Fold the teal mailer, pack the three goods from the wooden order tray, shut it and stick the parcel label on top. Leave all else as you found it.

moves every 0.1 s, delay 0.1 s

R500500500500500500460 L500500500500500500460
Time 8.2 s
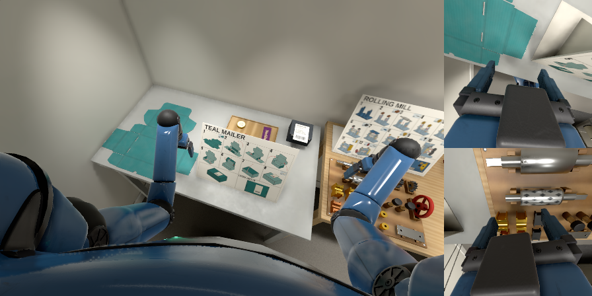C558 R644683327500600500599500483094e589637271 L451683357500600500599500483094e449648281

R490502496500501500460 L503503497501501500460
R475504490501503499460 L507508493504502499460
R462506486502504498500 L510511490505503499500
R454507483502505498461 L511511488505504499466
R451508481502505498500 L513511485503504499500
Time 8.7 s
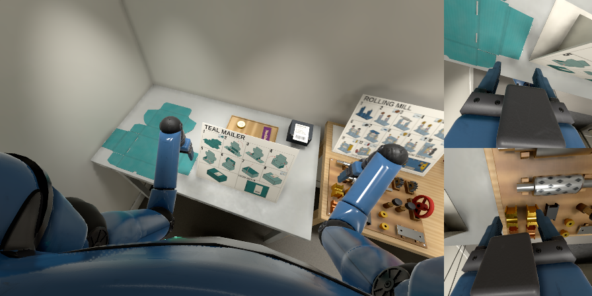C558 R629685322503600502597498477060e576645261 L455687353501600506598500479056e449650273

R451508480502505499500 L516511482500505499500
R451508480501505500500 L518511481498505499500
R452509479500505501500 L519511481498505499500
R452511479500505501500 L518511481498505499500
R452512478499505502500 L517511481498505499500
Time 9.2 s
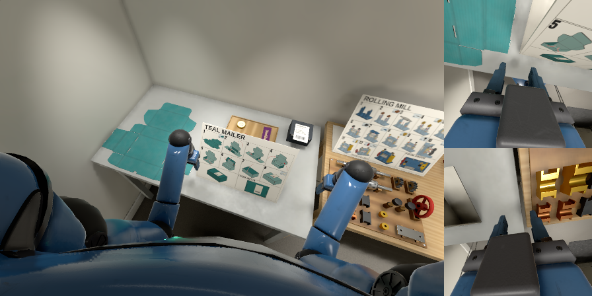C558 R602690310504600504595497468050e558651242 L465694343503600504595498470050e449651264

R452513477499504503500 L517510481498505499500
R452513477499504503500 L517510480498505499500
R451514477500505503500 L517510481498505499500
R451514476500505504500 L516510482498505499500
R453513476500504504500 L515509483499505499500
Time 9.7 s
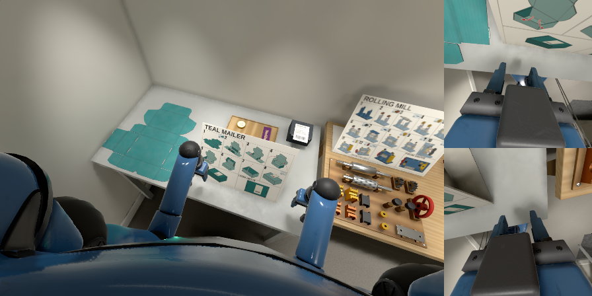C558 R575698297500600503591501460050e549650221 L474699333505600500592496461050e449652257

R455513478500504504500 L513508485499504500500
R461511481500503503500 L511506488499504500500
R468509484500502503500 L510506489499503499500
R479506490500502503500 L508504491499502499500
R492502496
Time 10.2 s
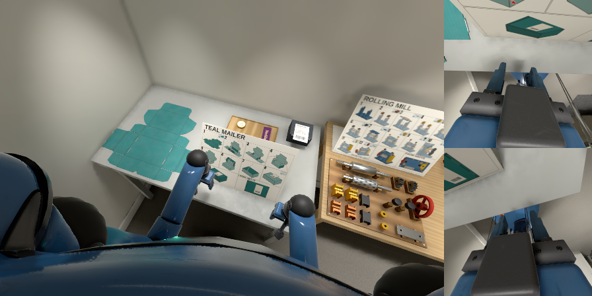C558 R556703287495600503589505454050e551647206 L480703326505600498589495455050e448652253

R499500500
hold
hold
L500500500 B501502500
B503508501
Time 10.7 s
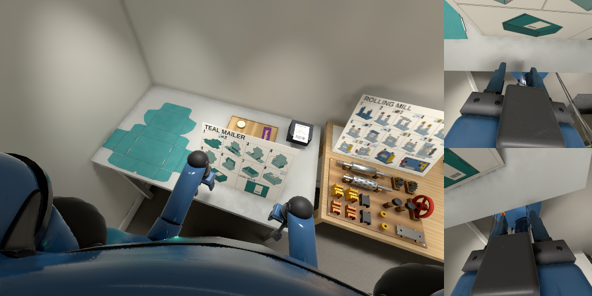C558 R555703287495600503589506454050e551647206 L480703326505600498589494455050e447652253

B505516503
B507524504
B510531504
B512538505
R498500501 B514544507
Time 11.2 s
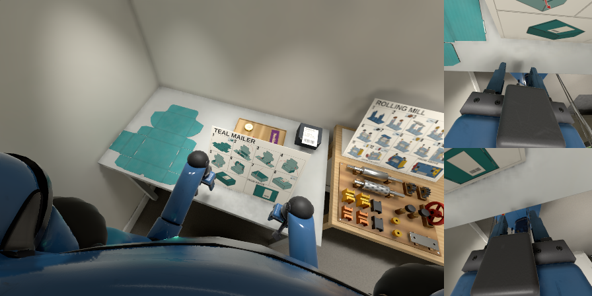C558 R555703287495600503589506454050e551647206 L480703326505600498589495455050e447652253

B516549508
B517554508
B518558509
B520562510
B521564510
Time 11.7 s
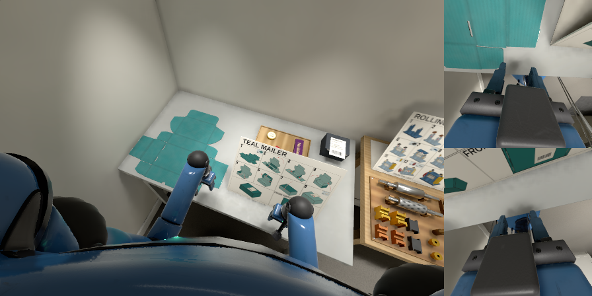C558 R555703287495600503589506454050e551647207 L480703326505600498589495455050e447652254

B520566510
B520566510
B521566510
B521564510
B520562509
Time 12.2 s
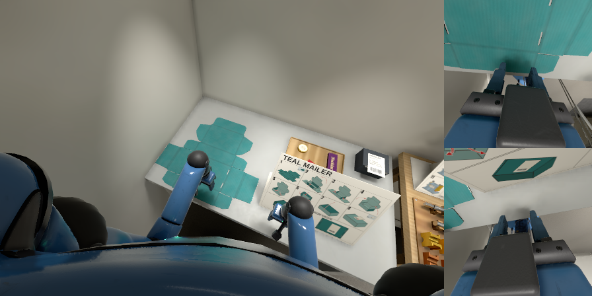C558 R556703287495600503589506454050e552647206 L480703326505600498589494455050e448652253

B519559509
B517555508
B515550507
B514544507
B512538506
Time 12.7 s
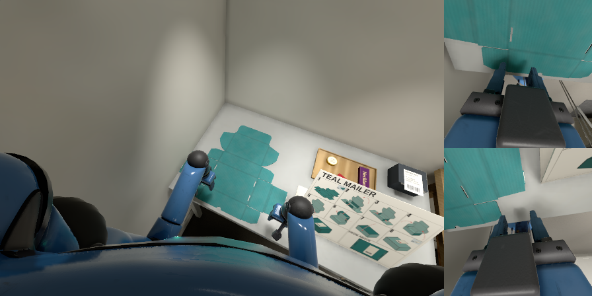C558 R556703287495600502589506454050e552647206 L481703326506600498589494455050e448652253

B510531505
B508524504
B506516502
B503508501
hold
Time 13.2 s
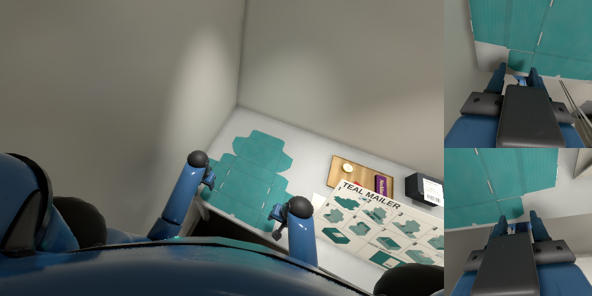C558 R556703287495600502589505454050e552647206 L481703325506600498589494455050e449652253

hold
hold
hold
hold
hold
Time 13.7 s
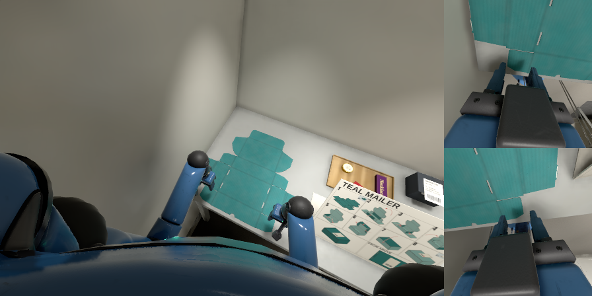C558 R555703287495600503589506454050e551647206 L480703326505600498589494455050e447652253

hold
hold
hold
R500502500 L500501500
R500506500e500506500 L500506500e500506500
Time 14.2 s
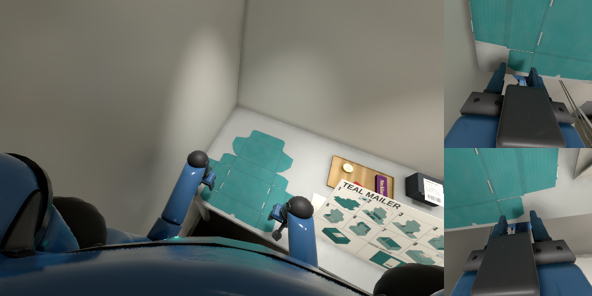C558 R555704287495600503589506454050e551647206 L480703326505600498589494455050e447652253

R500509500e500511500 L500510500e500511500
R500508500e500510500 L500509500e500510500
L500503500
R500500500
hold
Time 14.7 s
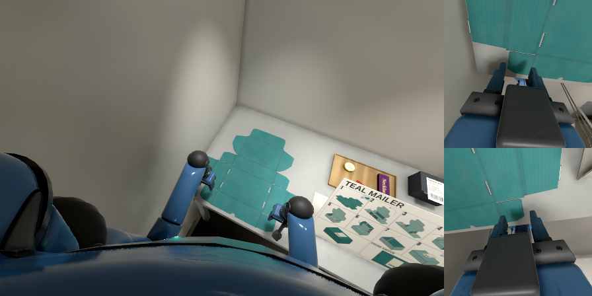C558 R555703287495600503589506454050e551647206 L480703326505600498589494455050e447652253

hold
R497507499 L497507498
R495515498 L494515497
R495516498500499500500 L494517497
R496514498 L495514497
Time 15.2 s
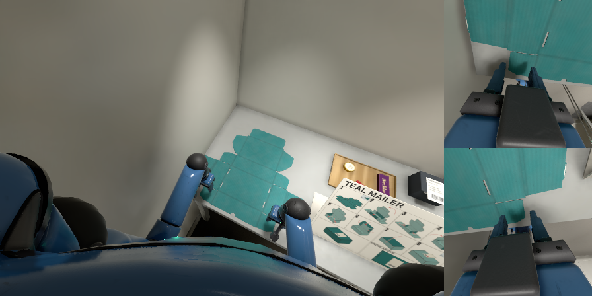C558 R554708287495600502589506455050e552647206 L478708325505600498589494455050e447652252

R497509498 L496508498500499500500
hold
L500500500
hold
R500501500 L500501500
R499510501 L501510499
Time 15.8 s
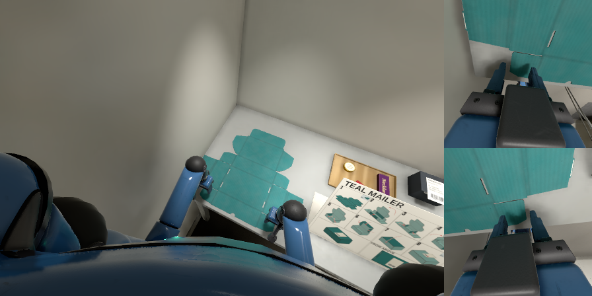C558 R553711286495600503589506455050e553647205 L477711324505600498589494456050e447652251

R499519501 L502519499
R498519501 L503519499
R497513502 L503513499
R495506503 L504506497
R494502504501500501500 L506502497500500499500
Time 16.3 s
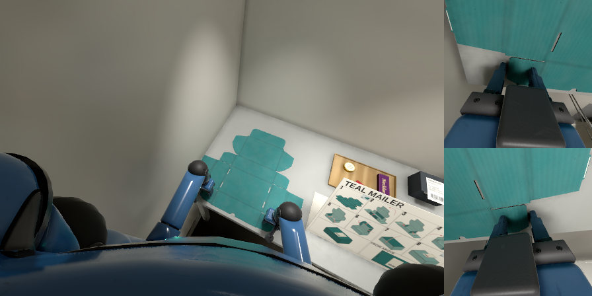C558 R552718287496600502589505455051e554647207 L479718324505600498589495456051e447652251

R496502505 L507502498
R501502507501499501500 L507502501
R507502511501498501500 L509502503499498499500
R512502514501496502500 L512502502499497498500
R516502516501495502500 L515502500499495498500
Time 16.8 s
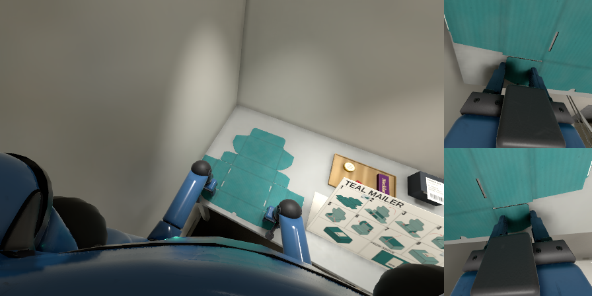C558 R555718290495600502590505457050e553648211 L482718325505600498591495458052e448652253

R519502517501493501500 L516502497499494498500
R522502519501491501500 L518502494499492498500
R524502522501489501500 L519502491499490498500
R525502524501487501500 L519502488499488498500
R526502527502486501500 L521502485499487498500
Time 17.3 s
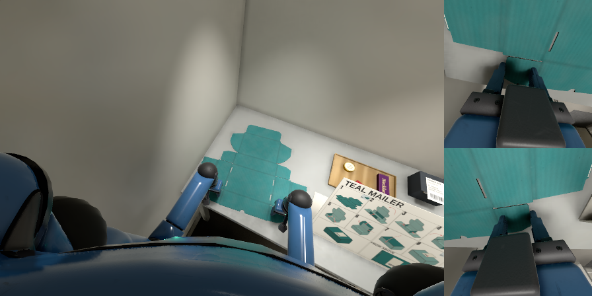C558 R566718299495600501596505474050e551651222 L489718321505600499596495474053e448652253

R527502529501484501500 L523502482499485498500
R528502532501482501500 L526502481500483498500
R527502536501480502500 L530502480500481498500
R526502537501480502500 L532502480499480498500
R519502530500484501500 L527502484499484497500
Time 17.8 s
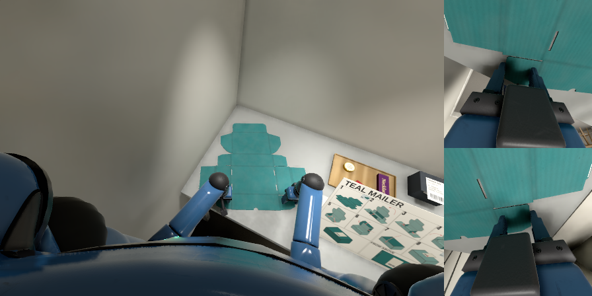C558 R581718316494600499600506506050e557651242 L501718311504600501600496506052e446652252

R512502522500488501500 L521502490500489497500
R505502512501493501500 L514502495500494498500
R502502505
hold
hold
R498502500500500501500
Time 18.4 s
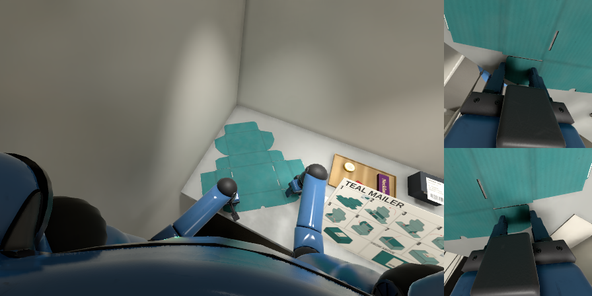C558 R584718322495600499598505517050e559651248 L506718308504600502599495516052e446652252

R496502500 L506502501499500498500
R496501499500500501500 L506500502
R496498499 L506498502500500498500
R496495499 L506495502
R495492498 L505491501
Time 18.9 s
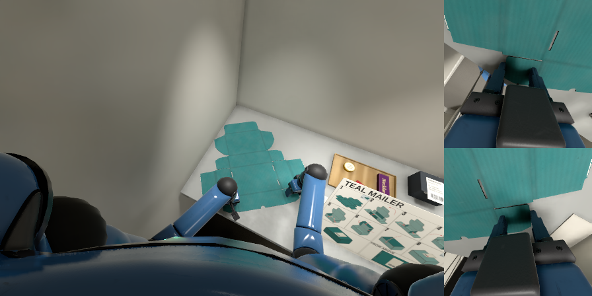C558 R584717321496600500599504516051e558651247 L505717308504600501599496517052e446652252

R493489498 L506486501
R492487497499500503500 L508484502501500496500
R489484497499500507500 L511481503501500493500
R486482496498500510500 L514479503502500490500
R481482496497500513500 L520479504502500488500
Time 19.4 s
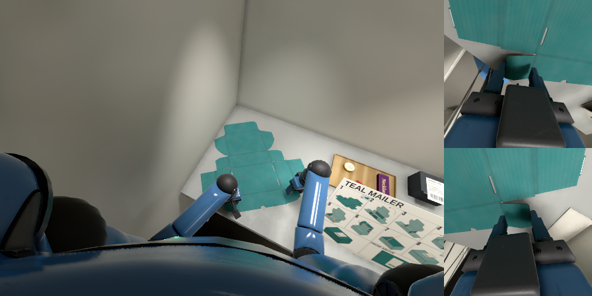C558 R581708321490599499598510516051e559651248 L508708309510599502598489517052e446652252

R476484495497500514500 L524481505502501486500
R471488494497499515500 L530485505503501484500
R468494494497499517500 L533491506503500484500
R468502494497500517500 L534500506502500484500
R469510494496500517500 L533509506502500484500
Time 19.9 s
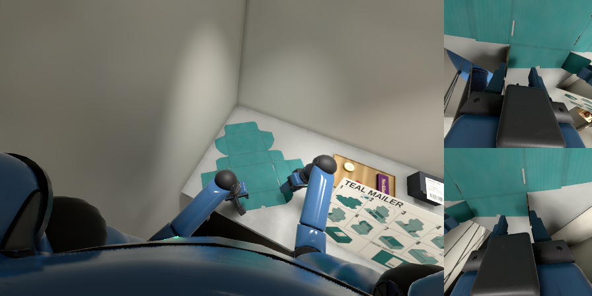C558 R569699320467594495593533516049e560651249 L523698312534594506592465515050e447652253

R472518495496500518500 L528518505502500485500
R477524496497500516500 L522525504502500486500
R481518498499500511500 L521517505502500488500
R484516497500500506500 L515516502502500493500
R489515496500500503500 L510515500
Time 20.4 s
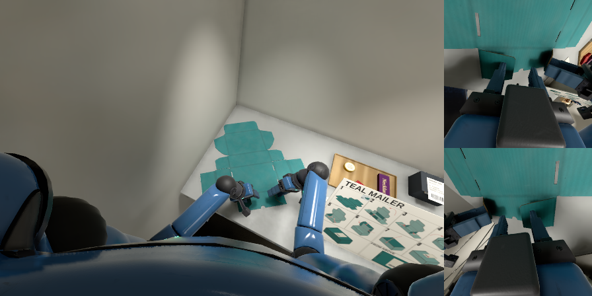C558 R555708316447584491583554514050e558651247 L534708313553584509583446514051e446652251

R493513497 L506513500
R497509500 L503509501
R499503502 L501503502
R502491508503502499500 L497491507502499502500
R506477515506503497500 L490477512504497505500
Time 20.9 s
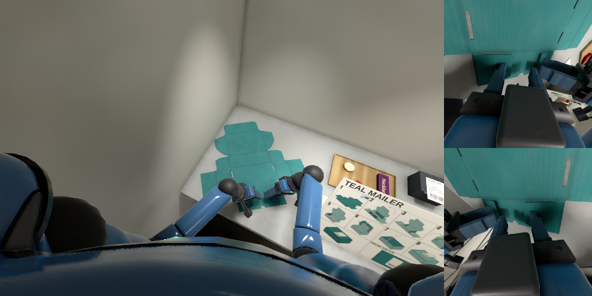C558 R554710318447585493583553514050e558651247 L535710314552584511583446514050e447652253

R520466515510504492500 L476465508507495511500
R533462515514506487500 L463462503509494516500
R539472524512505484500 L453473511507496519500
R539487538509502482500 L450488524503498520500
R530501551505501484500 L456500539500498517500
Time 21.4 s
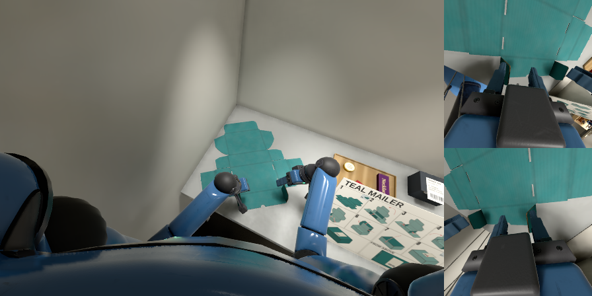C558 R571695332469594515595528516050e560651250 L515695322526594524594470515050e445652252

R520509558502500488500 L465508549498499514500
R512512560501500490500 L472512554497500511500
R506512559501500492500 L475513554498500508500
R503513557500500493500 L476514553498500507500
R502516554500500493500 L479516550498500506500
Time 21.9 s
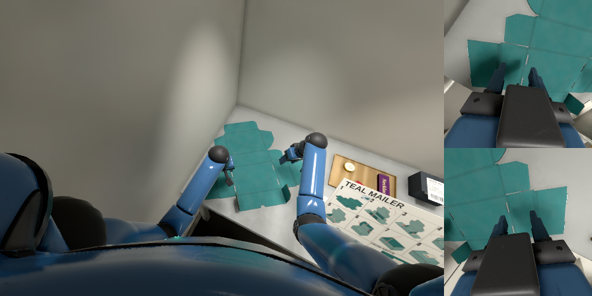C558 R577701362486598516598511516050e565642275 L499701349508598520598489516050e456650268

R501521542500500495500 L484521539499500505500
R501524527500500497500 L490525525
R501516513 L495516512500500502500
R500505503501500499500 L498504503500500501500
hold
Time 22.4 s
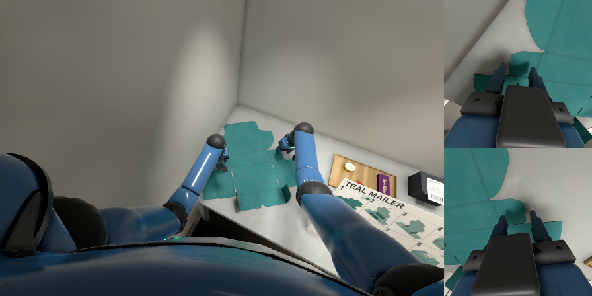C558 R578710375492598516599506516050e566632290 L494710361503598518599494516050e459647278

hold
hold
hold
R500501501 L500501501
L500501501
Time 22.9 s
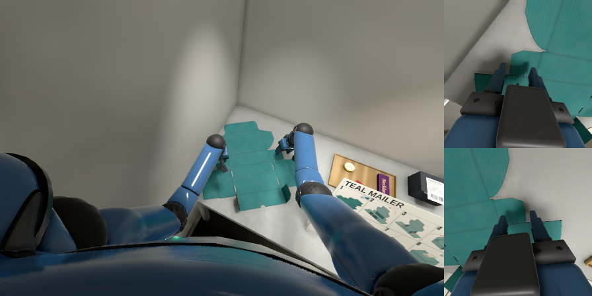C558 R578710375492598516599506516050e566632290 L494710361503598518598494516050e459648278

R499500500
hold
hold
hold
R499510502500499500500 L501510501
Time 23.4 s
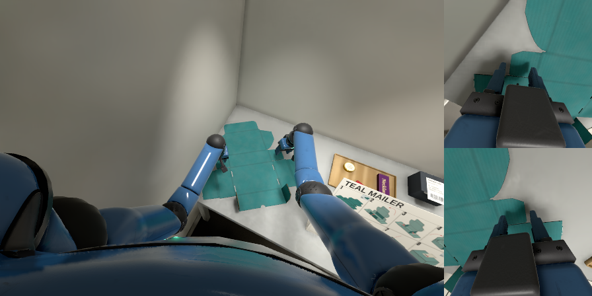C558 R577710376492598516599506516050e566632290 L494710362503598518598494516050e459647279

R497519504 L501519502500499500500
R496518503 L502518502
R496512500 L503513501
R496507499 L504507500
R495504498 L504503500
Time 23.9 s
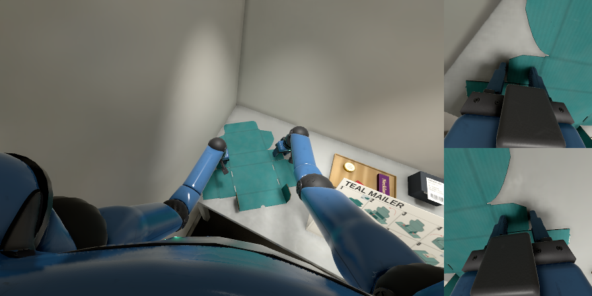C558 R576717377492598516598505517050e566629295 L495717363502598518598495517051e461647281

R493504498 L507503500
R493503498 L508503501
R495501499 L506501501
R495499499 L506498501
R495495499 L506495501
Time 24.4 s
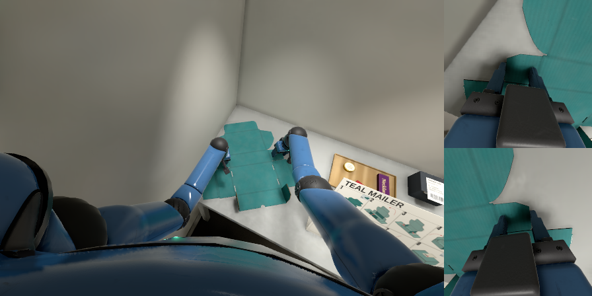C558 R575717376493598517598504517051e565630294 L496717363501598518598496517052e461646281

R495492498 L505491501
R493489497 L506486501501500498500
R492486497499500503500 L508483501501500497500
R489483497499500507500 L511481502501500493500
R486482497498500510500 L514480503502500490500
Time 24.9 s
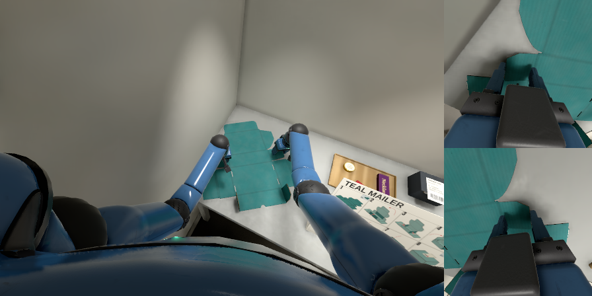C558 R573709376490598517598507517052e565633291 L498710363504598518598493517053e461647281

R481483496497500512500 L519479504502500488500
R477484495497500514500 L524481505502500486500
R472489494497500515500 L529486505503500485500
R469495494497500516500 L532493506503500485500
R468502494496500517500 L532501506502500484500
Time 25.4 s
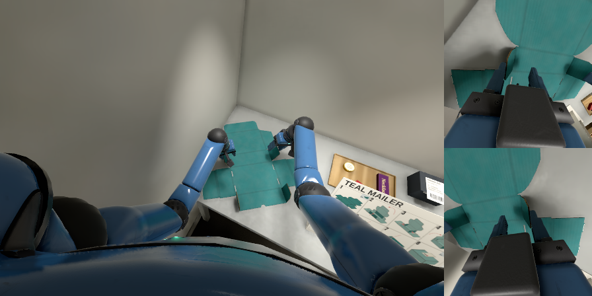C558 R562699376469594514594529516050e565633291 L510699366525594523594471516051e461647282

R469510494496500517500 L531510506502500484500
R473519495496500516500 L527519505502501485500
R478526495496500515500 L522525504502501486500
R482519499498500511500 L519518506502500489500
R485516497500500506500 L515517502501500494500
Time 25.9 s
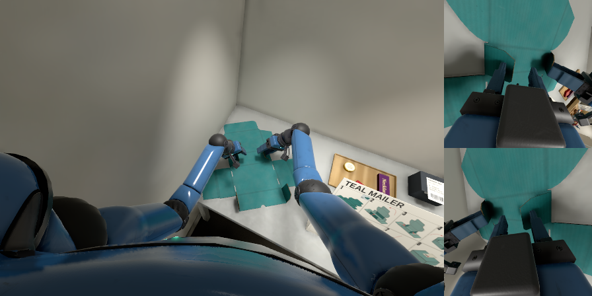C558 R548706371446584508584553514050e565631291 L523706367548584525584448515051e460647280

R489514496 L510515499501500497500
R493512497 L506512499
R496508499 L503508500
R499503501
R502493501502501499500 L498492500502498502500
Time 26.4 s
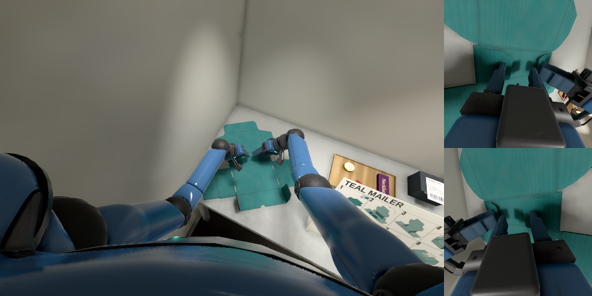C558 R545711372445583508583554514050e565629296 L526711368550583526583446514051e462646283

R505481501504502498500 L495481499504497504500
R515470501503501493500 L485470496501499507500
R528463501501499488500 L473464491496501511500
R540470495501499484500 L463471482495501515500
R548483486502500482500 L459484472496500518500
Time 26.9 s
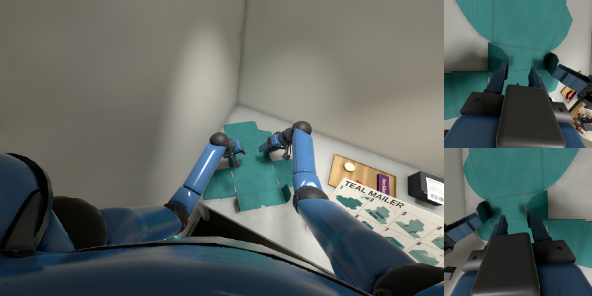C558 R557697371459591513591538516050e564636286 L515696364535590526591461516050e459648277

R552496480501500483500 L458497465495500517500
R553504478499500485500 L458505463494501514500
R553510478496499488500 L457511463492501511500
R552513479494499490500 L457514464491501508500
R552515481493499490500 L458517465490501506500
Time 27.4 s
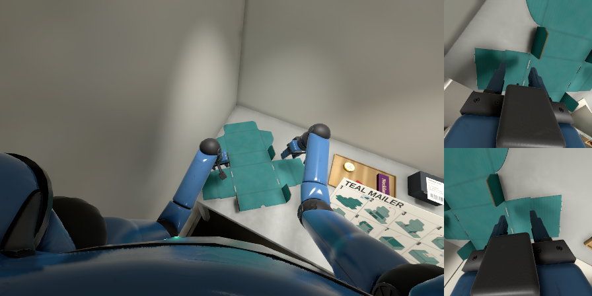C558 R585699360483598509597515517050e569639279 L492699344513598514597485517050e452651263

R550517481492499491500 L459519465489501506500
R540521484493499493500 L467522472491501505500
R526525490496499495500 L478526482495501503500
R514519494498500497500 L489520490497501502500
R505508498 L496508496
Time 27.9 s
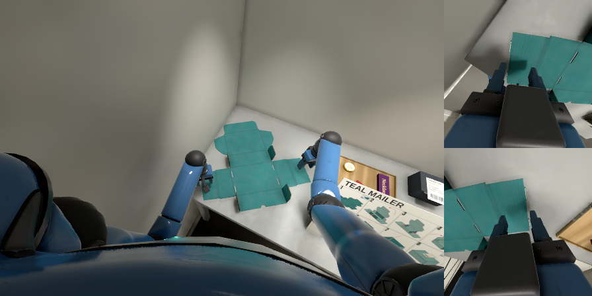C558 R603710353494600499598506517050e575636282 L477710331506600501598494517050e448652255

hold
hold
L500500500
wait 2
R500499499
hold
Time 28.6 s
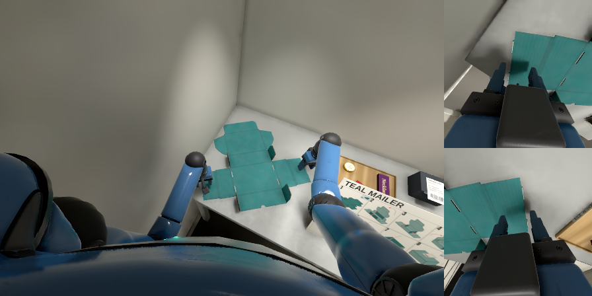C558 R603711353494600499598506517050e575636282 L477711331506600501598494517050e448652255

R500499500
hold
hold
R499510500 L501510500500499500500
R498519501500499500500 L502519500
R497518501 L503518500
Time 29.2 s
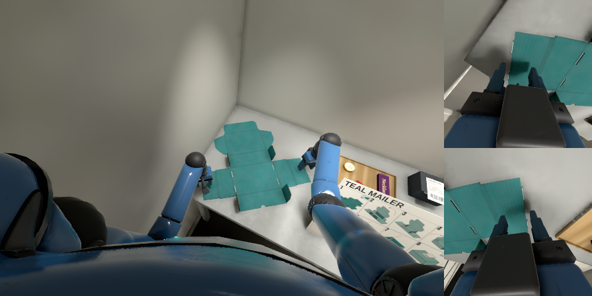C558 R603714353494600499598506517050e575635283 L477714331506600501598494518050e448652255

R497513500 L503513500
R496507499 L503507500
R495503499 L504503501
R494503499 L506503501
R494502499 L507502501
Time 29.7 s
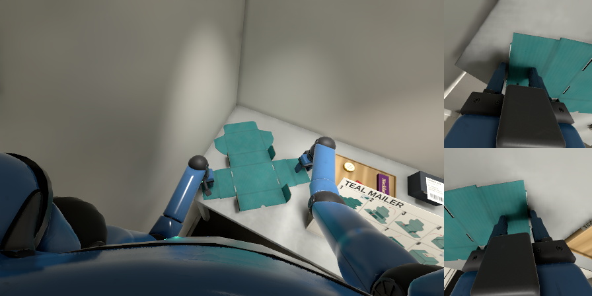C558 R602718354495600500598505518050e575635284 L479718332505600501598495517050e449652257

R496499499 L506500501
R496496499 L505497501
R495492499 L505492501
R494489498 L505487501
R492486497 L507483502
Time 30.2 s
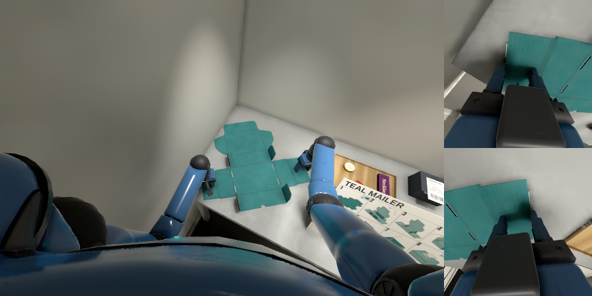C558 R601715353496600500598504518051e573637281 L480716331504600501598496518052e449652256

R489484497 L510482502
R486483497 L513481503
R484484496 L515482503
R482487496 L518484504
R484492497 L516488504
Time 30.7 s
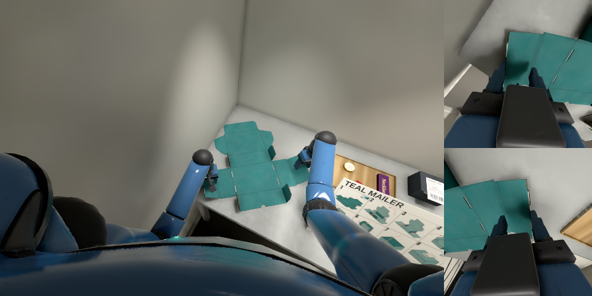C558 R597705353497600500598503518051e570640278 L484706332504600501598496518052e450652260

R500503499499500504500 L501499501501500496500
R517514502498500506500 L484512498501500494500
R521520503498500506500 L479520497501501493500
R517521503499500505500 L483522498502500493500
R507520501500500503500 L492522498502500494500
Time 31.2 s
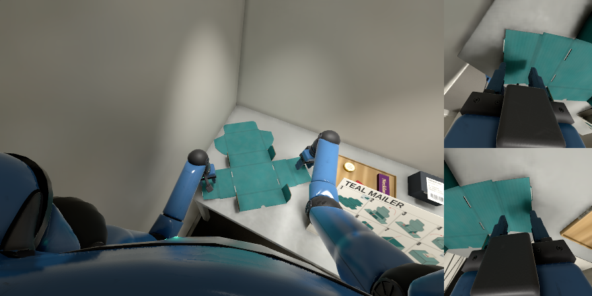C558 R601710353490599498598510518050e575635283 L479710331511599502598489517050e448652253

R498516499501500502500 L501518499501500495500
R493506498500500502500 L507506501
R491494498499500503500 L510493502
R488484498499500505500 L512482502501500498500
R484478497500500507500 L515475503502500495500
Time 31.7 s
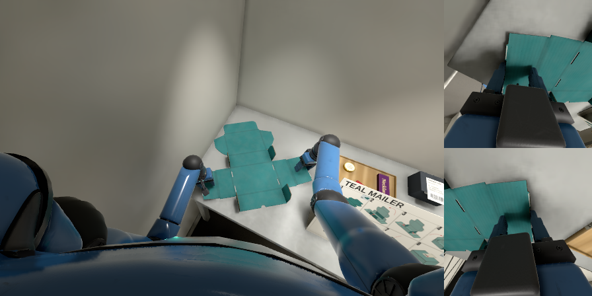C558 R600713353485599497597515517051e576635284 L481714332517599503597483518052e448652254

R479474496503501509500 L520471504506499494500
R477471495507502510500 L523469504510498494500
R474468495510503510500 L526467504513497495500
R470466494511504510500 L529466504514496495500
R464467493511504510500 L535467505514496494500
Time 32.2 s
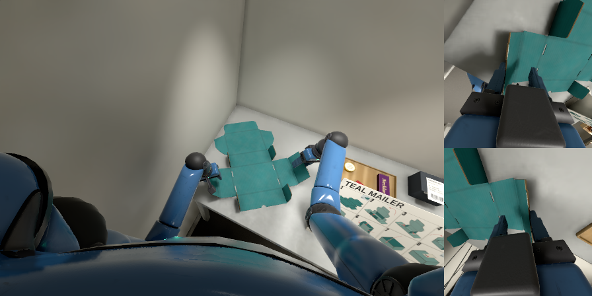C558 R588696351470595510595528517050e571643271 L492697334524595520594472517051e446652249

R460470492512504510478 L539470506514496494477
R459478492512505511500 L540477507515495494500
R458485493511506512500 L541485508514494493500
R456492492507504511500 L543492507510496493500
R455498492503502510500 L544498507506499493500
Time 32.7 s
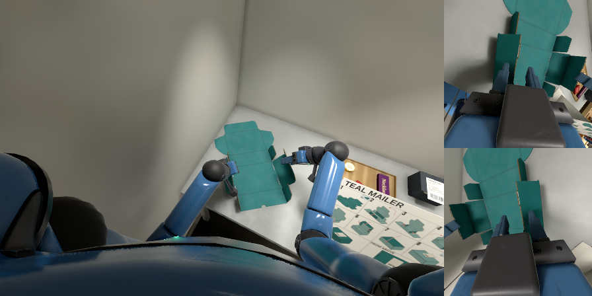C558 R567684347456584532590541515030e562649254 L514684338531583546589458517028e446652252

R458506493501500509500 L540505508503500492500
R465511494499500509500 L535510507501500491500
R476510496499500507500 L523510504501500493500
R489502497 L510503501
R506480500503501497500 L493481498502499504500
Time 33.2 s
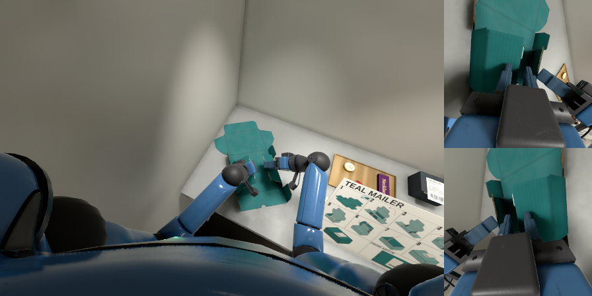C558 R549687344445576533583554515028e558651248 L532687341540576551583446515028e450652256

R520460503506502492500 L479460496503498510500
R528461505506502487500 L471461494501498514500
R529473505504501485500 L470474495498499516500
R519487504502500490500 L481487497498500511500
R507497502 L493496500
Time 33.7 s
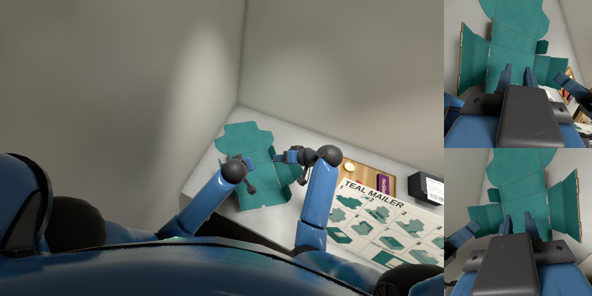C558 R560671346461582541592535517028e559650251 L520672339523582552592464516028e452652258

hold
hold
hold
hold
L500499499
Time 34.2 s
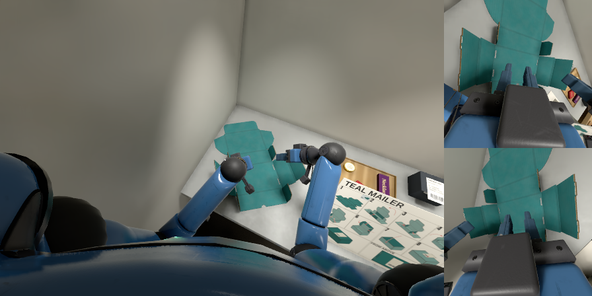C558 R561671346462583541592534517028e559650251 L519671339522583552592466516028e452652258

L500499499
hold
hold
R498501509492511494508 L490505508495503502508
R497503518485522488500 L479512517489506504500
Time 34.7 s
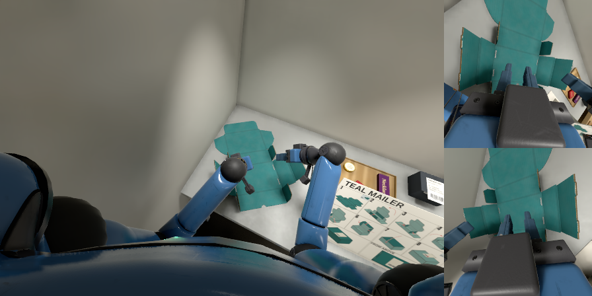C558 R561672346464584540593533514028e559650253 L519672339522583551593466516028e452651258

R495503521484526486500 L473518525485507510500
R495502521484526486500 L473520528483508516500
R495501518484526486500 L478517526483507518500
R496500514486524487500 L483513520486505517500
R498499507492514492500 L491506510492503510500
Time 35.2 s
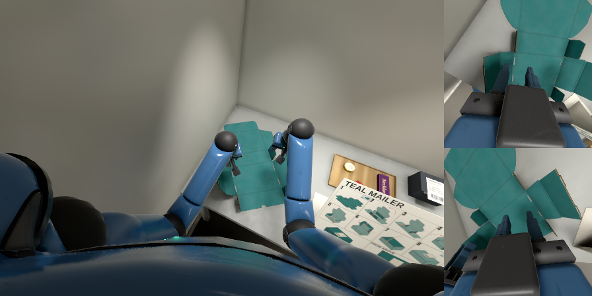C558 R558673356504598520592504461036e554644272 L506681351504597522599493509036e463647276

R499498501497505497500 L497500502497501504500
L500498498500500501500
hold
R500500500 L500500500
hold
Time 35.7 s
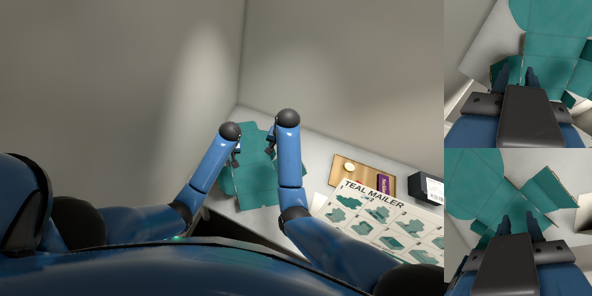C558 R558672358510598514588498453036e553643275 L504682354499598517600500508036e464647279

B498499501
B492494503
B484487505
B476481508
B470476510
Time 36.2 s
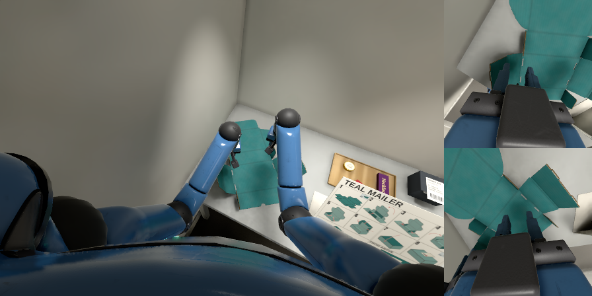C559 R558673357511599514588497453036e555643271 L505682353499599517600500508036e466647275

B465472512
B461470513
B460469514
B462469514
B465471513
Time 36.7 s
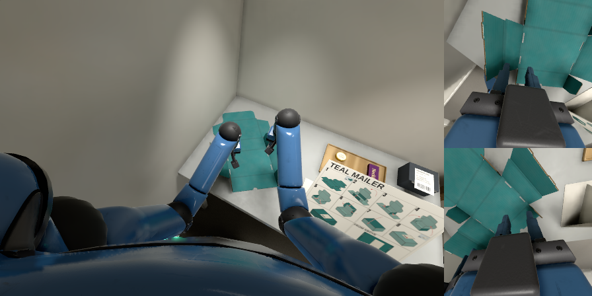C558 R558673358510598514588498453036e554643273 L504682354499598517600500508036e465647276

B468475510
B474480508
B482486507
B490492504
hold
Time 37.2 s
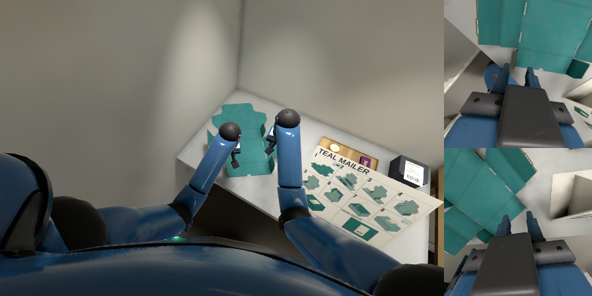C558 R558672359510598515588498453036e553643276 L504681354499598518600500508036e463647280

hold
hold
hold
hold
hold
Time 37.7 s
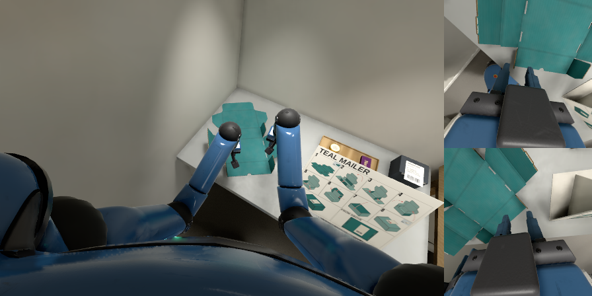C558 R558673358510598514588497453036e553643274 L504682353499598517600500508036e464647278

hold
hold
hold
R500502500 L500502500
R500508499e500508500 L500508499e500508500
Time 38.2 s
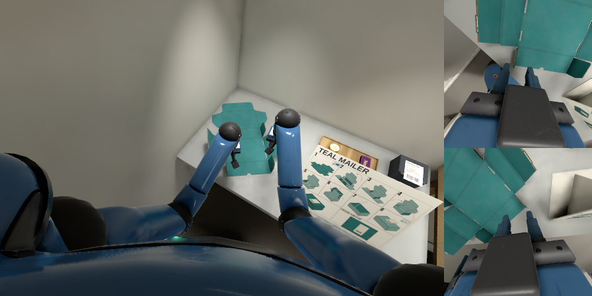C558 R558673358510598514588498453036e553643274 L504682353499598517600500508036e464647278

R500515499e500516501 L500515499e500516500
R500518500e500520501 L500517500e500520501
R500514501e500516501 L500515501e500517501
R500508501e500509500 L500509501e500509500
R500502500 L500502500
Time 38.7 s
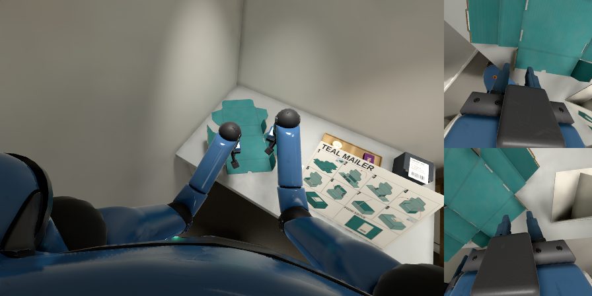C558 R558672358510598514588498453036e553643275 L504682353499598517600500508036e464647279

hold
hold
hold
L500511499
L500522499
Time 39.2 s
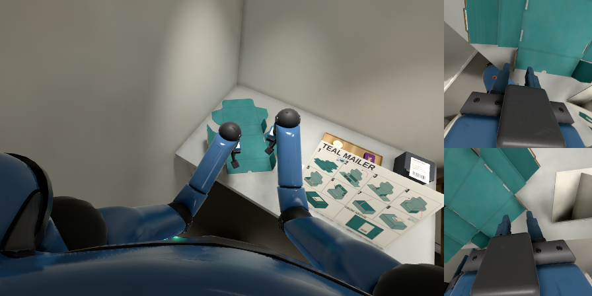C558 R558673358510598514588498453036e553643275 L504682354499598518600500508036e463647278

L500530499500499500500
L500532499500499500494
L500529499
L500522500500500500486
L500514500
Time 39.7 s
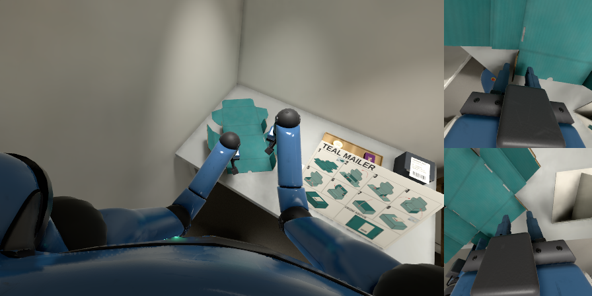C558 R558673358510598514588498453036e553643275 L504698353498599517600500509036e462648276

L500507500
L500503500
hold
hold
L500499500500500500478
hold
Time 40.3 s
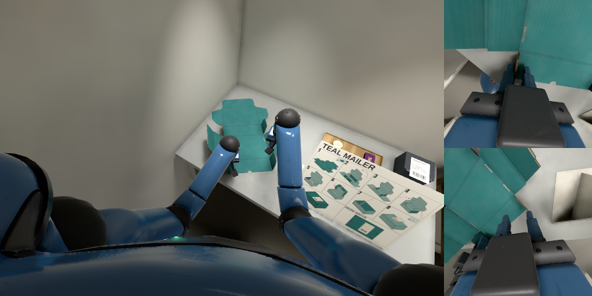C558 R558673358510598514588498453036e553643275 L504701353498599517600500509022e462648276

hold
L500500499
hold
hold
L500500500500501500500
L498500498500502500500
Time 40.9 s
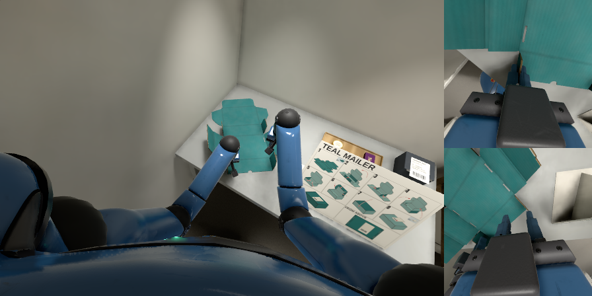C558 R558673358510598514588498453036e553643275 L504701353498599517600500509007e462648276

L495500495500504500500
L491500492500506500500
L489500491500508500500
L488500490500508500500
L489500490500508500500
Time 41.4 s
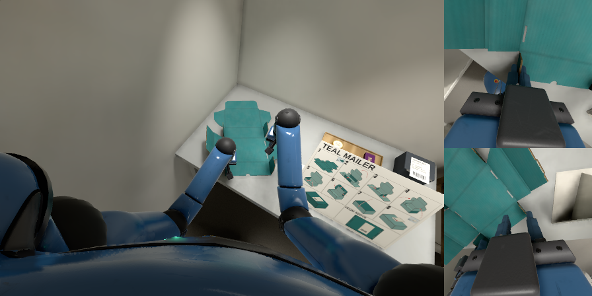C558 R558673358510598514588498453036e553643275 L500701350500599517600500498007e458649271

L490500491500508500500
L490500491500508500500
L490500491500508500500
L490500492500509500500
L490500492500509500500
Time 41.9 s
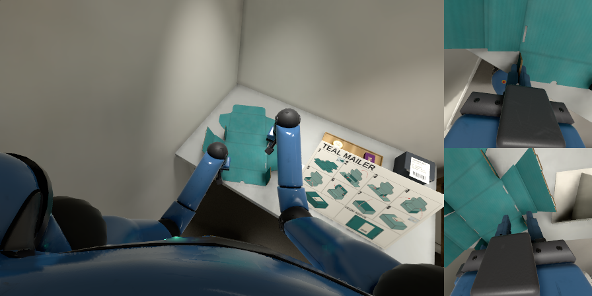C558 R558673358510598514588498453036e553643275 L495701345503599517598500483007e454651265

L490500492501508501500
L491500492500508501500
L492500492500508500500
L492500492500508500500
L492500492500508500500
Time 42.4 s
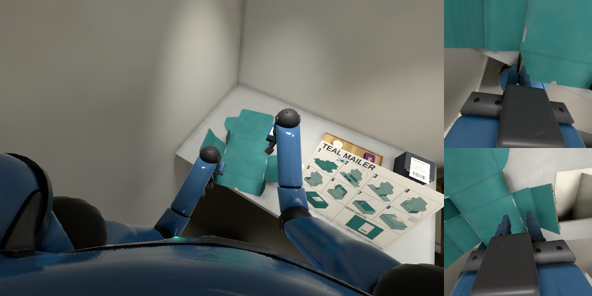C558 R558673358510598514588498453036e553643275 L490701340506599516594500467007e450652259

L492500493500508500500
L492500493500509500500
L493500493500509500500
L494500493500508500500
L494500493500508500500
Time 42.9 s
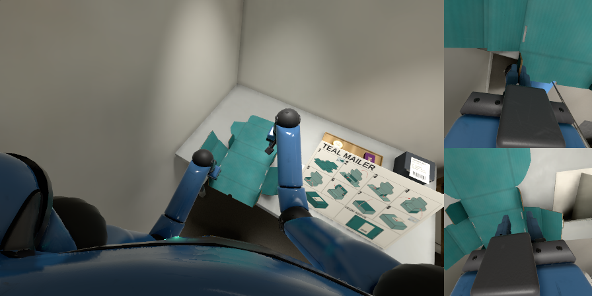C558 R558673358510598514588498453036e553643275 L486701336509598515588500452007e448652254

L494500493500508500500
L496500495500506500500
L498500497500504501516
hold
L499500499
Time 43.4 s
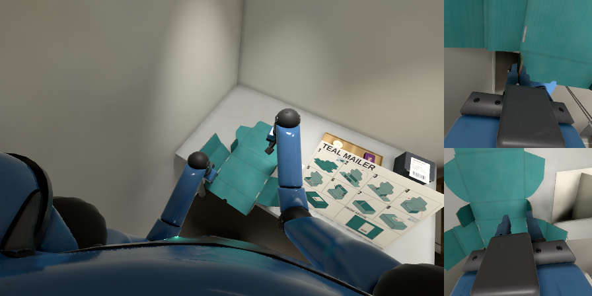C558 R558673358510598514588498453036e553643275 L484701334510599514582500443007e447652252

hold
hold
hold
L500498500500500500508
L500491500
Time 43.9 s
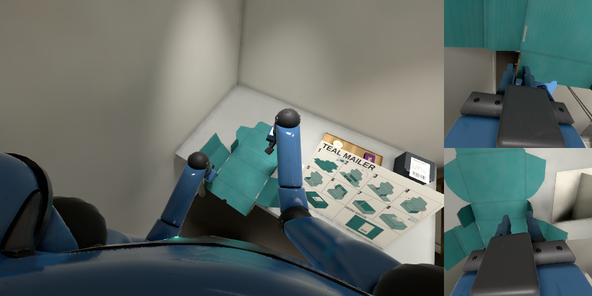C558 R558673358510598514588498453036e553643275 L483701334510599514582500443029e447652252

L500482500500500500506
L501474500
L501471500
L500481500
hold
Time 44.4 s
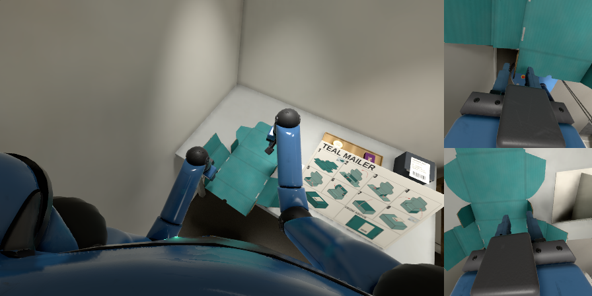C558 R558673358510598514588498453036e553643275 L483690334510598514582500442037e448652254

hold
L500500500
R501502500499500501500 L500500500502500498500
R506513504495501503500 L498501500509501491500
R511524508490502506500 L497501499517502485500
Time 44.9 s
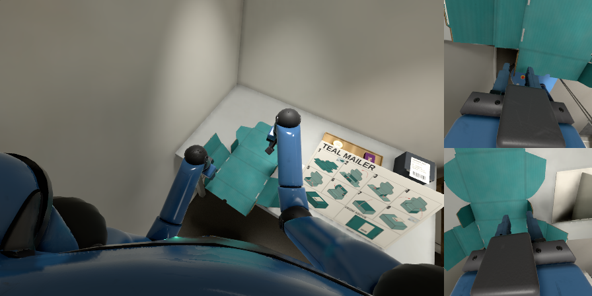C558 R559675359508599511588498453036e554642276 L483690334515597520581499442037e446652249

R514530507485503509500 L497500498521502483500
R514530503481503511500 L497500498521502483500
R515524501481503510500 L497500497521501484500
R515516500482503508500 L497498497522500485500
R512510495482502507500 L497495496522498485500
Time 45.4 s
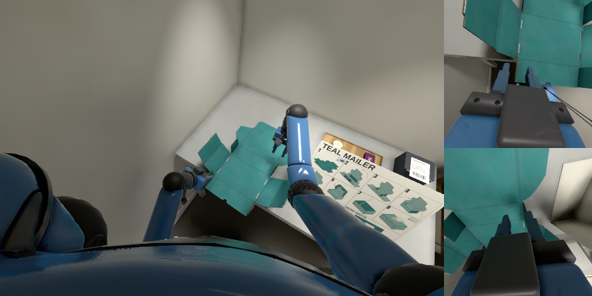C558 R567690361491597477586496449036e562629295 L481690332543573553579498439037e442646223

R508506489482502508500 L496494495522496486500
R500509482486504511500 L497505494516496490500
R494514480491506513500 L499517494509496494500
R495511486495504509500 L500514497505498497500
R499503496499502503500 L500505499
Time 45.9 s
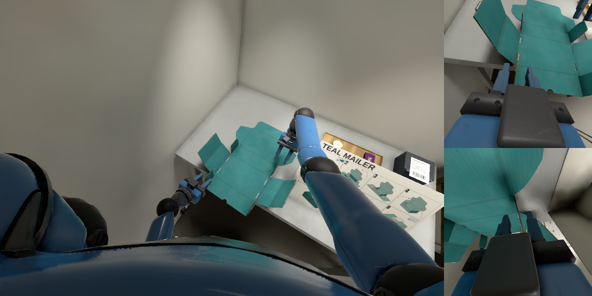C558 R567695353471586457583500444036e569619304 L481693330549550571582500443037e443641212

hold
hold
R495510495500500500494 L504510505500500500494
R490520491500500500492 L509518510500500500492
R492518492 L508516510
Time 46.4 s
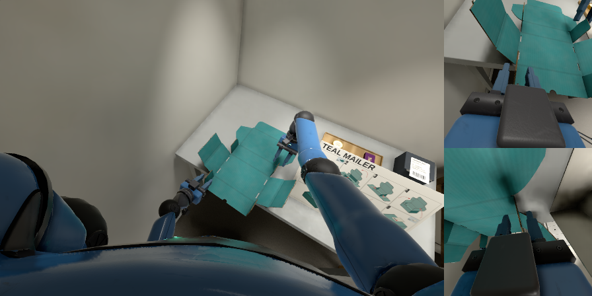C558 R565699351471586458582500443036e568621303 L483697332549550571582500443037e442643216

R496510496 L504510506
L501504502500500501472
R499500499500500500472
L500499499
hold
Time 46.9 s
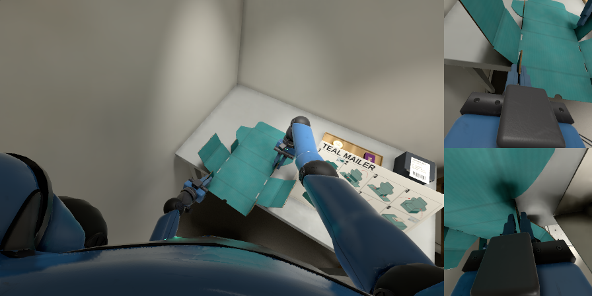C558 R564702350471586458582500443007e567621302 L483700334549550571582501443007e441644218

hold
L501499500499500500500
R500498500504500497500 L502498502495501502500
R499496498508500494500 L503497504492501505500
R497495495511500492500 L504496505488500509500
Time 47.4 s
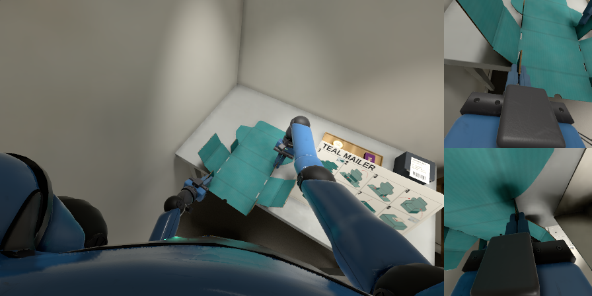C558 R564701349475589463582500443006e565628295 L484699334548557567582500442007e441645219

R496494494513500491500 L505495506485500511500
R495493493515500490500 L505495508483500511500
R494493492518500488500 L507497510480499513500
R492493490521500486500 L509497512478499516500
R490493488525500484500 L510499514474500518500
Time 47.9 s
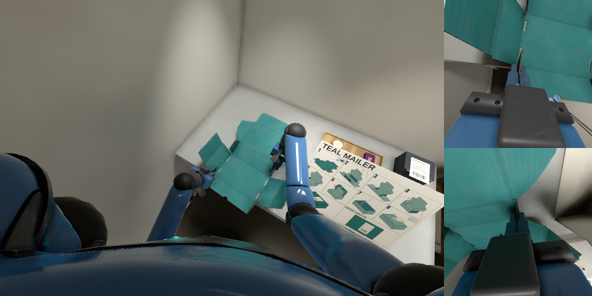C558 R562697346497600494582499443006e557645270 L487697339529586543582501443007e442650239

R488494486528500482500 L512502516471499519500
R488496485527499482500 L513505515470499519500
R488499486525499483500 L513509514472499518500
R489501488524499485500 L512511513474499517500
R490502489521498488500 L510513511478499514500
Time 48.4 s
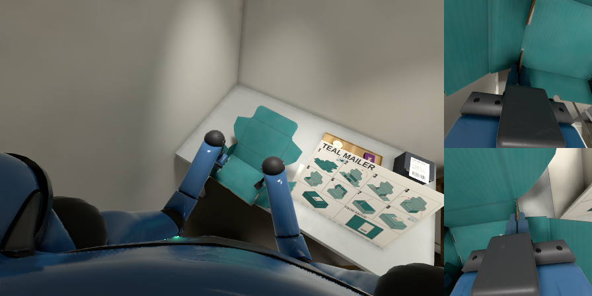C558 R557695339532585542581499442006e554652236 L492698348492599490582501443007e462646282

R492504491518498489500 L508514509481500512500
R492505492516499489500 L507514506488500508500
R492506492515499490500 L505513504
R493507492515499490500 L503511502
R494508493514499491500 L502508500
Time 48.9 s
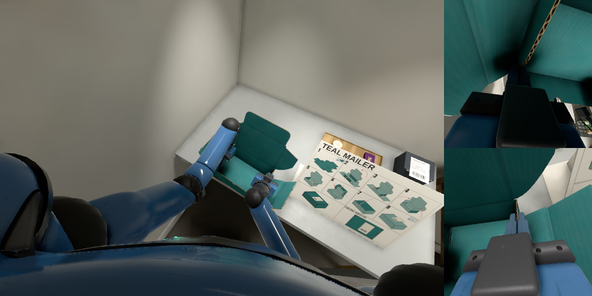C558 R553696334547558567582500442006e560651224 L495702351479594471582501443007e471637298

R496507495511500492500 L501507499
R497506497508500494500 L501507499500500499510
R498505499505499497500 L500505498500500499507
L499503496
L499501497
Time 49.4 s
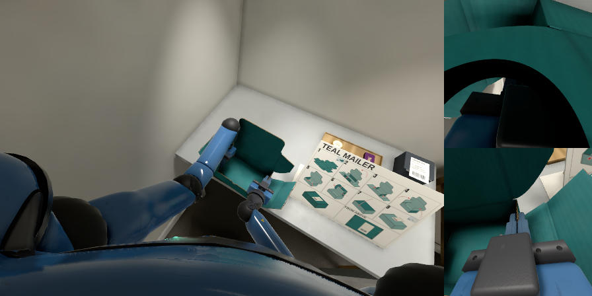C558 R552697332551545573582500443006e561651223 L495703350480594471582500443017e470638297

hold
hold
hold
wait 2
L501491501505500496500
L502481503511501492500
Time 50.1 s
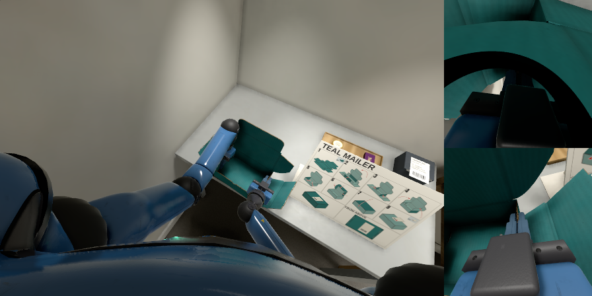C558 R552697332551545573582500443006e562650223 L495702350481594473582500443014e469639294

L502471506516502488500
L503464510520502485500
L502462514521500483500
L501461519520500482540
L497463525519500482540
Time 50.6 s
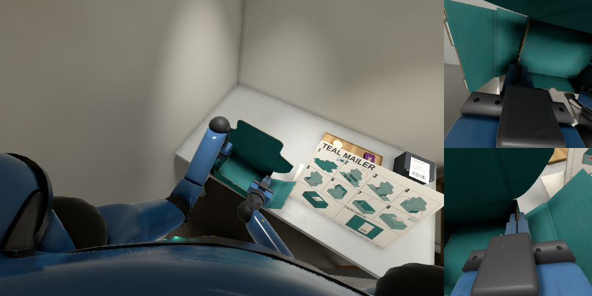C558 R552697332551545573582500443006e562650223 L496684355507600507581498441014e459647281

L490466531518499482540
L480473537515499483540
L471481541512499485537
L466490542508499487500
L466500540506498489500
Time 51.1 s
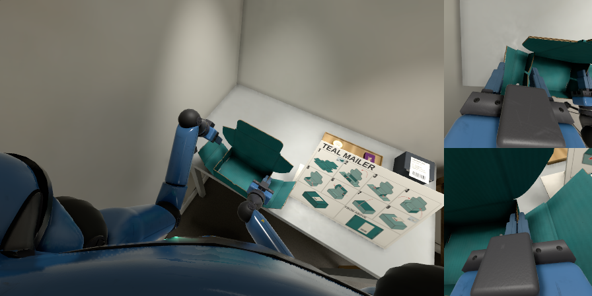C558 R552697332551545573582500443006e562650223 L486669374536587534580490441069e452647282

L472517533505498490500
L481534523503499491500
L492546512502499494500
L504550501500499495500
L518539488494499490500
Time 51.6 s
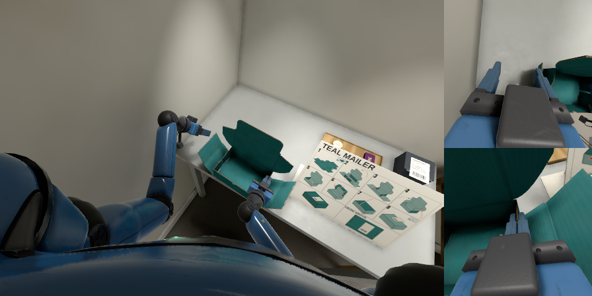C558 R552697332550545573582500443006e562650223 L476684387549578540579480442070e448647284

L528522479488500483500
L532508476484500479500
L532499476483500477500
L531496477483501477500
L529497478484501479500
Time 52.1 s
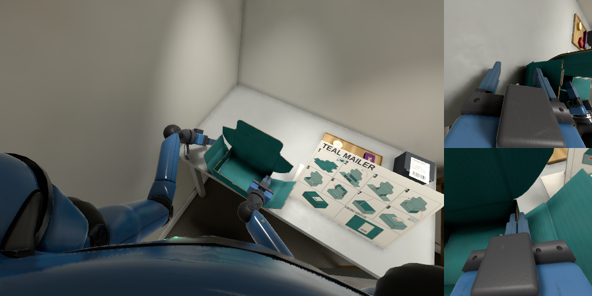C558 R552697332551545573582500443006e562650223 L491692376574563522565440453070e448647284

L527497480490500487500
L525497481
L522495484
L519495486
L515498489500501501500
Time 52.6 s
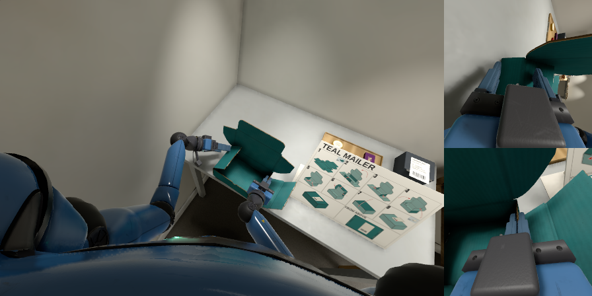C558 R552697332551545573582500443006e562650223 L504689366584553516554426461070e450649278

L511500492502501502489
L506504496505501507500
L502508499508500512480
L501510500511500515500
L500512500513500518475
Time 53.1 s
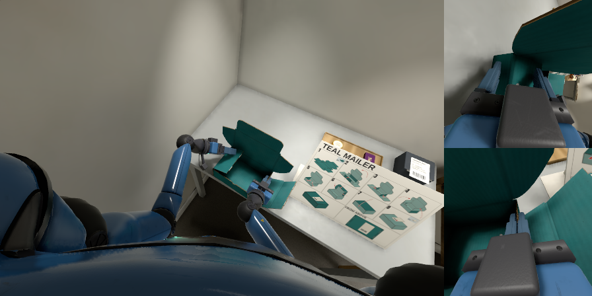C558 R552697332551545573582500443006e562651223 L508691363577561520563437454060e451650272

L500514500514500520500
L501515499514500520490
L500517501515500521500
L499519500515501522494
L494518503516501523500
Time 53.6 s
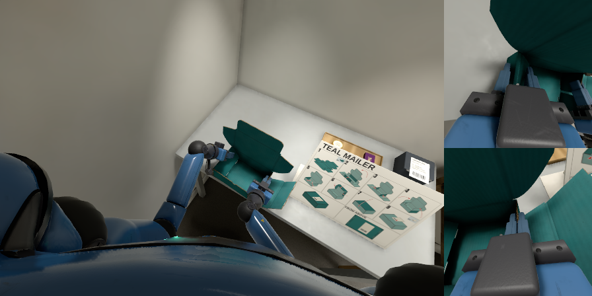C558 R552697332551545573582500442006e562651223 L508697364550577540579479442029e452651265

L491516503516500522500
L493508503511500514500
hold
hold
L497503502
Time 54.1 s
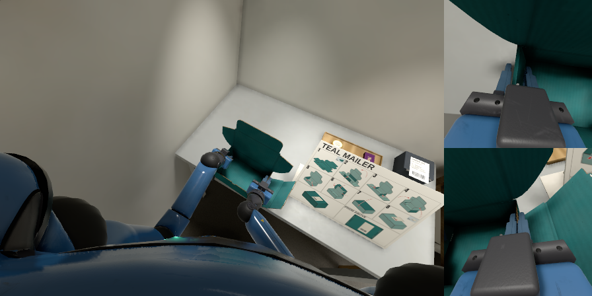C558 R551697332551545573582501443006e561651223 L505702365531578555580510441028e451651262

hold
L498503502500499501472
hold
hold
hold
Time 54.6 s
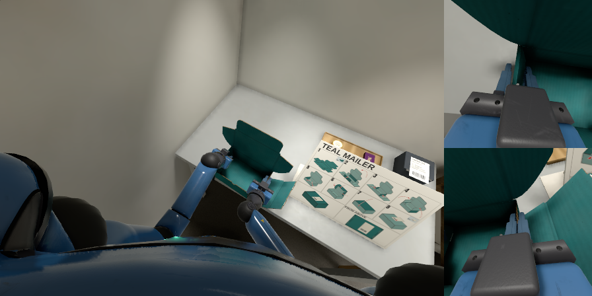C558 R551697332551545573582500443006e562651223 L505702365530578555580510441028e451651262

hold
hold
hold
L500502500500500501500
L501502500499500499500
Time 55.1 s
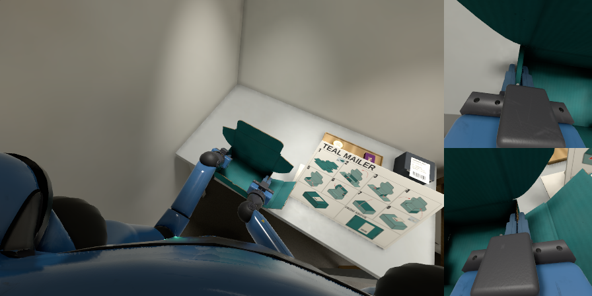C558 R552697332551545573582500443006e562650223 L505702365532578553580507441015e452651262

L501502500497499497500
L501502499496500495506
L501502499497500497500
L501504500499500500500
L500508500
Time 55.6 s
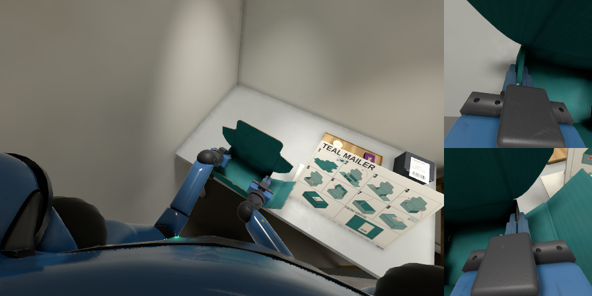C558 R551697332551545573582500443006e562650223 L505702364537579550581499441013e452651263

L500513500500500501500
L500519500
L500522499
L500524499
L500525499
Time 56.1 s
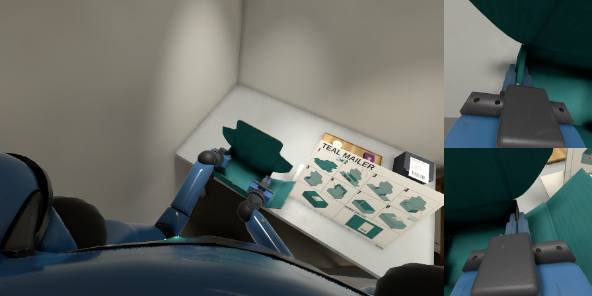C558 R552697333551545573582501443006e562651224 L505704366536579550581501441014e452651265

L500524500
R500505500501500498510
R500504500501500498509 L501516500
R500503501 L501505500
L501500500
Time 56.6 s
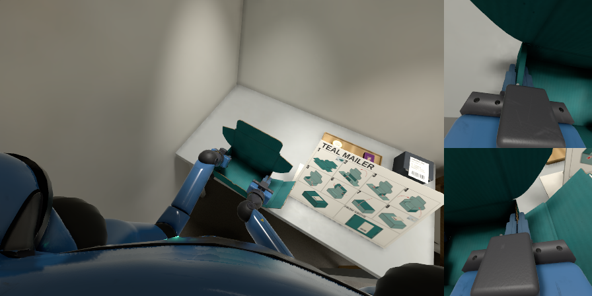C558 R552697333551545573582500442007e562651224 L505705365535580549581501441014e452651264

hold
hold
hold
hold
hold
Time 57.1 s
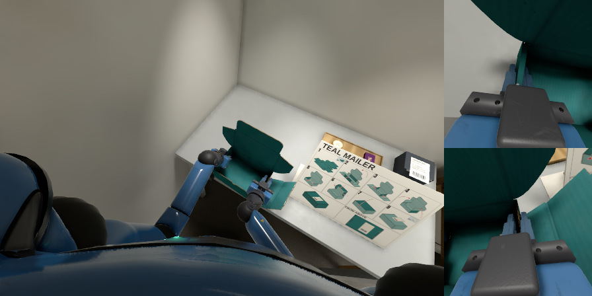C558 R552697332551545573582500443015e562650223 L505704364535580549581500441014e452651263

R501491499495500503500
R501478497489501508500
R500467494484501512500
R501463489480501516540
R503464484478500519540
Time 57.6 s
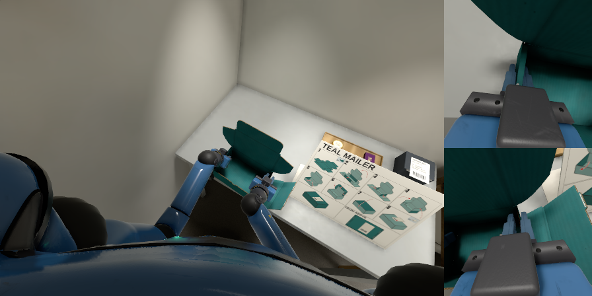C558 R552686330544565562581501442015e560650222 L505704364536580549581500441014e452651263

R508468479480499519540 L500501501
R522473474487499515540
R537479471495500510540
R548487471503501504540
R551496473508501500528
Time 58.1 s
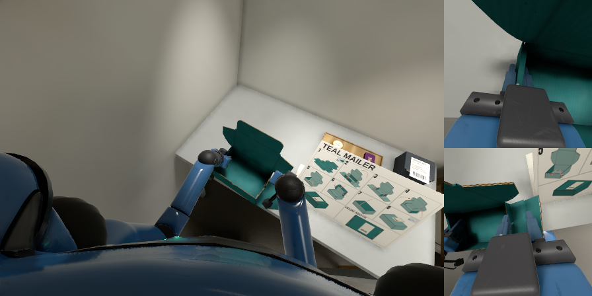C558 R564670316521587545581510442049e554649213 L505704364535580549581500441014e452651263

R546512478510502499500
R539528484511502499500
R522544493509502499500
R504552502507502501500 L500501501501500499500
R485542512509501509500
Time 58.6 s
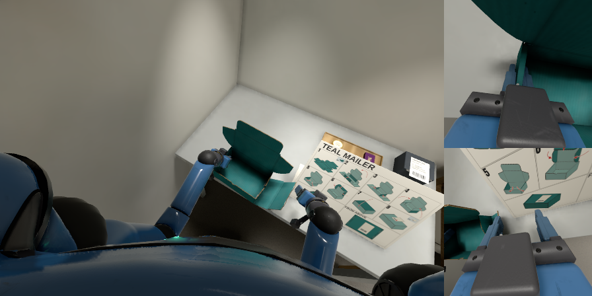C558 R582684308522578558580520443070e540643200 L505704364536580549581500441014e452651263

R472525520513500516500
R466509524515500521500
R465499525517500523500
R467497524517500524500
R469498523515500522500
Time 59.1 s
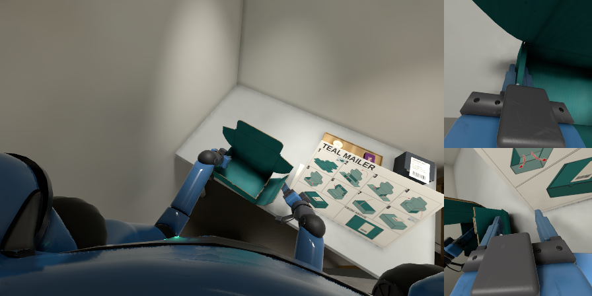C558 R567692320498563577565559453070e541644200 L505704364536580549581500441014e452651263

R472498521510500513500
R474497519
R476496516
R480495513
R485497511499499500500 L501501500
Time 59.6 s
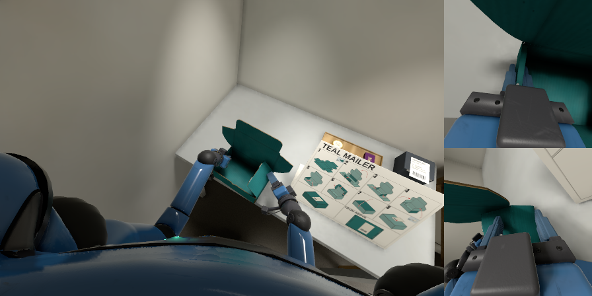C558 R553690330489553584555574461070e551645202 L505704364536580549581500441014e452651263

R489500508498499498489
R493505504495500494500
R497508502491500489480
R500510500488499485500
R501513499487500482478
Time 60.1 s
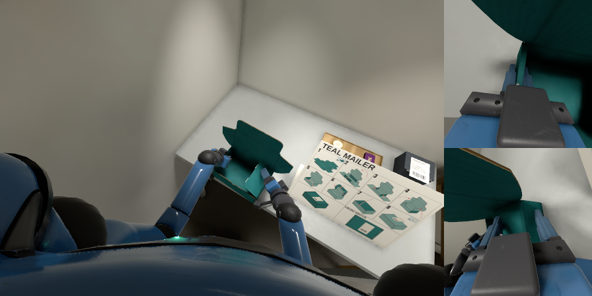C558 R549691333495561579563563455057e556647207 L505704364535580549581500441014e452651263

R500514500486500481500
R500516500484500480490
R502517499484500479500
R501519499484500478495
R504517495482500477500
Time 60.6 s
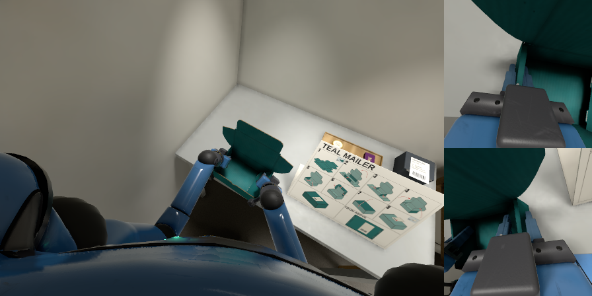C558 R550698332523577560579521443029e558651222 L505705364535580548581500441014e452651263

R506514492483500478500
R505509494489500487500
hold
hold
hold
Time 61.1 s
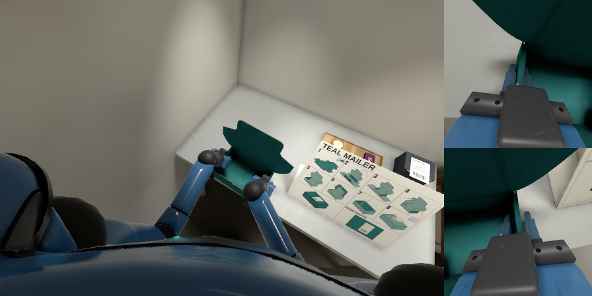C558 R551703330542579545581490442028e557651229 L505704364536580548580500441014e452651263

R500500500500500500472
hold
hold
hold
hold
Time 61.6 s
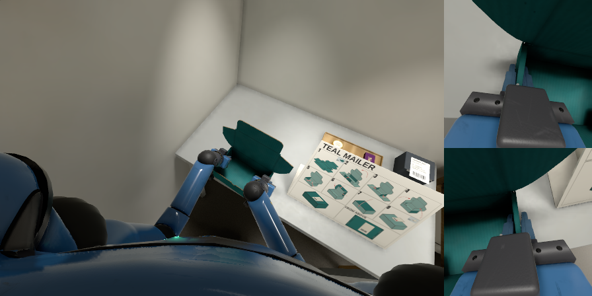C558 R551702330541579546581491442015e557651229 L505704364536580549580500440014e452651263

hold
hold
R501501500500500500500
R500501500502500502500
R500501500503501504500
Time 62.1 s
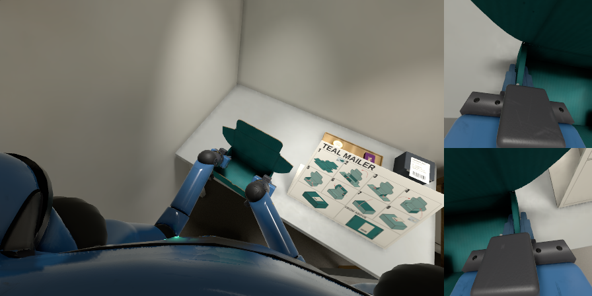C558 R551702330538579548581496442013e557651227 L505704364536580548580500440014e452651263

R499501501504500505506
R499501501
R499503500500499500500
R500508500
R500513500
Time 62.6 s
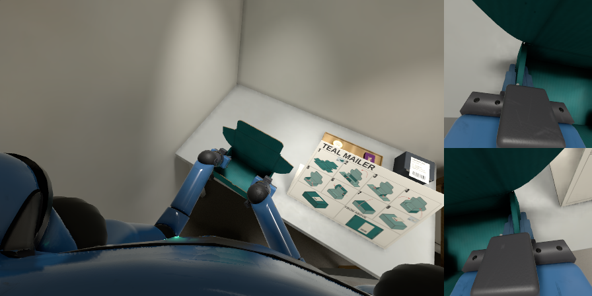C558 R551703330536579550581500441013e557651226 L505705364535580548581500441014e452651263

R500518500
R500522499
R500523500
R501523500
hold
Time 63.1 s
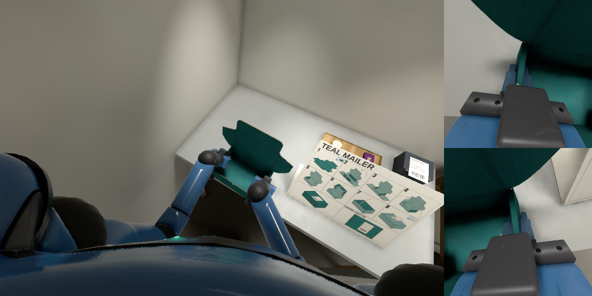C558 R551705331534581548581500441014e557651229 L505705365535580549581501441014e452651264

R502520500 L502500502501501498512
R502510501
R502501501 L502498502
R502498501
hold
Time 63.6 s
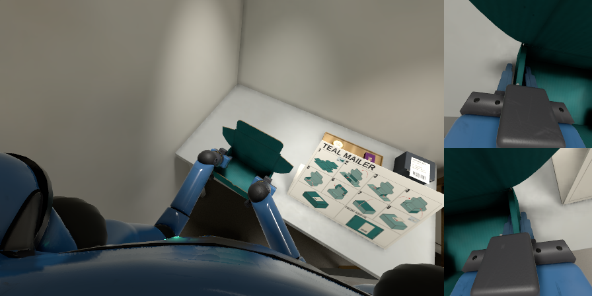C558 R551704330534581548581500442014e557651226 L505704364536580549581500441026e452651262

hold
L500501501
hold
hold
R502500502502502498500 L503501504501502500500
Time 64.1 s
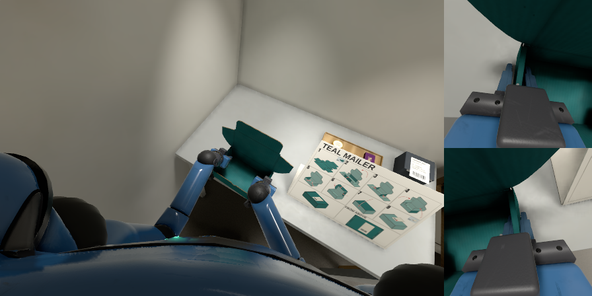C558 R551704330535580549581500442014e557651226 L505704364536579549581500441026e452651262

R503500503502504498500 L507500508501504500500
R504500504502506499500 L511500513500506500500
R504500505501507499500 L513501517500507500500
R504501506501508499500 L514501517500508500500
R503500506501508499500 L514501516500508499500
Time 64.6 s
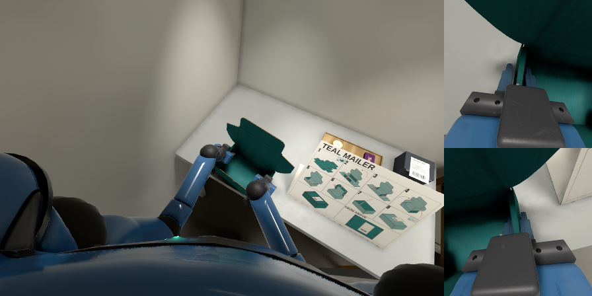C558 R552704332540580545574500433014e556652231 L511704371541579545573500432026e455650271

R503500504501506498500 L511500512500506499500
R502500503501504498500 L506500507500504500500
L503500504
hold
hold
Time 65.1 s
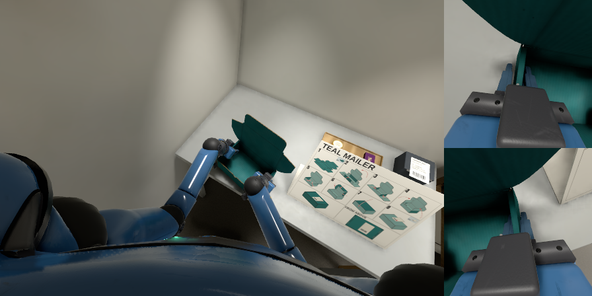C558 R553704333544580542570500428014e555652233 L514703375545579542569500427026e457648277

hold
hold
L501501500
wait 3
R501500501501500499515 L499489499501499499503
R501496502 L498475499501498499500
R501485501 L498460499
R501473500 L498454499500499499504
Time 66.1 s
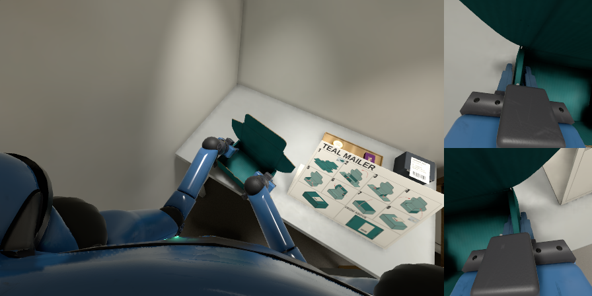C558 R553703333544579542570500428014e555652233 L514696374544578543570500428029e457649275

R500460500 L488467501501495499500
R502453498500499500500 L478485502502490499500
R514458486497493502500 L473494503502488498500
R527468474494488504500 L472497503502487498500
R534476470493486504500 L471500502502487499500
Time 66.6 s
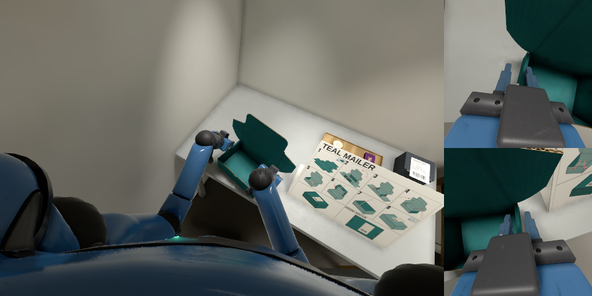C558 R558681329539581543575499433029e556651226 L504684375539576552580500440030e454650269

R537481471493485504500 L471503501502487499500
R539482476494486503500 L470504502503486499500
R540481481495487502500 L470503503503486499500
R541481483495487501500 L470504503502487499500
R543481484496487501500 L472503502502488499500
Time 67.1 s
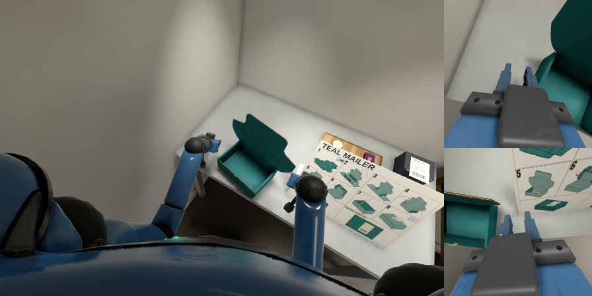C558 R579670316522588542590499456029e550650220 L488685376526573564593500462030e450651262

R544481484497487501500 L475502501502489500500
R543482483498486501500 L479501501502490500500
R537485485499488501500 L482502501501492499500
R529488488499491501500 L484502501501493499500
R516493494498495500500 L490501500501495500500
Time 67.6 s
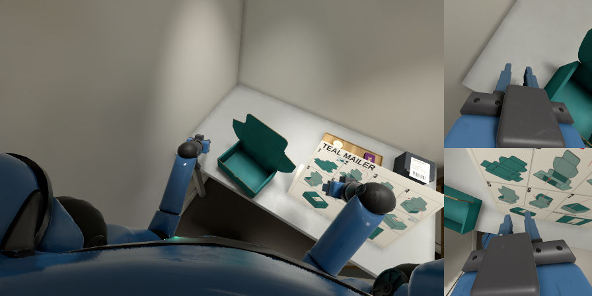C558 R600661307509590542598500480029e551652233 L475686377515571569598499480030e449652258

R505498498499498500500 L496500500
hold
hold
hold
hold
R500498500 L500498500
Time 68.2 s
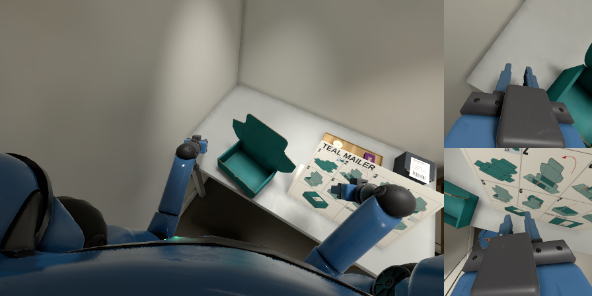C558 R603660306507591542599500483029e553652234 L473686377513570570599499483030e449652258

R500493500e500493500 L500492500e500493500
R500485500e500484500 L500485500e500484500
R500478500e501479501 L500478500e500479500
R500474500e503479503 L500474499e500479500
R500475500e502480502 L500475499e500480500
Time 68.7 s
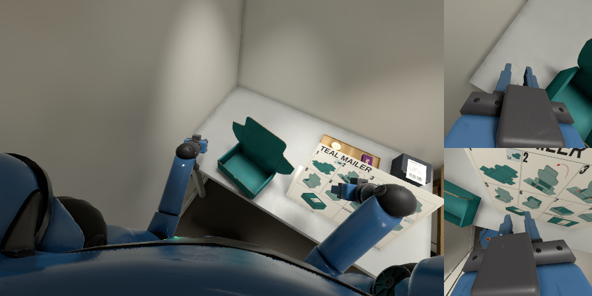C558 R603659306507591542599500483029e553651235 L473685377513570570599499483030e449650258

R500479500e501480501 L500480500e500480500
R500480500e500480500 L500481500e500480500
R500480500e500480500 L500480500e500480500
R500480500e500480500 L500481500e500480500
R500480500e500480500 L500480500e500480500
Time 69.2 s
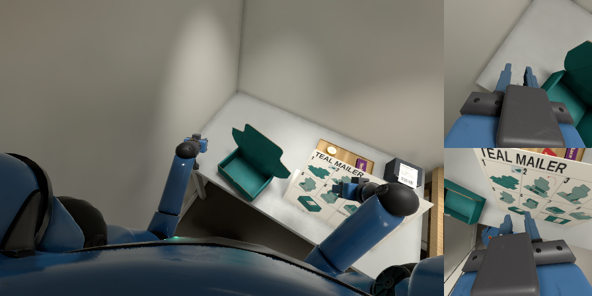C558 R603658306507591542599500483029e554651235 L473685377513570570599499483030e449650258

R500483500e498480498 L500482500e500480500
R500489500e496482496 L500489500e500482499
hold
hold
hold
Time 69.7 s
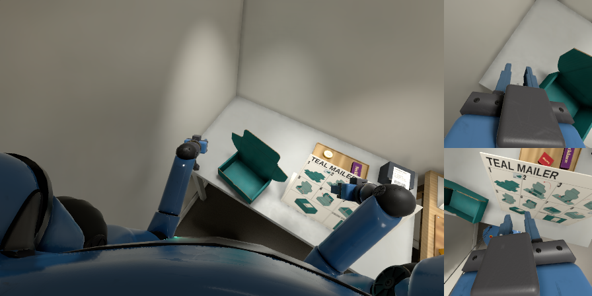C558 R603660306507591542599500483029e553652234 L473687377513570570599499483030e449652258

R500499500
hold
B500499502
B501494509
B502486521
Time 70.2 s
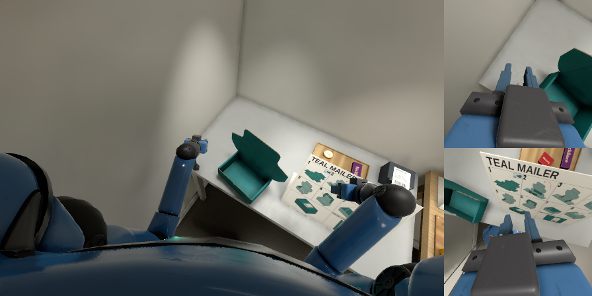C558 R603660306507591542599500483029e553652234 L474687377513570570599499483030e449652257

B504477534
B506470545
B508463554
B509458562
B510455569
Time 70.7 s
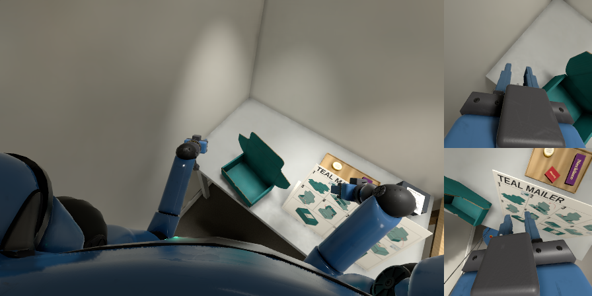C558 R603660306507590542599500483029e555652236 L474686377513570570599499483030e451652257

B510452574
B511451575
B511452574
B511453572
B509456567
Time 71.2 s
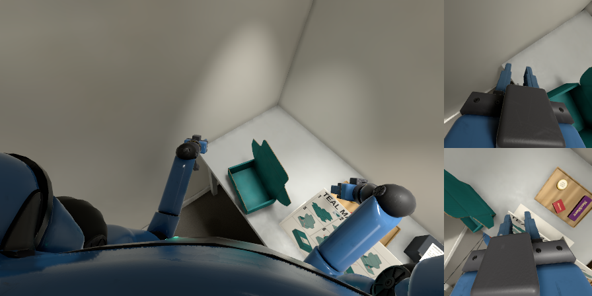C558 R603660306507591542599500483029e555652236 L473686377513570570599499483030e450652257

B508460561
B507466552
B506473542
B504480531
B502488518
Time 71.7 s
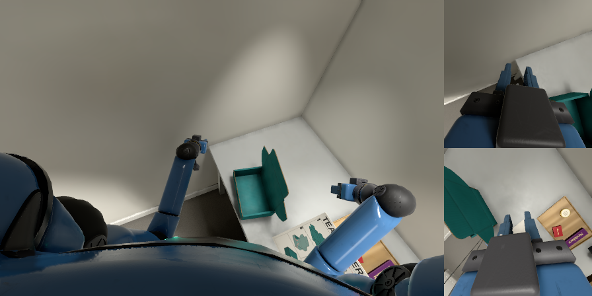C558 R603660306507591542599500483029e553652235 L473686377513570570599500483030e448652257

hold
hold
R518506493498505500540 B500500500
R540514485496511501500
R553515478495515502500
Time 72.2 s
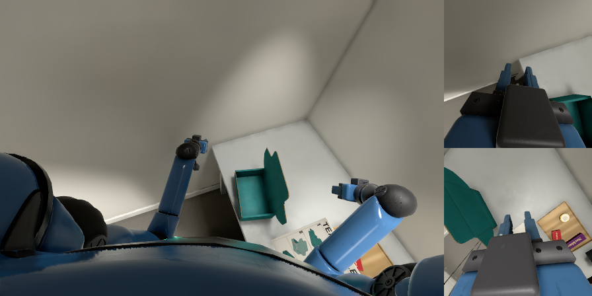C558 R610662304509591539597500478031e556652237 L474686377513570570599499483030e450652258

R559514472495517501500
R560514469495517501500
R558514469494516502500
R557517472492515505500
R556521475491514508500
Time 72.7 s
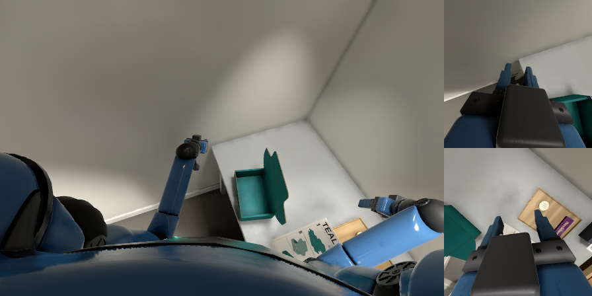C558 R640670289514595526587501450069e570650243 L473686377513570570599499483030e448652258

R555524477490513511500
R553526477489512513500
R547526474489511515500
R537524469490512515500
R524524459490514513500
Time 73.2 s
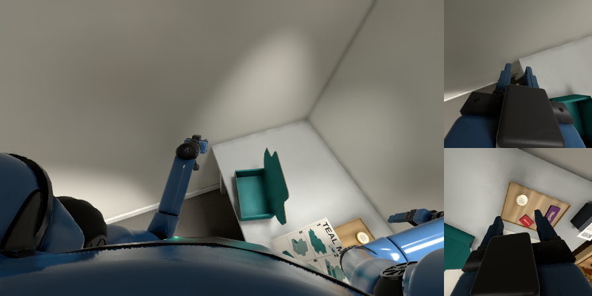C558 R667685275493600506572509431069e599639248 L473687377513570570598499483030e448652257

R512527448489515511500
R500531444491515507500
R491534445493515503500
R484537449494514500500
R480538454495512498500
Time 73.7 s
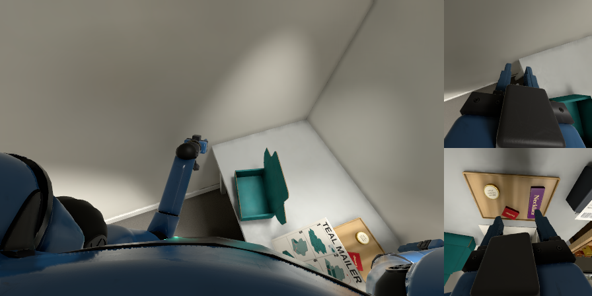C558 R670702247478597495548506412069e603637240 L473686377513570570599499483030e449652258

R482535466496509497500
R486531478497506497500
R492519490
hold
R501500500
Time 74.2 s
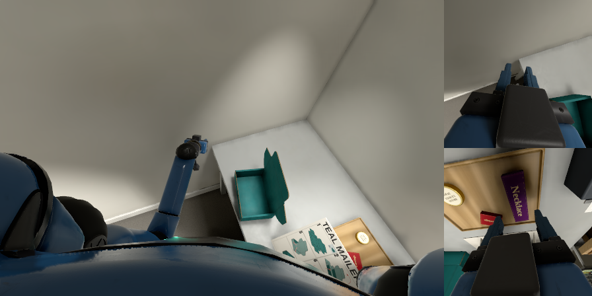C558 R663717234481598493537501407069e596641236 L473686377513570570599499483030e449652258

hold
R500501500
R499508499
R498517499
R498524499
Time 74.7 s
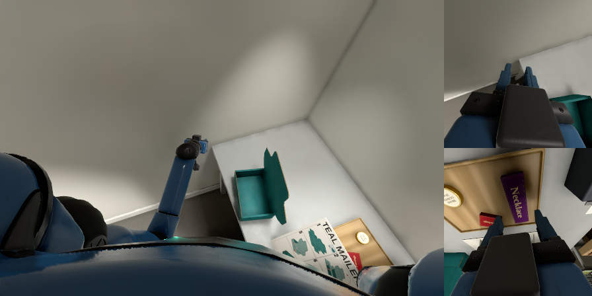C558 R663720234481598493537500407069e597641236 L473686377513570570599499483030e449652258

R499527499
R499525499
R500520500500499499466
R500512500
R500505500500500500500
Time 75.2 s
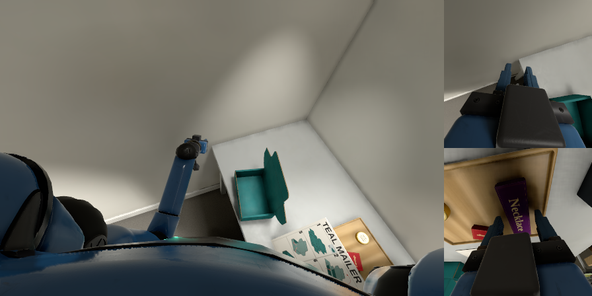C558 R662733233481598493538500407069e602638236 L473686377513570570599499483030e448652258

hold
R500500500
hold
hold
hold
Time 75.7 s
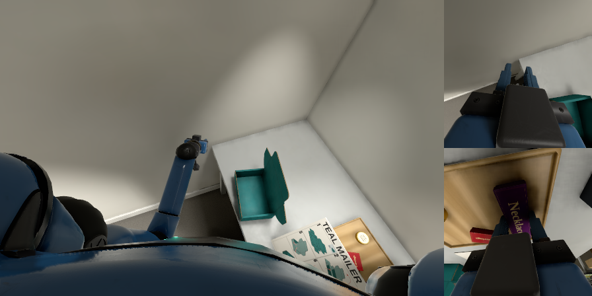C558 R662733233481598493537500407045e604637236 L473686377513570570599499483030e449652258

hold
R500495500
R500488500
R500477500
R500465503
R502454516502499500500
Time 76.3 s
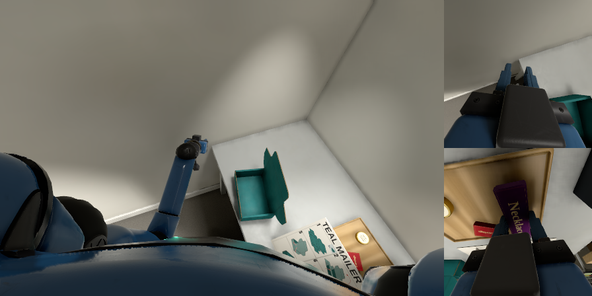C558 R662723234481598493537500407045e597641236 L473686377513570570599499483030e448652258

R505448531505497499500
R503451543507496499500
R498457550508495499500
R491462553509495497500
R483465553511495496500
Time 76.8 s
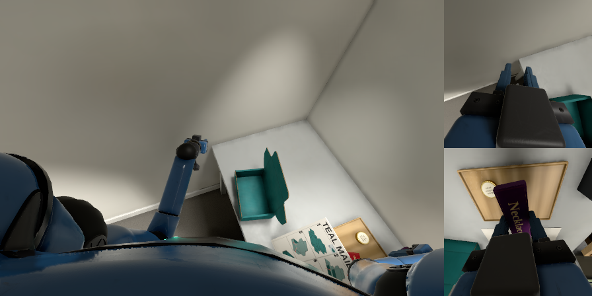C558 R661698257485599503545510411045e591643242 L473686377513570570599499483030e448652258

R473469550512495494500
R464473545512495492500
R457476541513496492500
R452476538513496492500
R449475536512496493500
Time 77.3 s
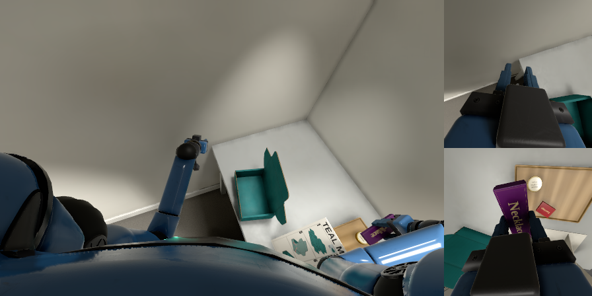C558 R641683281499597525554521419045e570650241 L473686377513570570599499483030e449652258

R447474536512496495500
R448474537511494497500
R449474536509493499500
R450475535507493500500
R451475534507492501500
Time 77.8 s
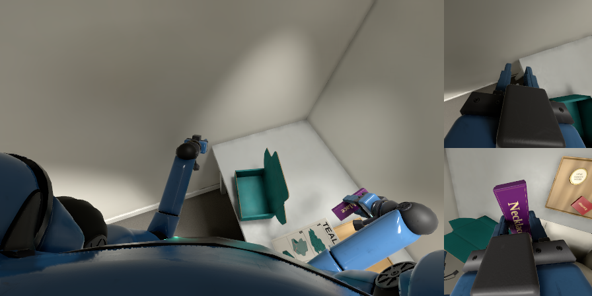C558 R613669300501591541564531430045e554652235 L473686377513570570599499483030e449652258

R450473534507491502500
R449471535507490502500
R448470534507490501500
R446469532507490501500
R445472529506489502500
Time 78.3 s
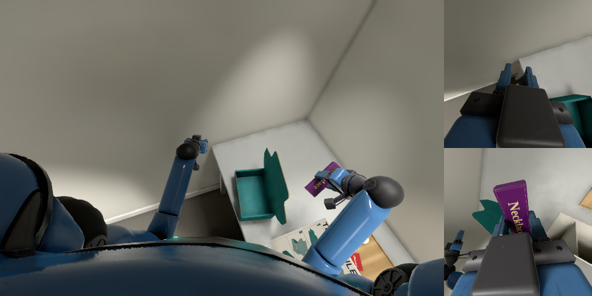C558 R585654318492586551575539446045e554652236 L473686377513570570599499483030e449652258

R444477526505488502500
R442487522502487501500
R440499519499486500500
R441517514494484498500
R445532509490483496500
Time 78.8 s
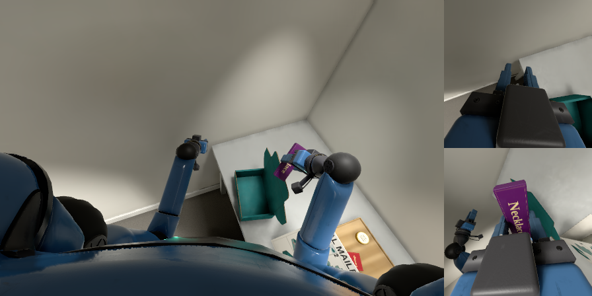C558 R553651329480586546586538466045e555652241 L473686377513570570599499483030e449652258

R453546505487482493500
R461555503484482491500
R469559502482482490500
R477560502481482489500
R485559502480483489500
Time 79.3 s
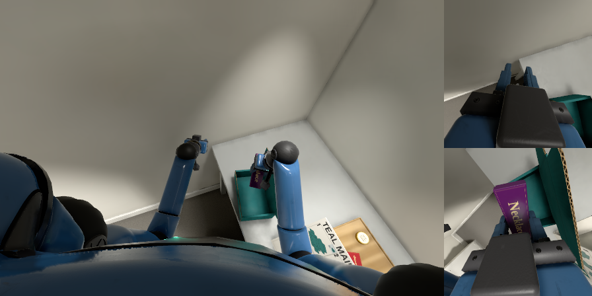C558 R533681331487599511598514490045e552650250 L473686377513570570599499483030e449652258

R490557502480484489500
R495555500482486491500
R498553499485489494500
R500549499492494497500
R500546499498498499500
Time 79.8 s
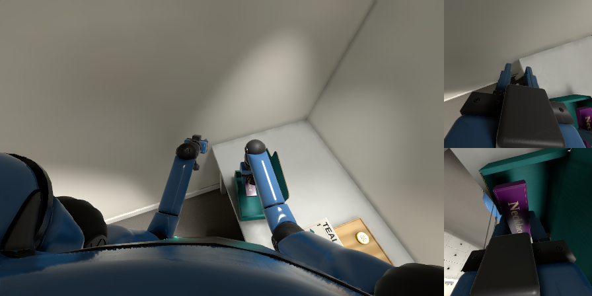C558 R531711331502598479599500511045e547646265 L473687377513570570599499483030e449652257

R500545499
R501543499
R500533500
R500523501
R500514501
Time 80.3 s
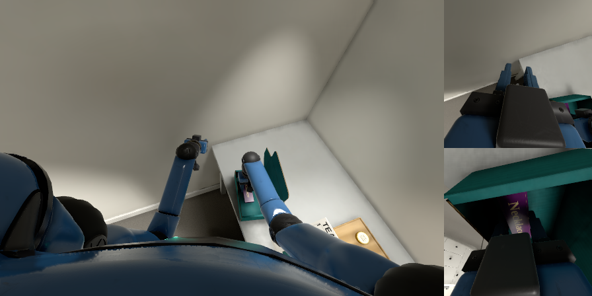C558 R531732331503598479599500511045e546644271 L473686377513570570599499483030e449652258

R500507500500500500513
R500503499
hold
hold
hold
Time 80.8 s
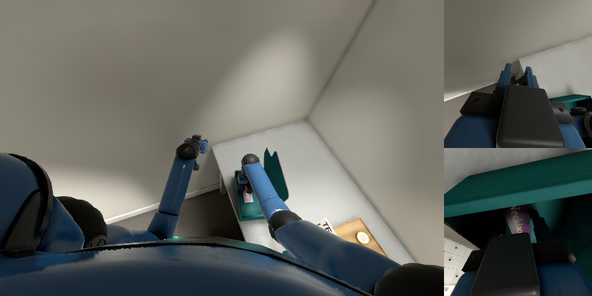C558 R531734331503598479599500511058e546644272 L473686377513570570599499483030e449652258

hold
R500490500
R500479500
R500469499
R500460499
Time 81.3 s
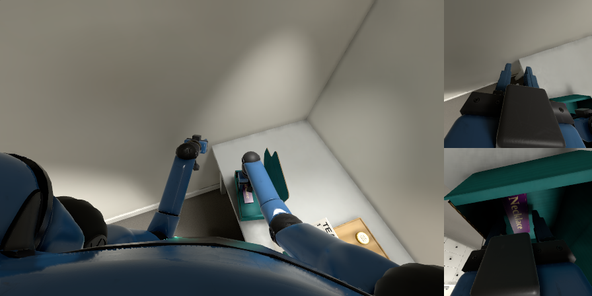C558 R531726331503598479599500511058e546645268 L473686377513570570599499483030e449652258

R500456499
R500455500501501500500
R500450500507505500500
R501443499513509500526
R502441495519512500500
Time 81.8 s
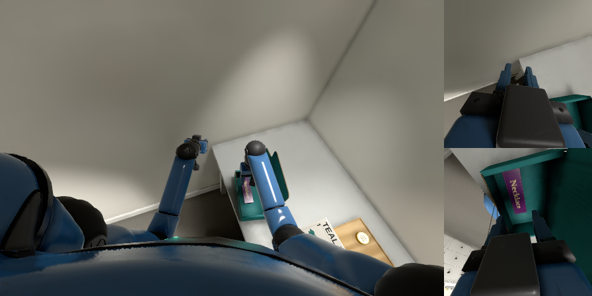C558 R531698331501600491600499504058e548648258 L473687377513570570599499483030e449652257

R504441492522514501500
R506440490523515502500
R509440490523516503500
R517442491521516503500
R528447491518517503500
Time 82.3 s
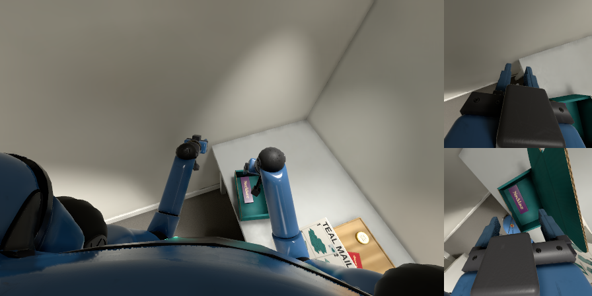C558 R536666326500595533597508476084e553652241 L473686377513570570599499483030e449652258

R544464489512518503500
R556483488506518502500
R561499485500517503500
R562510482496516504500
R560517478495516504500
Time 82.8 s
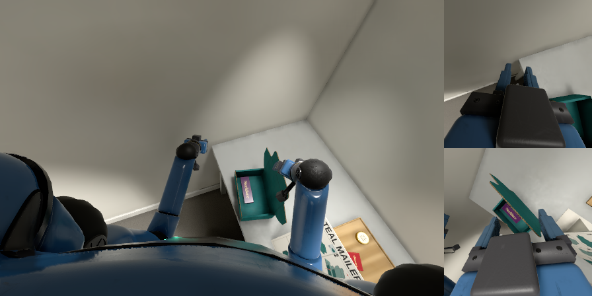C558 R565658319507592540584517448084e553652232 L473686377513570570598499483030e449652258

R557521476495515504500
R555522475495515505500
R554522474495515505500
R556522473496515505500
R558522474497516504500
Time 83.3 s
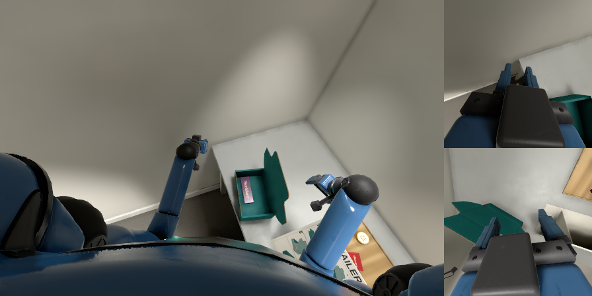C558 R595669305506595530564519426084e551652231 L473686377513570570599499483030e449652258

R558522475496516504500
R558522475495515504500
R558522477494515504500
R558521477493514505500
R557519477493514506500
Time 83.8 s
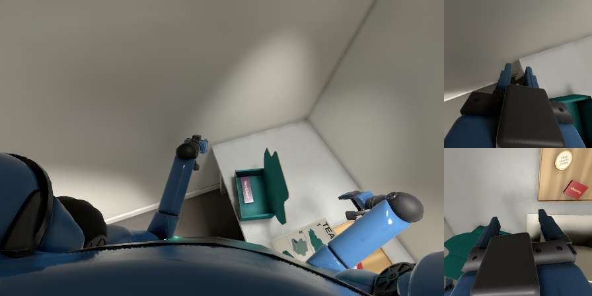C558 R627681292504598519539516409084e561651240 L473686377513570570599499483030e449652258

R556518475492514508500
R553519471491515509500
R550521466491515510500
R543525460493516509500
R534529456494517508500
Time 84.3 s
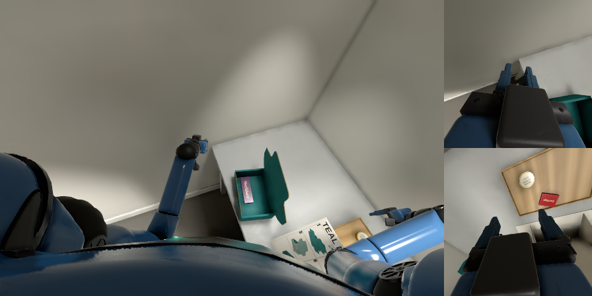C558 R654693275490599506510507401084e585645246 L473686377513570570598499483030e448652258

R523535454495516507500
R515539456496515506500
R507544462497513504500
R502544470498510503500
R499529483
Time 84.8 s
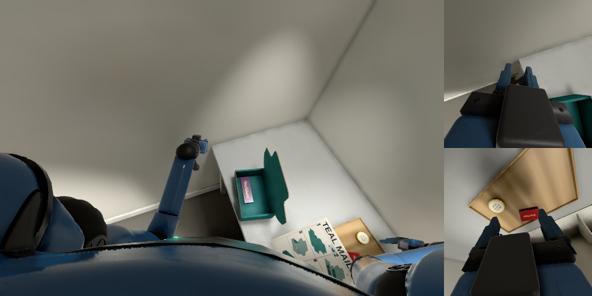C558 R662715254479598504484500401084e596641241 L473686377513570570599499483030e449652258

hold
R500501499
hold
hold
R500499500
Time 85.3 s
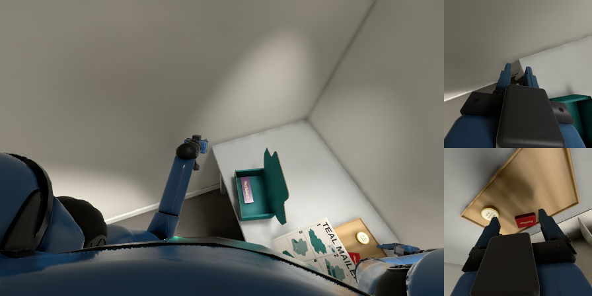C558 R662718253479598504483500401084e597641241 L473686377513570570599499483030e449652258

R500497500e499497500 L500496500e500497500
R500493500e499494500 L500493500e500493500
R500493500e500493500 L500493500e500493500
hold
hold
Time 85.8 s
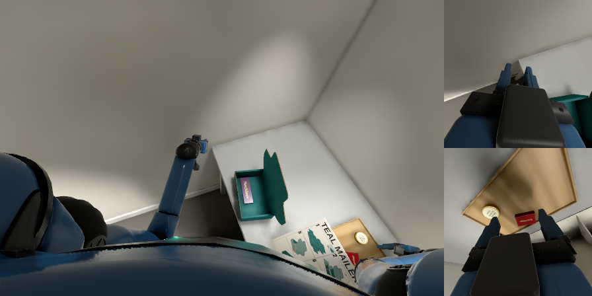C558 R662718253479598504483500401084e597641241 L473686377513570570599499483030e449652258

hold
hold
B499502501
B494509503
B487519507
B482528510
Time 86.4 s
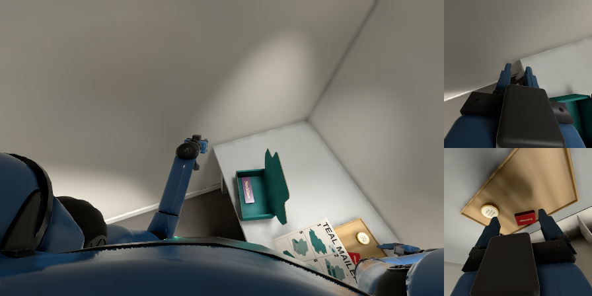C558 R660719252479598503483500401084e594641240 L472686376512570570599500483030e446651257

B481531511
B482529510
B487521507
B494509503
hold
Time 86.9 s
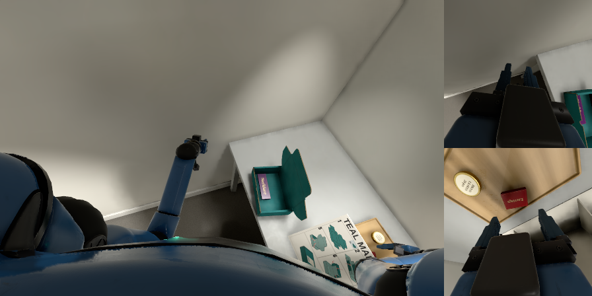C558 R664716253481598504483500401084e600641242 L475686377513570570598498483030e452652259

hold
hold
hold
hold
hold
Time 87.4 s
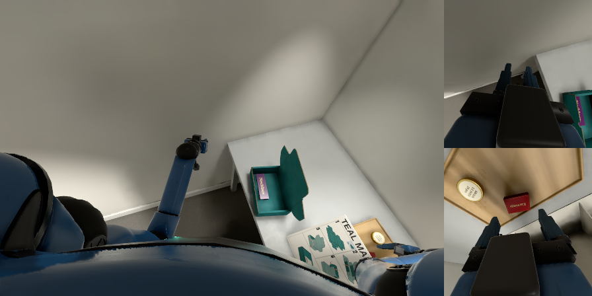C558 R662718253479598504483500401084e596641241 L473686377513570570599499483030e448652258

hold
hold
hold
R501511501500499500500
R498521502500498500500
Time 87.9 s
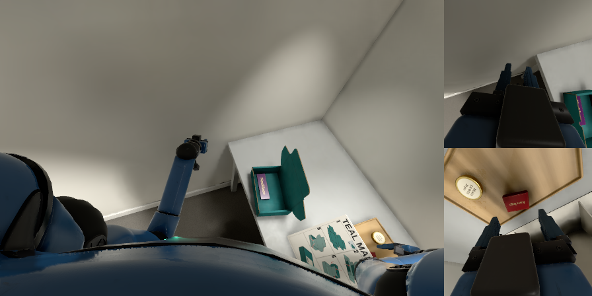C558 R661720253479598503483500401084e596641241 L473686377513570570599500483030e448652258

R498527502500498500500
R499531502500498500500
R500529501
R501523501500500499470
R501513500
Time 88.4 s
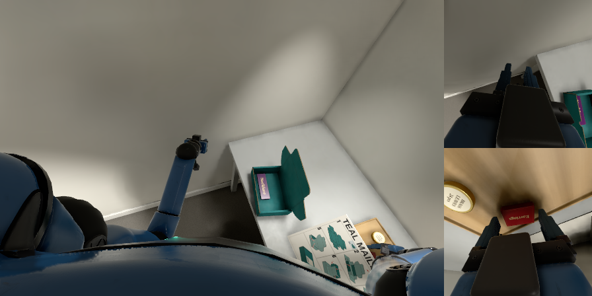C558 R661735254479598503486500401084e607634243 L473686377513570570599499483030e449652258

R500505500
hold
hold
hold
hold
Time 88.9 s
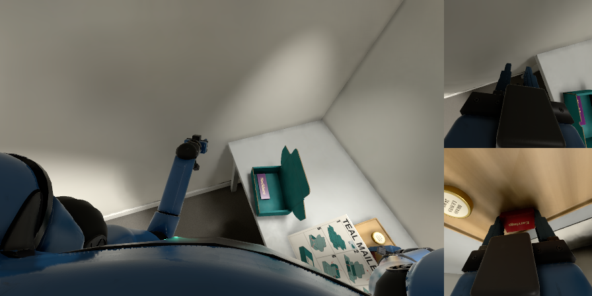C558 R662736254480598503486500401064e608634243 L474686377513570570599499483030e449652258

hold
hold
hold
hold
R500495500
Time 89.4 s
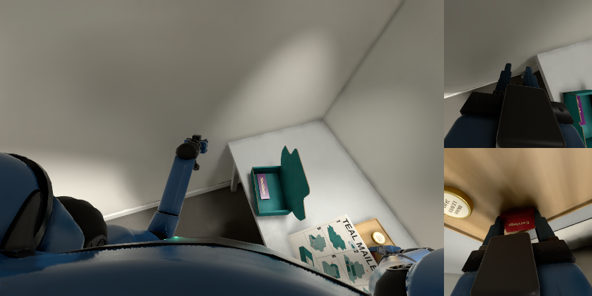C558 R661736254480598503486500401064e608634243 L473686377513570570599499483030e449652258

R501488500
R500477500
R499465502500499501500
R495454512501495501500
R492449524502491501500
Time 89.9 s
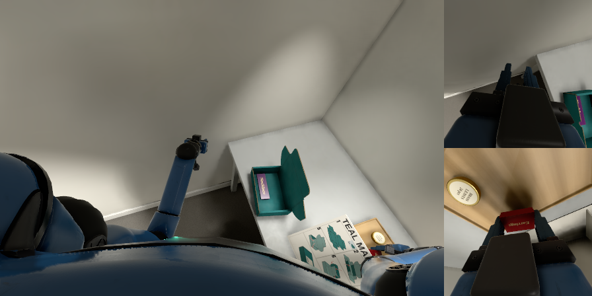C558 R661721256480598503489501401064e597641242 L473686377513570570599499483030e448652258

R485451535502487500500
R478455543503483499500
R472461545505482496500
R468466543507483494500
R464468542510483490500
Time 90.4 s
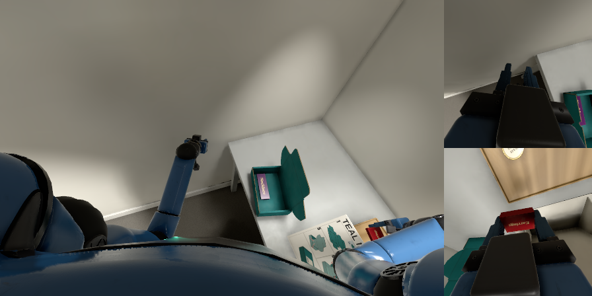C558 R648697278485599505519507402064e582646246 L473686377513570570599499483030e448652257

R460468542512483487500
R458467540512484487500
R459467537511485487500
R459466535510485488500
R458465533509484490500
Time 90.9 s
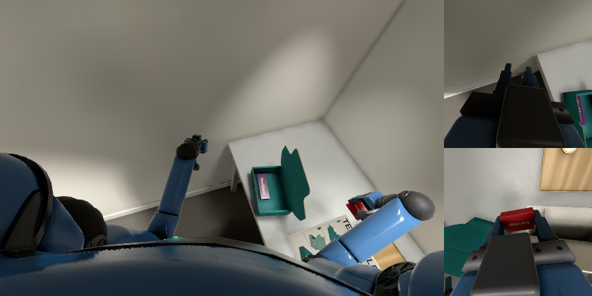C558 R626679299506597523550517415064e562651241 L474686377513570570599499483030e449652258

R455465532508484491500
R452466531507484492500
R449468527506484493500
R447471523505485494500
R445475520504485495500
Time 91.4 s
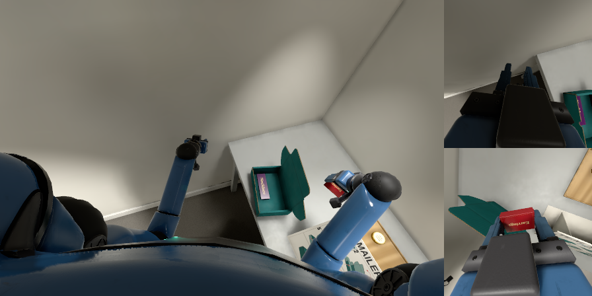C558 R599661314512592537575516436064e555652237 L473686377513570570599499483030e449652258

R442480517504484497500
R438492512501482498500
R438507507498481498500
R447527501493481499500
R458547496488481500500
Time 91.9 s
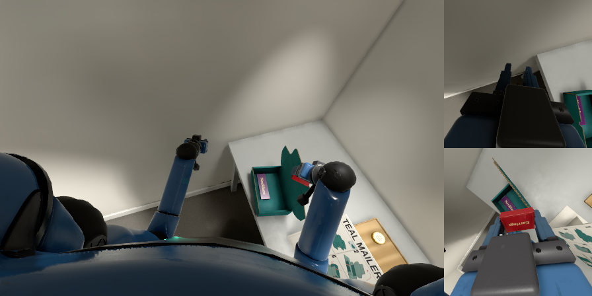C558 R568661319505593538592510463064e553652231 L473686377513570570599499483030e449652258

R471558493484482499500
R482563490480483499500
R490564489476483499500
R494562488474482499500
R498559489476484500500
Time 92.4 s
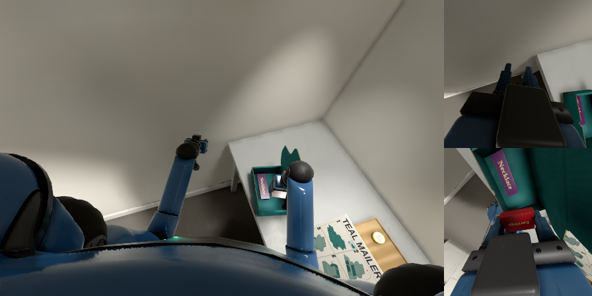C558 R558695313500600499600500495064e554652236 L473686377513570570599499483030e449652258

R500556491480488500500
R500551495488493500500
R500546498
R500544499
R500542499
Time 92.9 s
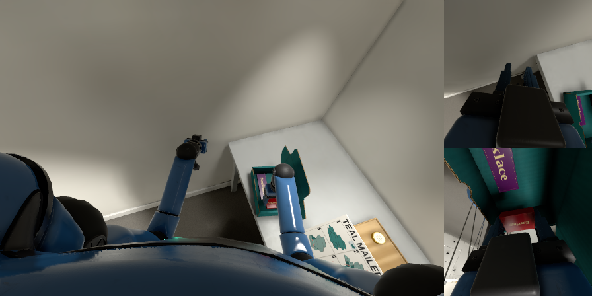C558 R558724311501598479600500507064e554651245 L473686377513570570599499483030e449652258

R500534500
R500523501
R500513501
R500508500501500500513
hold
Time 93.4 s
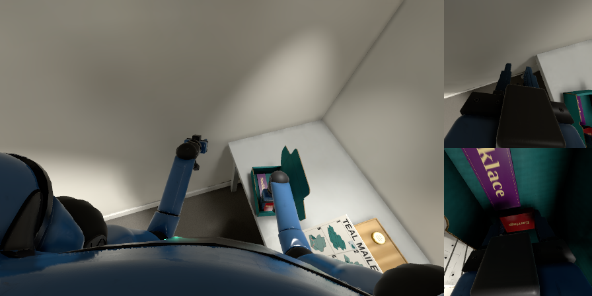C558 R558736311501598480600500506064e554651248 L473686377513570570599499483030e449652258

R500501499500500500500
hold
hold
hold
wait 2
R500490500
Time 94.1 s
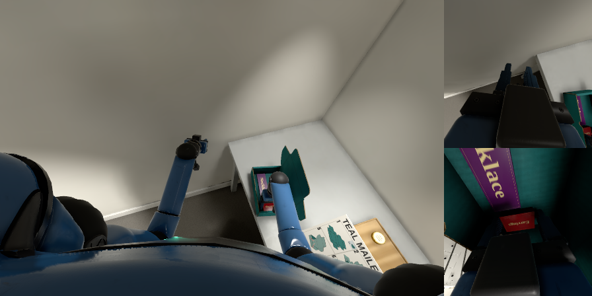C558 R558736311501598480600500506077e554651248 L473686377513570570599499483030e449652258

R500479500
R500468499
R500460499
R500457500
R500455500501501500500
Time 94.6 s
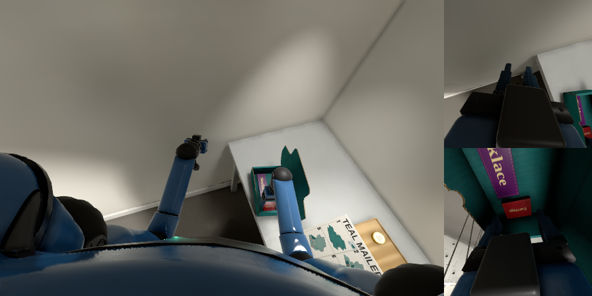C558 R558721311501598480600500506077e554651243 L473686377513570570599499483030e449652258

R500448503507505498500
R500441506514509496500
R501438507520512495500
R502438506523515495500
R504438506523516496500
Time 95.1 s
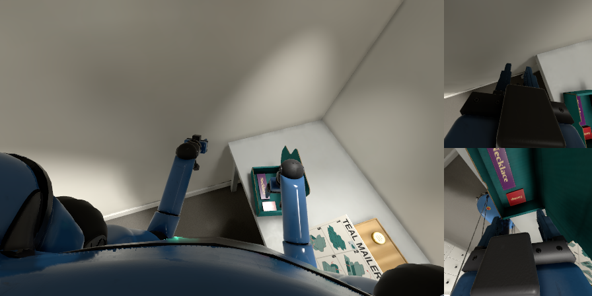C558 R558690313506600504599495491077e554652232 L473686377513570570599499483030e449652258

R509438507522516497500
R521442507520517499500
R535451505516518501500
R549470499510518502500
R558489494505517503500
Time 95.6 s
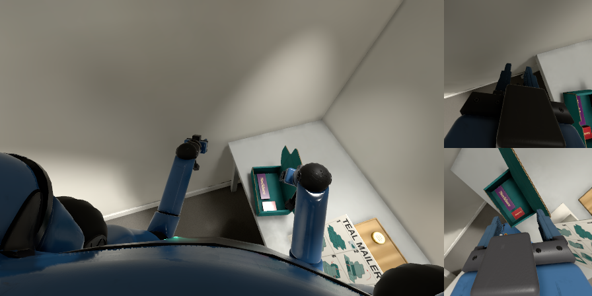C558 R570660316515592536591502458077e553652230 L473686377513570570599499483030e449652258

R561502489502515503500
R561510485501515504500
R560516482500515504500
R558520480498514504500
R556525479497514504500
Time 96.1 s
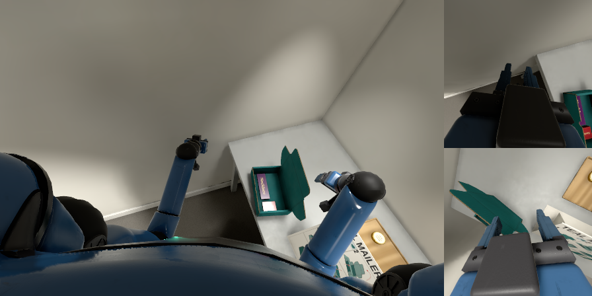C558 R603664308517593533575510435077e553652235 L473686377513570570599499483030e449652258

R556528479496514503500
R554531480495514503500
R551532480494514503500
R551533479493514504500
R551533479493514504500
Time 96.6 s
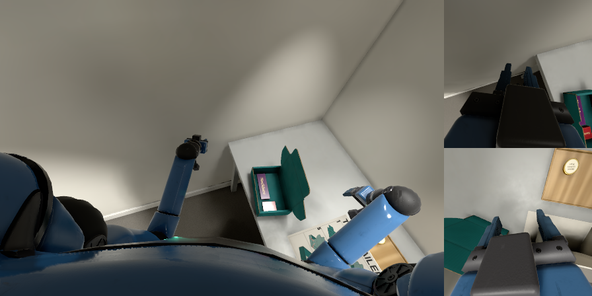C558 R632680297516596521555508417077e563651242 L473686377513570570599499483030e449652258

R551533479494514503500
R551533479494514502500
R551533478495514500500
R551533477497514499500
R549534477499514498500
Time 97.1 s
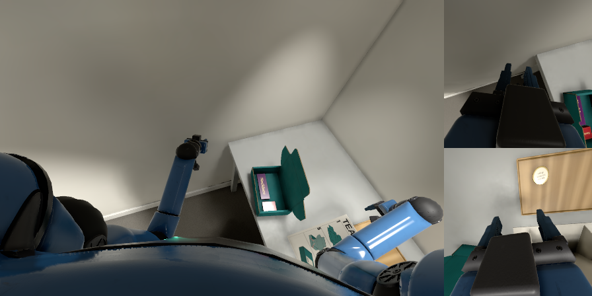C558 R660699286515599506531501405077e581647248 L473686377513570570599499483030e449652258

R545537476499513497500
R536542478500511497500
R526542483501508497500
R514527490500505497500
hold
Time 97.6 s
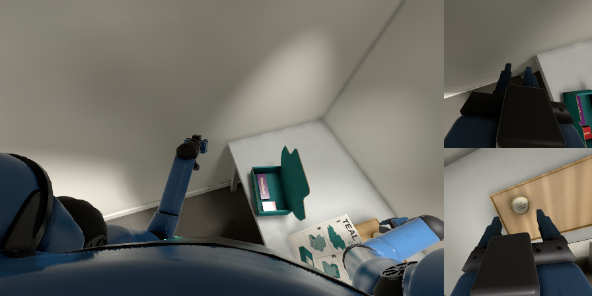C558 R679720275519598503512501401077e594641249 L473686377513570570599499483030e448652258

hold
hold
hold
hold
R500510500
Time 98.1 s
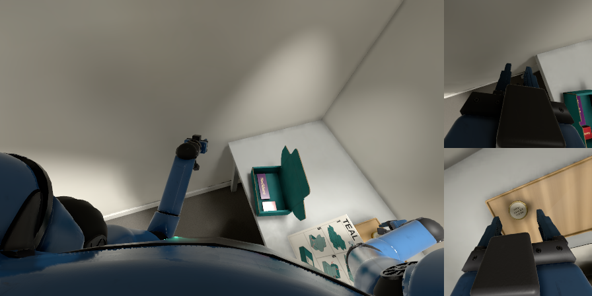C558 R680720275521598502511500401077e595641249 L474686377513570570599499483030e449652258

R500519500
R500523501
R499525501
R499523500
R500518500500500500465
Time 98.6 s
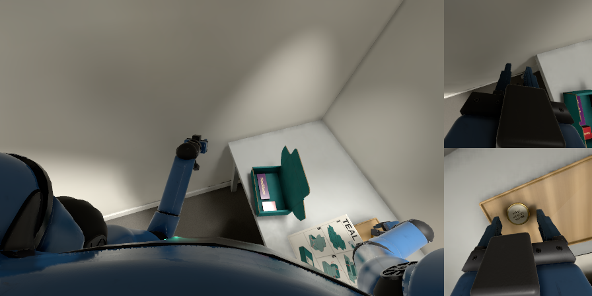C558 R679732275520598502511500401077e600637251 L473686377513570570599499483030e449652258

R500510500
R500505500
hold
hold
hold
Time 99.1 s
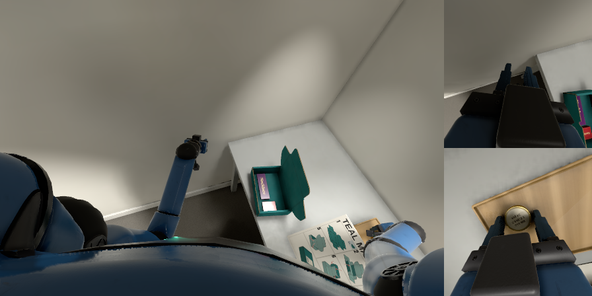C558 R679736275520598502511500401054e603635252 L473686377513570570599499483030e449652258

hold
hold
hold
R500495500
R500488500
R499476499
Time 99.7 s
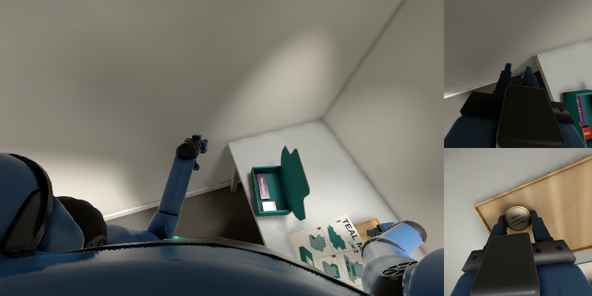C558 R679734275520598502511500401053e601637251 L473686377513570570599499483030e448652258

R498464501
R490454510500500504500
R480448520500500507500
R469451527499500508500
R460459531499500508500
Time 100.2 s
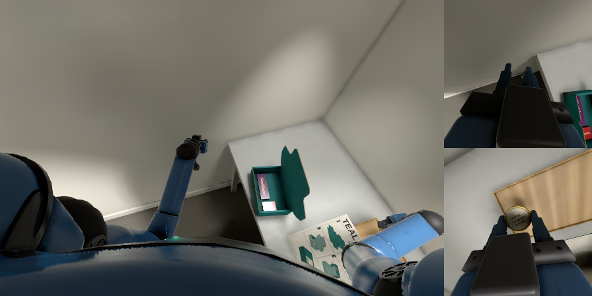C558 R671709283513599502511501401053e590643251 L473686377513570570599499483030e449652258

R454464531501499505500
R451468528503499501500
R448470524506499497500
R446471522507499494500
R446470521508499494500
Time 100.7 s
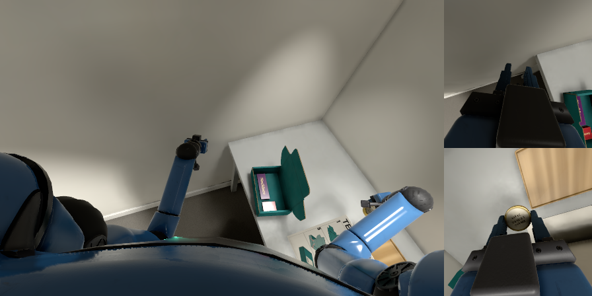C558 R644691297515598509513507401053e570649247 L473686377513570570599499483030e449652258

R448469520507499495500
R448469521506499497500
R447468522505499498500
R447467522505499498500
R447465522506499497500
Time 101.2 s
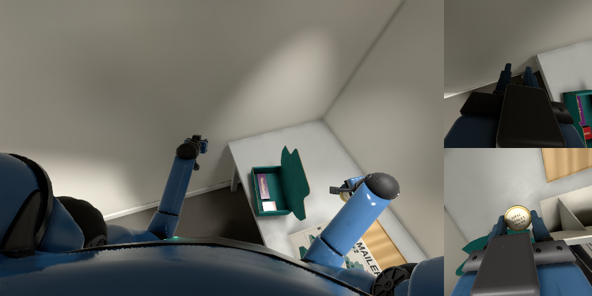C558 R615673308522595520515517403053e557652239 L473686377513570570599499483030e449652258

R446465520506498496500
R446467518507498495500
R444472516508498496500
R441481515508498498500
R440498513504499501500
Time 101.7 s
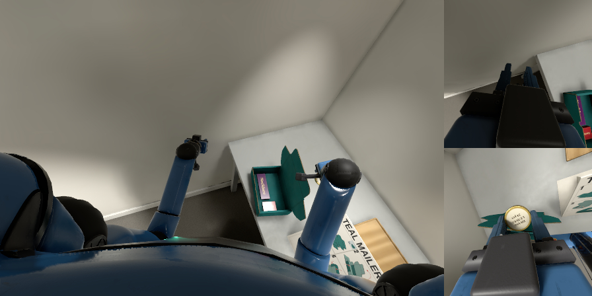C558 R584657317529590533520528406053e554652235 L473686377513570570599499483030e449652258

R441516512500499504500
R448534511495500505500
R458548512491502505500
R475555515489503504500
R492558517488504503500
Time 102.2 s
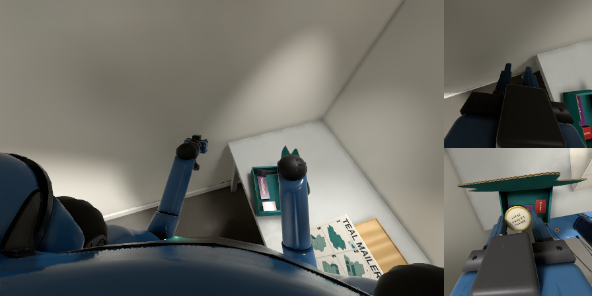C558 R560676324524594523516519403053e554652238 L473686377513570570599499483030e449652258

R508559518488505503500
R519559518489505503500
R522557514491504503500
R521554509494503502500
R512550504497502501500
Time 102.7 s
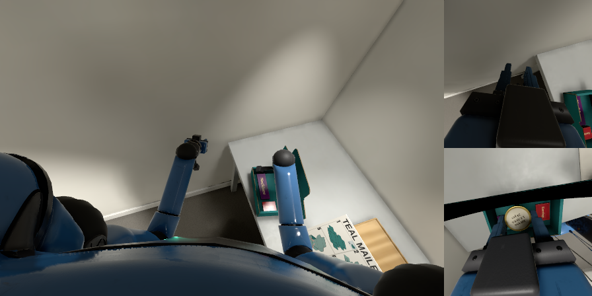C558 R568708332521598502507501400053e554650250 L473686377513570570599499483030e449652258

R504547501
R500546500
R500544500
R500535500
R500525500
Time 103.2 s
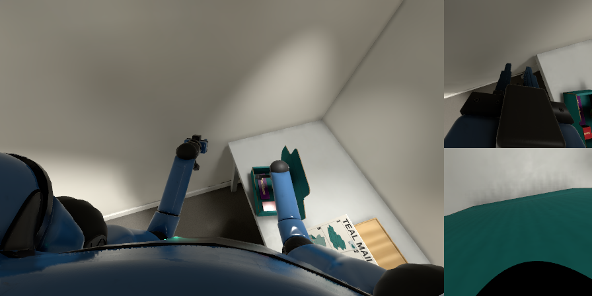C558 R569731332521598501506500400053e555649256 L473686377513570570599499483030e449652258

R500515500
R500508500501500500513
R500503500
R500501499500500500500
hold
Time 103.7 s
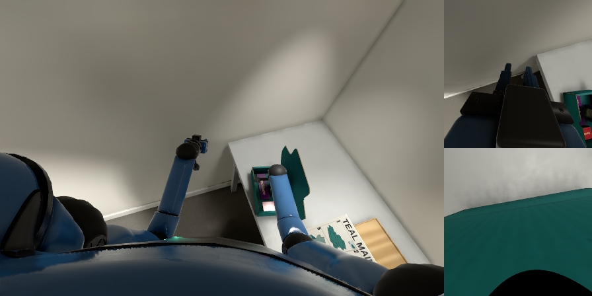C558 R569736332521598502507500400061e555649257 L473686377513570570599499483030e449652258

hold
hold
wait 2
R500484500 L504500497499507502500
R500467500 L508500493497514504500
R500454499 L509500492497516505500
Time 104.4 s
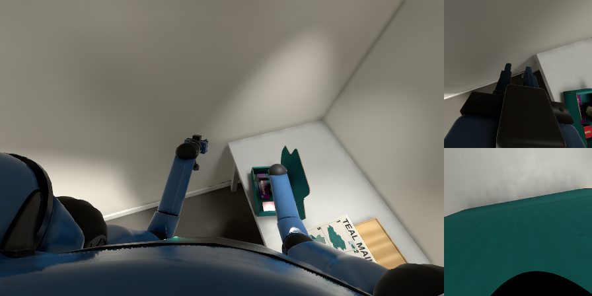C558 R569731332521598502507501400066e555650254 L475687376516571568597501476030e449652258

R499448498500498500464 L509500492497517505500
R491458495500486499500 L508500492497517505500
R484473491501473498500 L508500493497517504500
R483485488501468499500 L508501493497517504500
R486491488502468501500 L508501491497517504500
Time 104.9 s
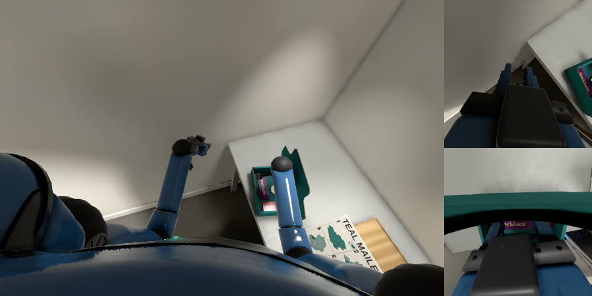C558 R565710330520597509533502406049e554651243 L479687372530577556584507446030e449651261

R489496489502469502500 L509500491497518504500
R491499489502469502500 L509500492497518504500
R491499489503469501500 L508501492497518504500
R490498488504469501500 L507501491498517504500
R488498488503469501500 L506500491498517503500
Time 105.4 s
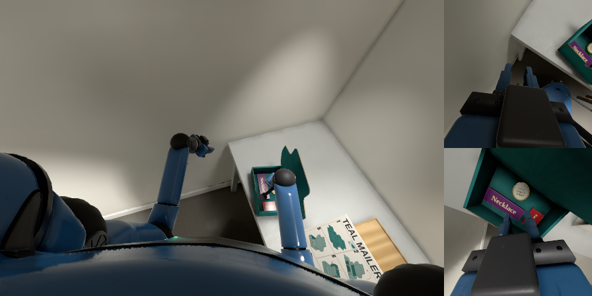C558 R558708323508597523581507441030e554651229 L484687367540582540560509420030e449651265

R487497488503468501500 L506500491497518503500
R487496487503468500500 L507500491497518503500
R487495486504468500500 L507500491498518503500
R486495486504468500500 L506501491498518503500
R486495486503468500500 L506500491498518503500
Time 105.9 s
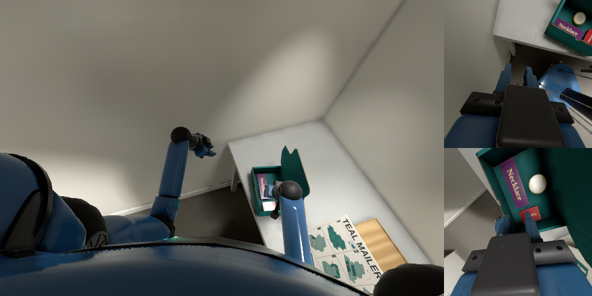C558 R551706316491595529600510499030e553650218 L488688362546586522529509405030e450650272

R487496486503469500500 L506500491497517503500
R487496486504469500500 L505500492497517503500
R487497485505469500500 L504500491498518503500
R488496485505469500500 L505500491498518502500
R488496484505468500500 L505500490497518502500
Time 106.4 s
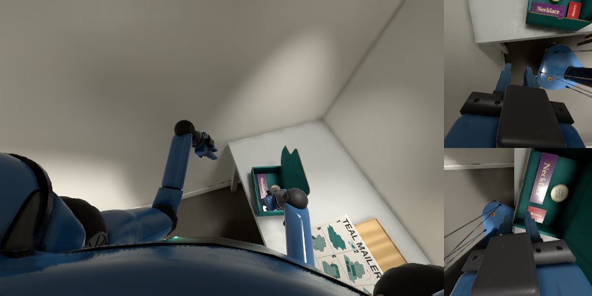C558 R544704308474593526582507556030e552649213 L491688357545589502495505400030e452648278

R488497484506468501500 L504499491498518503500
R488497484506469501500 L504500491498518503500
R489497485505472501500 L504500492498516502500
R494498491503483500500 L502500495498510501500
R498499497501494500500
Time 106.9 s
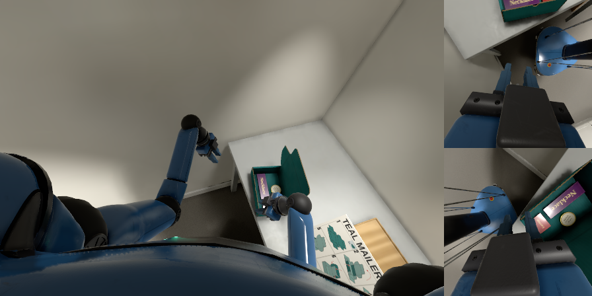C558 R538702300461590517540500592030e551648210 L493688352539591485463500407030e454646284

hold
hold
hold
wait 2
L499499499
hold
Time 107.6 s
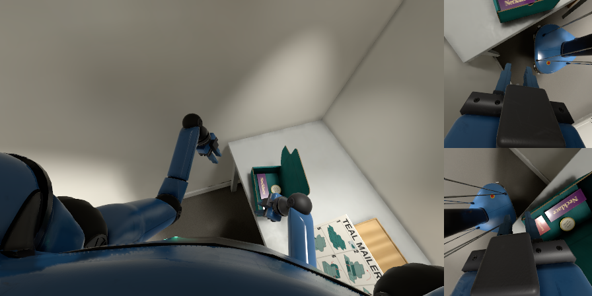C558 R538702300461590516538500593030e551648211 L493688352539591484462500407030e454646284

hold
L500500500
hold
B500502498
B500506492
B500511483
B501516475
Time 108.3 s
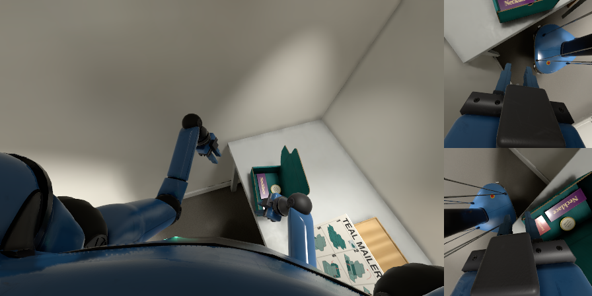C558 R537702300460590517538500593030e549648210 L492688352539591484462500407030e453646285

B501522466
B502527458
B502531450
B503535444
B503539438
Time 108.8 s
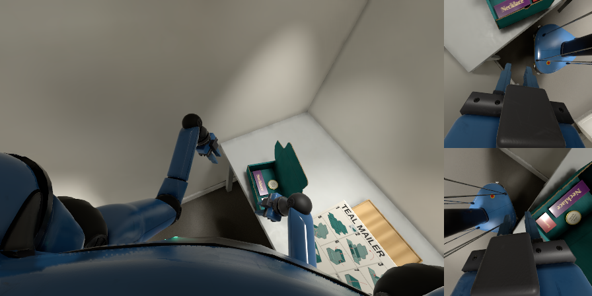C558 R538702300461590517538500593030e548648210 L493688352539591484462500407030e453646286

B504543432
B505545428
B505547425
B505549422
B505550421
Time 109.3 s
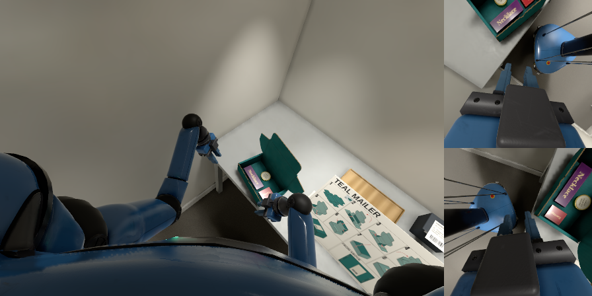C558 R538702300461590517538499593030e548648210 L493688352539591484462500407030e453646286

B505551419
B505550420
B505549422
B505547425
B505545428
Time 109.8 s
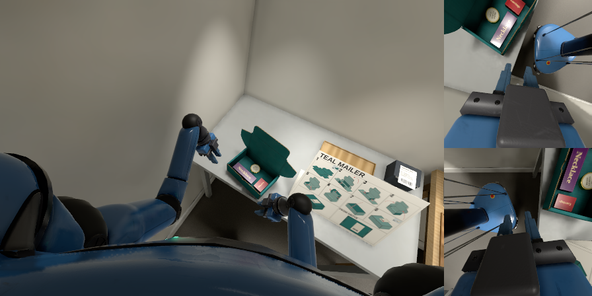C558 R538702300461590517538499593030e548648210 L493688352539591484462500407030e453646286

B504542432
B503539438
B503535444
B503531451
B502526458
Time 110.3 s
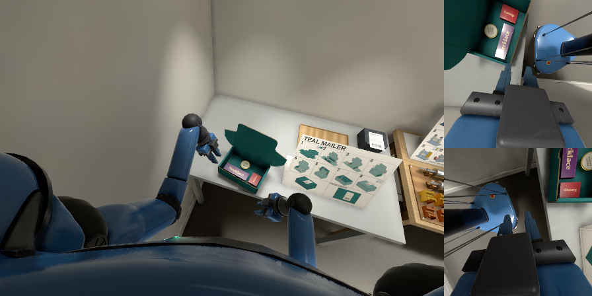C558 R538702300461590517538499593030e550648210 L493688352539591484462500407030e454646285

B501521466
B500516474
B500511483
B500505492
hold
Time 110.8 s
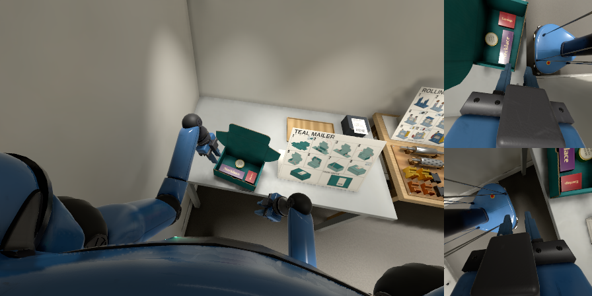C558 R538702300461590517538499593030e551648210 L493688352539591484462500407030e454646284

hold
hold
hold
hold
R506495514 L498499510
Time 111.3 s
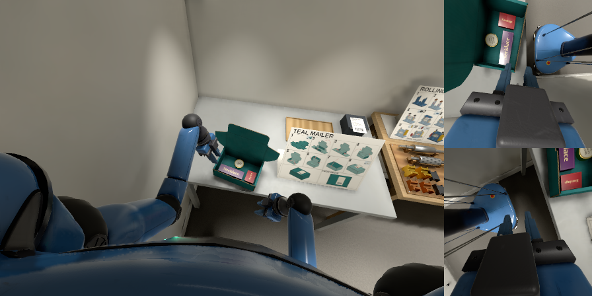C558 R538702300461590517538500593030e551648211 L493688352539591484462500407030e454646284

R513491528 L497498521
R518489538500501500500 L497497528500501500500
R521488543 L497497531499501500500
R522486545 L496497533
R522485544 L495496533
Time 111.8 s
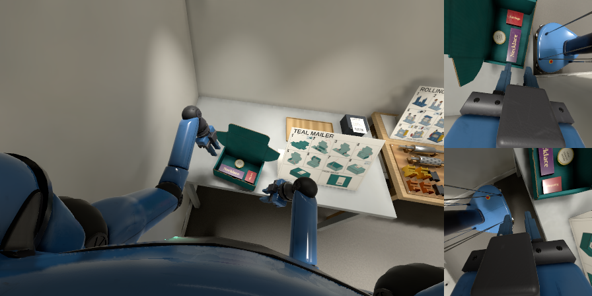C558 R546697317461590517539500592030e553652232 L491686365539590483461499408030e455640298

R522485544 L495494533500501500500
R522485543 L495494533
R522484543501501499500 L496496532
R522484543 L497498530500500500500
R521485543500501500500 L499499527
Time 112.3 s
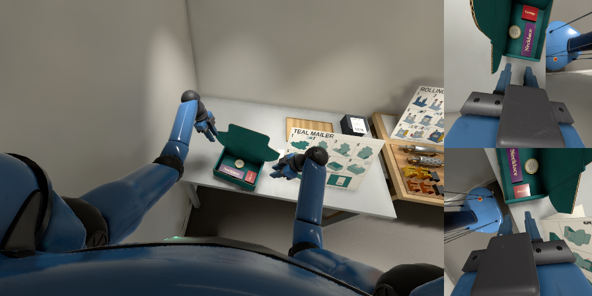C558 R559689342461590518539499592030e561649258 L489684383539590481460498408030e456626317

R520488541 L501500525501500500500
R517494534 L502501522502500500500
R512499526499500499500 L502502517502500501500
R506500514 L501501509
L501499503501500500500
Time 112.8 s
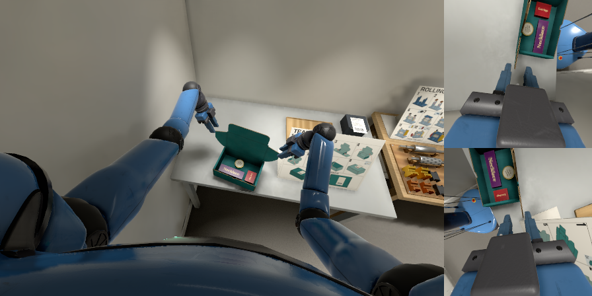C558 R567685361461591516539501592030e566641275 L489685395539591482460499408030e457611328

R500500499501501500500 L500499500
hold
hold
hold
hold
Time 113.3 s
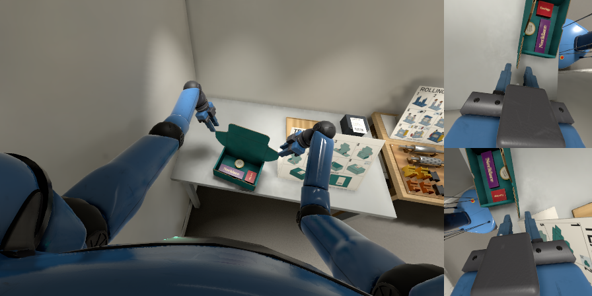C558 R568685361461591517540500592030e567642276 L489685396539591483460500408030e457611329

L501500500
L501500500
R500500499
hold
hold
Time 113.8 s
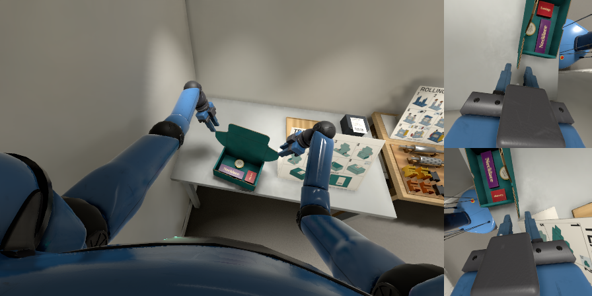C558 R568685361461591517540500592030e566642275 L490685396539591483460500408030e457611329

hold
R500502500 L500502500e500503500
R500508500e500508501 L500509500e500509500
R500515500e500515501 L500515500e500516500
R500517500e500518501 L500517500e500519499
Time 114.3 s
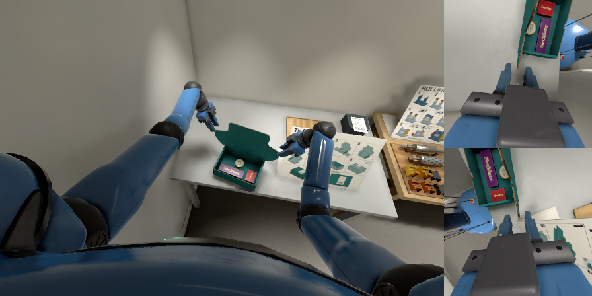C558 R568685361461591517540500592030e567642275 L490685396539591483460500408030e457611329

R500513500e500514501 L501514500e500515499
R500506500e500506501 Le500507500
hold
hold
hold
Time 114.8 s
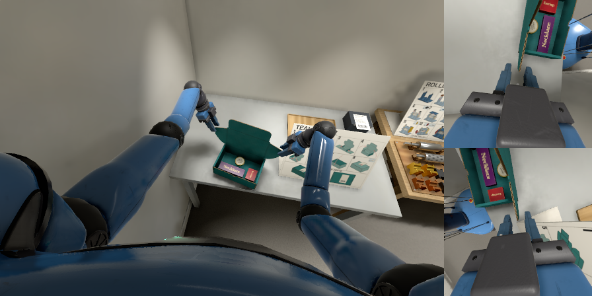C558 R568685361461591517540500592030e567641275 L490685395539591483460500408030e457611329

hold
R495499502498500501500 L505499497499500501500
R490499503497500501479 L510499494498500501479
R491503503 L509504495
R494507502 L505508496499499500500
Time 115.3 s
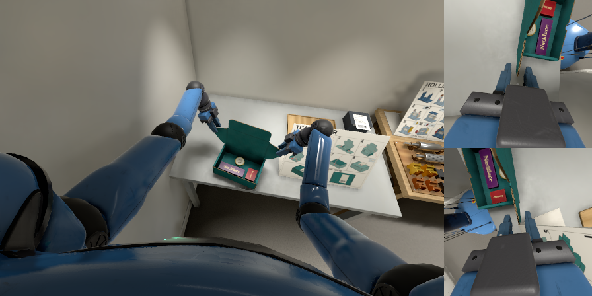C558 R565686362461591515540503592021e566641277 L493686394538591481460498408024e459611328

R496507500501504501500 L503506497499497500500
R496504497501509502500 L501504497500494499500
R495502493502519503500 L499502494500486497500
R493501490503528503500 L498500491499479496500
R489500488504536504500 L498500488499474495500
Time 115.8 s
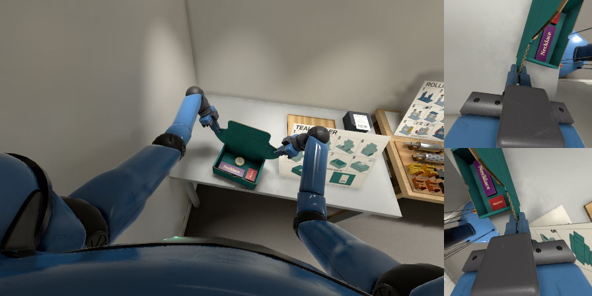C558 R562688360463589528563502577008e562646267 L493688391544589489479498402008e456623319

R485500488506543505500 L499500486500469494500
R483500491507545504500 L501500486500469494500
R482500495507542502500 L503500488500473495500
R483500498507540501500 L504500491501477495500
R485501501504539500500 L505501493501480496500
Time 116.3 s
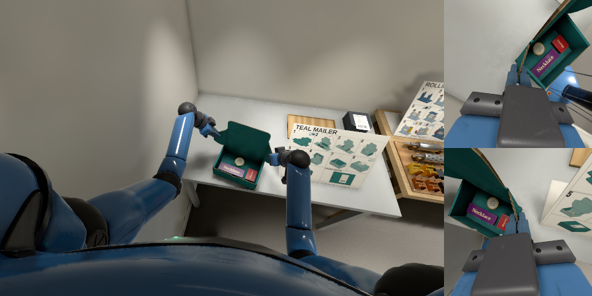C558 R554688356495582557600501509007e555651244 L493687386551584516531499405008e453641297

R489501502501528500500 L504501495501487497500
L503501498
R499500502500502500500 L502501500500499500500
hold
L502501500
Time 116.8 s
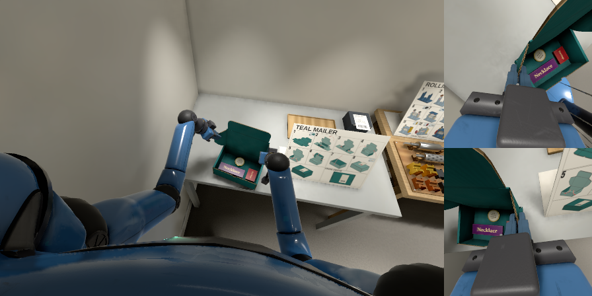C558 R551688356509582557599501484007e553651244 L494687384551583523543499410008e453643291

R500500500 L500500500500500500500
hold
hold
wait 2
R496500501500509500500 L503500498500496499500
R492500502500520499500 L505501497500492498500
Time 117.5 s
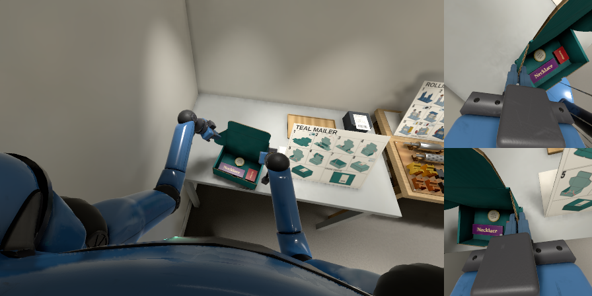C558 R551688356510582557598501482007e553651244 L493687384550583523544499410008e453644290

R488501505500531499500 L504501496501490498500
R486501508500539499500 L503501496501489498500
R486501511500542499500 L503501497501490499500
R487501513499542499500 L503500498501492499500
R491500512499536499500 L503500498500494499500
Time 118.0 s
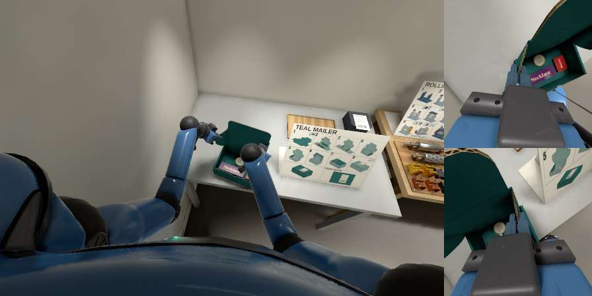C558 R545688360544581539567499426007e544646266 L495688382547581534559499419008e453647283

R494500509500528499500 L502501499500495500500
R499500501500506500500 L505501496500486501500
R503500493500481501500 L510501492500474501500
R509500488500467502500 L514499491500466501500
R512499488501462502500 L515499491501462501500
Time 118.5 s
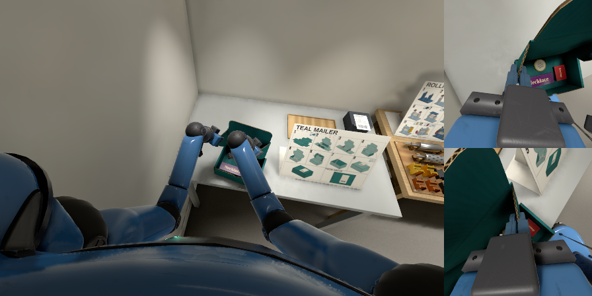C558 R544688360548581533559498419007e545647263 L498688379534582546581499441008e456649275

R513499489501461501500 L515500493501461501500
R513500493501461500500 L515500497501462500500
R513501496501461500500 L515500500501464500500
R513501497500463501493 L514501501500466501500
R512500498500468500500 L512501502500469501500
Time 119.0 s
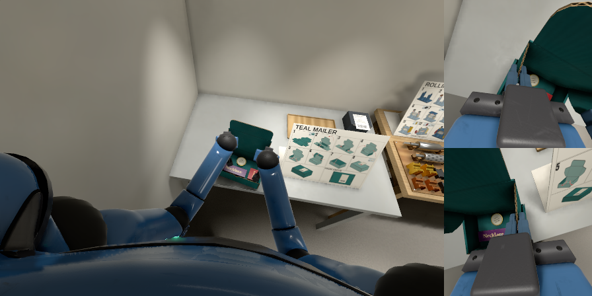C558 R551688356511581557598501480007e553651244 L506688377494581558600501508008e466646279

R510500499501475500500 L508500502500480500524
R505500500500487500500 L499500500500504500500
L490500499500525499500
L484500499500535499500
L482500500500539499500
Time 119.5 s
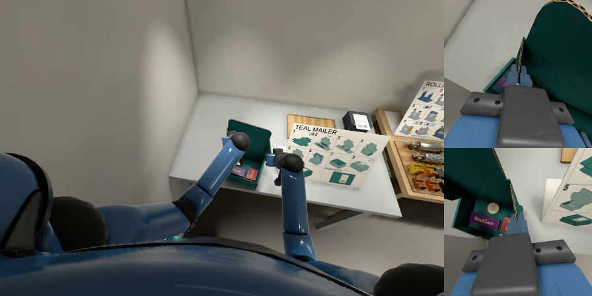C558 R554688356494581558600501509002e554651243 L505688377495581558600501507016e461648276

L482498501499540499500
L484495503500540499500
R501501500500500500500 L486483499500530498506
L487463490498511496500
L495453489494492494500
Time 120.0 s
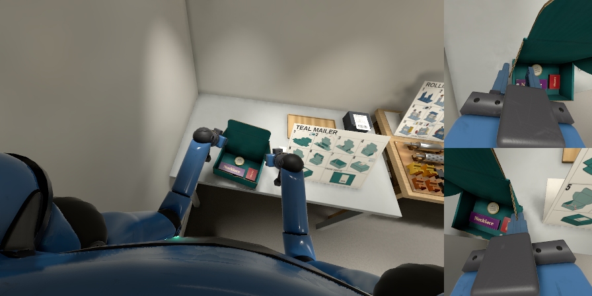C558 R554688356494581558600501509002e554651242 L497682377533581548584498446038e454649273

L507456496490476491500
R500500500 L517462503487467488500
L521468507487465487500
L521474508487465488500
L520480506487465488500
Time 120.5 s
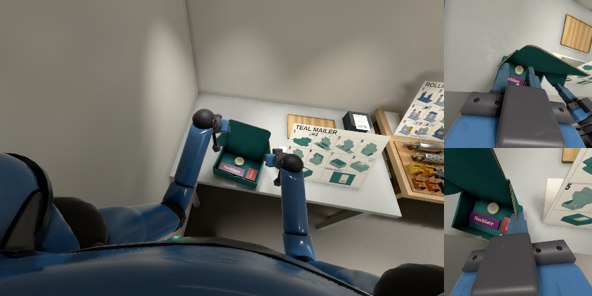C558 R554688356494581558600501509002e554651243 L503661377526585547596473496038e461645285

L519485505488465488500
L519489506488465488500
L520492506487465487500
L521494505488465487500
L519498505489468489500
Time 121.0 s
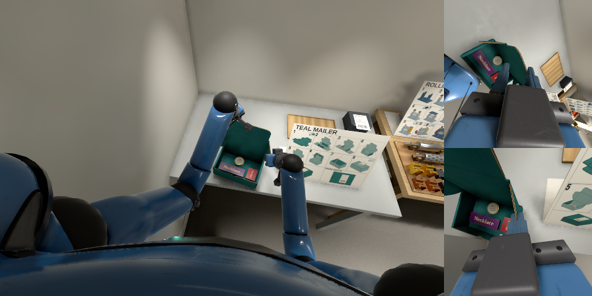C558 R554688356494581558600501509002e554651243 L514654380517590540567460563038e471638296

L515502504491474491500
L509503502494483494500
L504502500
hold
hold
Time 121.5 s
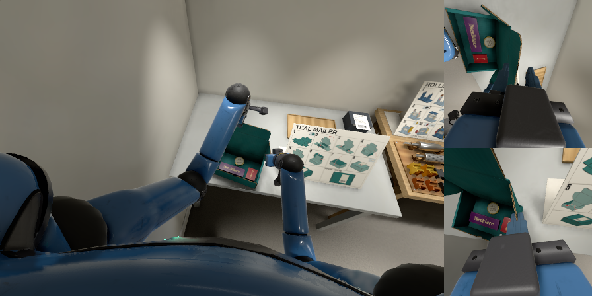C558 R554688356494581558600501509002e554651242 L520655381515593534537463585038e474635299

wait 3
L499499500
hold
L499500500
hold
hold
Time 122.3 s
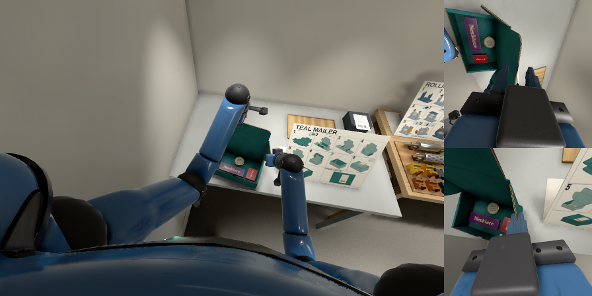C558 R554688356494581558600501509002e554651242 L519655381515593534538463585038e474635299

L500514506496497501500
L500529511493495503476
L501534510495497502500
L502531506
L500521501506500498500
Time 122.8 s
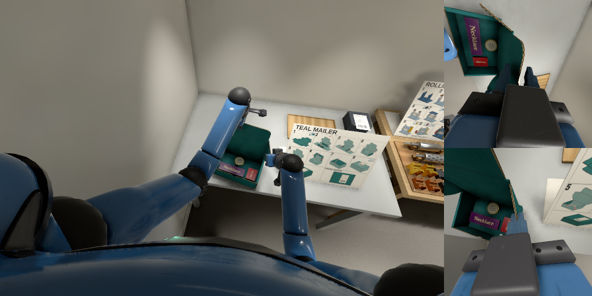C558 R554688356494581558600501509002e554651242 L520668385511595528534469589021e475633302

L498513497514500495500
L498511496521500492500
L498507496525500490500
L498505497527500489500
L499504497526499489540
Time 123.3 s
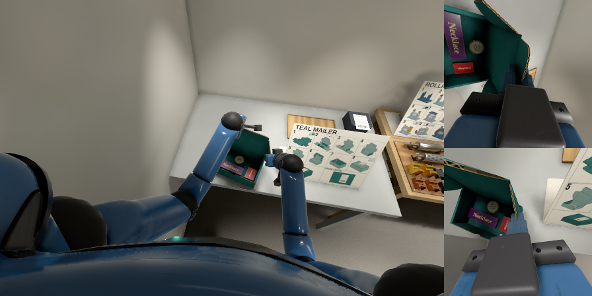C558 R554688356494581559600501509002e554651243 L519671384524575561528434570015e465646282

L499502497518500492540
L500502499509500496540
L502504505496500502540
L504506510483500506540
L506506514476500509539
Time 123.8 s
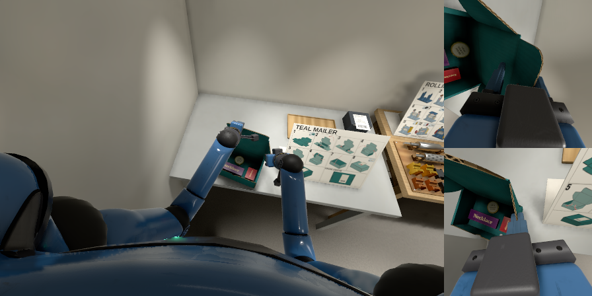C558 R554688356494581559600501509002e554651243 L520673385525572565526430567056e464646281

L506506515473500511500
L506505513474500510500
L504504509477500509500
L498509496483500507500
L493515483491500503500
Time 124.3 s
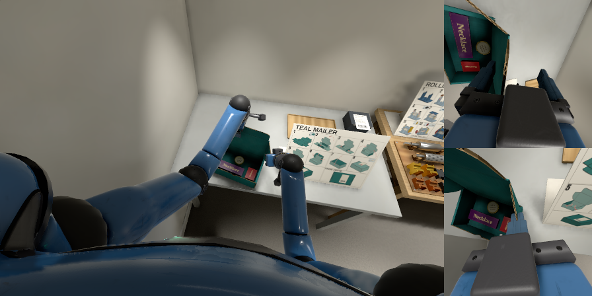C558 R554688356494581558600502509002e554651242 L521677389510596527535471589092e476630304

L492520480500500500500
L493524484506500498500
L496529491509500497500
L499531498511500496500
L503528504513499496500
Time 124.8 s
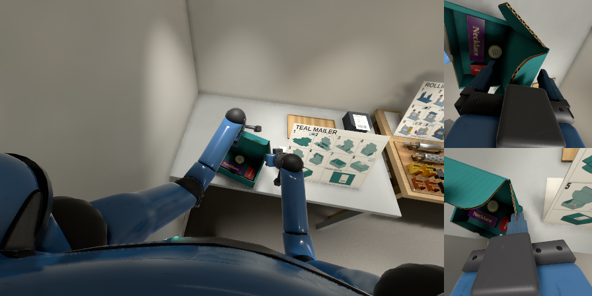C558 R555688356494581558600501508002e555651243 L519688383515592535534462586092e471640294

L504523507514499496500
L503521507512500496500
L502520507509500497500
L502516506507499498500
L501513504505499498500
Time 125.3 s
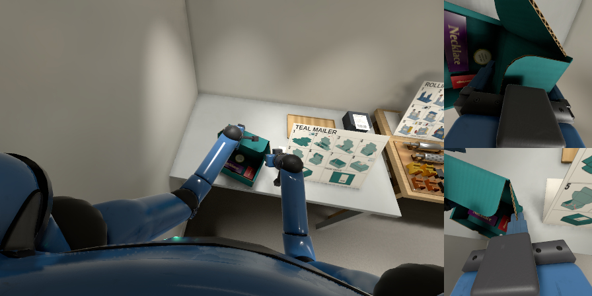C558 R554688356494580559600501508002e554652243 L521695388521581554530442576094e468643288

L500511502
hold
hold
hold
L496498492494500502500
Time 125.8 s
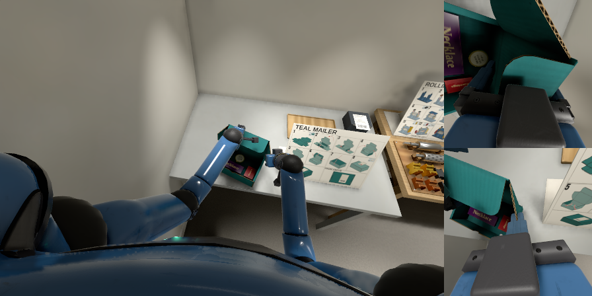C558 R554688356494580559600501509002e554652243 L521695389522580556529440574094e467643288

R499500501499500500540 L493487486487500505500
L494478487484500506500
R500499500499499500500 L495473489482500507500
R502496502499497500500 L489464492481499508500
R503492502499496500500 L479457495482500507500
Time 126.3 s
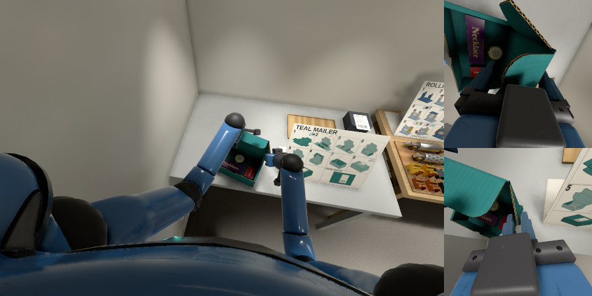C558 R554687357493581558599501510032e554651243 L517683382511595528535470589092e472638296

R503484495499497500500 L463468506488503504500
R503478487498500501500 L450484516494507501460
R506483491493510506500 L447491517497518499460
R510492501487520510500 L453492515497529497460
R513496507484524512500 L467497513496535496460
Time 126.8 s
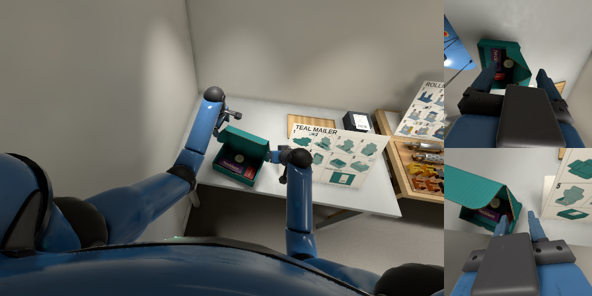C558 R558679354493586550599510497042e555651249 L493673388514598512558482579072e463634307

R515498508483525513500 L480502512496537495470
R515497507483525513500 L489506512496538495500
R513496506484525513500 L497509512497536496500
R512496506484525513500 L509514513498526497500
R511496507484525513500 L518517513499514498500
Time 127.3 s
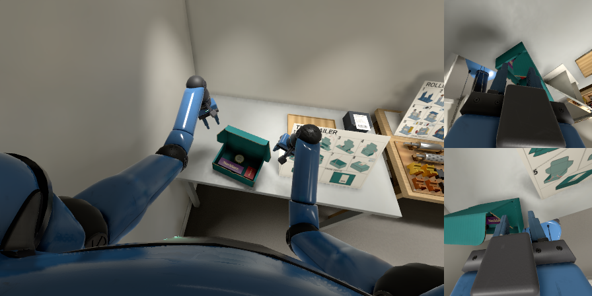C558 R565677358488596525581525446042e559646268 L488677394524597492593479530042e460621320

R510498510484525513500 L514511508500506500500
R507501515485523512500 L506504503
R501507520490515508500
R496511521495507504500
R496508513
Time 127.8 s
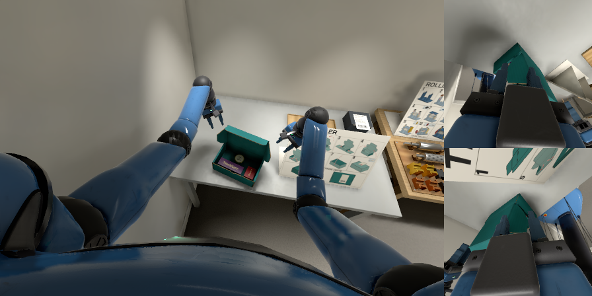C558 R567680367476597509553521418042e564637284 L492681397524597491595479525042e462616324

R498502504
hold
L500499499
hold
hold
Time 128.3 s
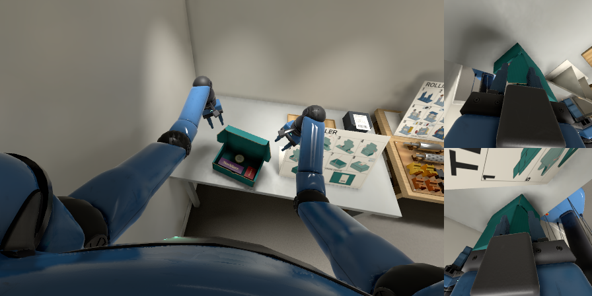C558 R567681368476597509553521418042e564636285 L492680397524597491595479525042e462616324

R492501500500504500500 L509501500500503500500
R485502499500507500500 L518502500500506500500
R483502497500507500500 L522501501500508500500
R483502498500507500500 L522501500500507500500
R480502503 L522501494500504500500
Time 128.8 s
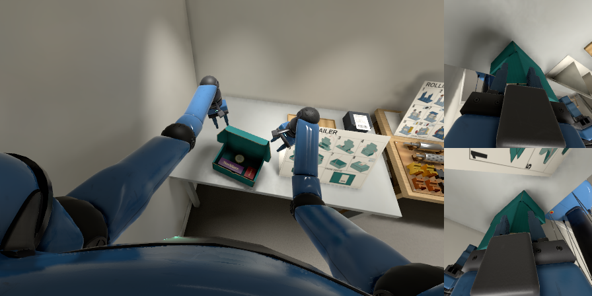C558 R560682367477597512544521413042e561638282 L501682397523597488597479515042e467609328

R477501508 L522501488
R478501508 L519501486
R481501505 L514501487
R487502499 L506503488
R491504492 L499505487
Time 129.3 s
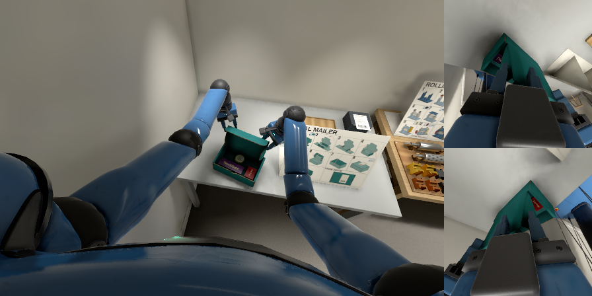C558 R549683370477597512543521412042e557638284 L509682391522597488597479514043e471615322

R492507486 L495507484
R491508482 L492509481
R490511480 L490511481
R489513481 L490514481
R489516481 L490516481
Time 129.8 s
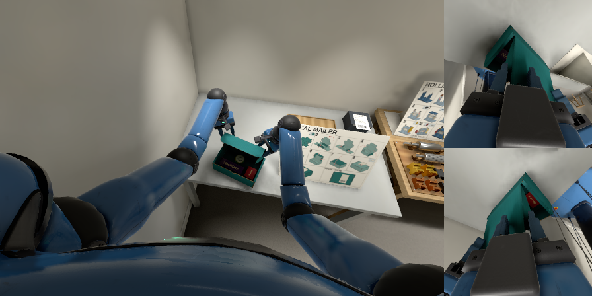C558 R544687361477597512543521412043e555643275 L505687382522597488597479514043e467627313

R490518482 L491517482
R491519484 L492518485
R492519487 L494518487
R494518490 L495517490
R495516493 L497514493
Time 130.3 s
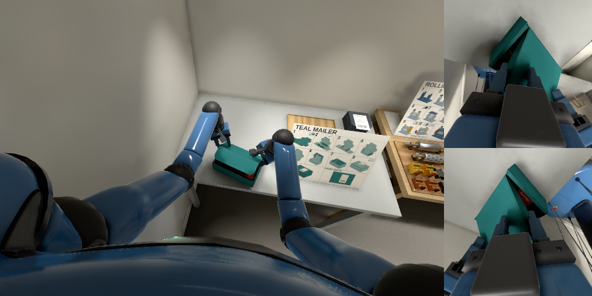C558 R540696353477596513543522412045e554647266 L500696374523597488597479514044e463634305

R497511497 L499510496
R498506500498500499507
hold
hold
hold
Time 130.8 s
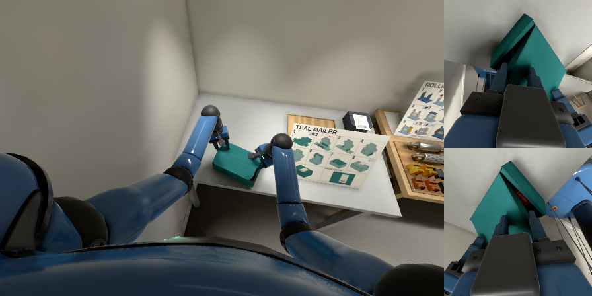C558 R540698352477596513543522412045e554647265 L500698373523597488597478514044e463635304

hold
hold
R500505498499500499510 L495496503
R501507495 L490488505
L491475504
R501502497499500500500 L496465498501501500460
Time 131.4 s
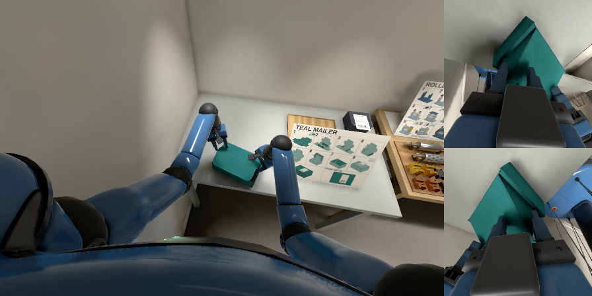C558 R540699350477597512543522412055e554647263 L497692374523597488597479514042e462635303

L505466483505504498460
L514472468510507495460
L520485461514510493465
L523498458517512492500
L524505457518513492500
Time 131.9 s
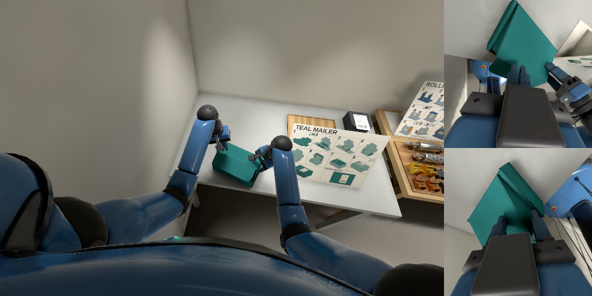C558 R540700350477596512543522412055e554647263 L505681358532595505595469494000e459646283

L524508458517513492500
L524514460517513491500
L522519463516512492500
L518520468514510493500
L514517474511508494500
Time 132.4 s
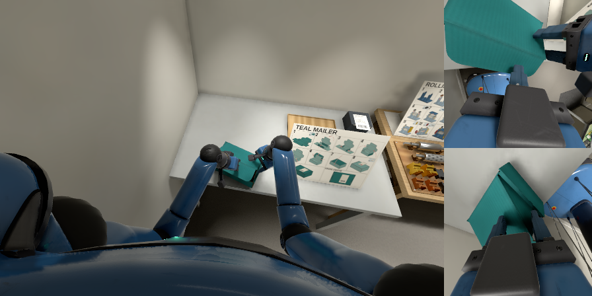C558 R540700350477597512543521412055e554647263 L517689337548585524585463462000e449652255

L508510485506504497500
hold
hold
hold
hold
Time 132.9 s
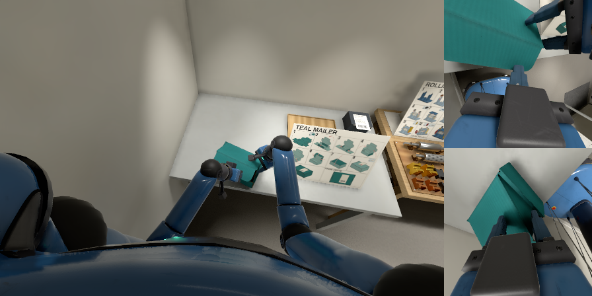C558 R540700350477597512543521412055e554647263 L519691333551582527583463457000e446652251

hold
R499500499 L501512501500501499500
R499500498 L501523502
L503525507
L506522512
R500500500 L508518516
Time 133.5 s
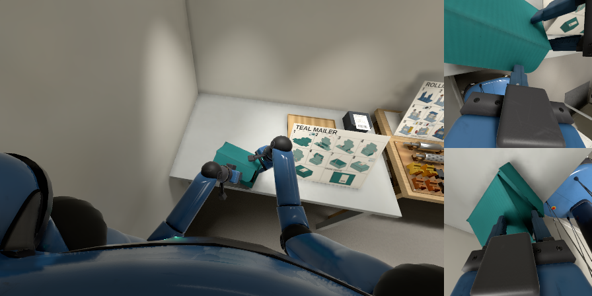C558 R540700350477597512543521412055e554648263 L520700336552582526582462457000e448652254

R500501500 L509515516500500501500
R499504498 L505514510
R498507496 L501514502
R497508495499500498500 L499514498
R498507495498500495500 L498512496
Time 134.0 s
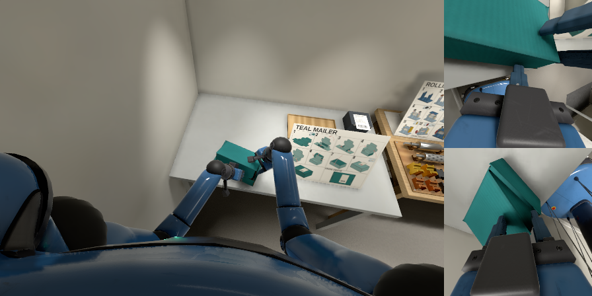C558 R539701349477597512543521412055e553648262 L523709340551582526582463457000e450652258

R498509494496500494500 L497505494
R497511494495500494500 L493497491
R497515493493499492500 L485487487
R497514495492499489500 L476477486
R498510497493500488500 L468474491
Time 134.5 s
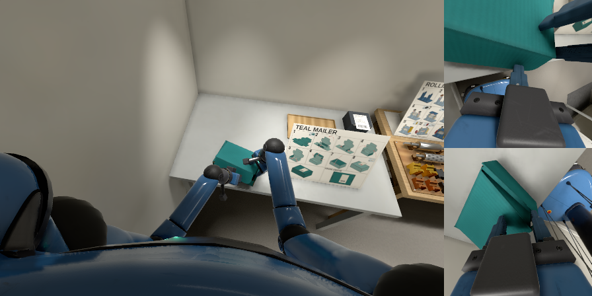C558 R538706346490599506545510411055e551647264 L517707335551582526582463457000e445652250

R499510497494500488500 L466477497
R499511498496500493500 L478487500
R500511498 L493496500
R501510499
R501509500
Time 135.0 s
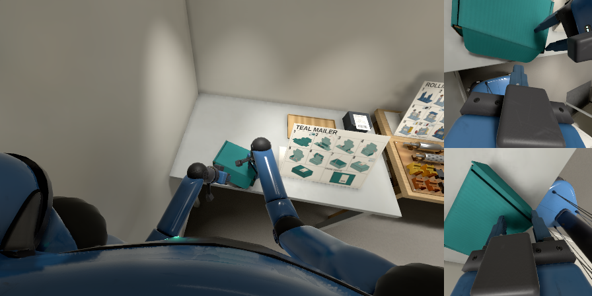C558 R538710346503600499545498411054e549646268 L507699334551582526582463457000e444651245

L500500501
R501508499
hold
hold
hold
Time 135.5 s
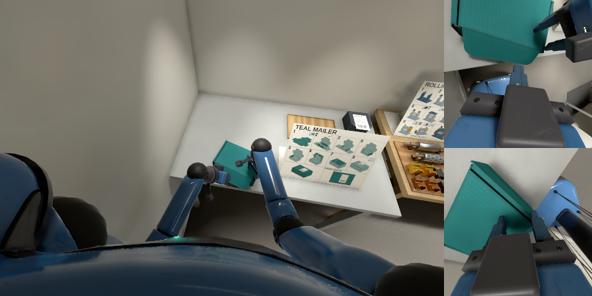C558 R538711346502600500545499411054e549646268 L506699334551582526582463457000e444651246

hold
L500501502
L500501503
hold
hold
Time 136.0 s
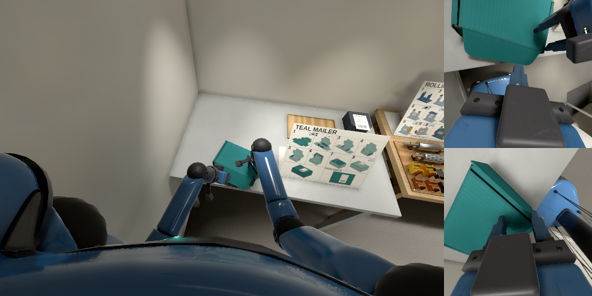C558 R538711346502600500545499411054e549646268 L506699334551582526582463456000e444651246

hold
L497490496
R501506500 L494479490
R501500500 L493475487
R502491501 L494477488
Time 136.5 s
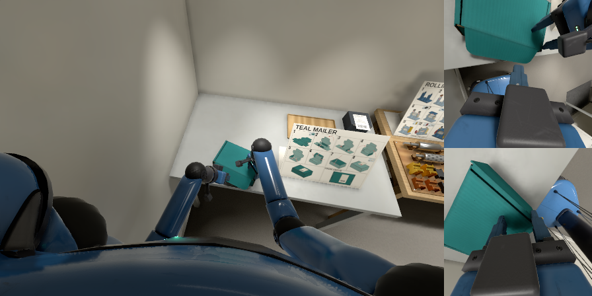C558 R538711346502600499545499411055e549646268 L505693331551582526582463456000e443651242

R503480503 L497486493
R503472506500500499500
R504470508
R505471510 L500500500
R505472510
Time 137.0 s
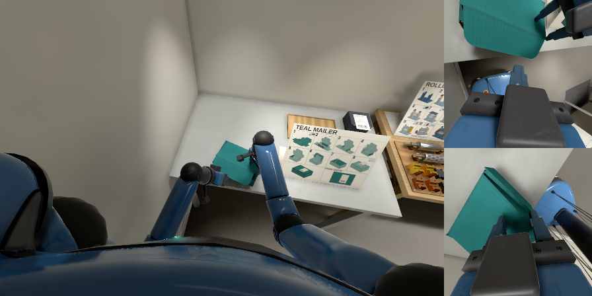C558 R540698349503600499545497411055e549644271 L503688328551582526582463457000e442650240

R504474508
R503485504
hold
hold
R500500500
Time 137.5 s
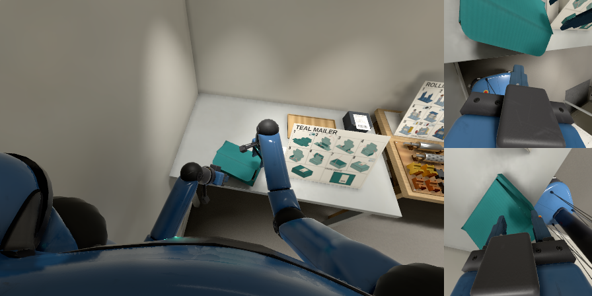C558 R541690351503600498545497411055e549643274 L503688328551582526582463457000e442650240

hold
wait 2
L500499499
hold
L500500499
hold
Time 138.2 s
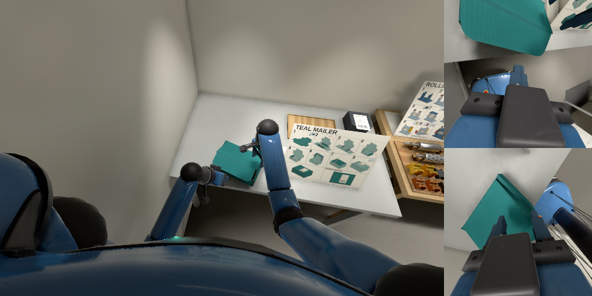C558 R541690351503600498545497411055e549643274 L503688328551582526582463457000e442650240

hold
R500503508500486497460 L505502504
R500506515500472494460 L510504509
R500506518500468493460 L512504511
R500506519501468493500 L512505511
R500506519501468493500 L511504510
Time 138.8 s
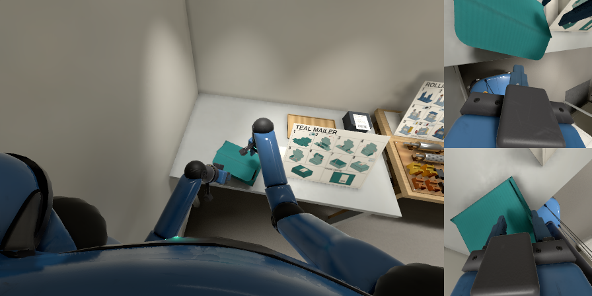C558 R541692358512599501575492435051e547640279 L508690331551582526582463457000e444651245

R500505518501469493460 L510504509
R500505517500469493471 L510504508500499500500
R500506518500469493500 L509503507
R499507518500469493500 L506501505
R499507519500469493500
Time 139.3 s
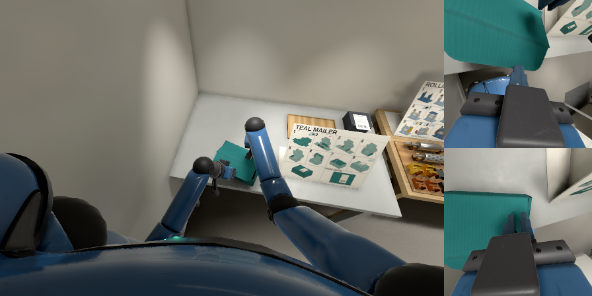C558 R541696368521597511597480489004e544638283 L513692336551582526582463457000e446652251

R499505519500468493500
R499504518500469493500
R499504519501469493500
R498504520500468493500
R498507518500469492500
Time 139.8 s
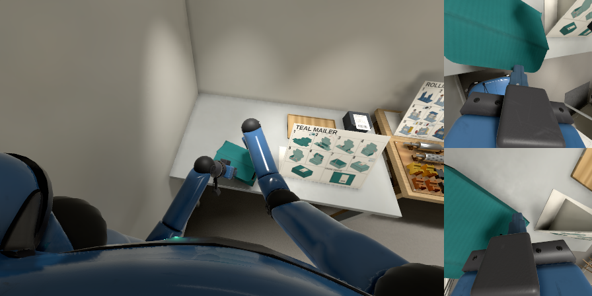C558 R541699379523594525583467546000e543635287 L513692336551582526582463457000e446652251

R497511515500470492500
R494517510500471493500
R493520505500474493500
R495514501500484496500
hold
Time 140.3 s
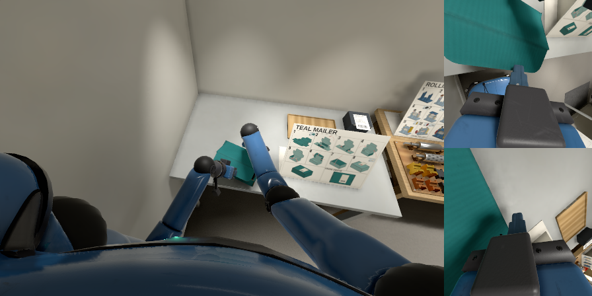C558 R538707385520591536543459580000e543634288 L513692336551582526582463457000e446652250

hold
hold
hold
R502513501498500501500
R504525503496500502500
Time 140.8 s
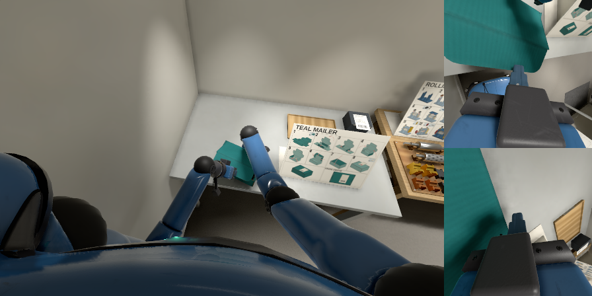C558 R538710385519592535542460581000e543633289 L513692336551582526582463457000e446652251

R503525502
R500519499 L500502500
R498511497 L500509498
R498503497 L500517497
R499500498 L501519499
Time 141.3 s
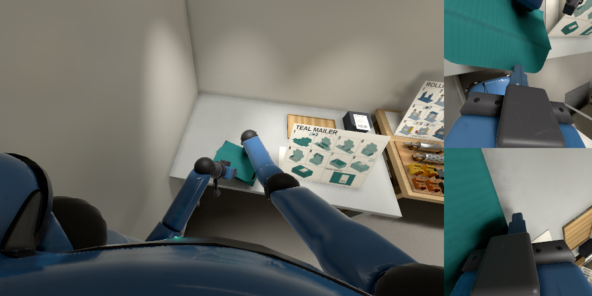C558 R538718385517593533543463582000e542629295 L513696336551582526582463457000e446652250

L503518504
L505516510
R500501500 L507513514
L507510514
L506507512
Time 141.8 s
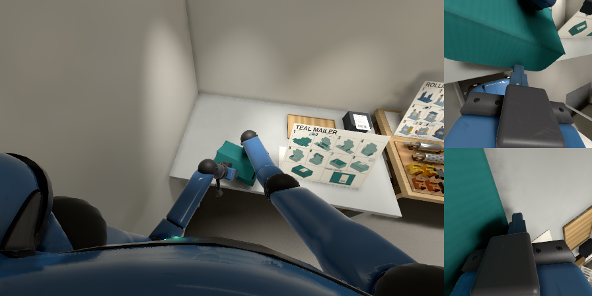C558 R538719385517593533543462582000e542629295 L516704341551582526582462457000e449652255

R500500499 L505506510
L505505510
R501499500504500498500 L503507506
R501497501508500496500 L501510501
R500497501510500495500 L499512498
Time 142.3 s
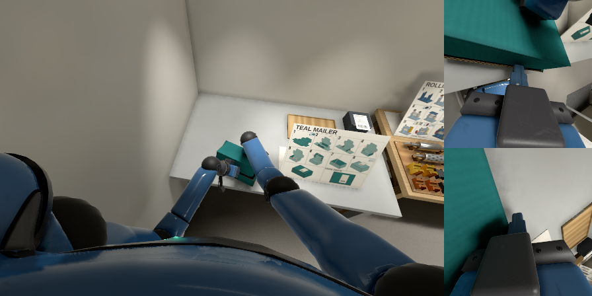C558 R539718385520590539542457580000e542632291 L518708344551582526582463457000e451651259

R500497501510500494500 L498511496
R500498501509500495500 L496505493
R500499501508500496500 L493498490
R501500501507500496500 L483492486
R502500502508500496500 L472488485
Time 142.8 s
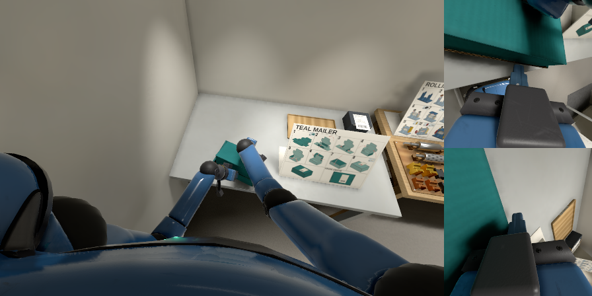C558 R539717386527581552538442572000e541636285 L513709340551582526582463457000e448652254

R502500503510500495500 L461486489
R502499503511500494500 L454485495
R502500503511500494500 L453485502
R502503503510500495500 L458486508
R502506502508500496500 L475491507
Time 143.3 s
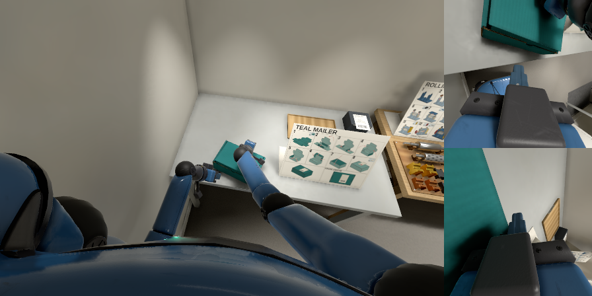C558 R540716388534567565531426560000e540637284 L490701338551582526582462457000e446651245

R501509501506500497500 L492497504
hold
hold
R502508498501501499500
hold
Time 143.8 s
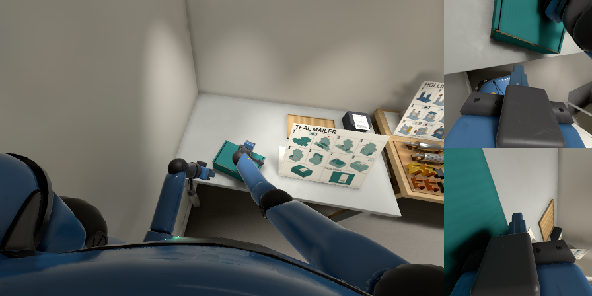C558 R539717390535564568530423557000e538635287 L488700340551582527582463457000e446651246

hold
hold
hold
L499501503
L499502505
hold
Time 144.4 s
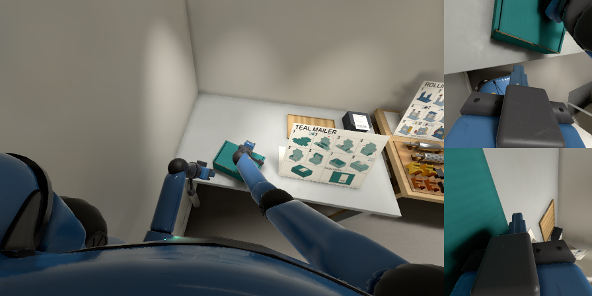C558 R540717390535564568530423557000e538635287 L488700340551582527582463457000e446651246

L500501504
hold
hold
R501499496501501499500 L499495500500499502500
R499491493500501499500 L498489497500497505500
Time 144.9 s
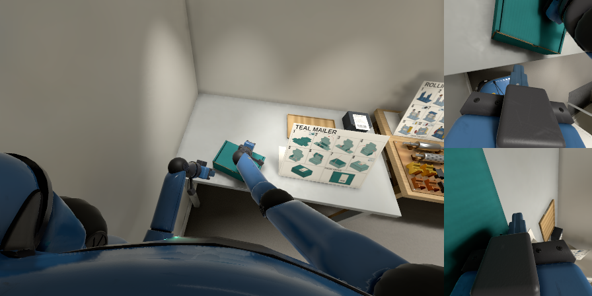C558 R539717389535565567530424558000e539637284 L488699340550582527583464458000e446651245

R496482490501501499500 L498487495500496506500
R492476485 L499486492501496506500
R490474477 L499483490502495506500
R491472475501502502526 L498480490501494507500
R508475482501509511500 L497480490501494508500
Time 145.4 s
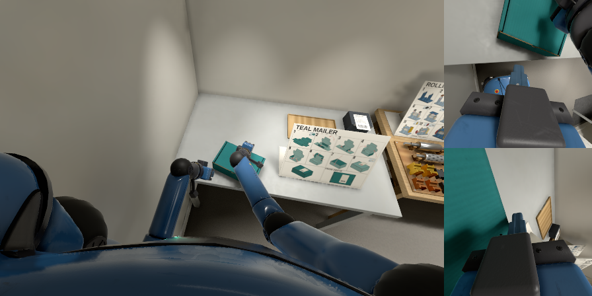C558 R536704379535565567532424557000e542645267 L487691335536587532590475465000e444651241

R526478491502517521500 L497481492501494508500
R535478493503521526500 L498481493501494507500
R536477491503521527500 L498482492502495507500
R534477489503519526500 L498482491502495507500
R533477488504519525500 L498482490501495507500
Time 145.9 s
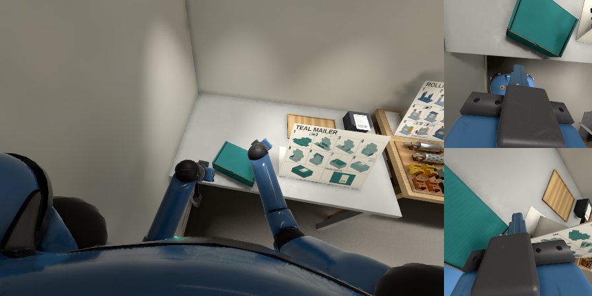C558 R552692372524577559579449534002e550649258 L485680330520590538596489475000e440650238

R532477489504519525500 L498484492501495506500
R533478491504519526500 L498487494501496505500
R534478494504519526500 L498489495501496504500
R535479495503519526500 L499490495501496504500
R537480497503519527500 L500494497
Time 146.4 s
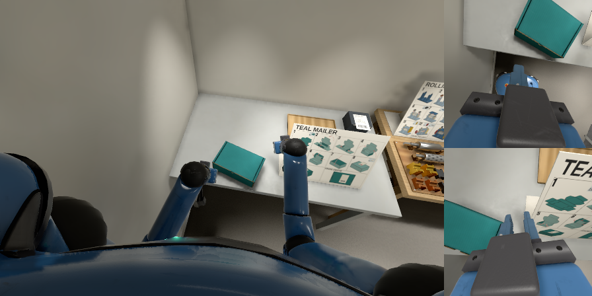C558 R571679368506580559600494497026e557649256 L484673326508591541599499483000e439650241

R538480498504518527500 L500498499
R539479499504518527500
R541478500504519528500
R542479500504518527500
R541479500504517527500
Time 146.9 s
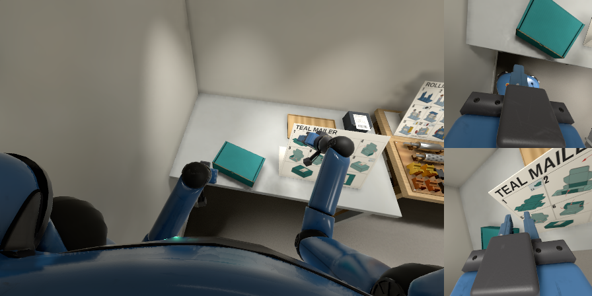C558 R593668368487574566582546466026e567647260 L484672326507591541599500483000e439650241

R540479500504517527500
R540479500505517527500
R540478500505517527500
R541477499504517527500
R541477499504516527500
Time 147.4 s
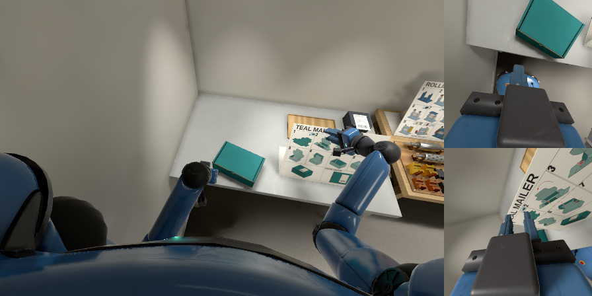C558 R616656368475557578533581451026e579643264 L484672326507591541599500483000e439650241

R540478499505516526500
R537481499504515524500
R530484498503512520500
R517490499502506511500
R505497500501502503500
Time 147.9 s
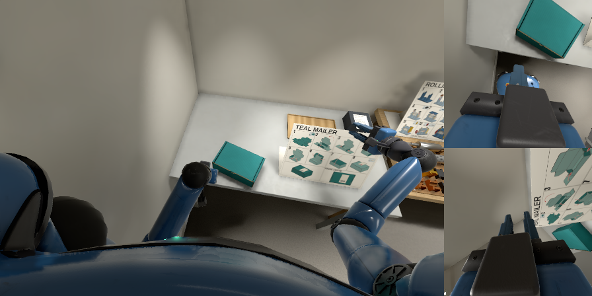C558 R633646367475542587488588454026e589639265 L484672326507591541599500483000e439650241

hold
hold
hold
hold
L501499498
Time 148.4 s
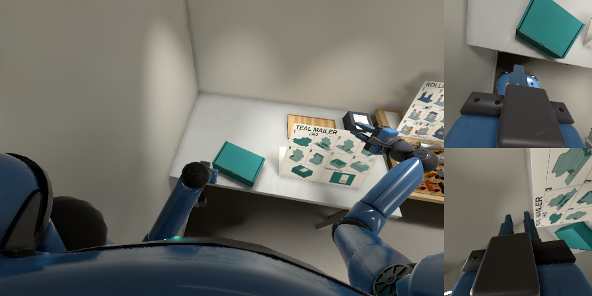C558 R633646367475542587487588455026e589639265 L484672326507591541599500483000e439650241

R499499499 L501499497
hold
R499500500
L500500499
hold
B501499500
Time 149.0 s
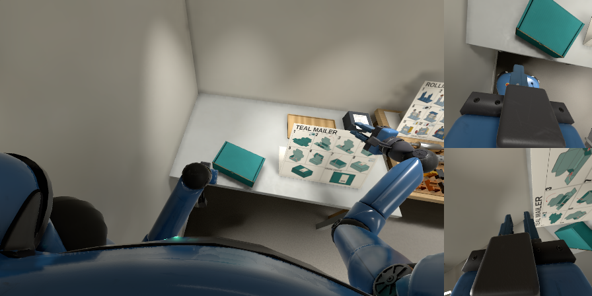C558 R633646367475542587488588455026e588640265 L485672325507591541599500483000e439650241

B503493501
B507484502
B511475504
B515467505
B519459506
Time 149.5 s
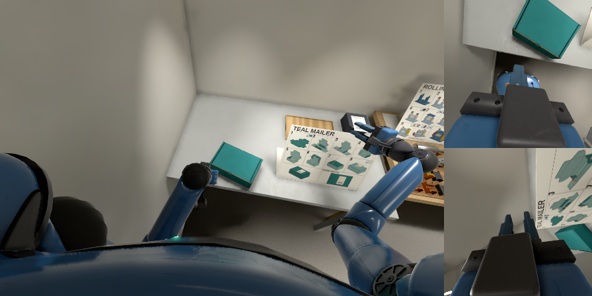C558 R634645367475542588488588455026e592640266 L485672326508591541599499483000e443650242

L503500501 B522453507
B524448508
B526444508
B527441508
B528440509
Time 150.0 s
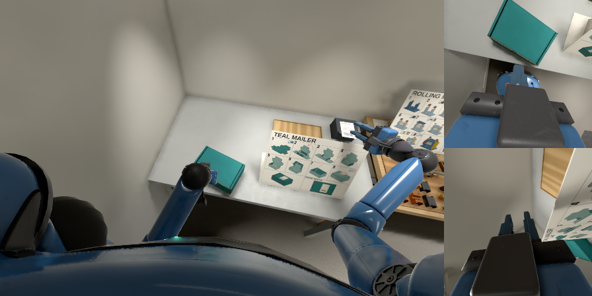C558 R633646367475542588488588455026e592640266 L485672325507591541599500483000e443650241

B528440509
B527442508
B525444508
B524449508
B521454507
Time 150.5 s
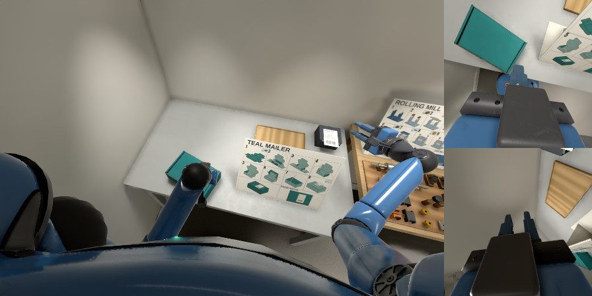C558 R633647367475542587487588454026e590640266 L484672325507591541599500483000e441650241

B518461506
B514469505
B510478503
B506486502
hold
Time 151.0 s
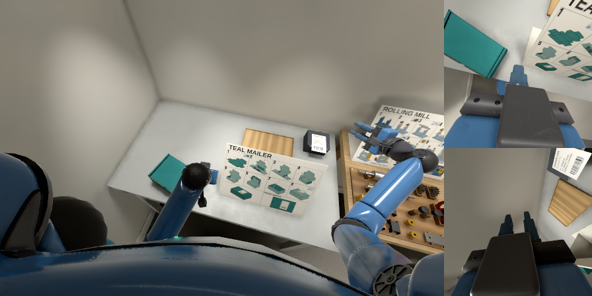C558 R632647367475542587487588454026e587640265 L484672325507591541599500483000e438650240

hold
hold
hold
hold
hold
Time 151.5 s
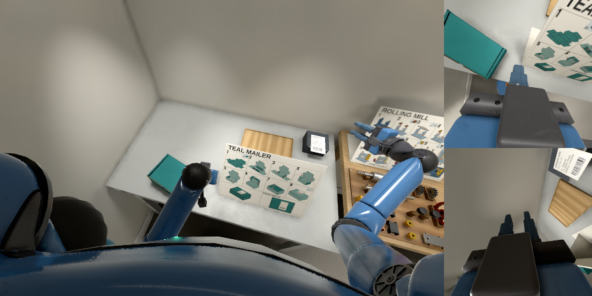C558 R633646367475542587488588455026e589640265 L485672325507591541599499483000e440650241

hold
hold
hold
hold
R500502500 L500502500
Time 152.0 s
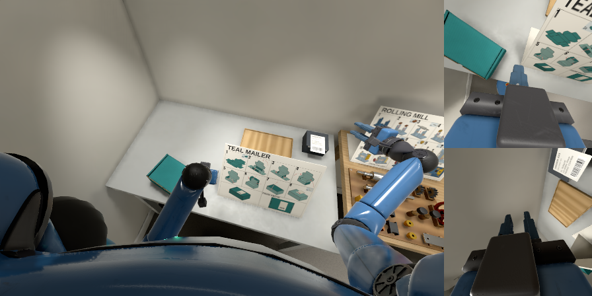C558 R633646367475542587488588455026e588640265 L484672325507591541599500483000e439650241

R501509500e500509500 L501508500e500509500
R501517500e500518500 L501516500e500518500
R500522500e500522500 L500522500e500521499
R500525500e499521499 L499526500e498520498
R499523500e499521499 L499524500e499520498
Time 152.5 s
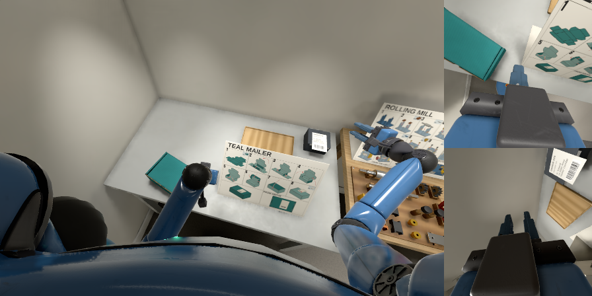C558 R633647367475542587487588455026e588641265 L484673325507591541599500483000e438651240

R499520500e500520500 L500520500e500520500
R500519500e500520500 L500518500e500520500
R500520500e500520500 L500519500e500520500
R500519500e500520500 L500519500e500520500
R500514500e501519501 L500514500e501520502
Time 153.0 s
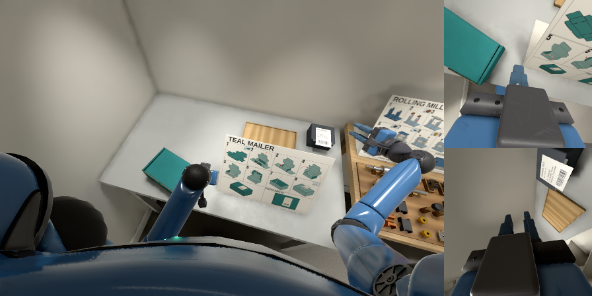C558 R633648367475542587487588455026e588641265 L484674325507591541599500483000e438651240

Re501512501 L500506500e502513502
R500500499
hold
hold
hold
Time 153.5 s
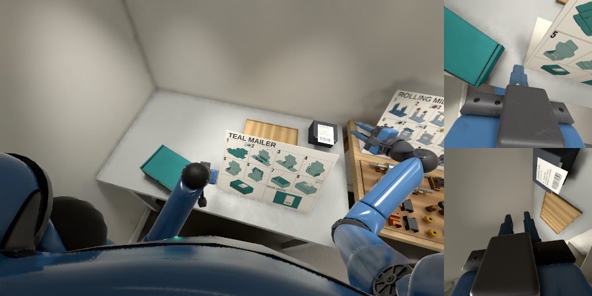C558 R633646367475542587488588455026e588640265 L484672326507591541599500483000e439650241

R499516501
R498533502
R497543502500499500500
R497548501
R497550501
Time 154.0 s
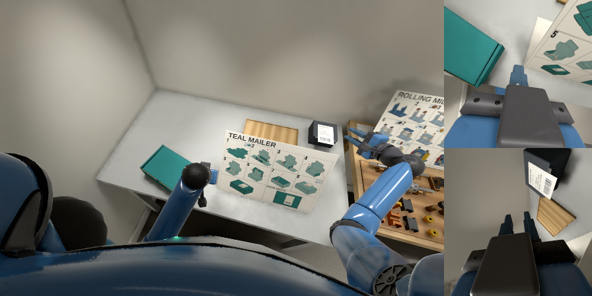C558 R632661368474541587488588454026e587641264 L484672325507591541599500483000e439650241

R497548501
R497540500
R498531500
R499517500
hold
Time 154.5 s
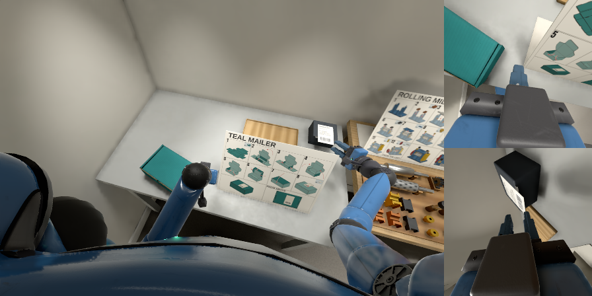C558 R631683368474541587488588455026e588640265 L484672325507591541599500483000e439650241

R500500499
hold
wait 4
R500499500
hold
hold
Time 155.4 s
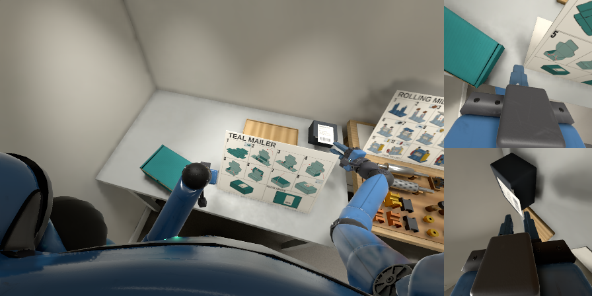C558 R631683368474542587488588454026e588640265 L484672326507591541599500483000e439650241

hold
R499503508
R497507517
R495509522
R494510522 L500500500
R495508518
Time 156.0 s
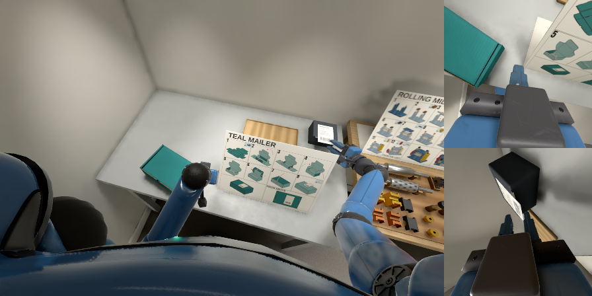C558 R629687376474541587488588455026e591635272 L484672326507591541599500483000e439650241

R496505511
R498502505
hold
hold
R500499500500500500474
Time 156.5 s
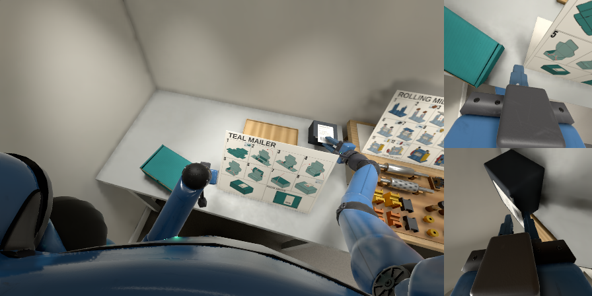C558 R628689380474541587488588454026e592633276 L484672325507591541599500483000e439650241

hold
R500500500
hold
hold
hold
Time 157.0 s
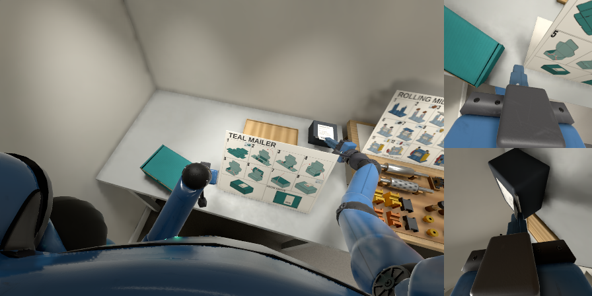C558 R628687381475540588488589456000e593633276 L485672326507591541599500483000e439650241

hold
hold
hold
R500503499
R500498500
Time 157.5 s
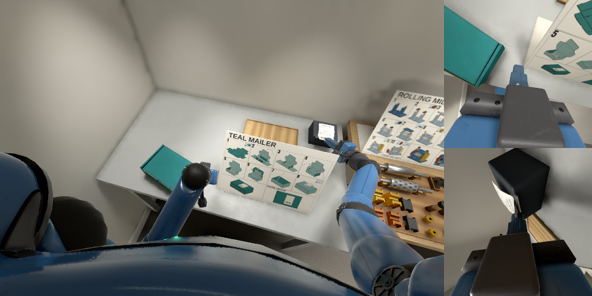C558 R628687381474540588488589456000e592633276 L485672326507591541599500483000e439650241

R500490500
R500481501
R500475500
R499469498
R498466494
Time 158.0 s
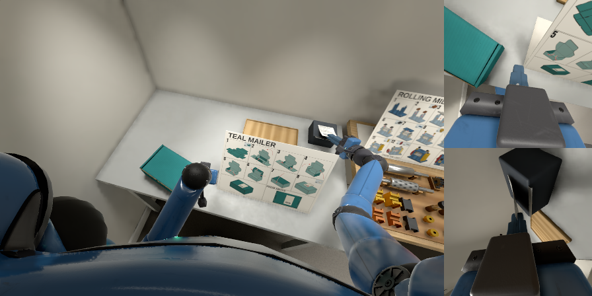C558 R628676380474542587488588454000e589636272 L484672325507591541599500483000e439650241

R495465492
R482462496499501500500
R468460501497502500500
R461460502497503500500
R459461501497504499500
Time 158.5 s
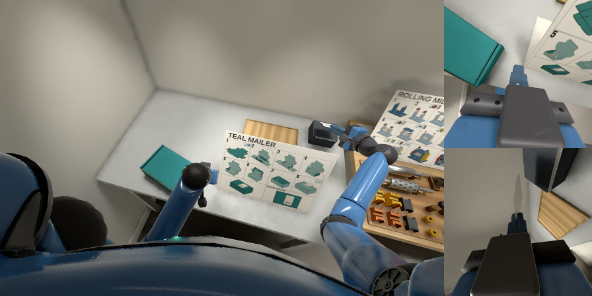C558 R616655379478545586487586452000e579642267 L484672325507591541599500483000e439650241

R458462497498504499500
R459463494499504499500
R459465491500505500500
R458466490500505500500
R456467487501506500500
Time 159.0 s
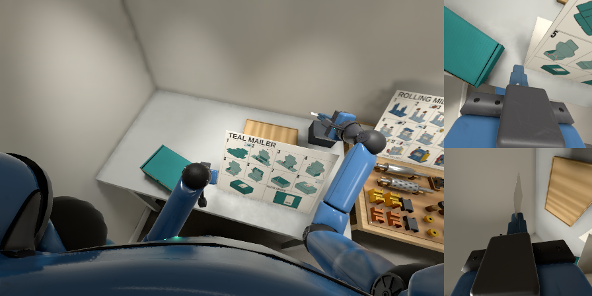C558 R593635375487548587483585451000e568647262 L484672325507591541599500483000e439650241

R455468485502506500500
R456470484502506500500
R457470484502506500500
R458471483503506500500
R460473484503506501500
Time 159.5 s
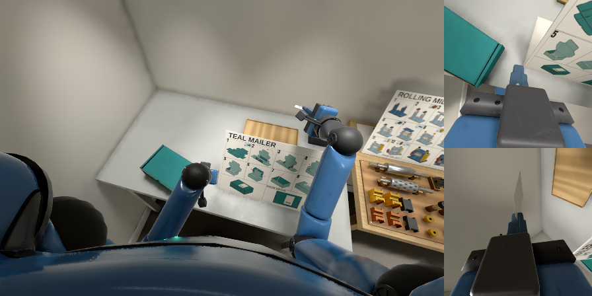C558 R569618365498544590478587457000e558649257 L484672325507591541599500483000e439650241

R466477487502505501500
R474481490502503501500
R486490495
R496497498500500500500
R501500500
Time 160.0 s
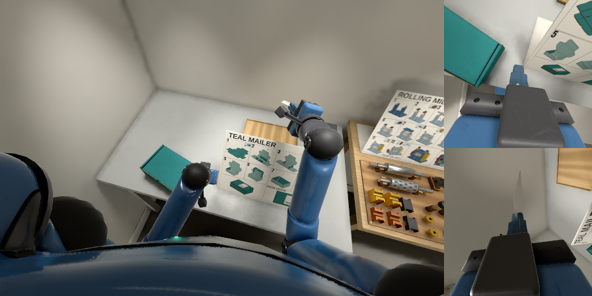C558 R557610361503542591474588461000e555649258 L485672325507591541599500483000e439650241

hold
R500500500
hold
R499500500
R499500500
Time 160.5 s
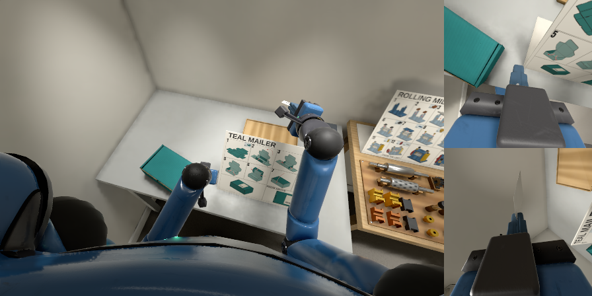C558 R557610361503542591474588460000e555649258 L484672325507591541599500483000e439650241

hold
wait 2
B499503500
B497507500
B494513500
B492519500
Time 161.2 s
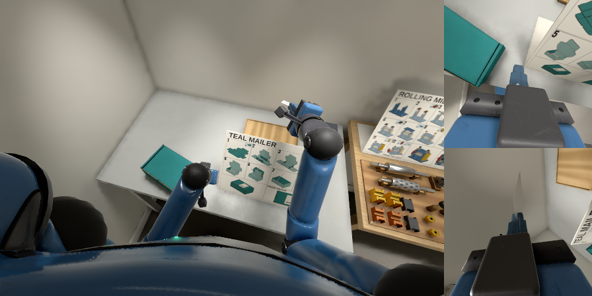C558 R557611361502542591474588460000e552649258 L484672325507591541599500483000e437650240

B490524500
B488528500
B486532500
B485536500
B483539500
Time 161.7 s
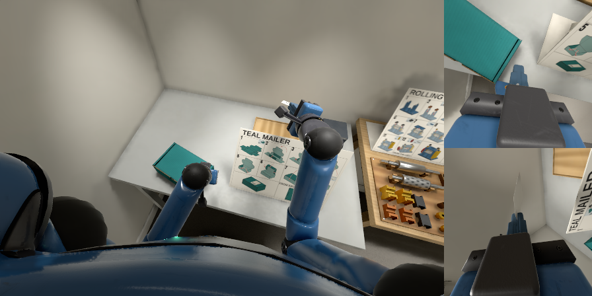C558 R557610361503542591474588460000e552649258 L484672325507591541599500483000e436650240

B482542500
B481545500
B480547500
B480547500
B480547500
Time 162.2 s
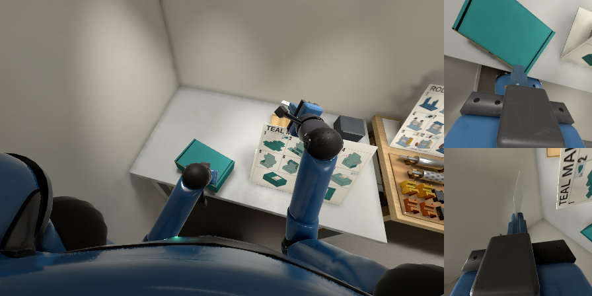C558 R557610361503542591475588460000e552649257 L484672325507591541599500483000e436650240

B480548500
B480547500
B481545499
B482543500
B483541500
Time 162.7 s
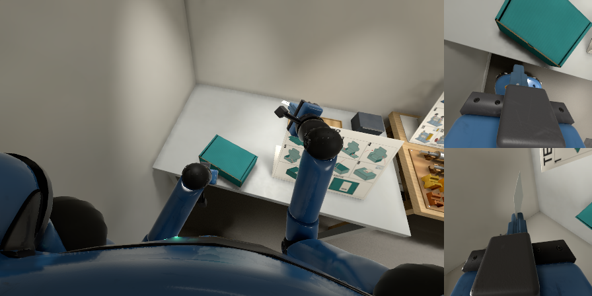C558 R557610361503542591475588460000e552649258 L485672325507591541599500483000e437650240

B484537500
B485533500
B487529500
B489525500
B492521500
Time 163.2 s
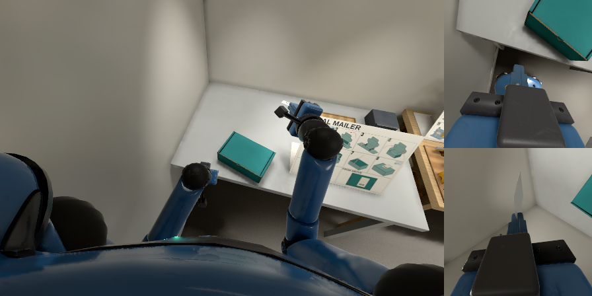C558 R557610361503542591475588460000e554649258 L485672326507591541599499483000e438650240

B494515500
B496510500
hold
hold
hold
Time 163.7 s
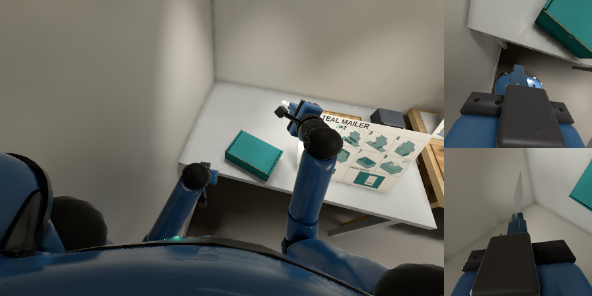C558 R557610361503542591475588460000e555649258 L485672325508591541599499483000e440650241

hold
hold
hold
R493514499 L510499513498508502528
R488530498500501500500 L523498527497517505500
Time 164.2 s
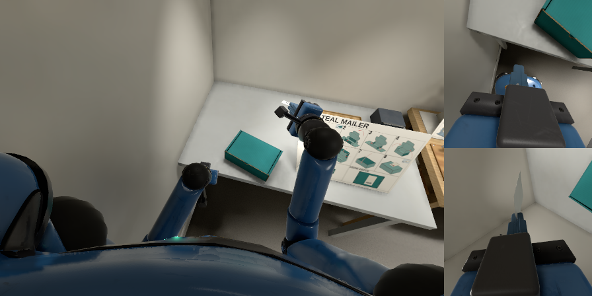C558 R557611361503541591475588461000e554649256 L485672326508591541598500482000e441651244

R485540497 L531498537496523507500
R483545497500501500500 L534497542495526508500
R481547496500501500500 L534496543494528508500
R479548495 L533495543493528508500
R479548495 L532495542494528508500
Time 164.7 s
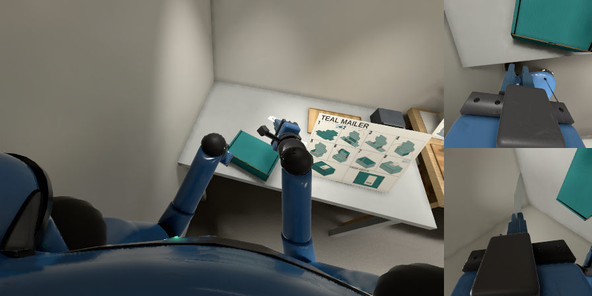C558 R547635359504542591474588461000e554652236 L502671348511596527578509438028e460648274

R480547495 L533494542494528507500
R482545495 L533494541494528507500
R483543496501499500500 L531493540494527507500
R486537496 L524490531491524508500
R489528496500499500500 L517487521490520508500
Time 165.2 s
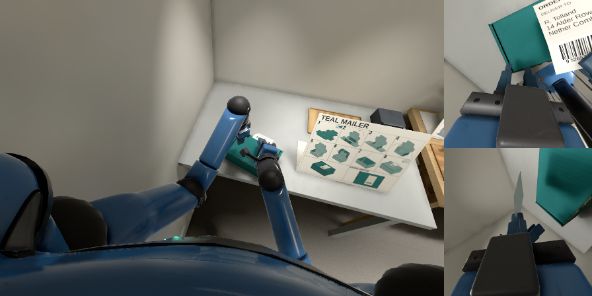C558 R537660357504541591474589461000e556651227 L519668370506599509535506407028e478631303

R493515498 L509490510494512505500
R497504499
L499500499500500500500
hold
hold
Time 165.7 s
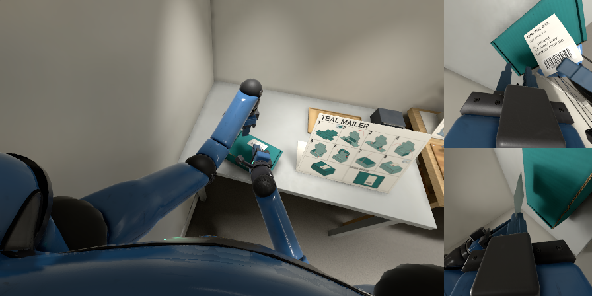C558 R534665356503541591475589461000e557651227 L523665374500600500521500402028e482625309

hold
hold
R501499500
R501499500
hold
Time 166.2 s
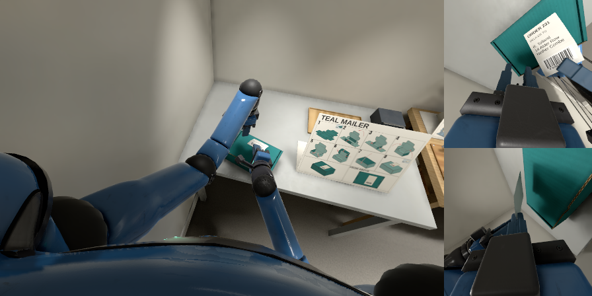C558 R535665356503541591475589461000e557651227 L523665374500600500521500402028e482625308

L500499500
hold
hold
R499509500 L509505494
R499519500 L518510488
R499520500 L520513486
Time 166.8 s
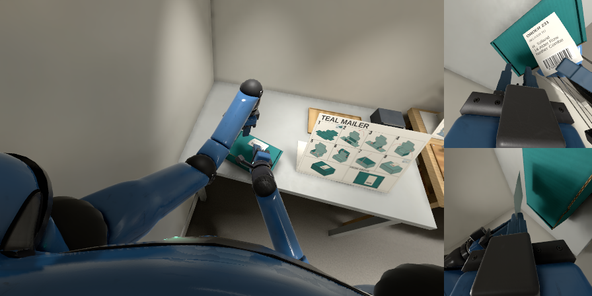C558 R535668356503541591475588461000e557651226 L526666373500600500521500402028e484625307

R499517499 L519514488
R498517496 L518517488
R496517494 L517518489
R496516494 L515520490
R497515495 L512520492
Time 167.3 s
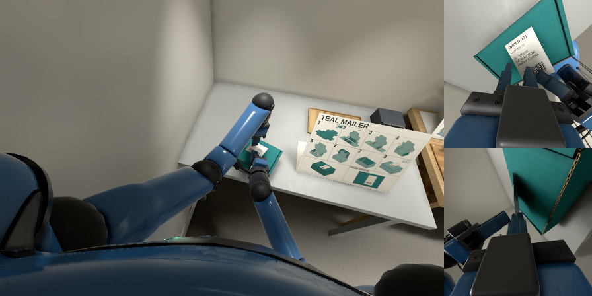C558 R533678355504541591474589461000e558651225 L536675366500600500521500402028e487626303

R498514495 L510521493
R498512496 L507521495
R499509498 L504520497
R499507500 L501518499
L500514500
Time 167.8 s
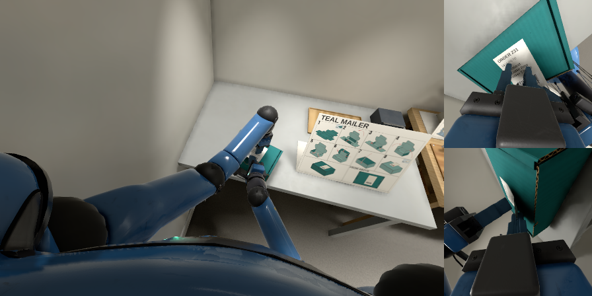C558 R532685353503541591474589461000e558651225 L540687363500600500521500402028e488626302

R500500500500500500513 L500510500
R500497500 L500507500
R500495500
R499497499
R499499498
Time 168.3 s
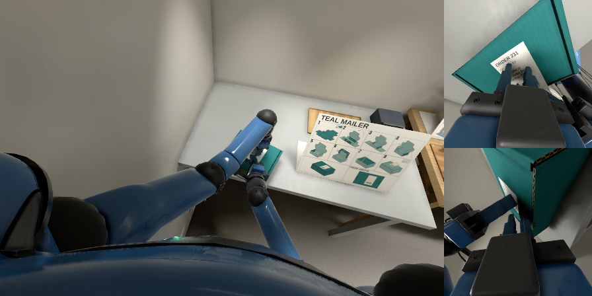C558 R533685353503541591474589461013e558651225 L540689364500600501521500402028e489626303

R497499496
R495497491 L499505500
R492493484 L500498501
R492489476499500500517 L502492503
R498483470 L509492514
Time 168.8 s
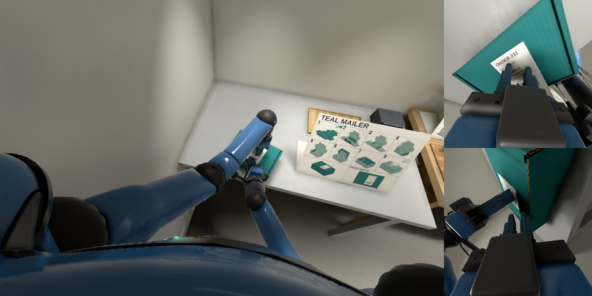C558 R529682347504541591474588461013e562650220 L540689364500600500521500402028e489625303

R507478466500500500537 L514498522
R518477467 L511505515
R524479471 L504510505
R516487483 L500508501
R505495495 L499505499
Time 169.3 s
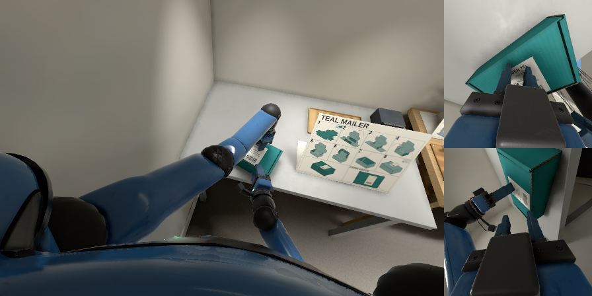C558 R536671330503542591474588460050e569645204 L544689371500600500521500402028e494614311

L498498498
L496491494
L490489484
L482493472
L478500466
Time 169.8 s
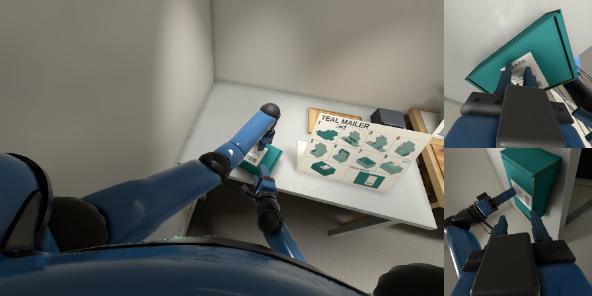C558 R537671329503542591474588460050e569645203 L541686365500600500521500402028e488626302

L479506468
L487513480
L495515493
L499510500
L500506500
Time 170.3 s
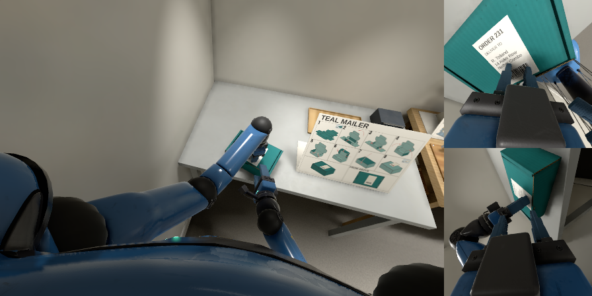C558 R537671330503541591474588461050e569645204 L534690355501600501521500402028e482635295

hold
hold
hold
hold
R501501502
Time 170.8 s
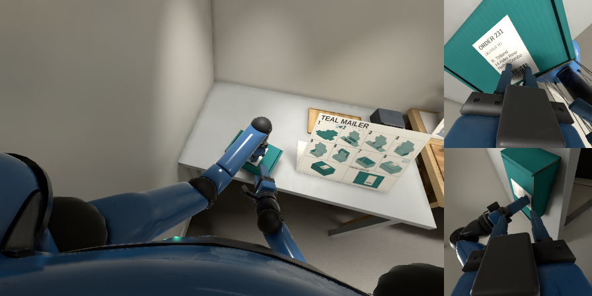C558 R537671330503541591475588461050e569645204 L534690356501600501521501402028e483635295

R501502502
hold
hold
hold
L500496500
L498485501499500500532
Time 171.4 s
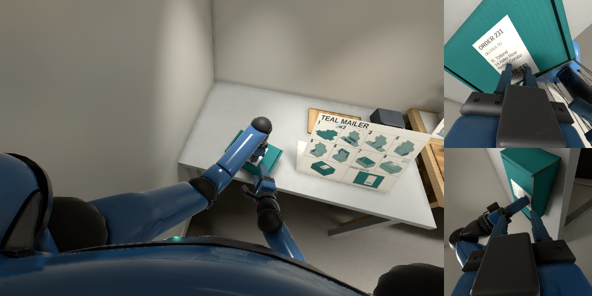C558 R537671330503541591474588461050e569645204 L534689355500600501521500402028e482635294

L488474509503500498500
L476469515507500496500
L468473518509500494500
L464478521511500493500
L462481523511500493500
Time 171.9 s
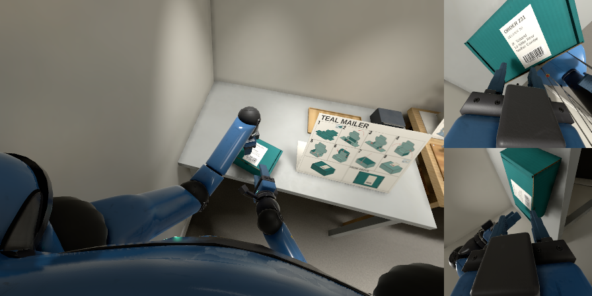C558 R537671330503541591474588461050e569645204 L521675363509599514521512403060e473639292

L463482523511500493500
L469485519510500494500
L476489514507500496500
L487494508504500498500
hold
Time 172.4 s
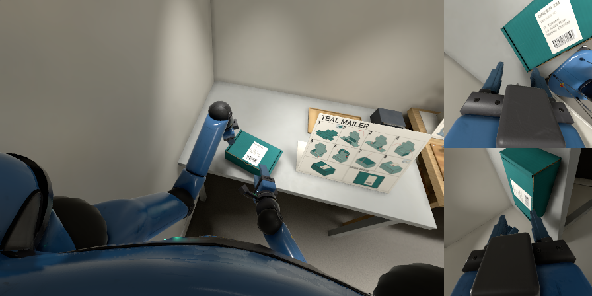C558 R537671330503542591474588461050e569645204 L506668372519594528523524406060e464643289

hold
hold
hold
hold
hold
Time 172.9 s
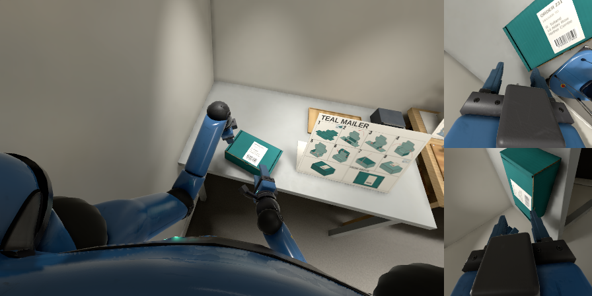C558 R537671330503542591474588461050e569645204 L506668372518594529523524406060e464643288

hold
hold
hold
hold
hold
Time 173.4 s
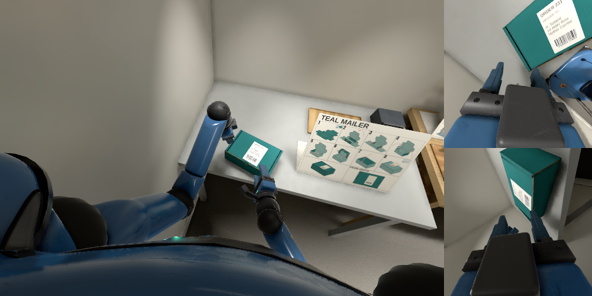C558 R537671330503542591474588461050e569645204 L506668372518594529523524406060e464643288

done
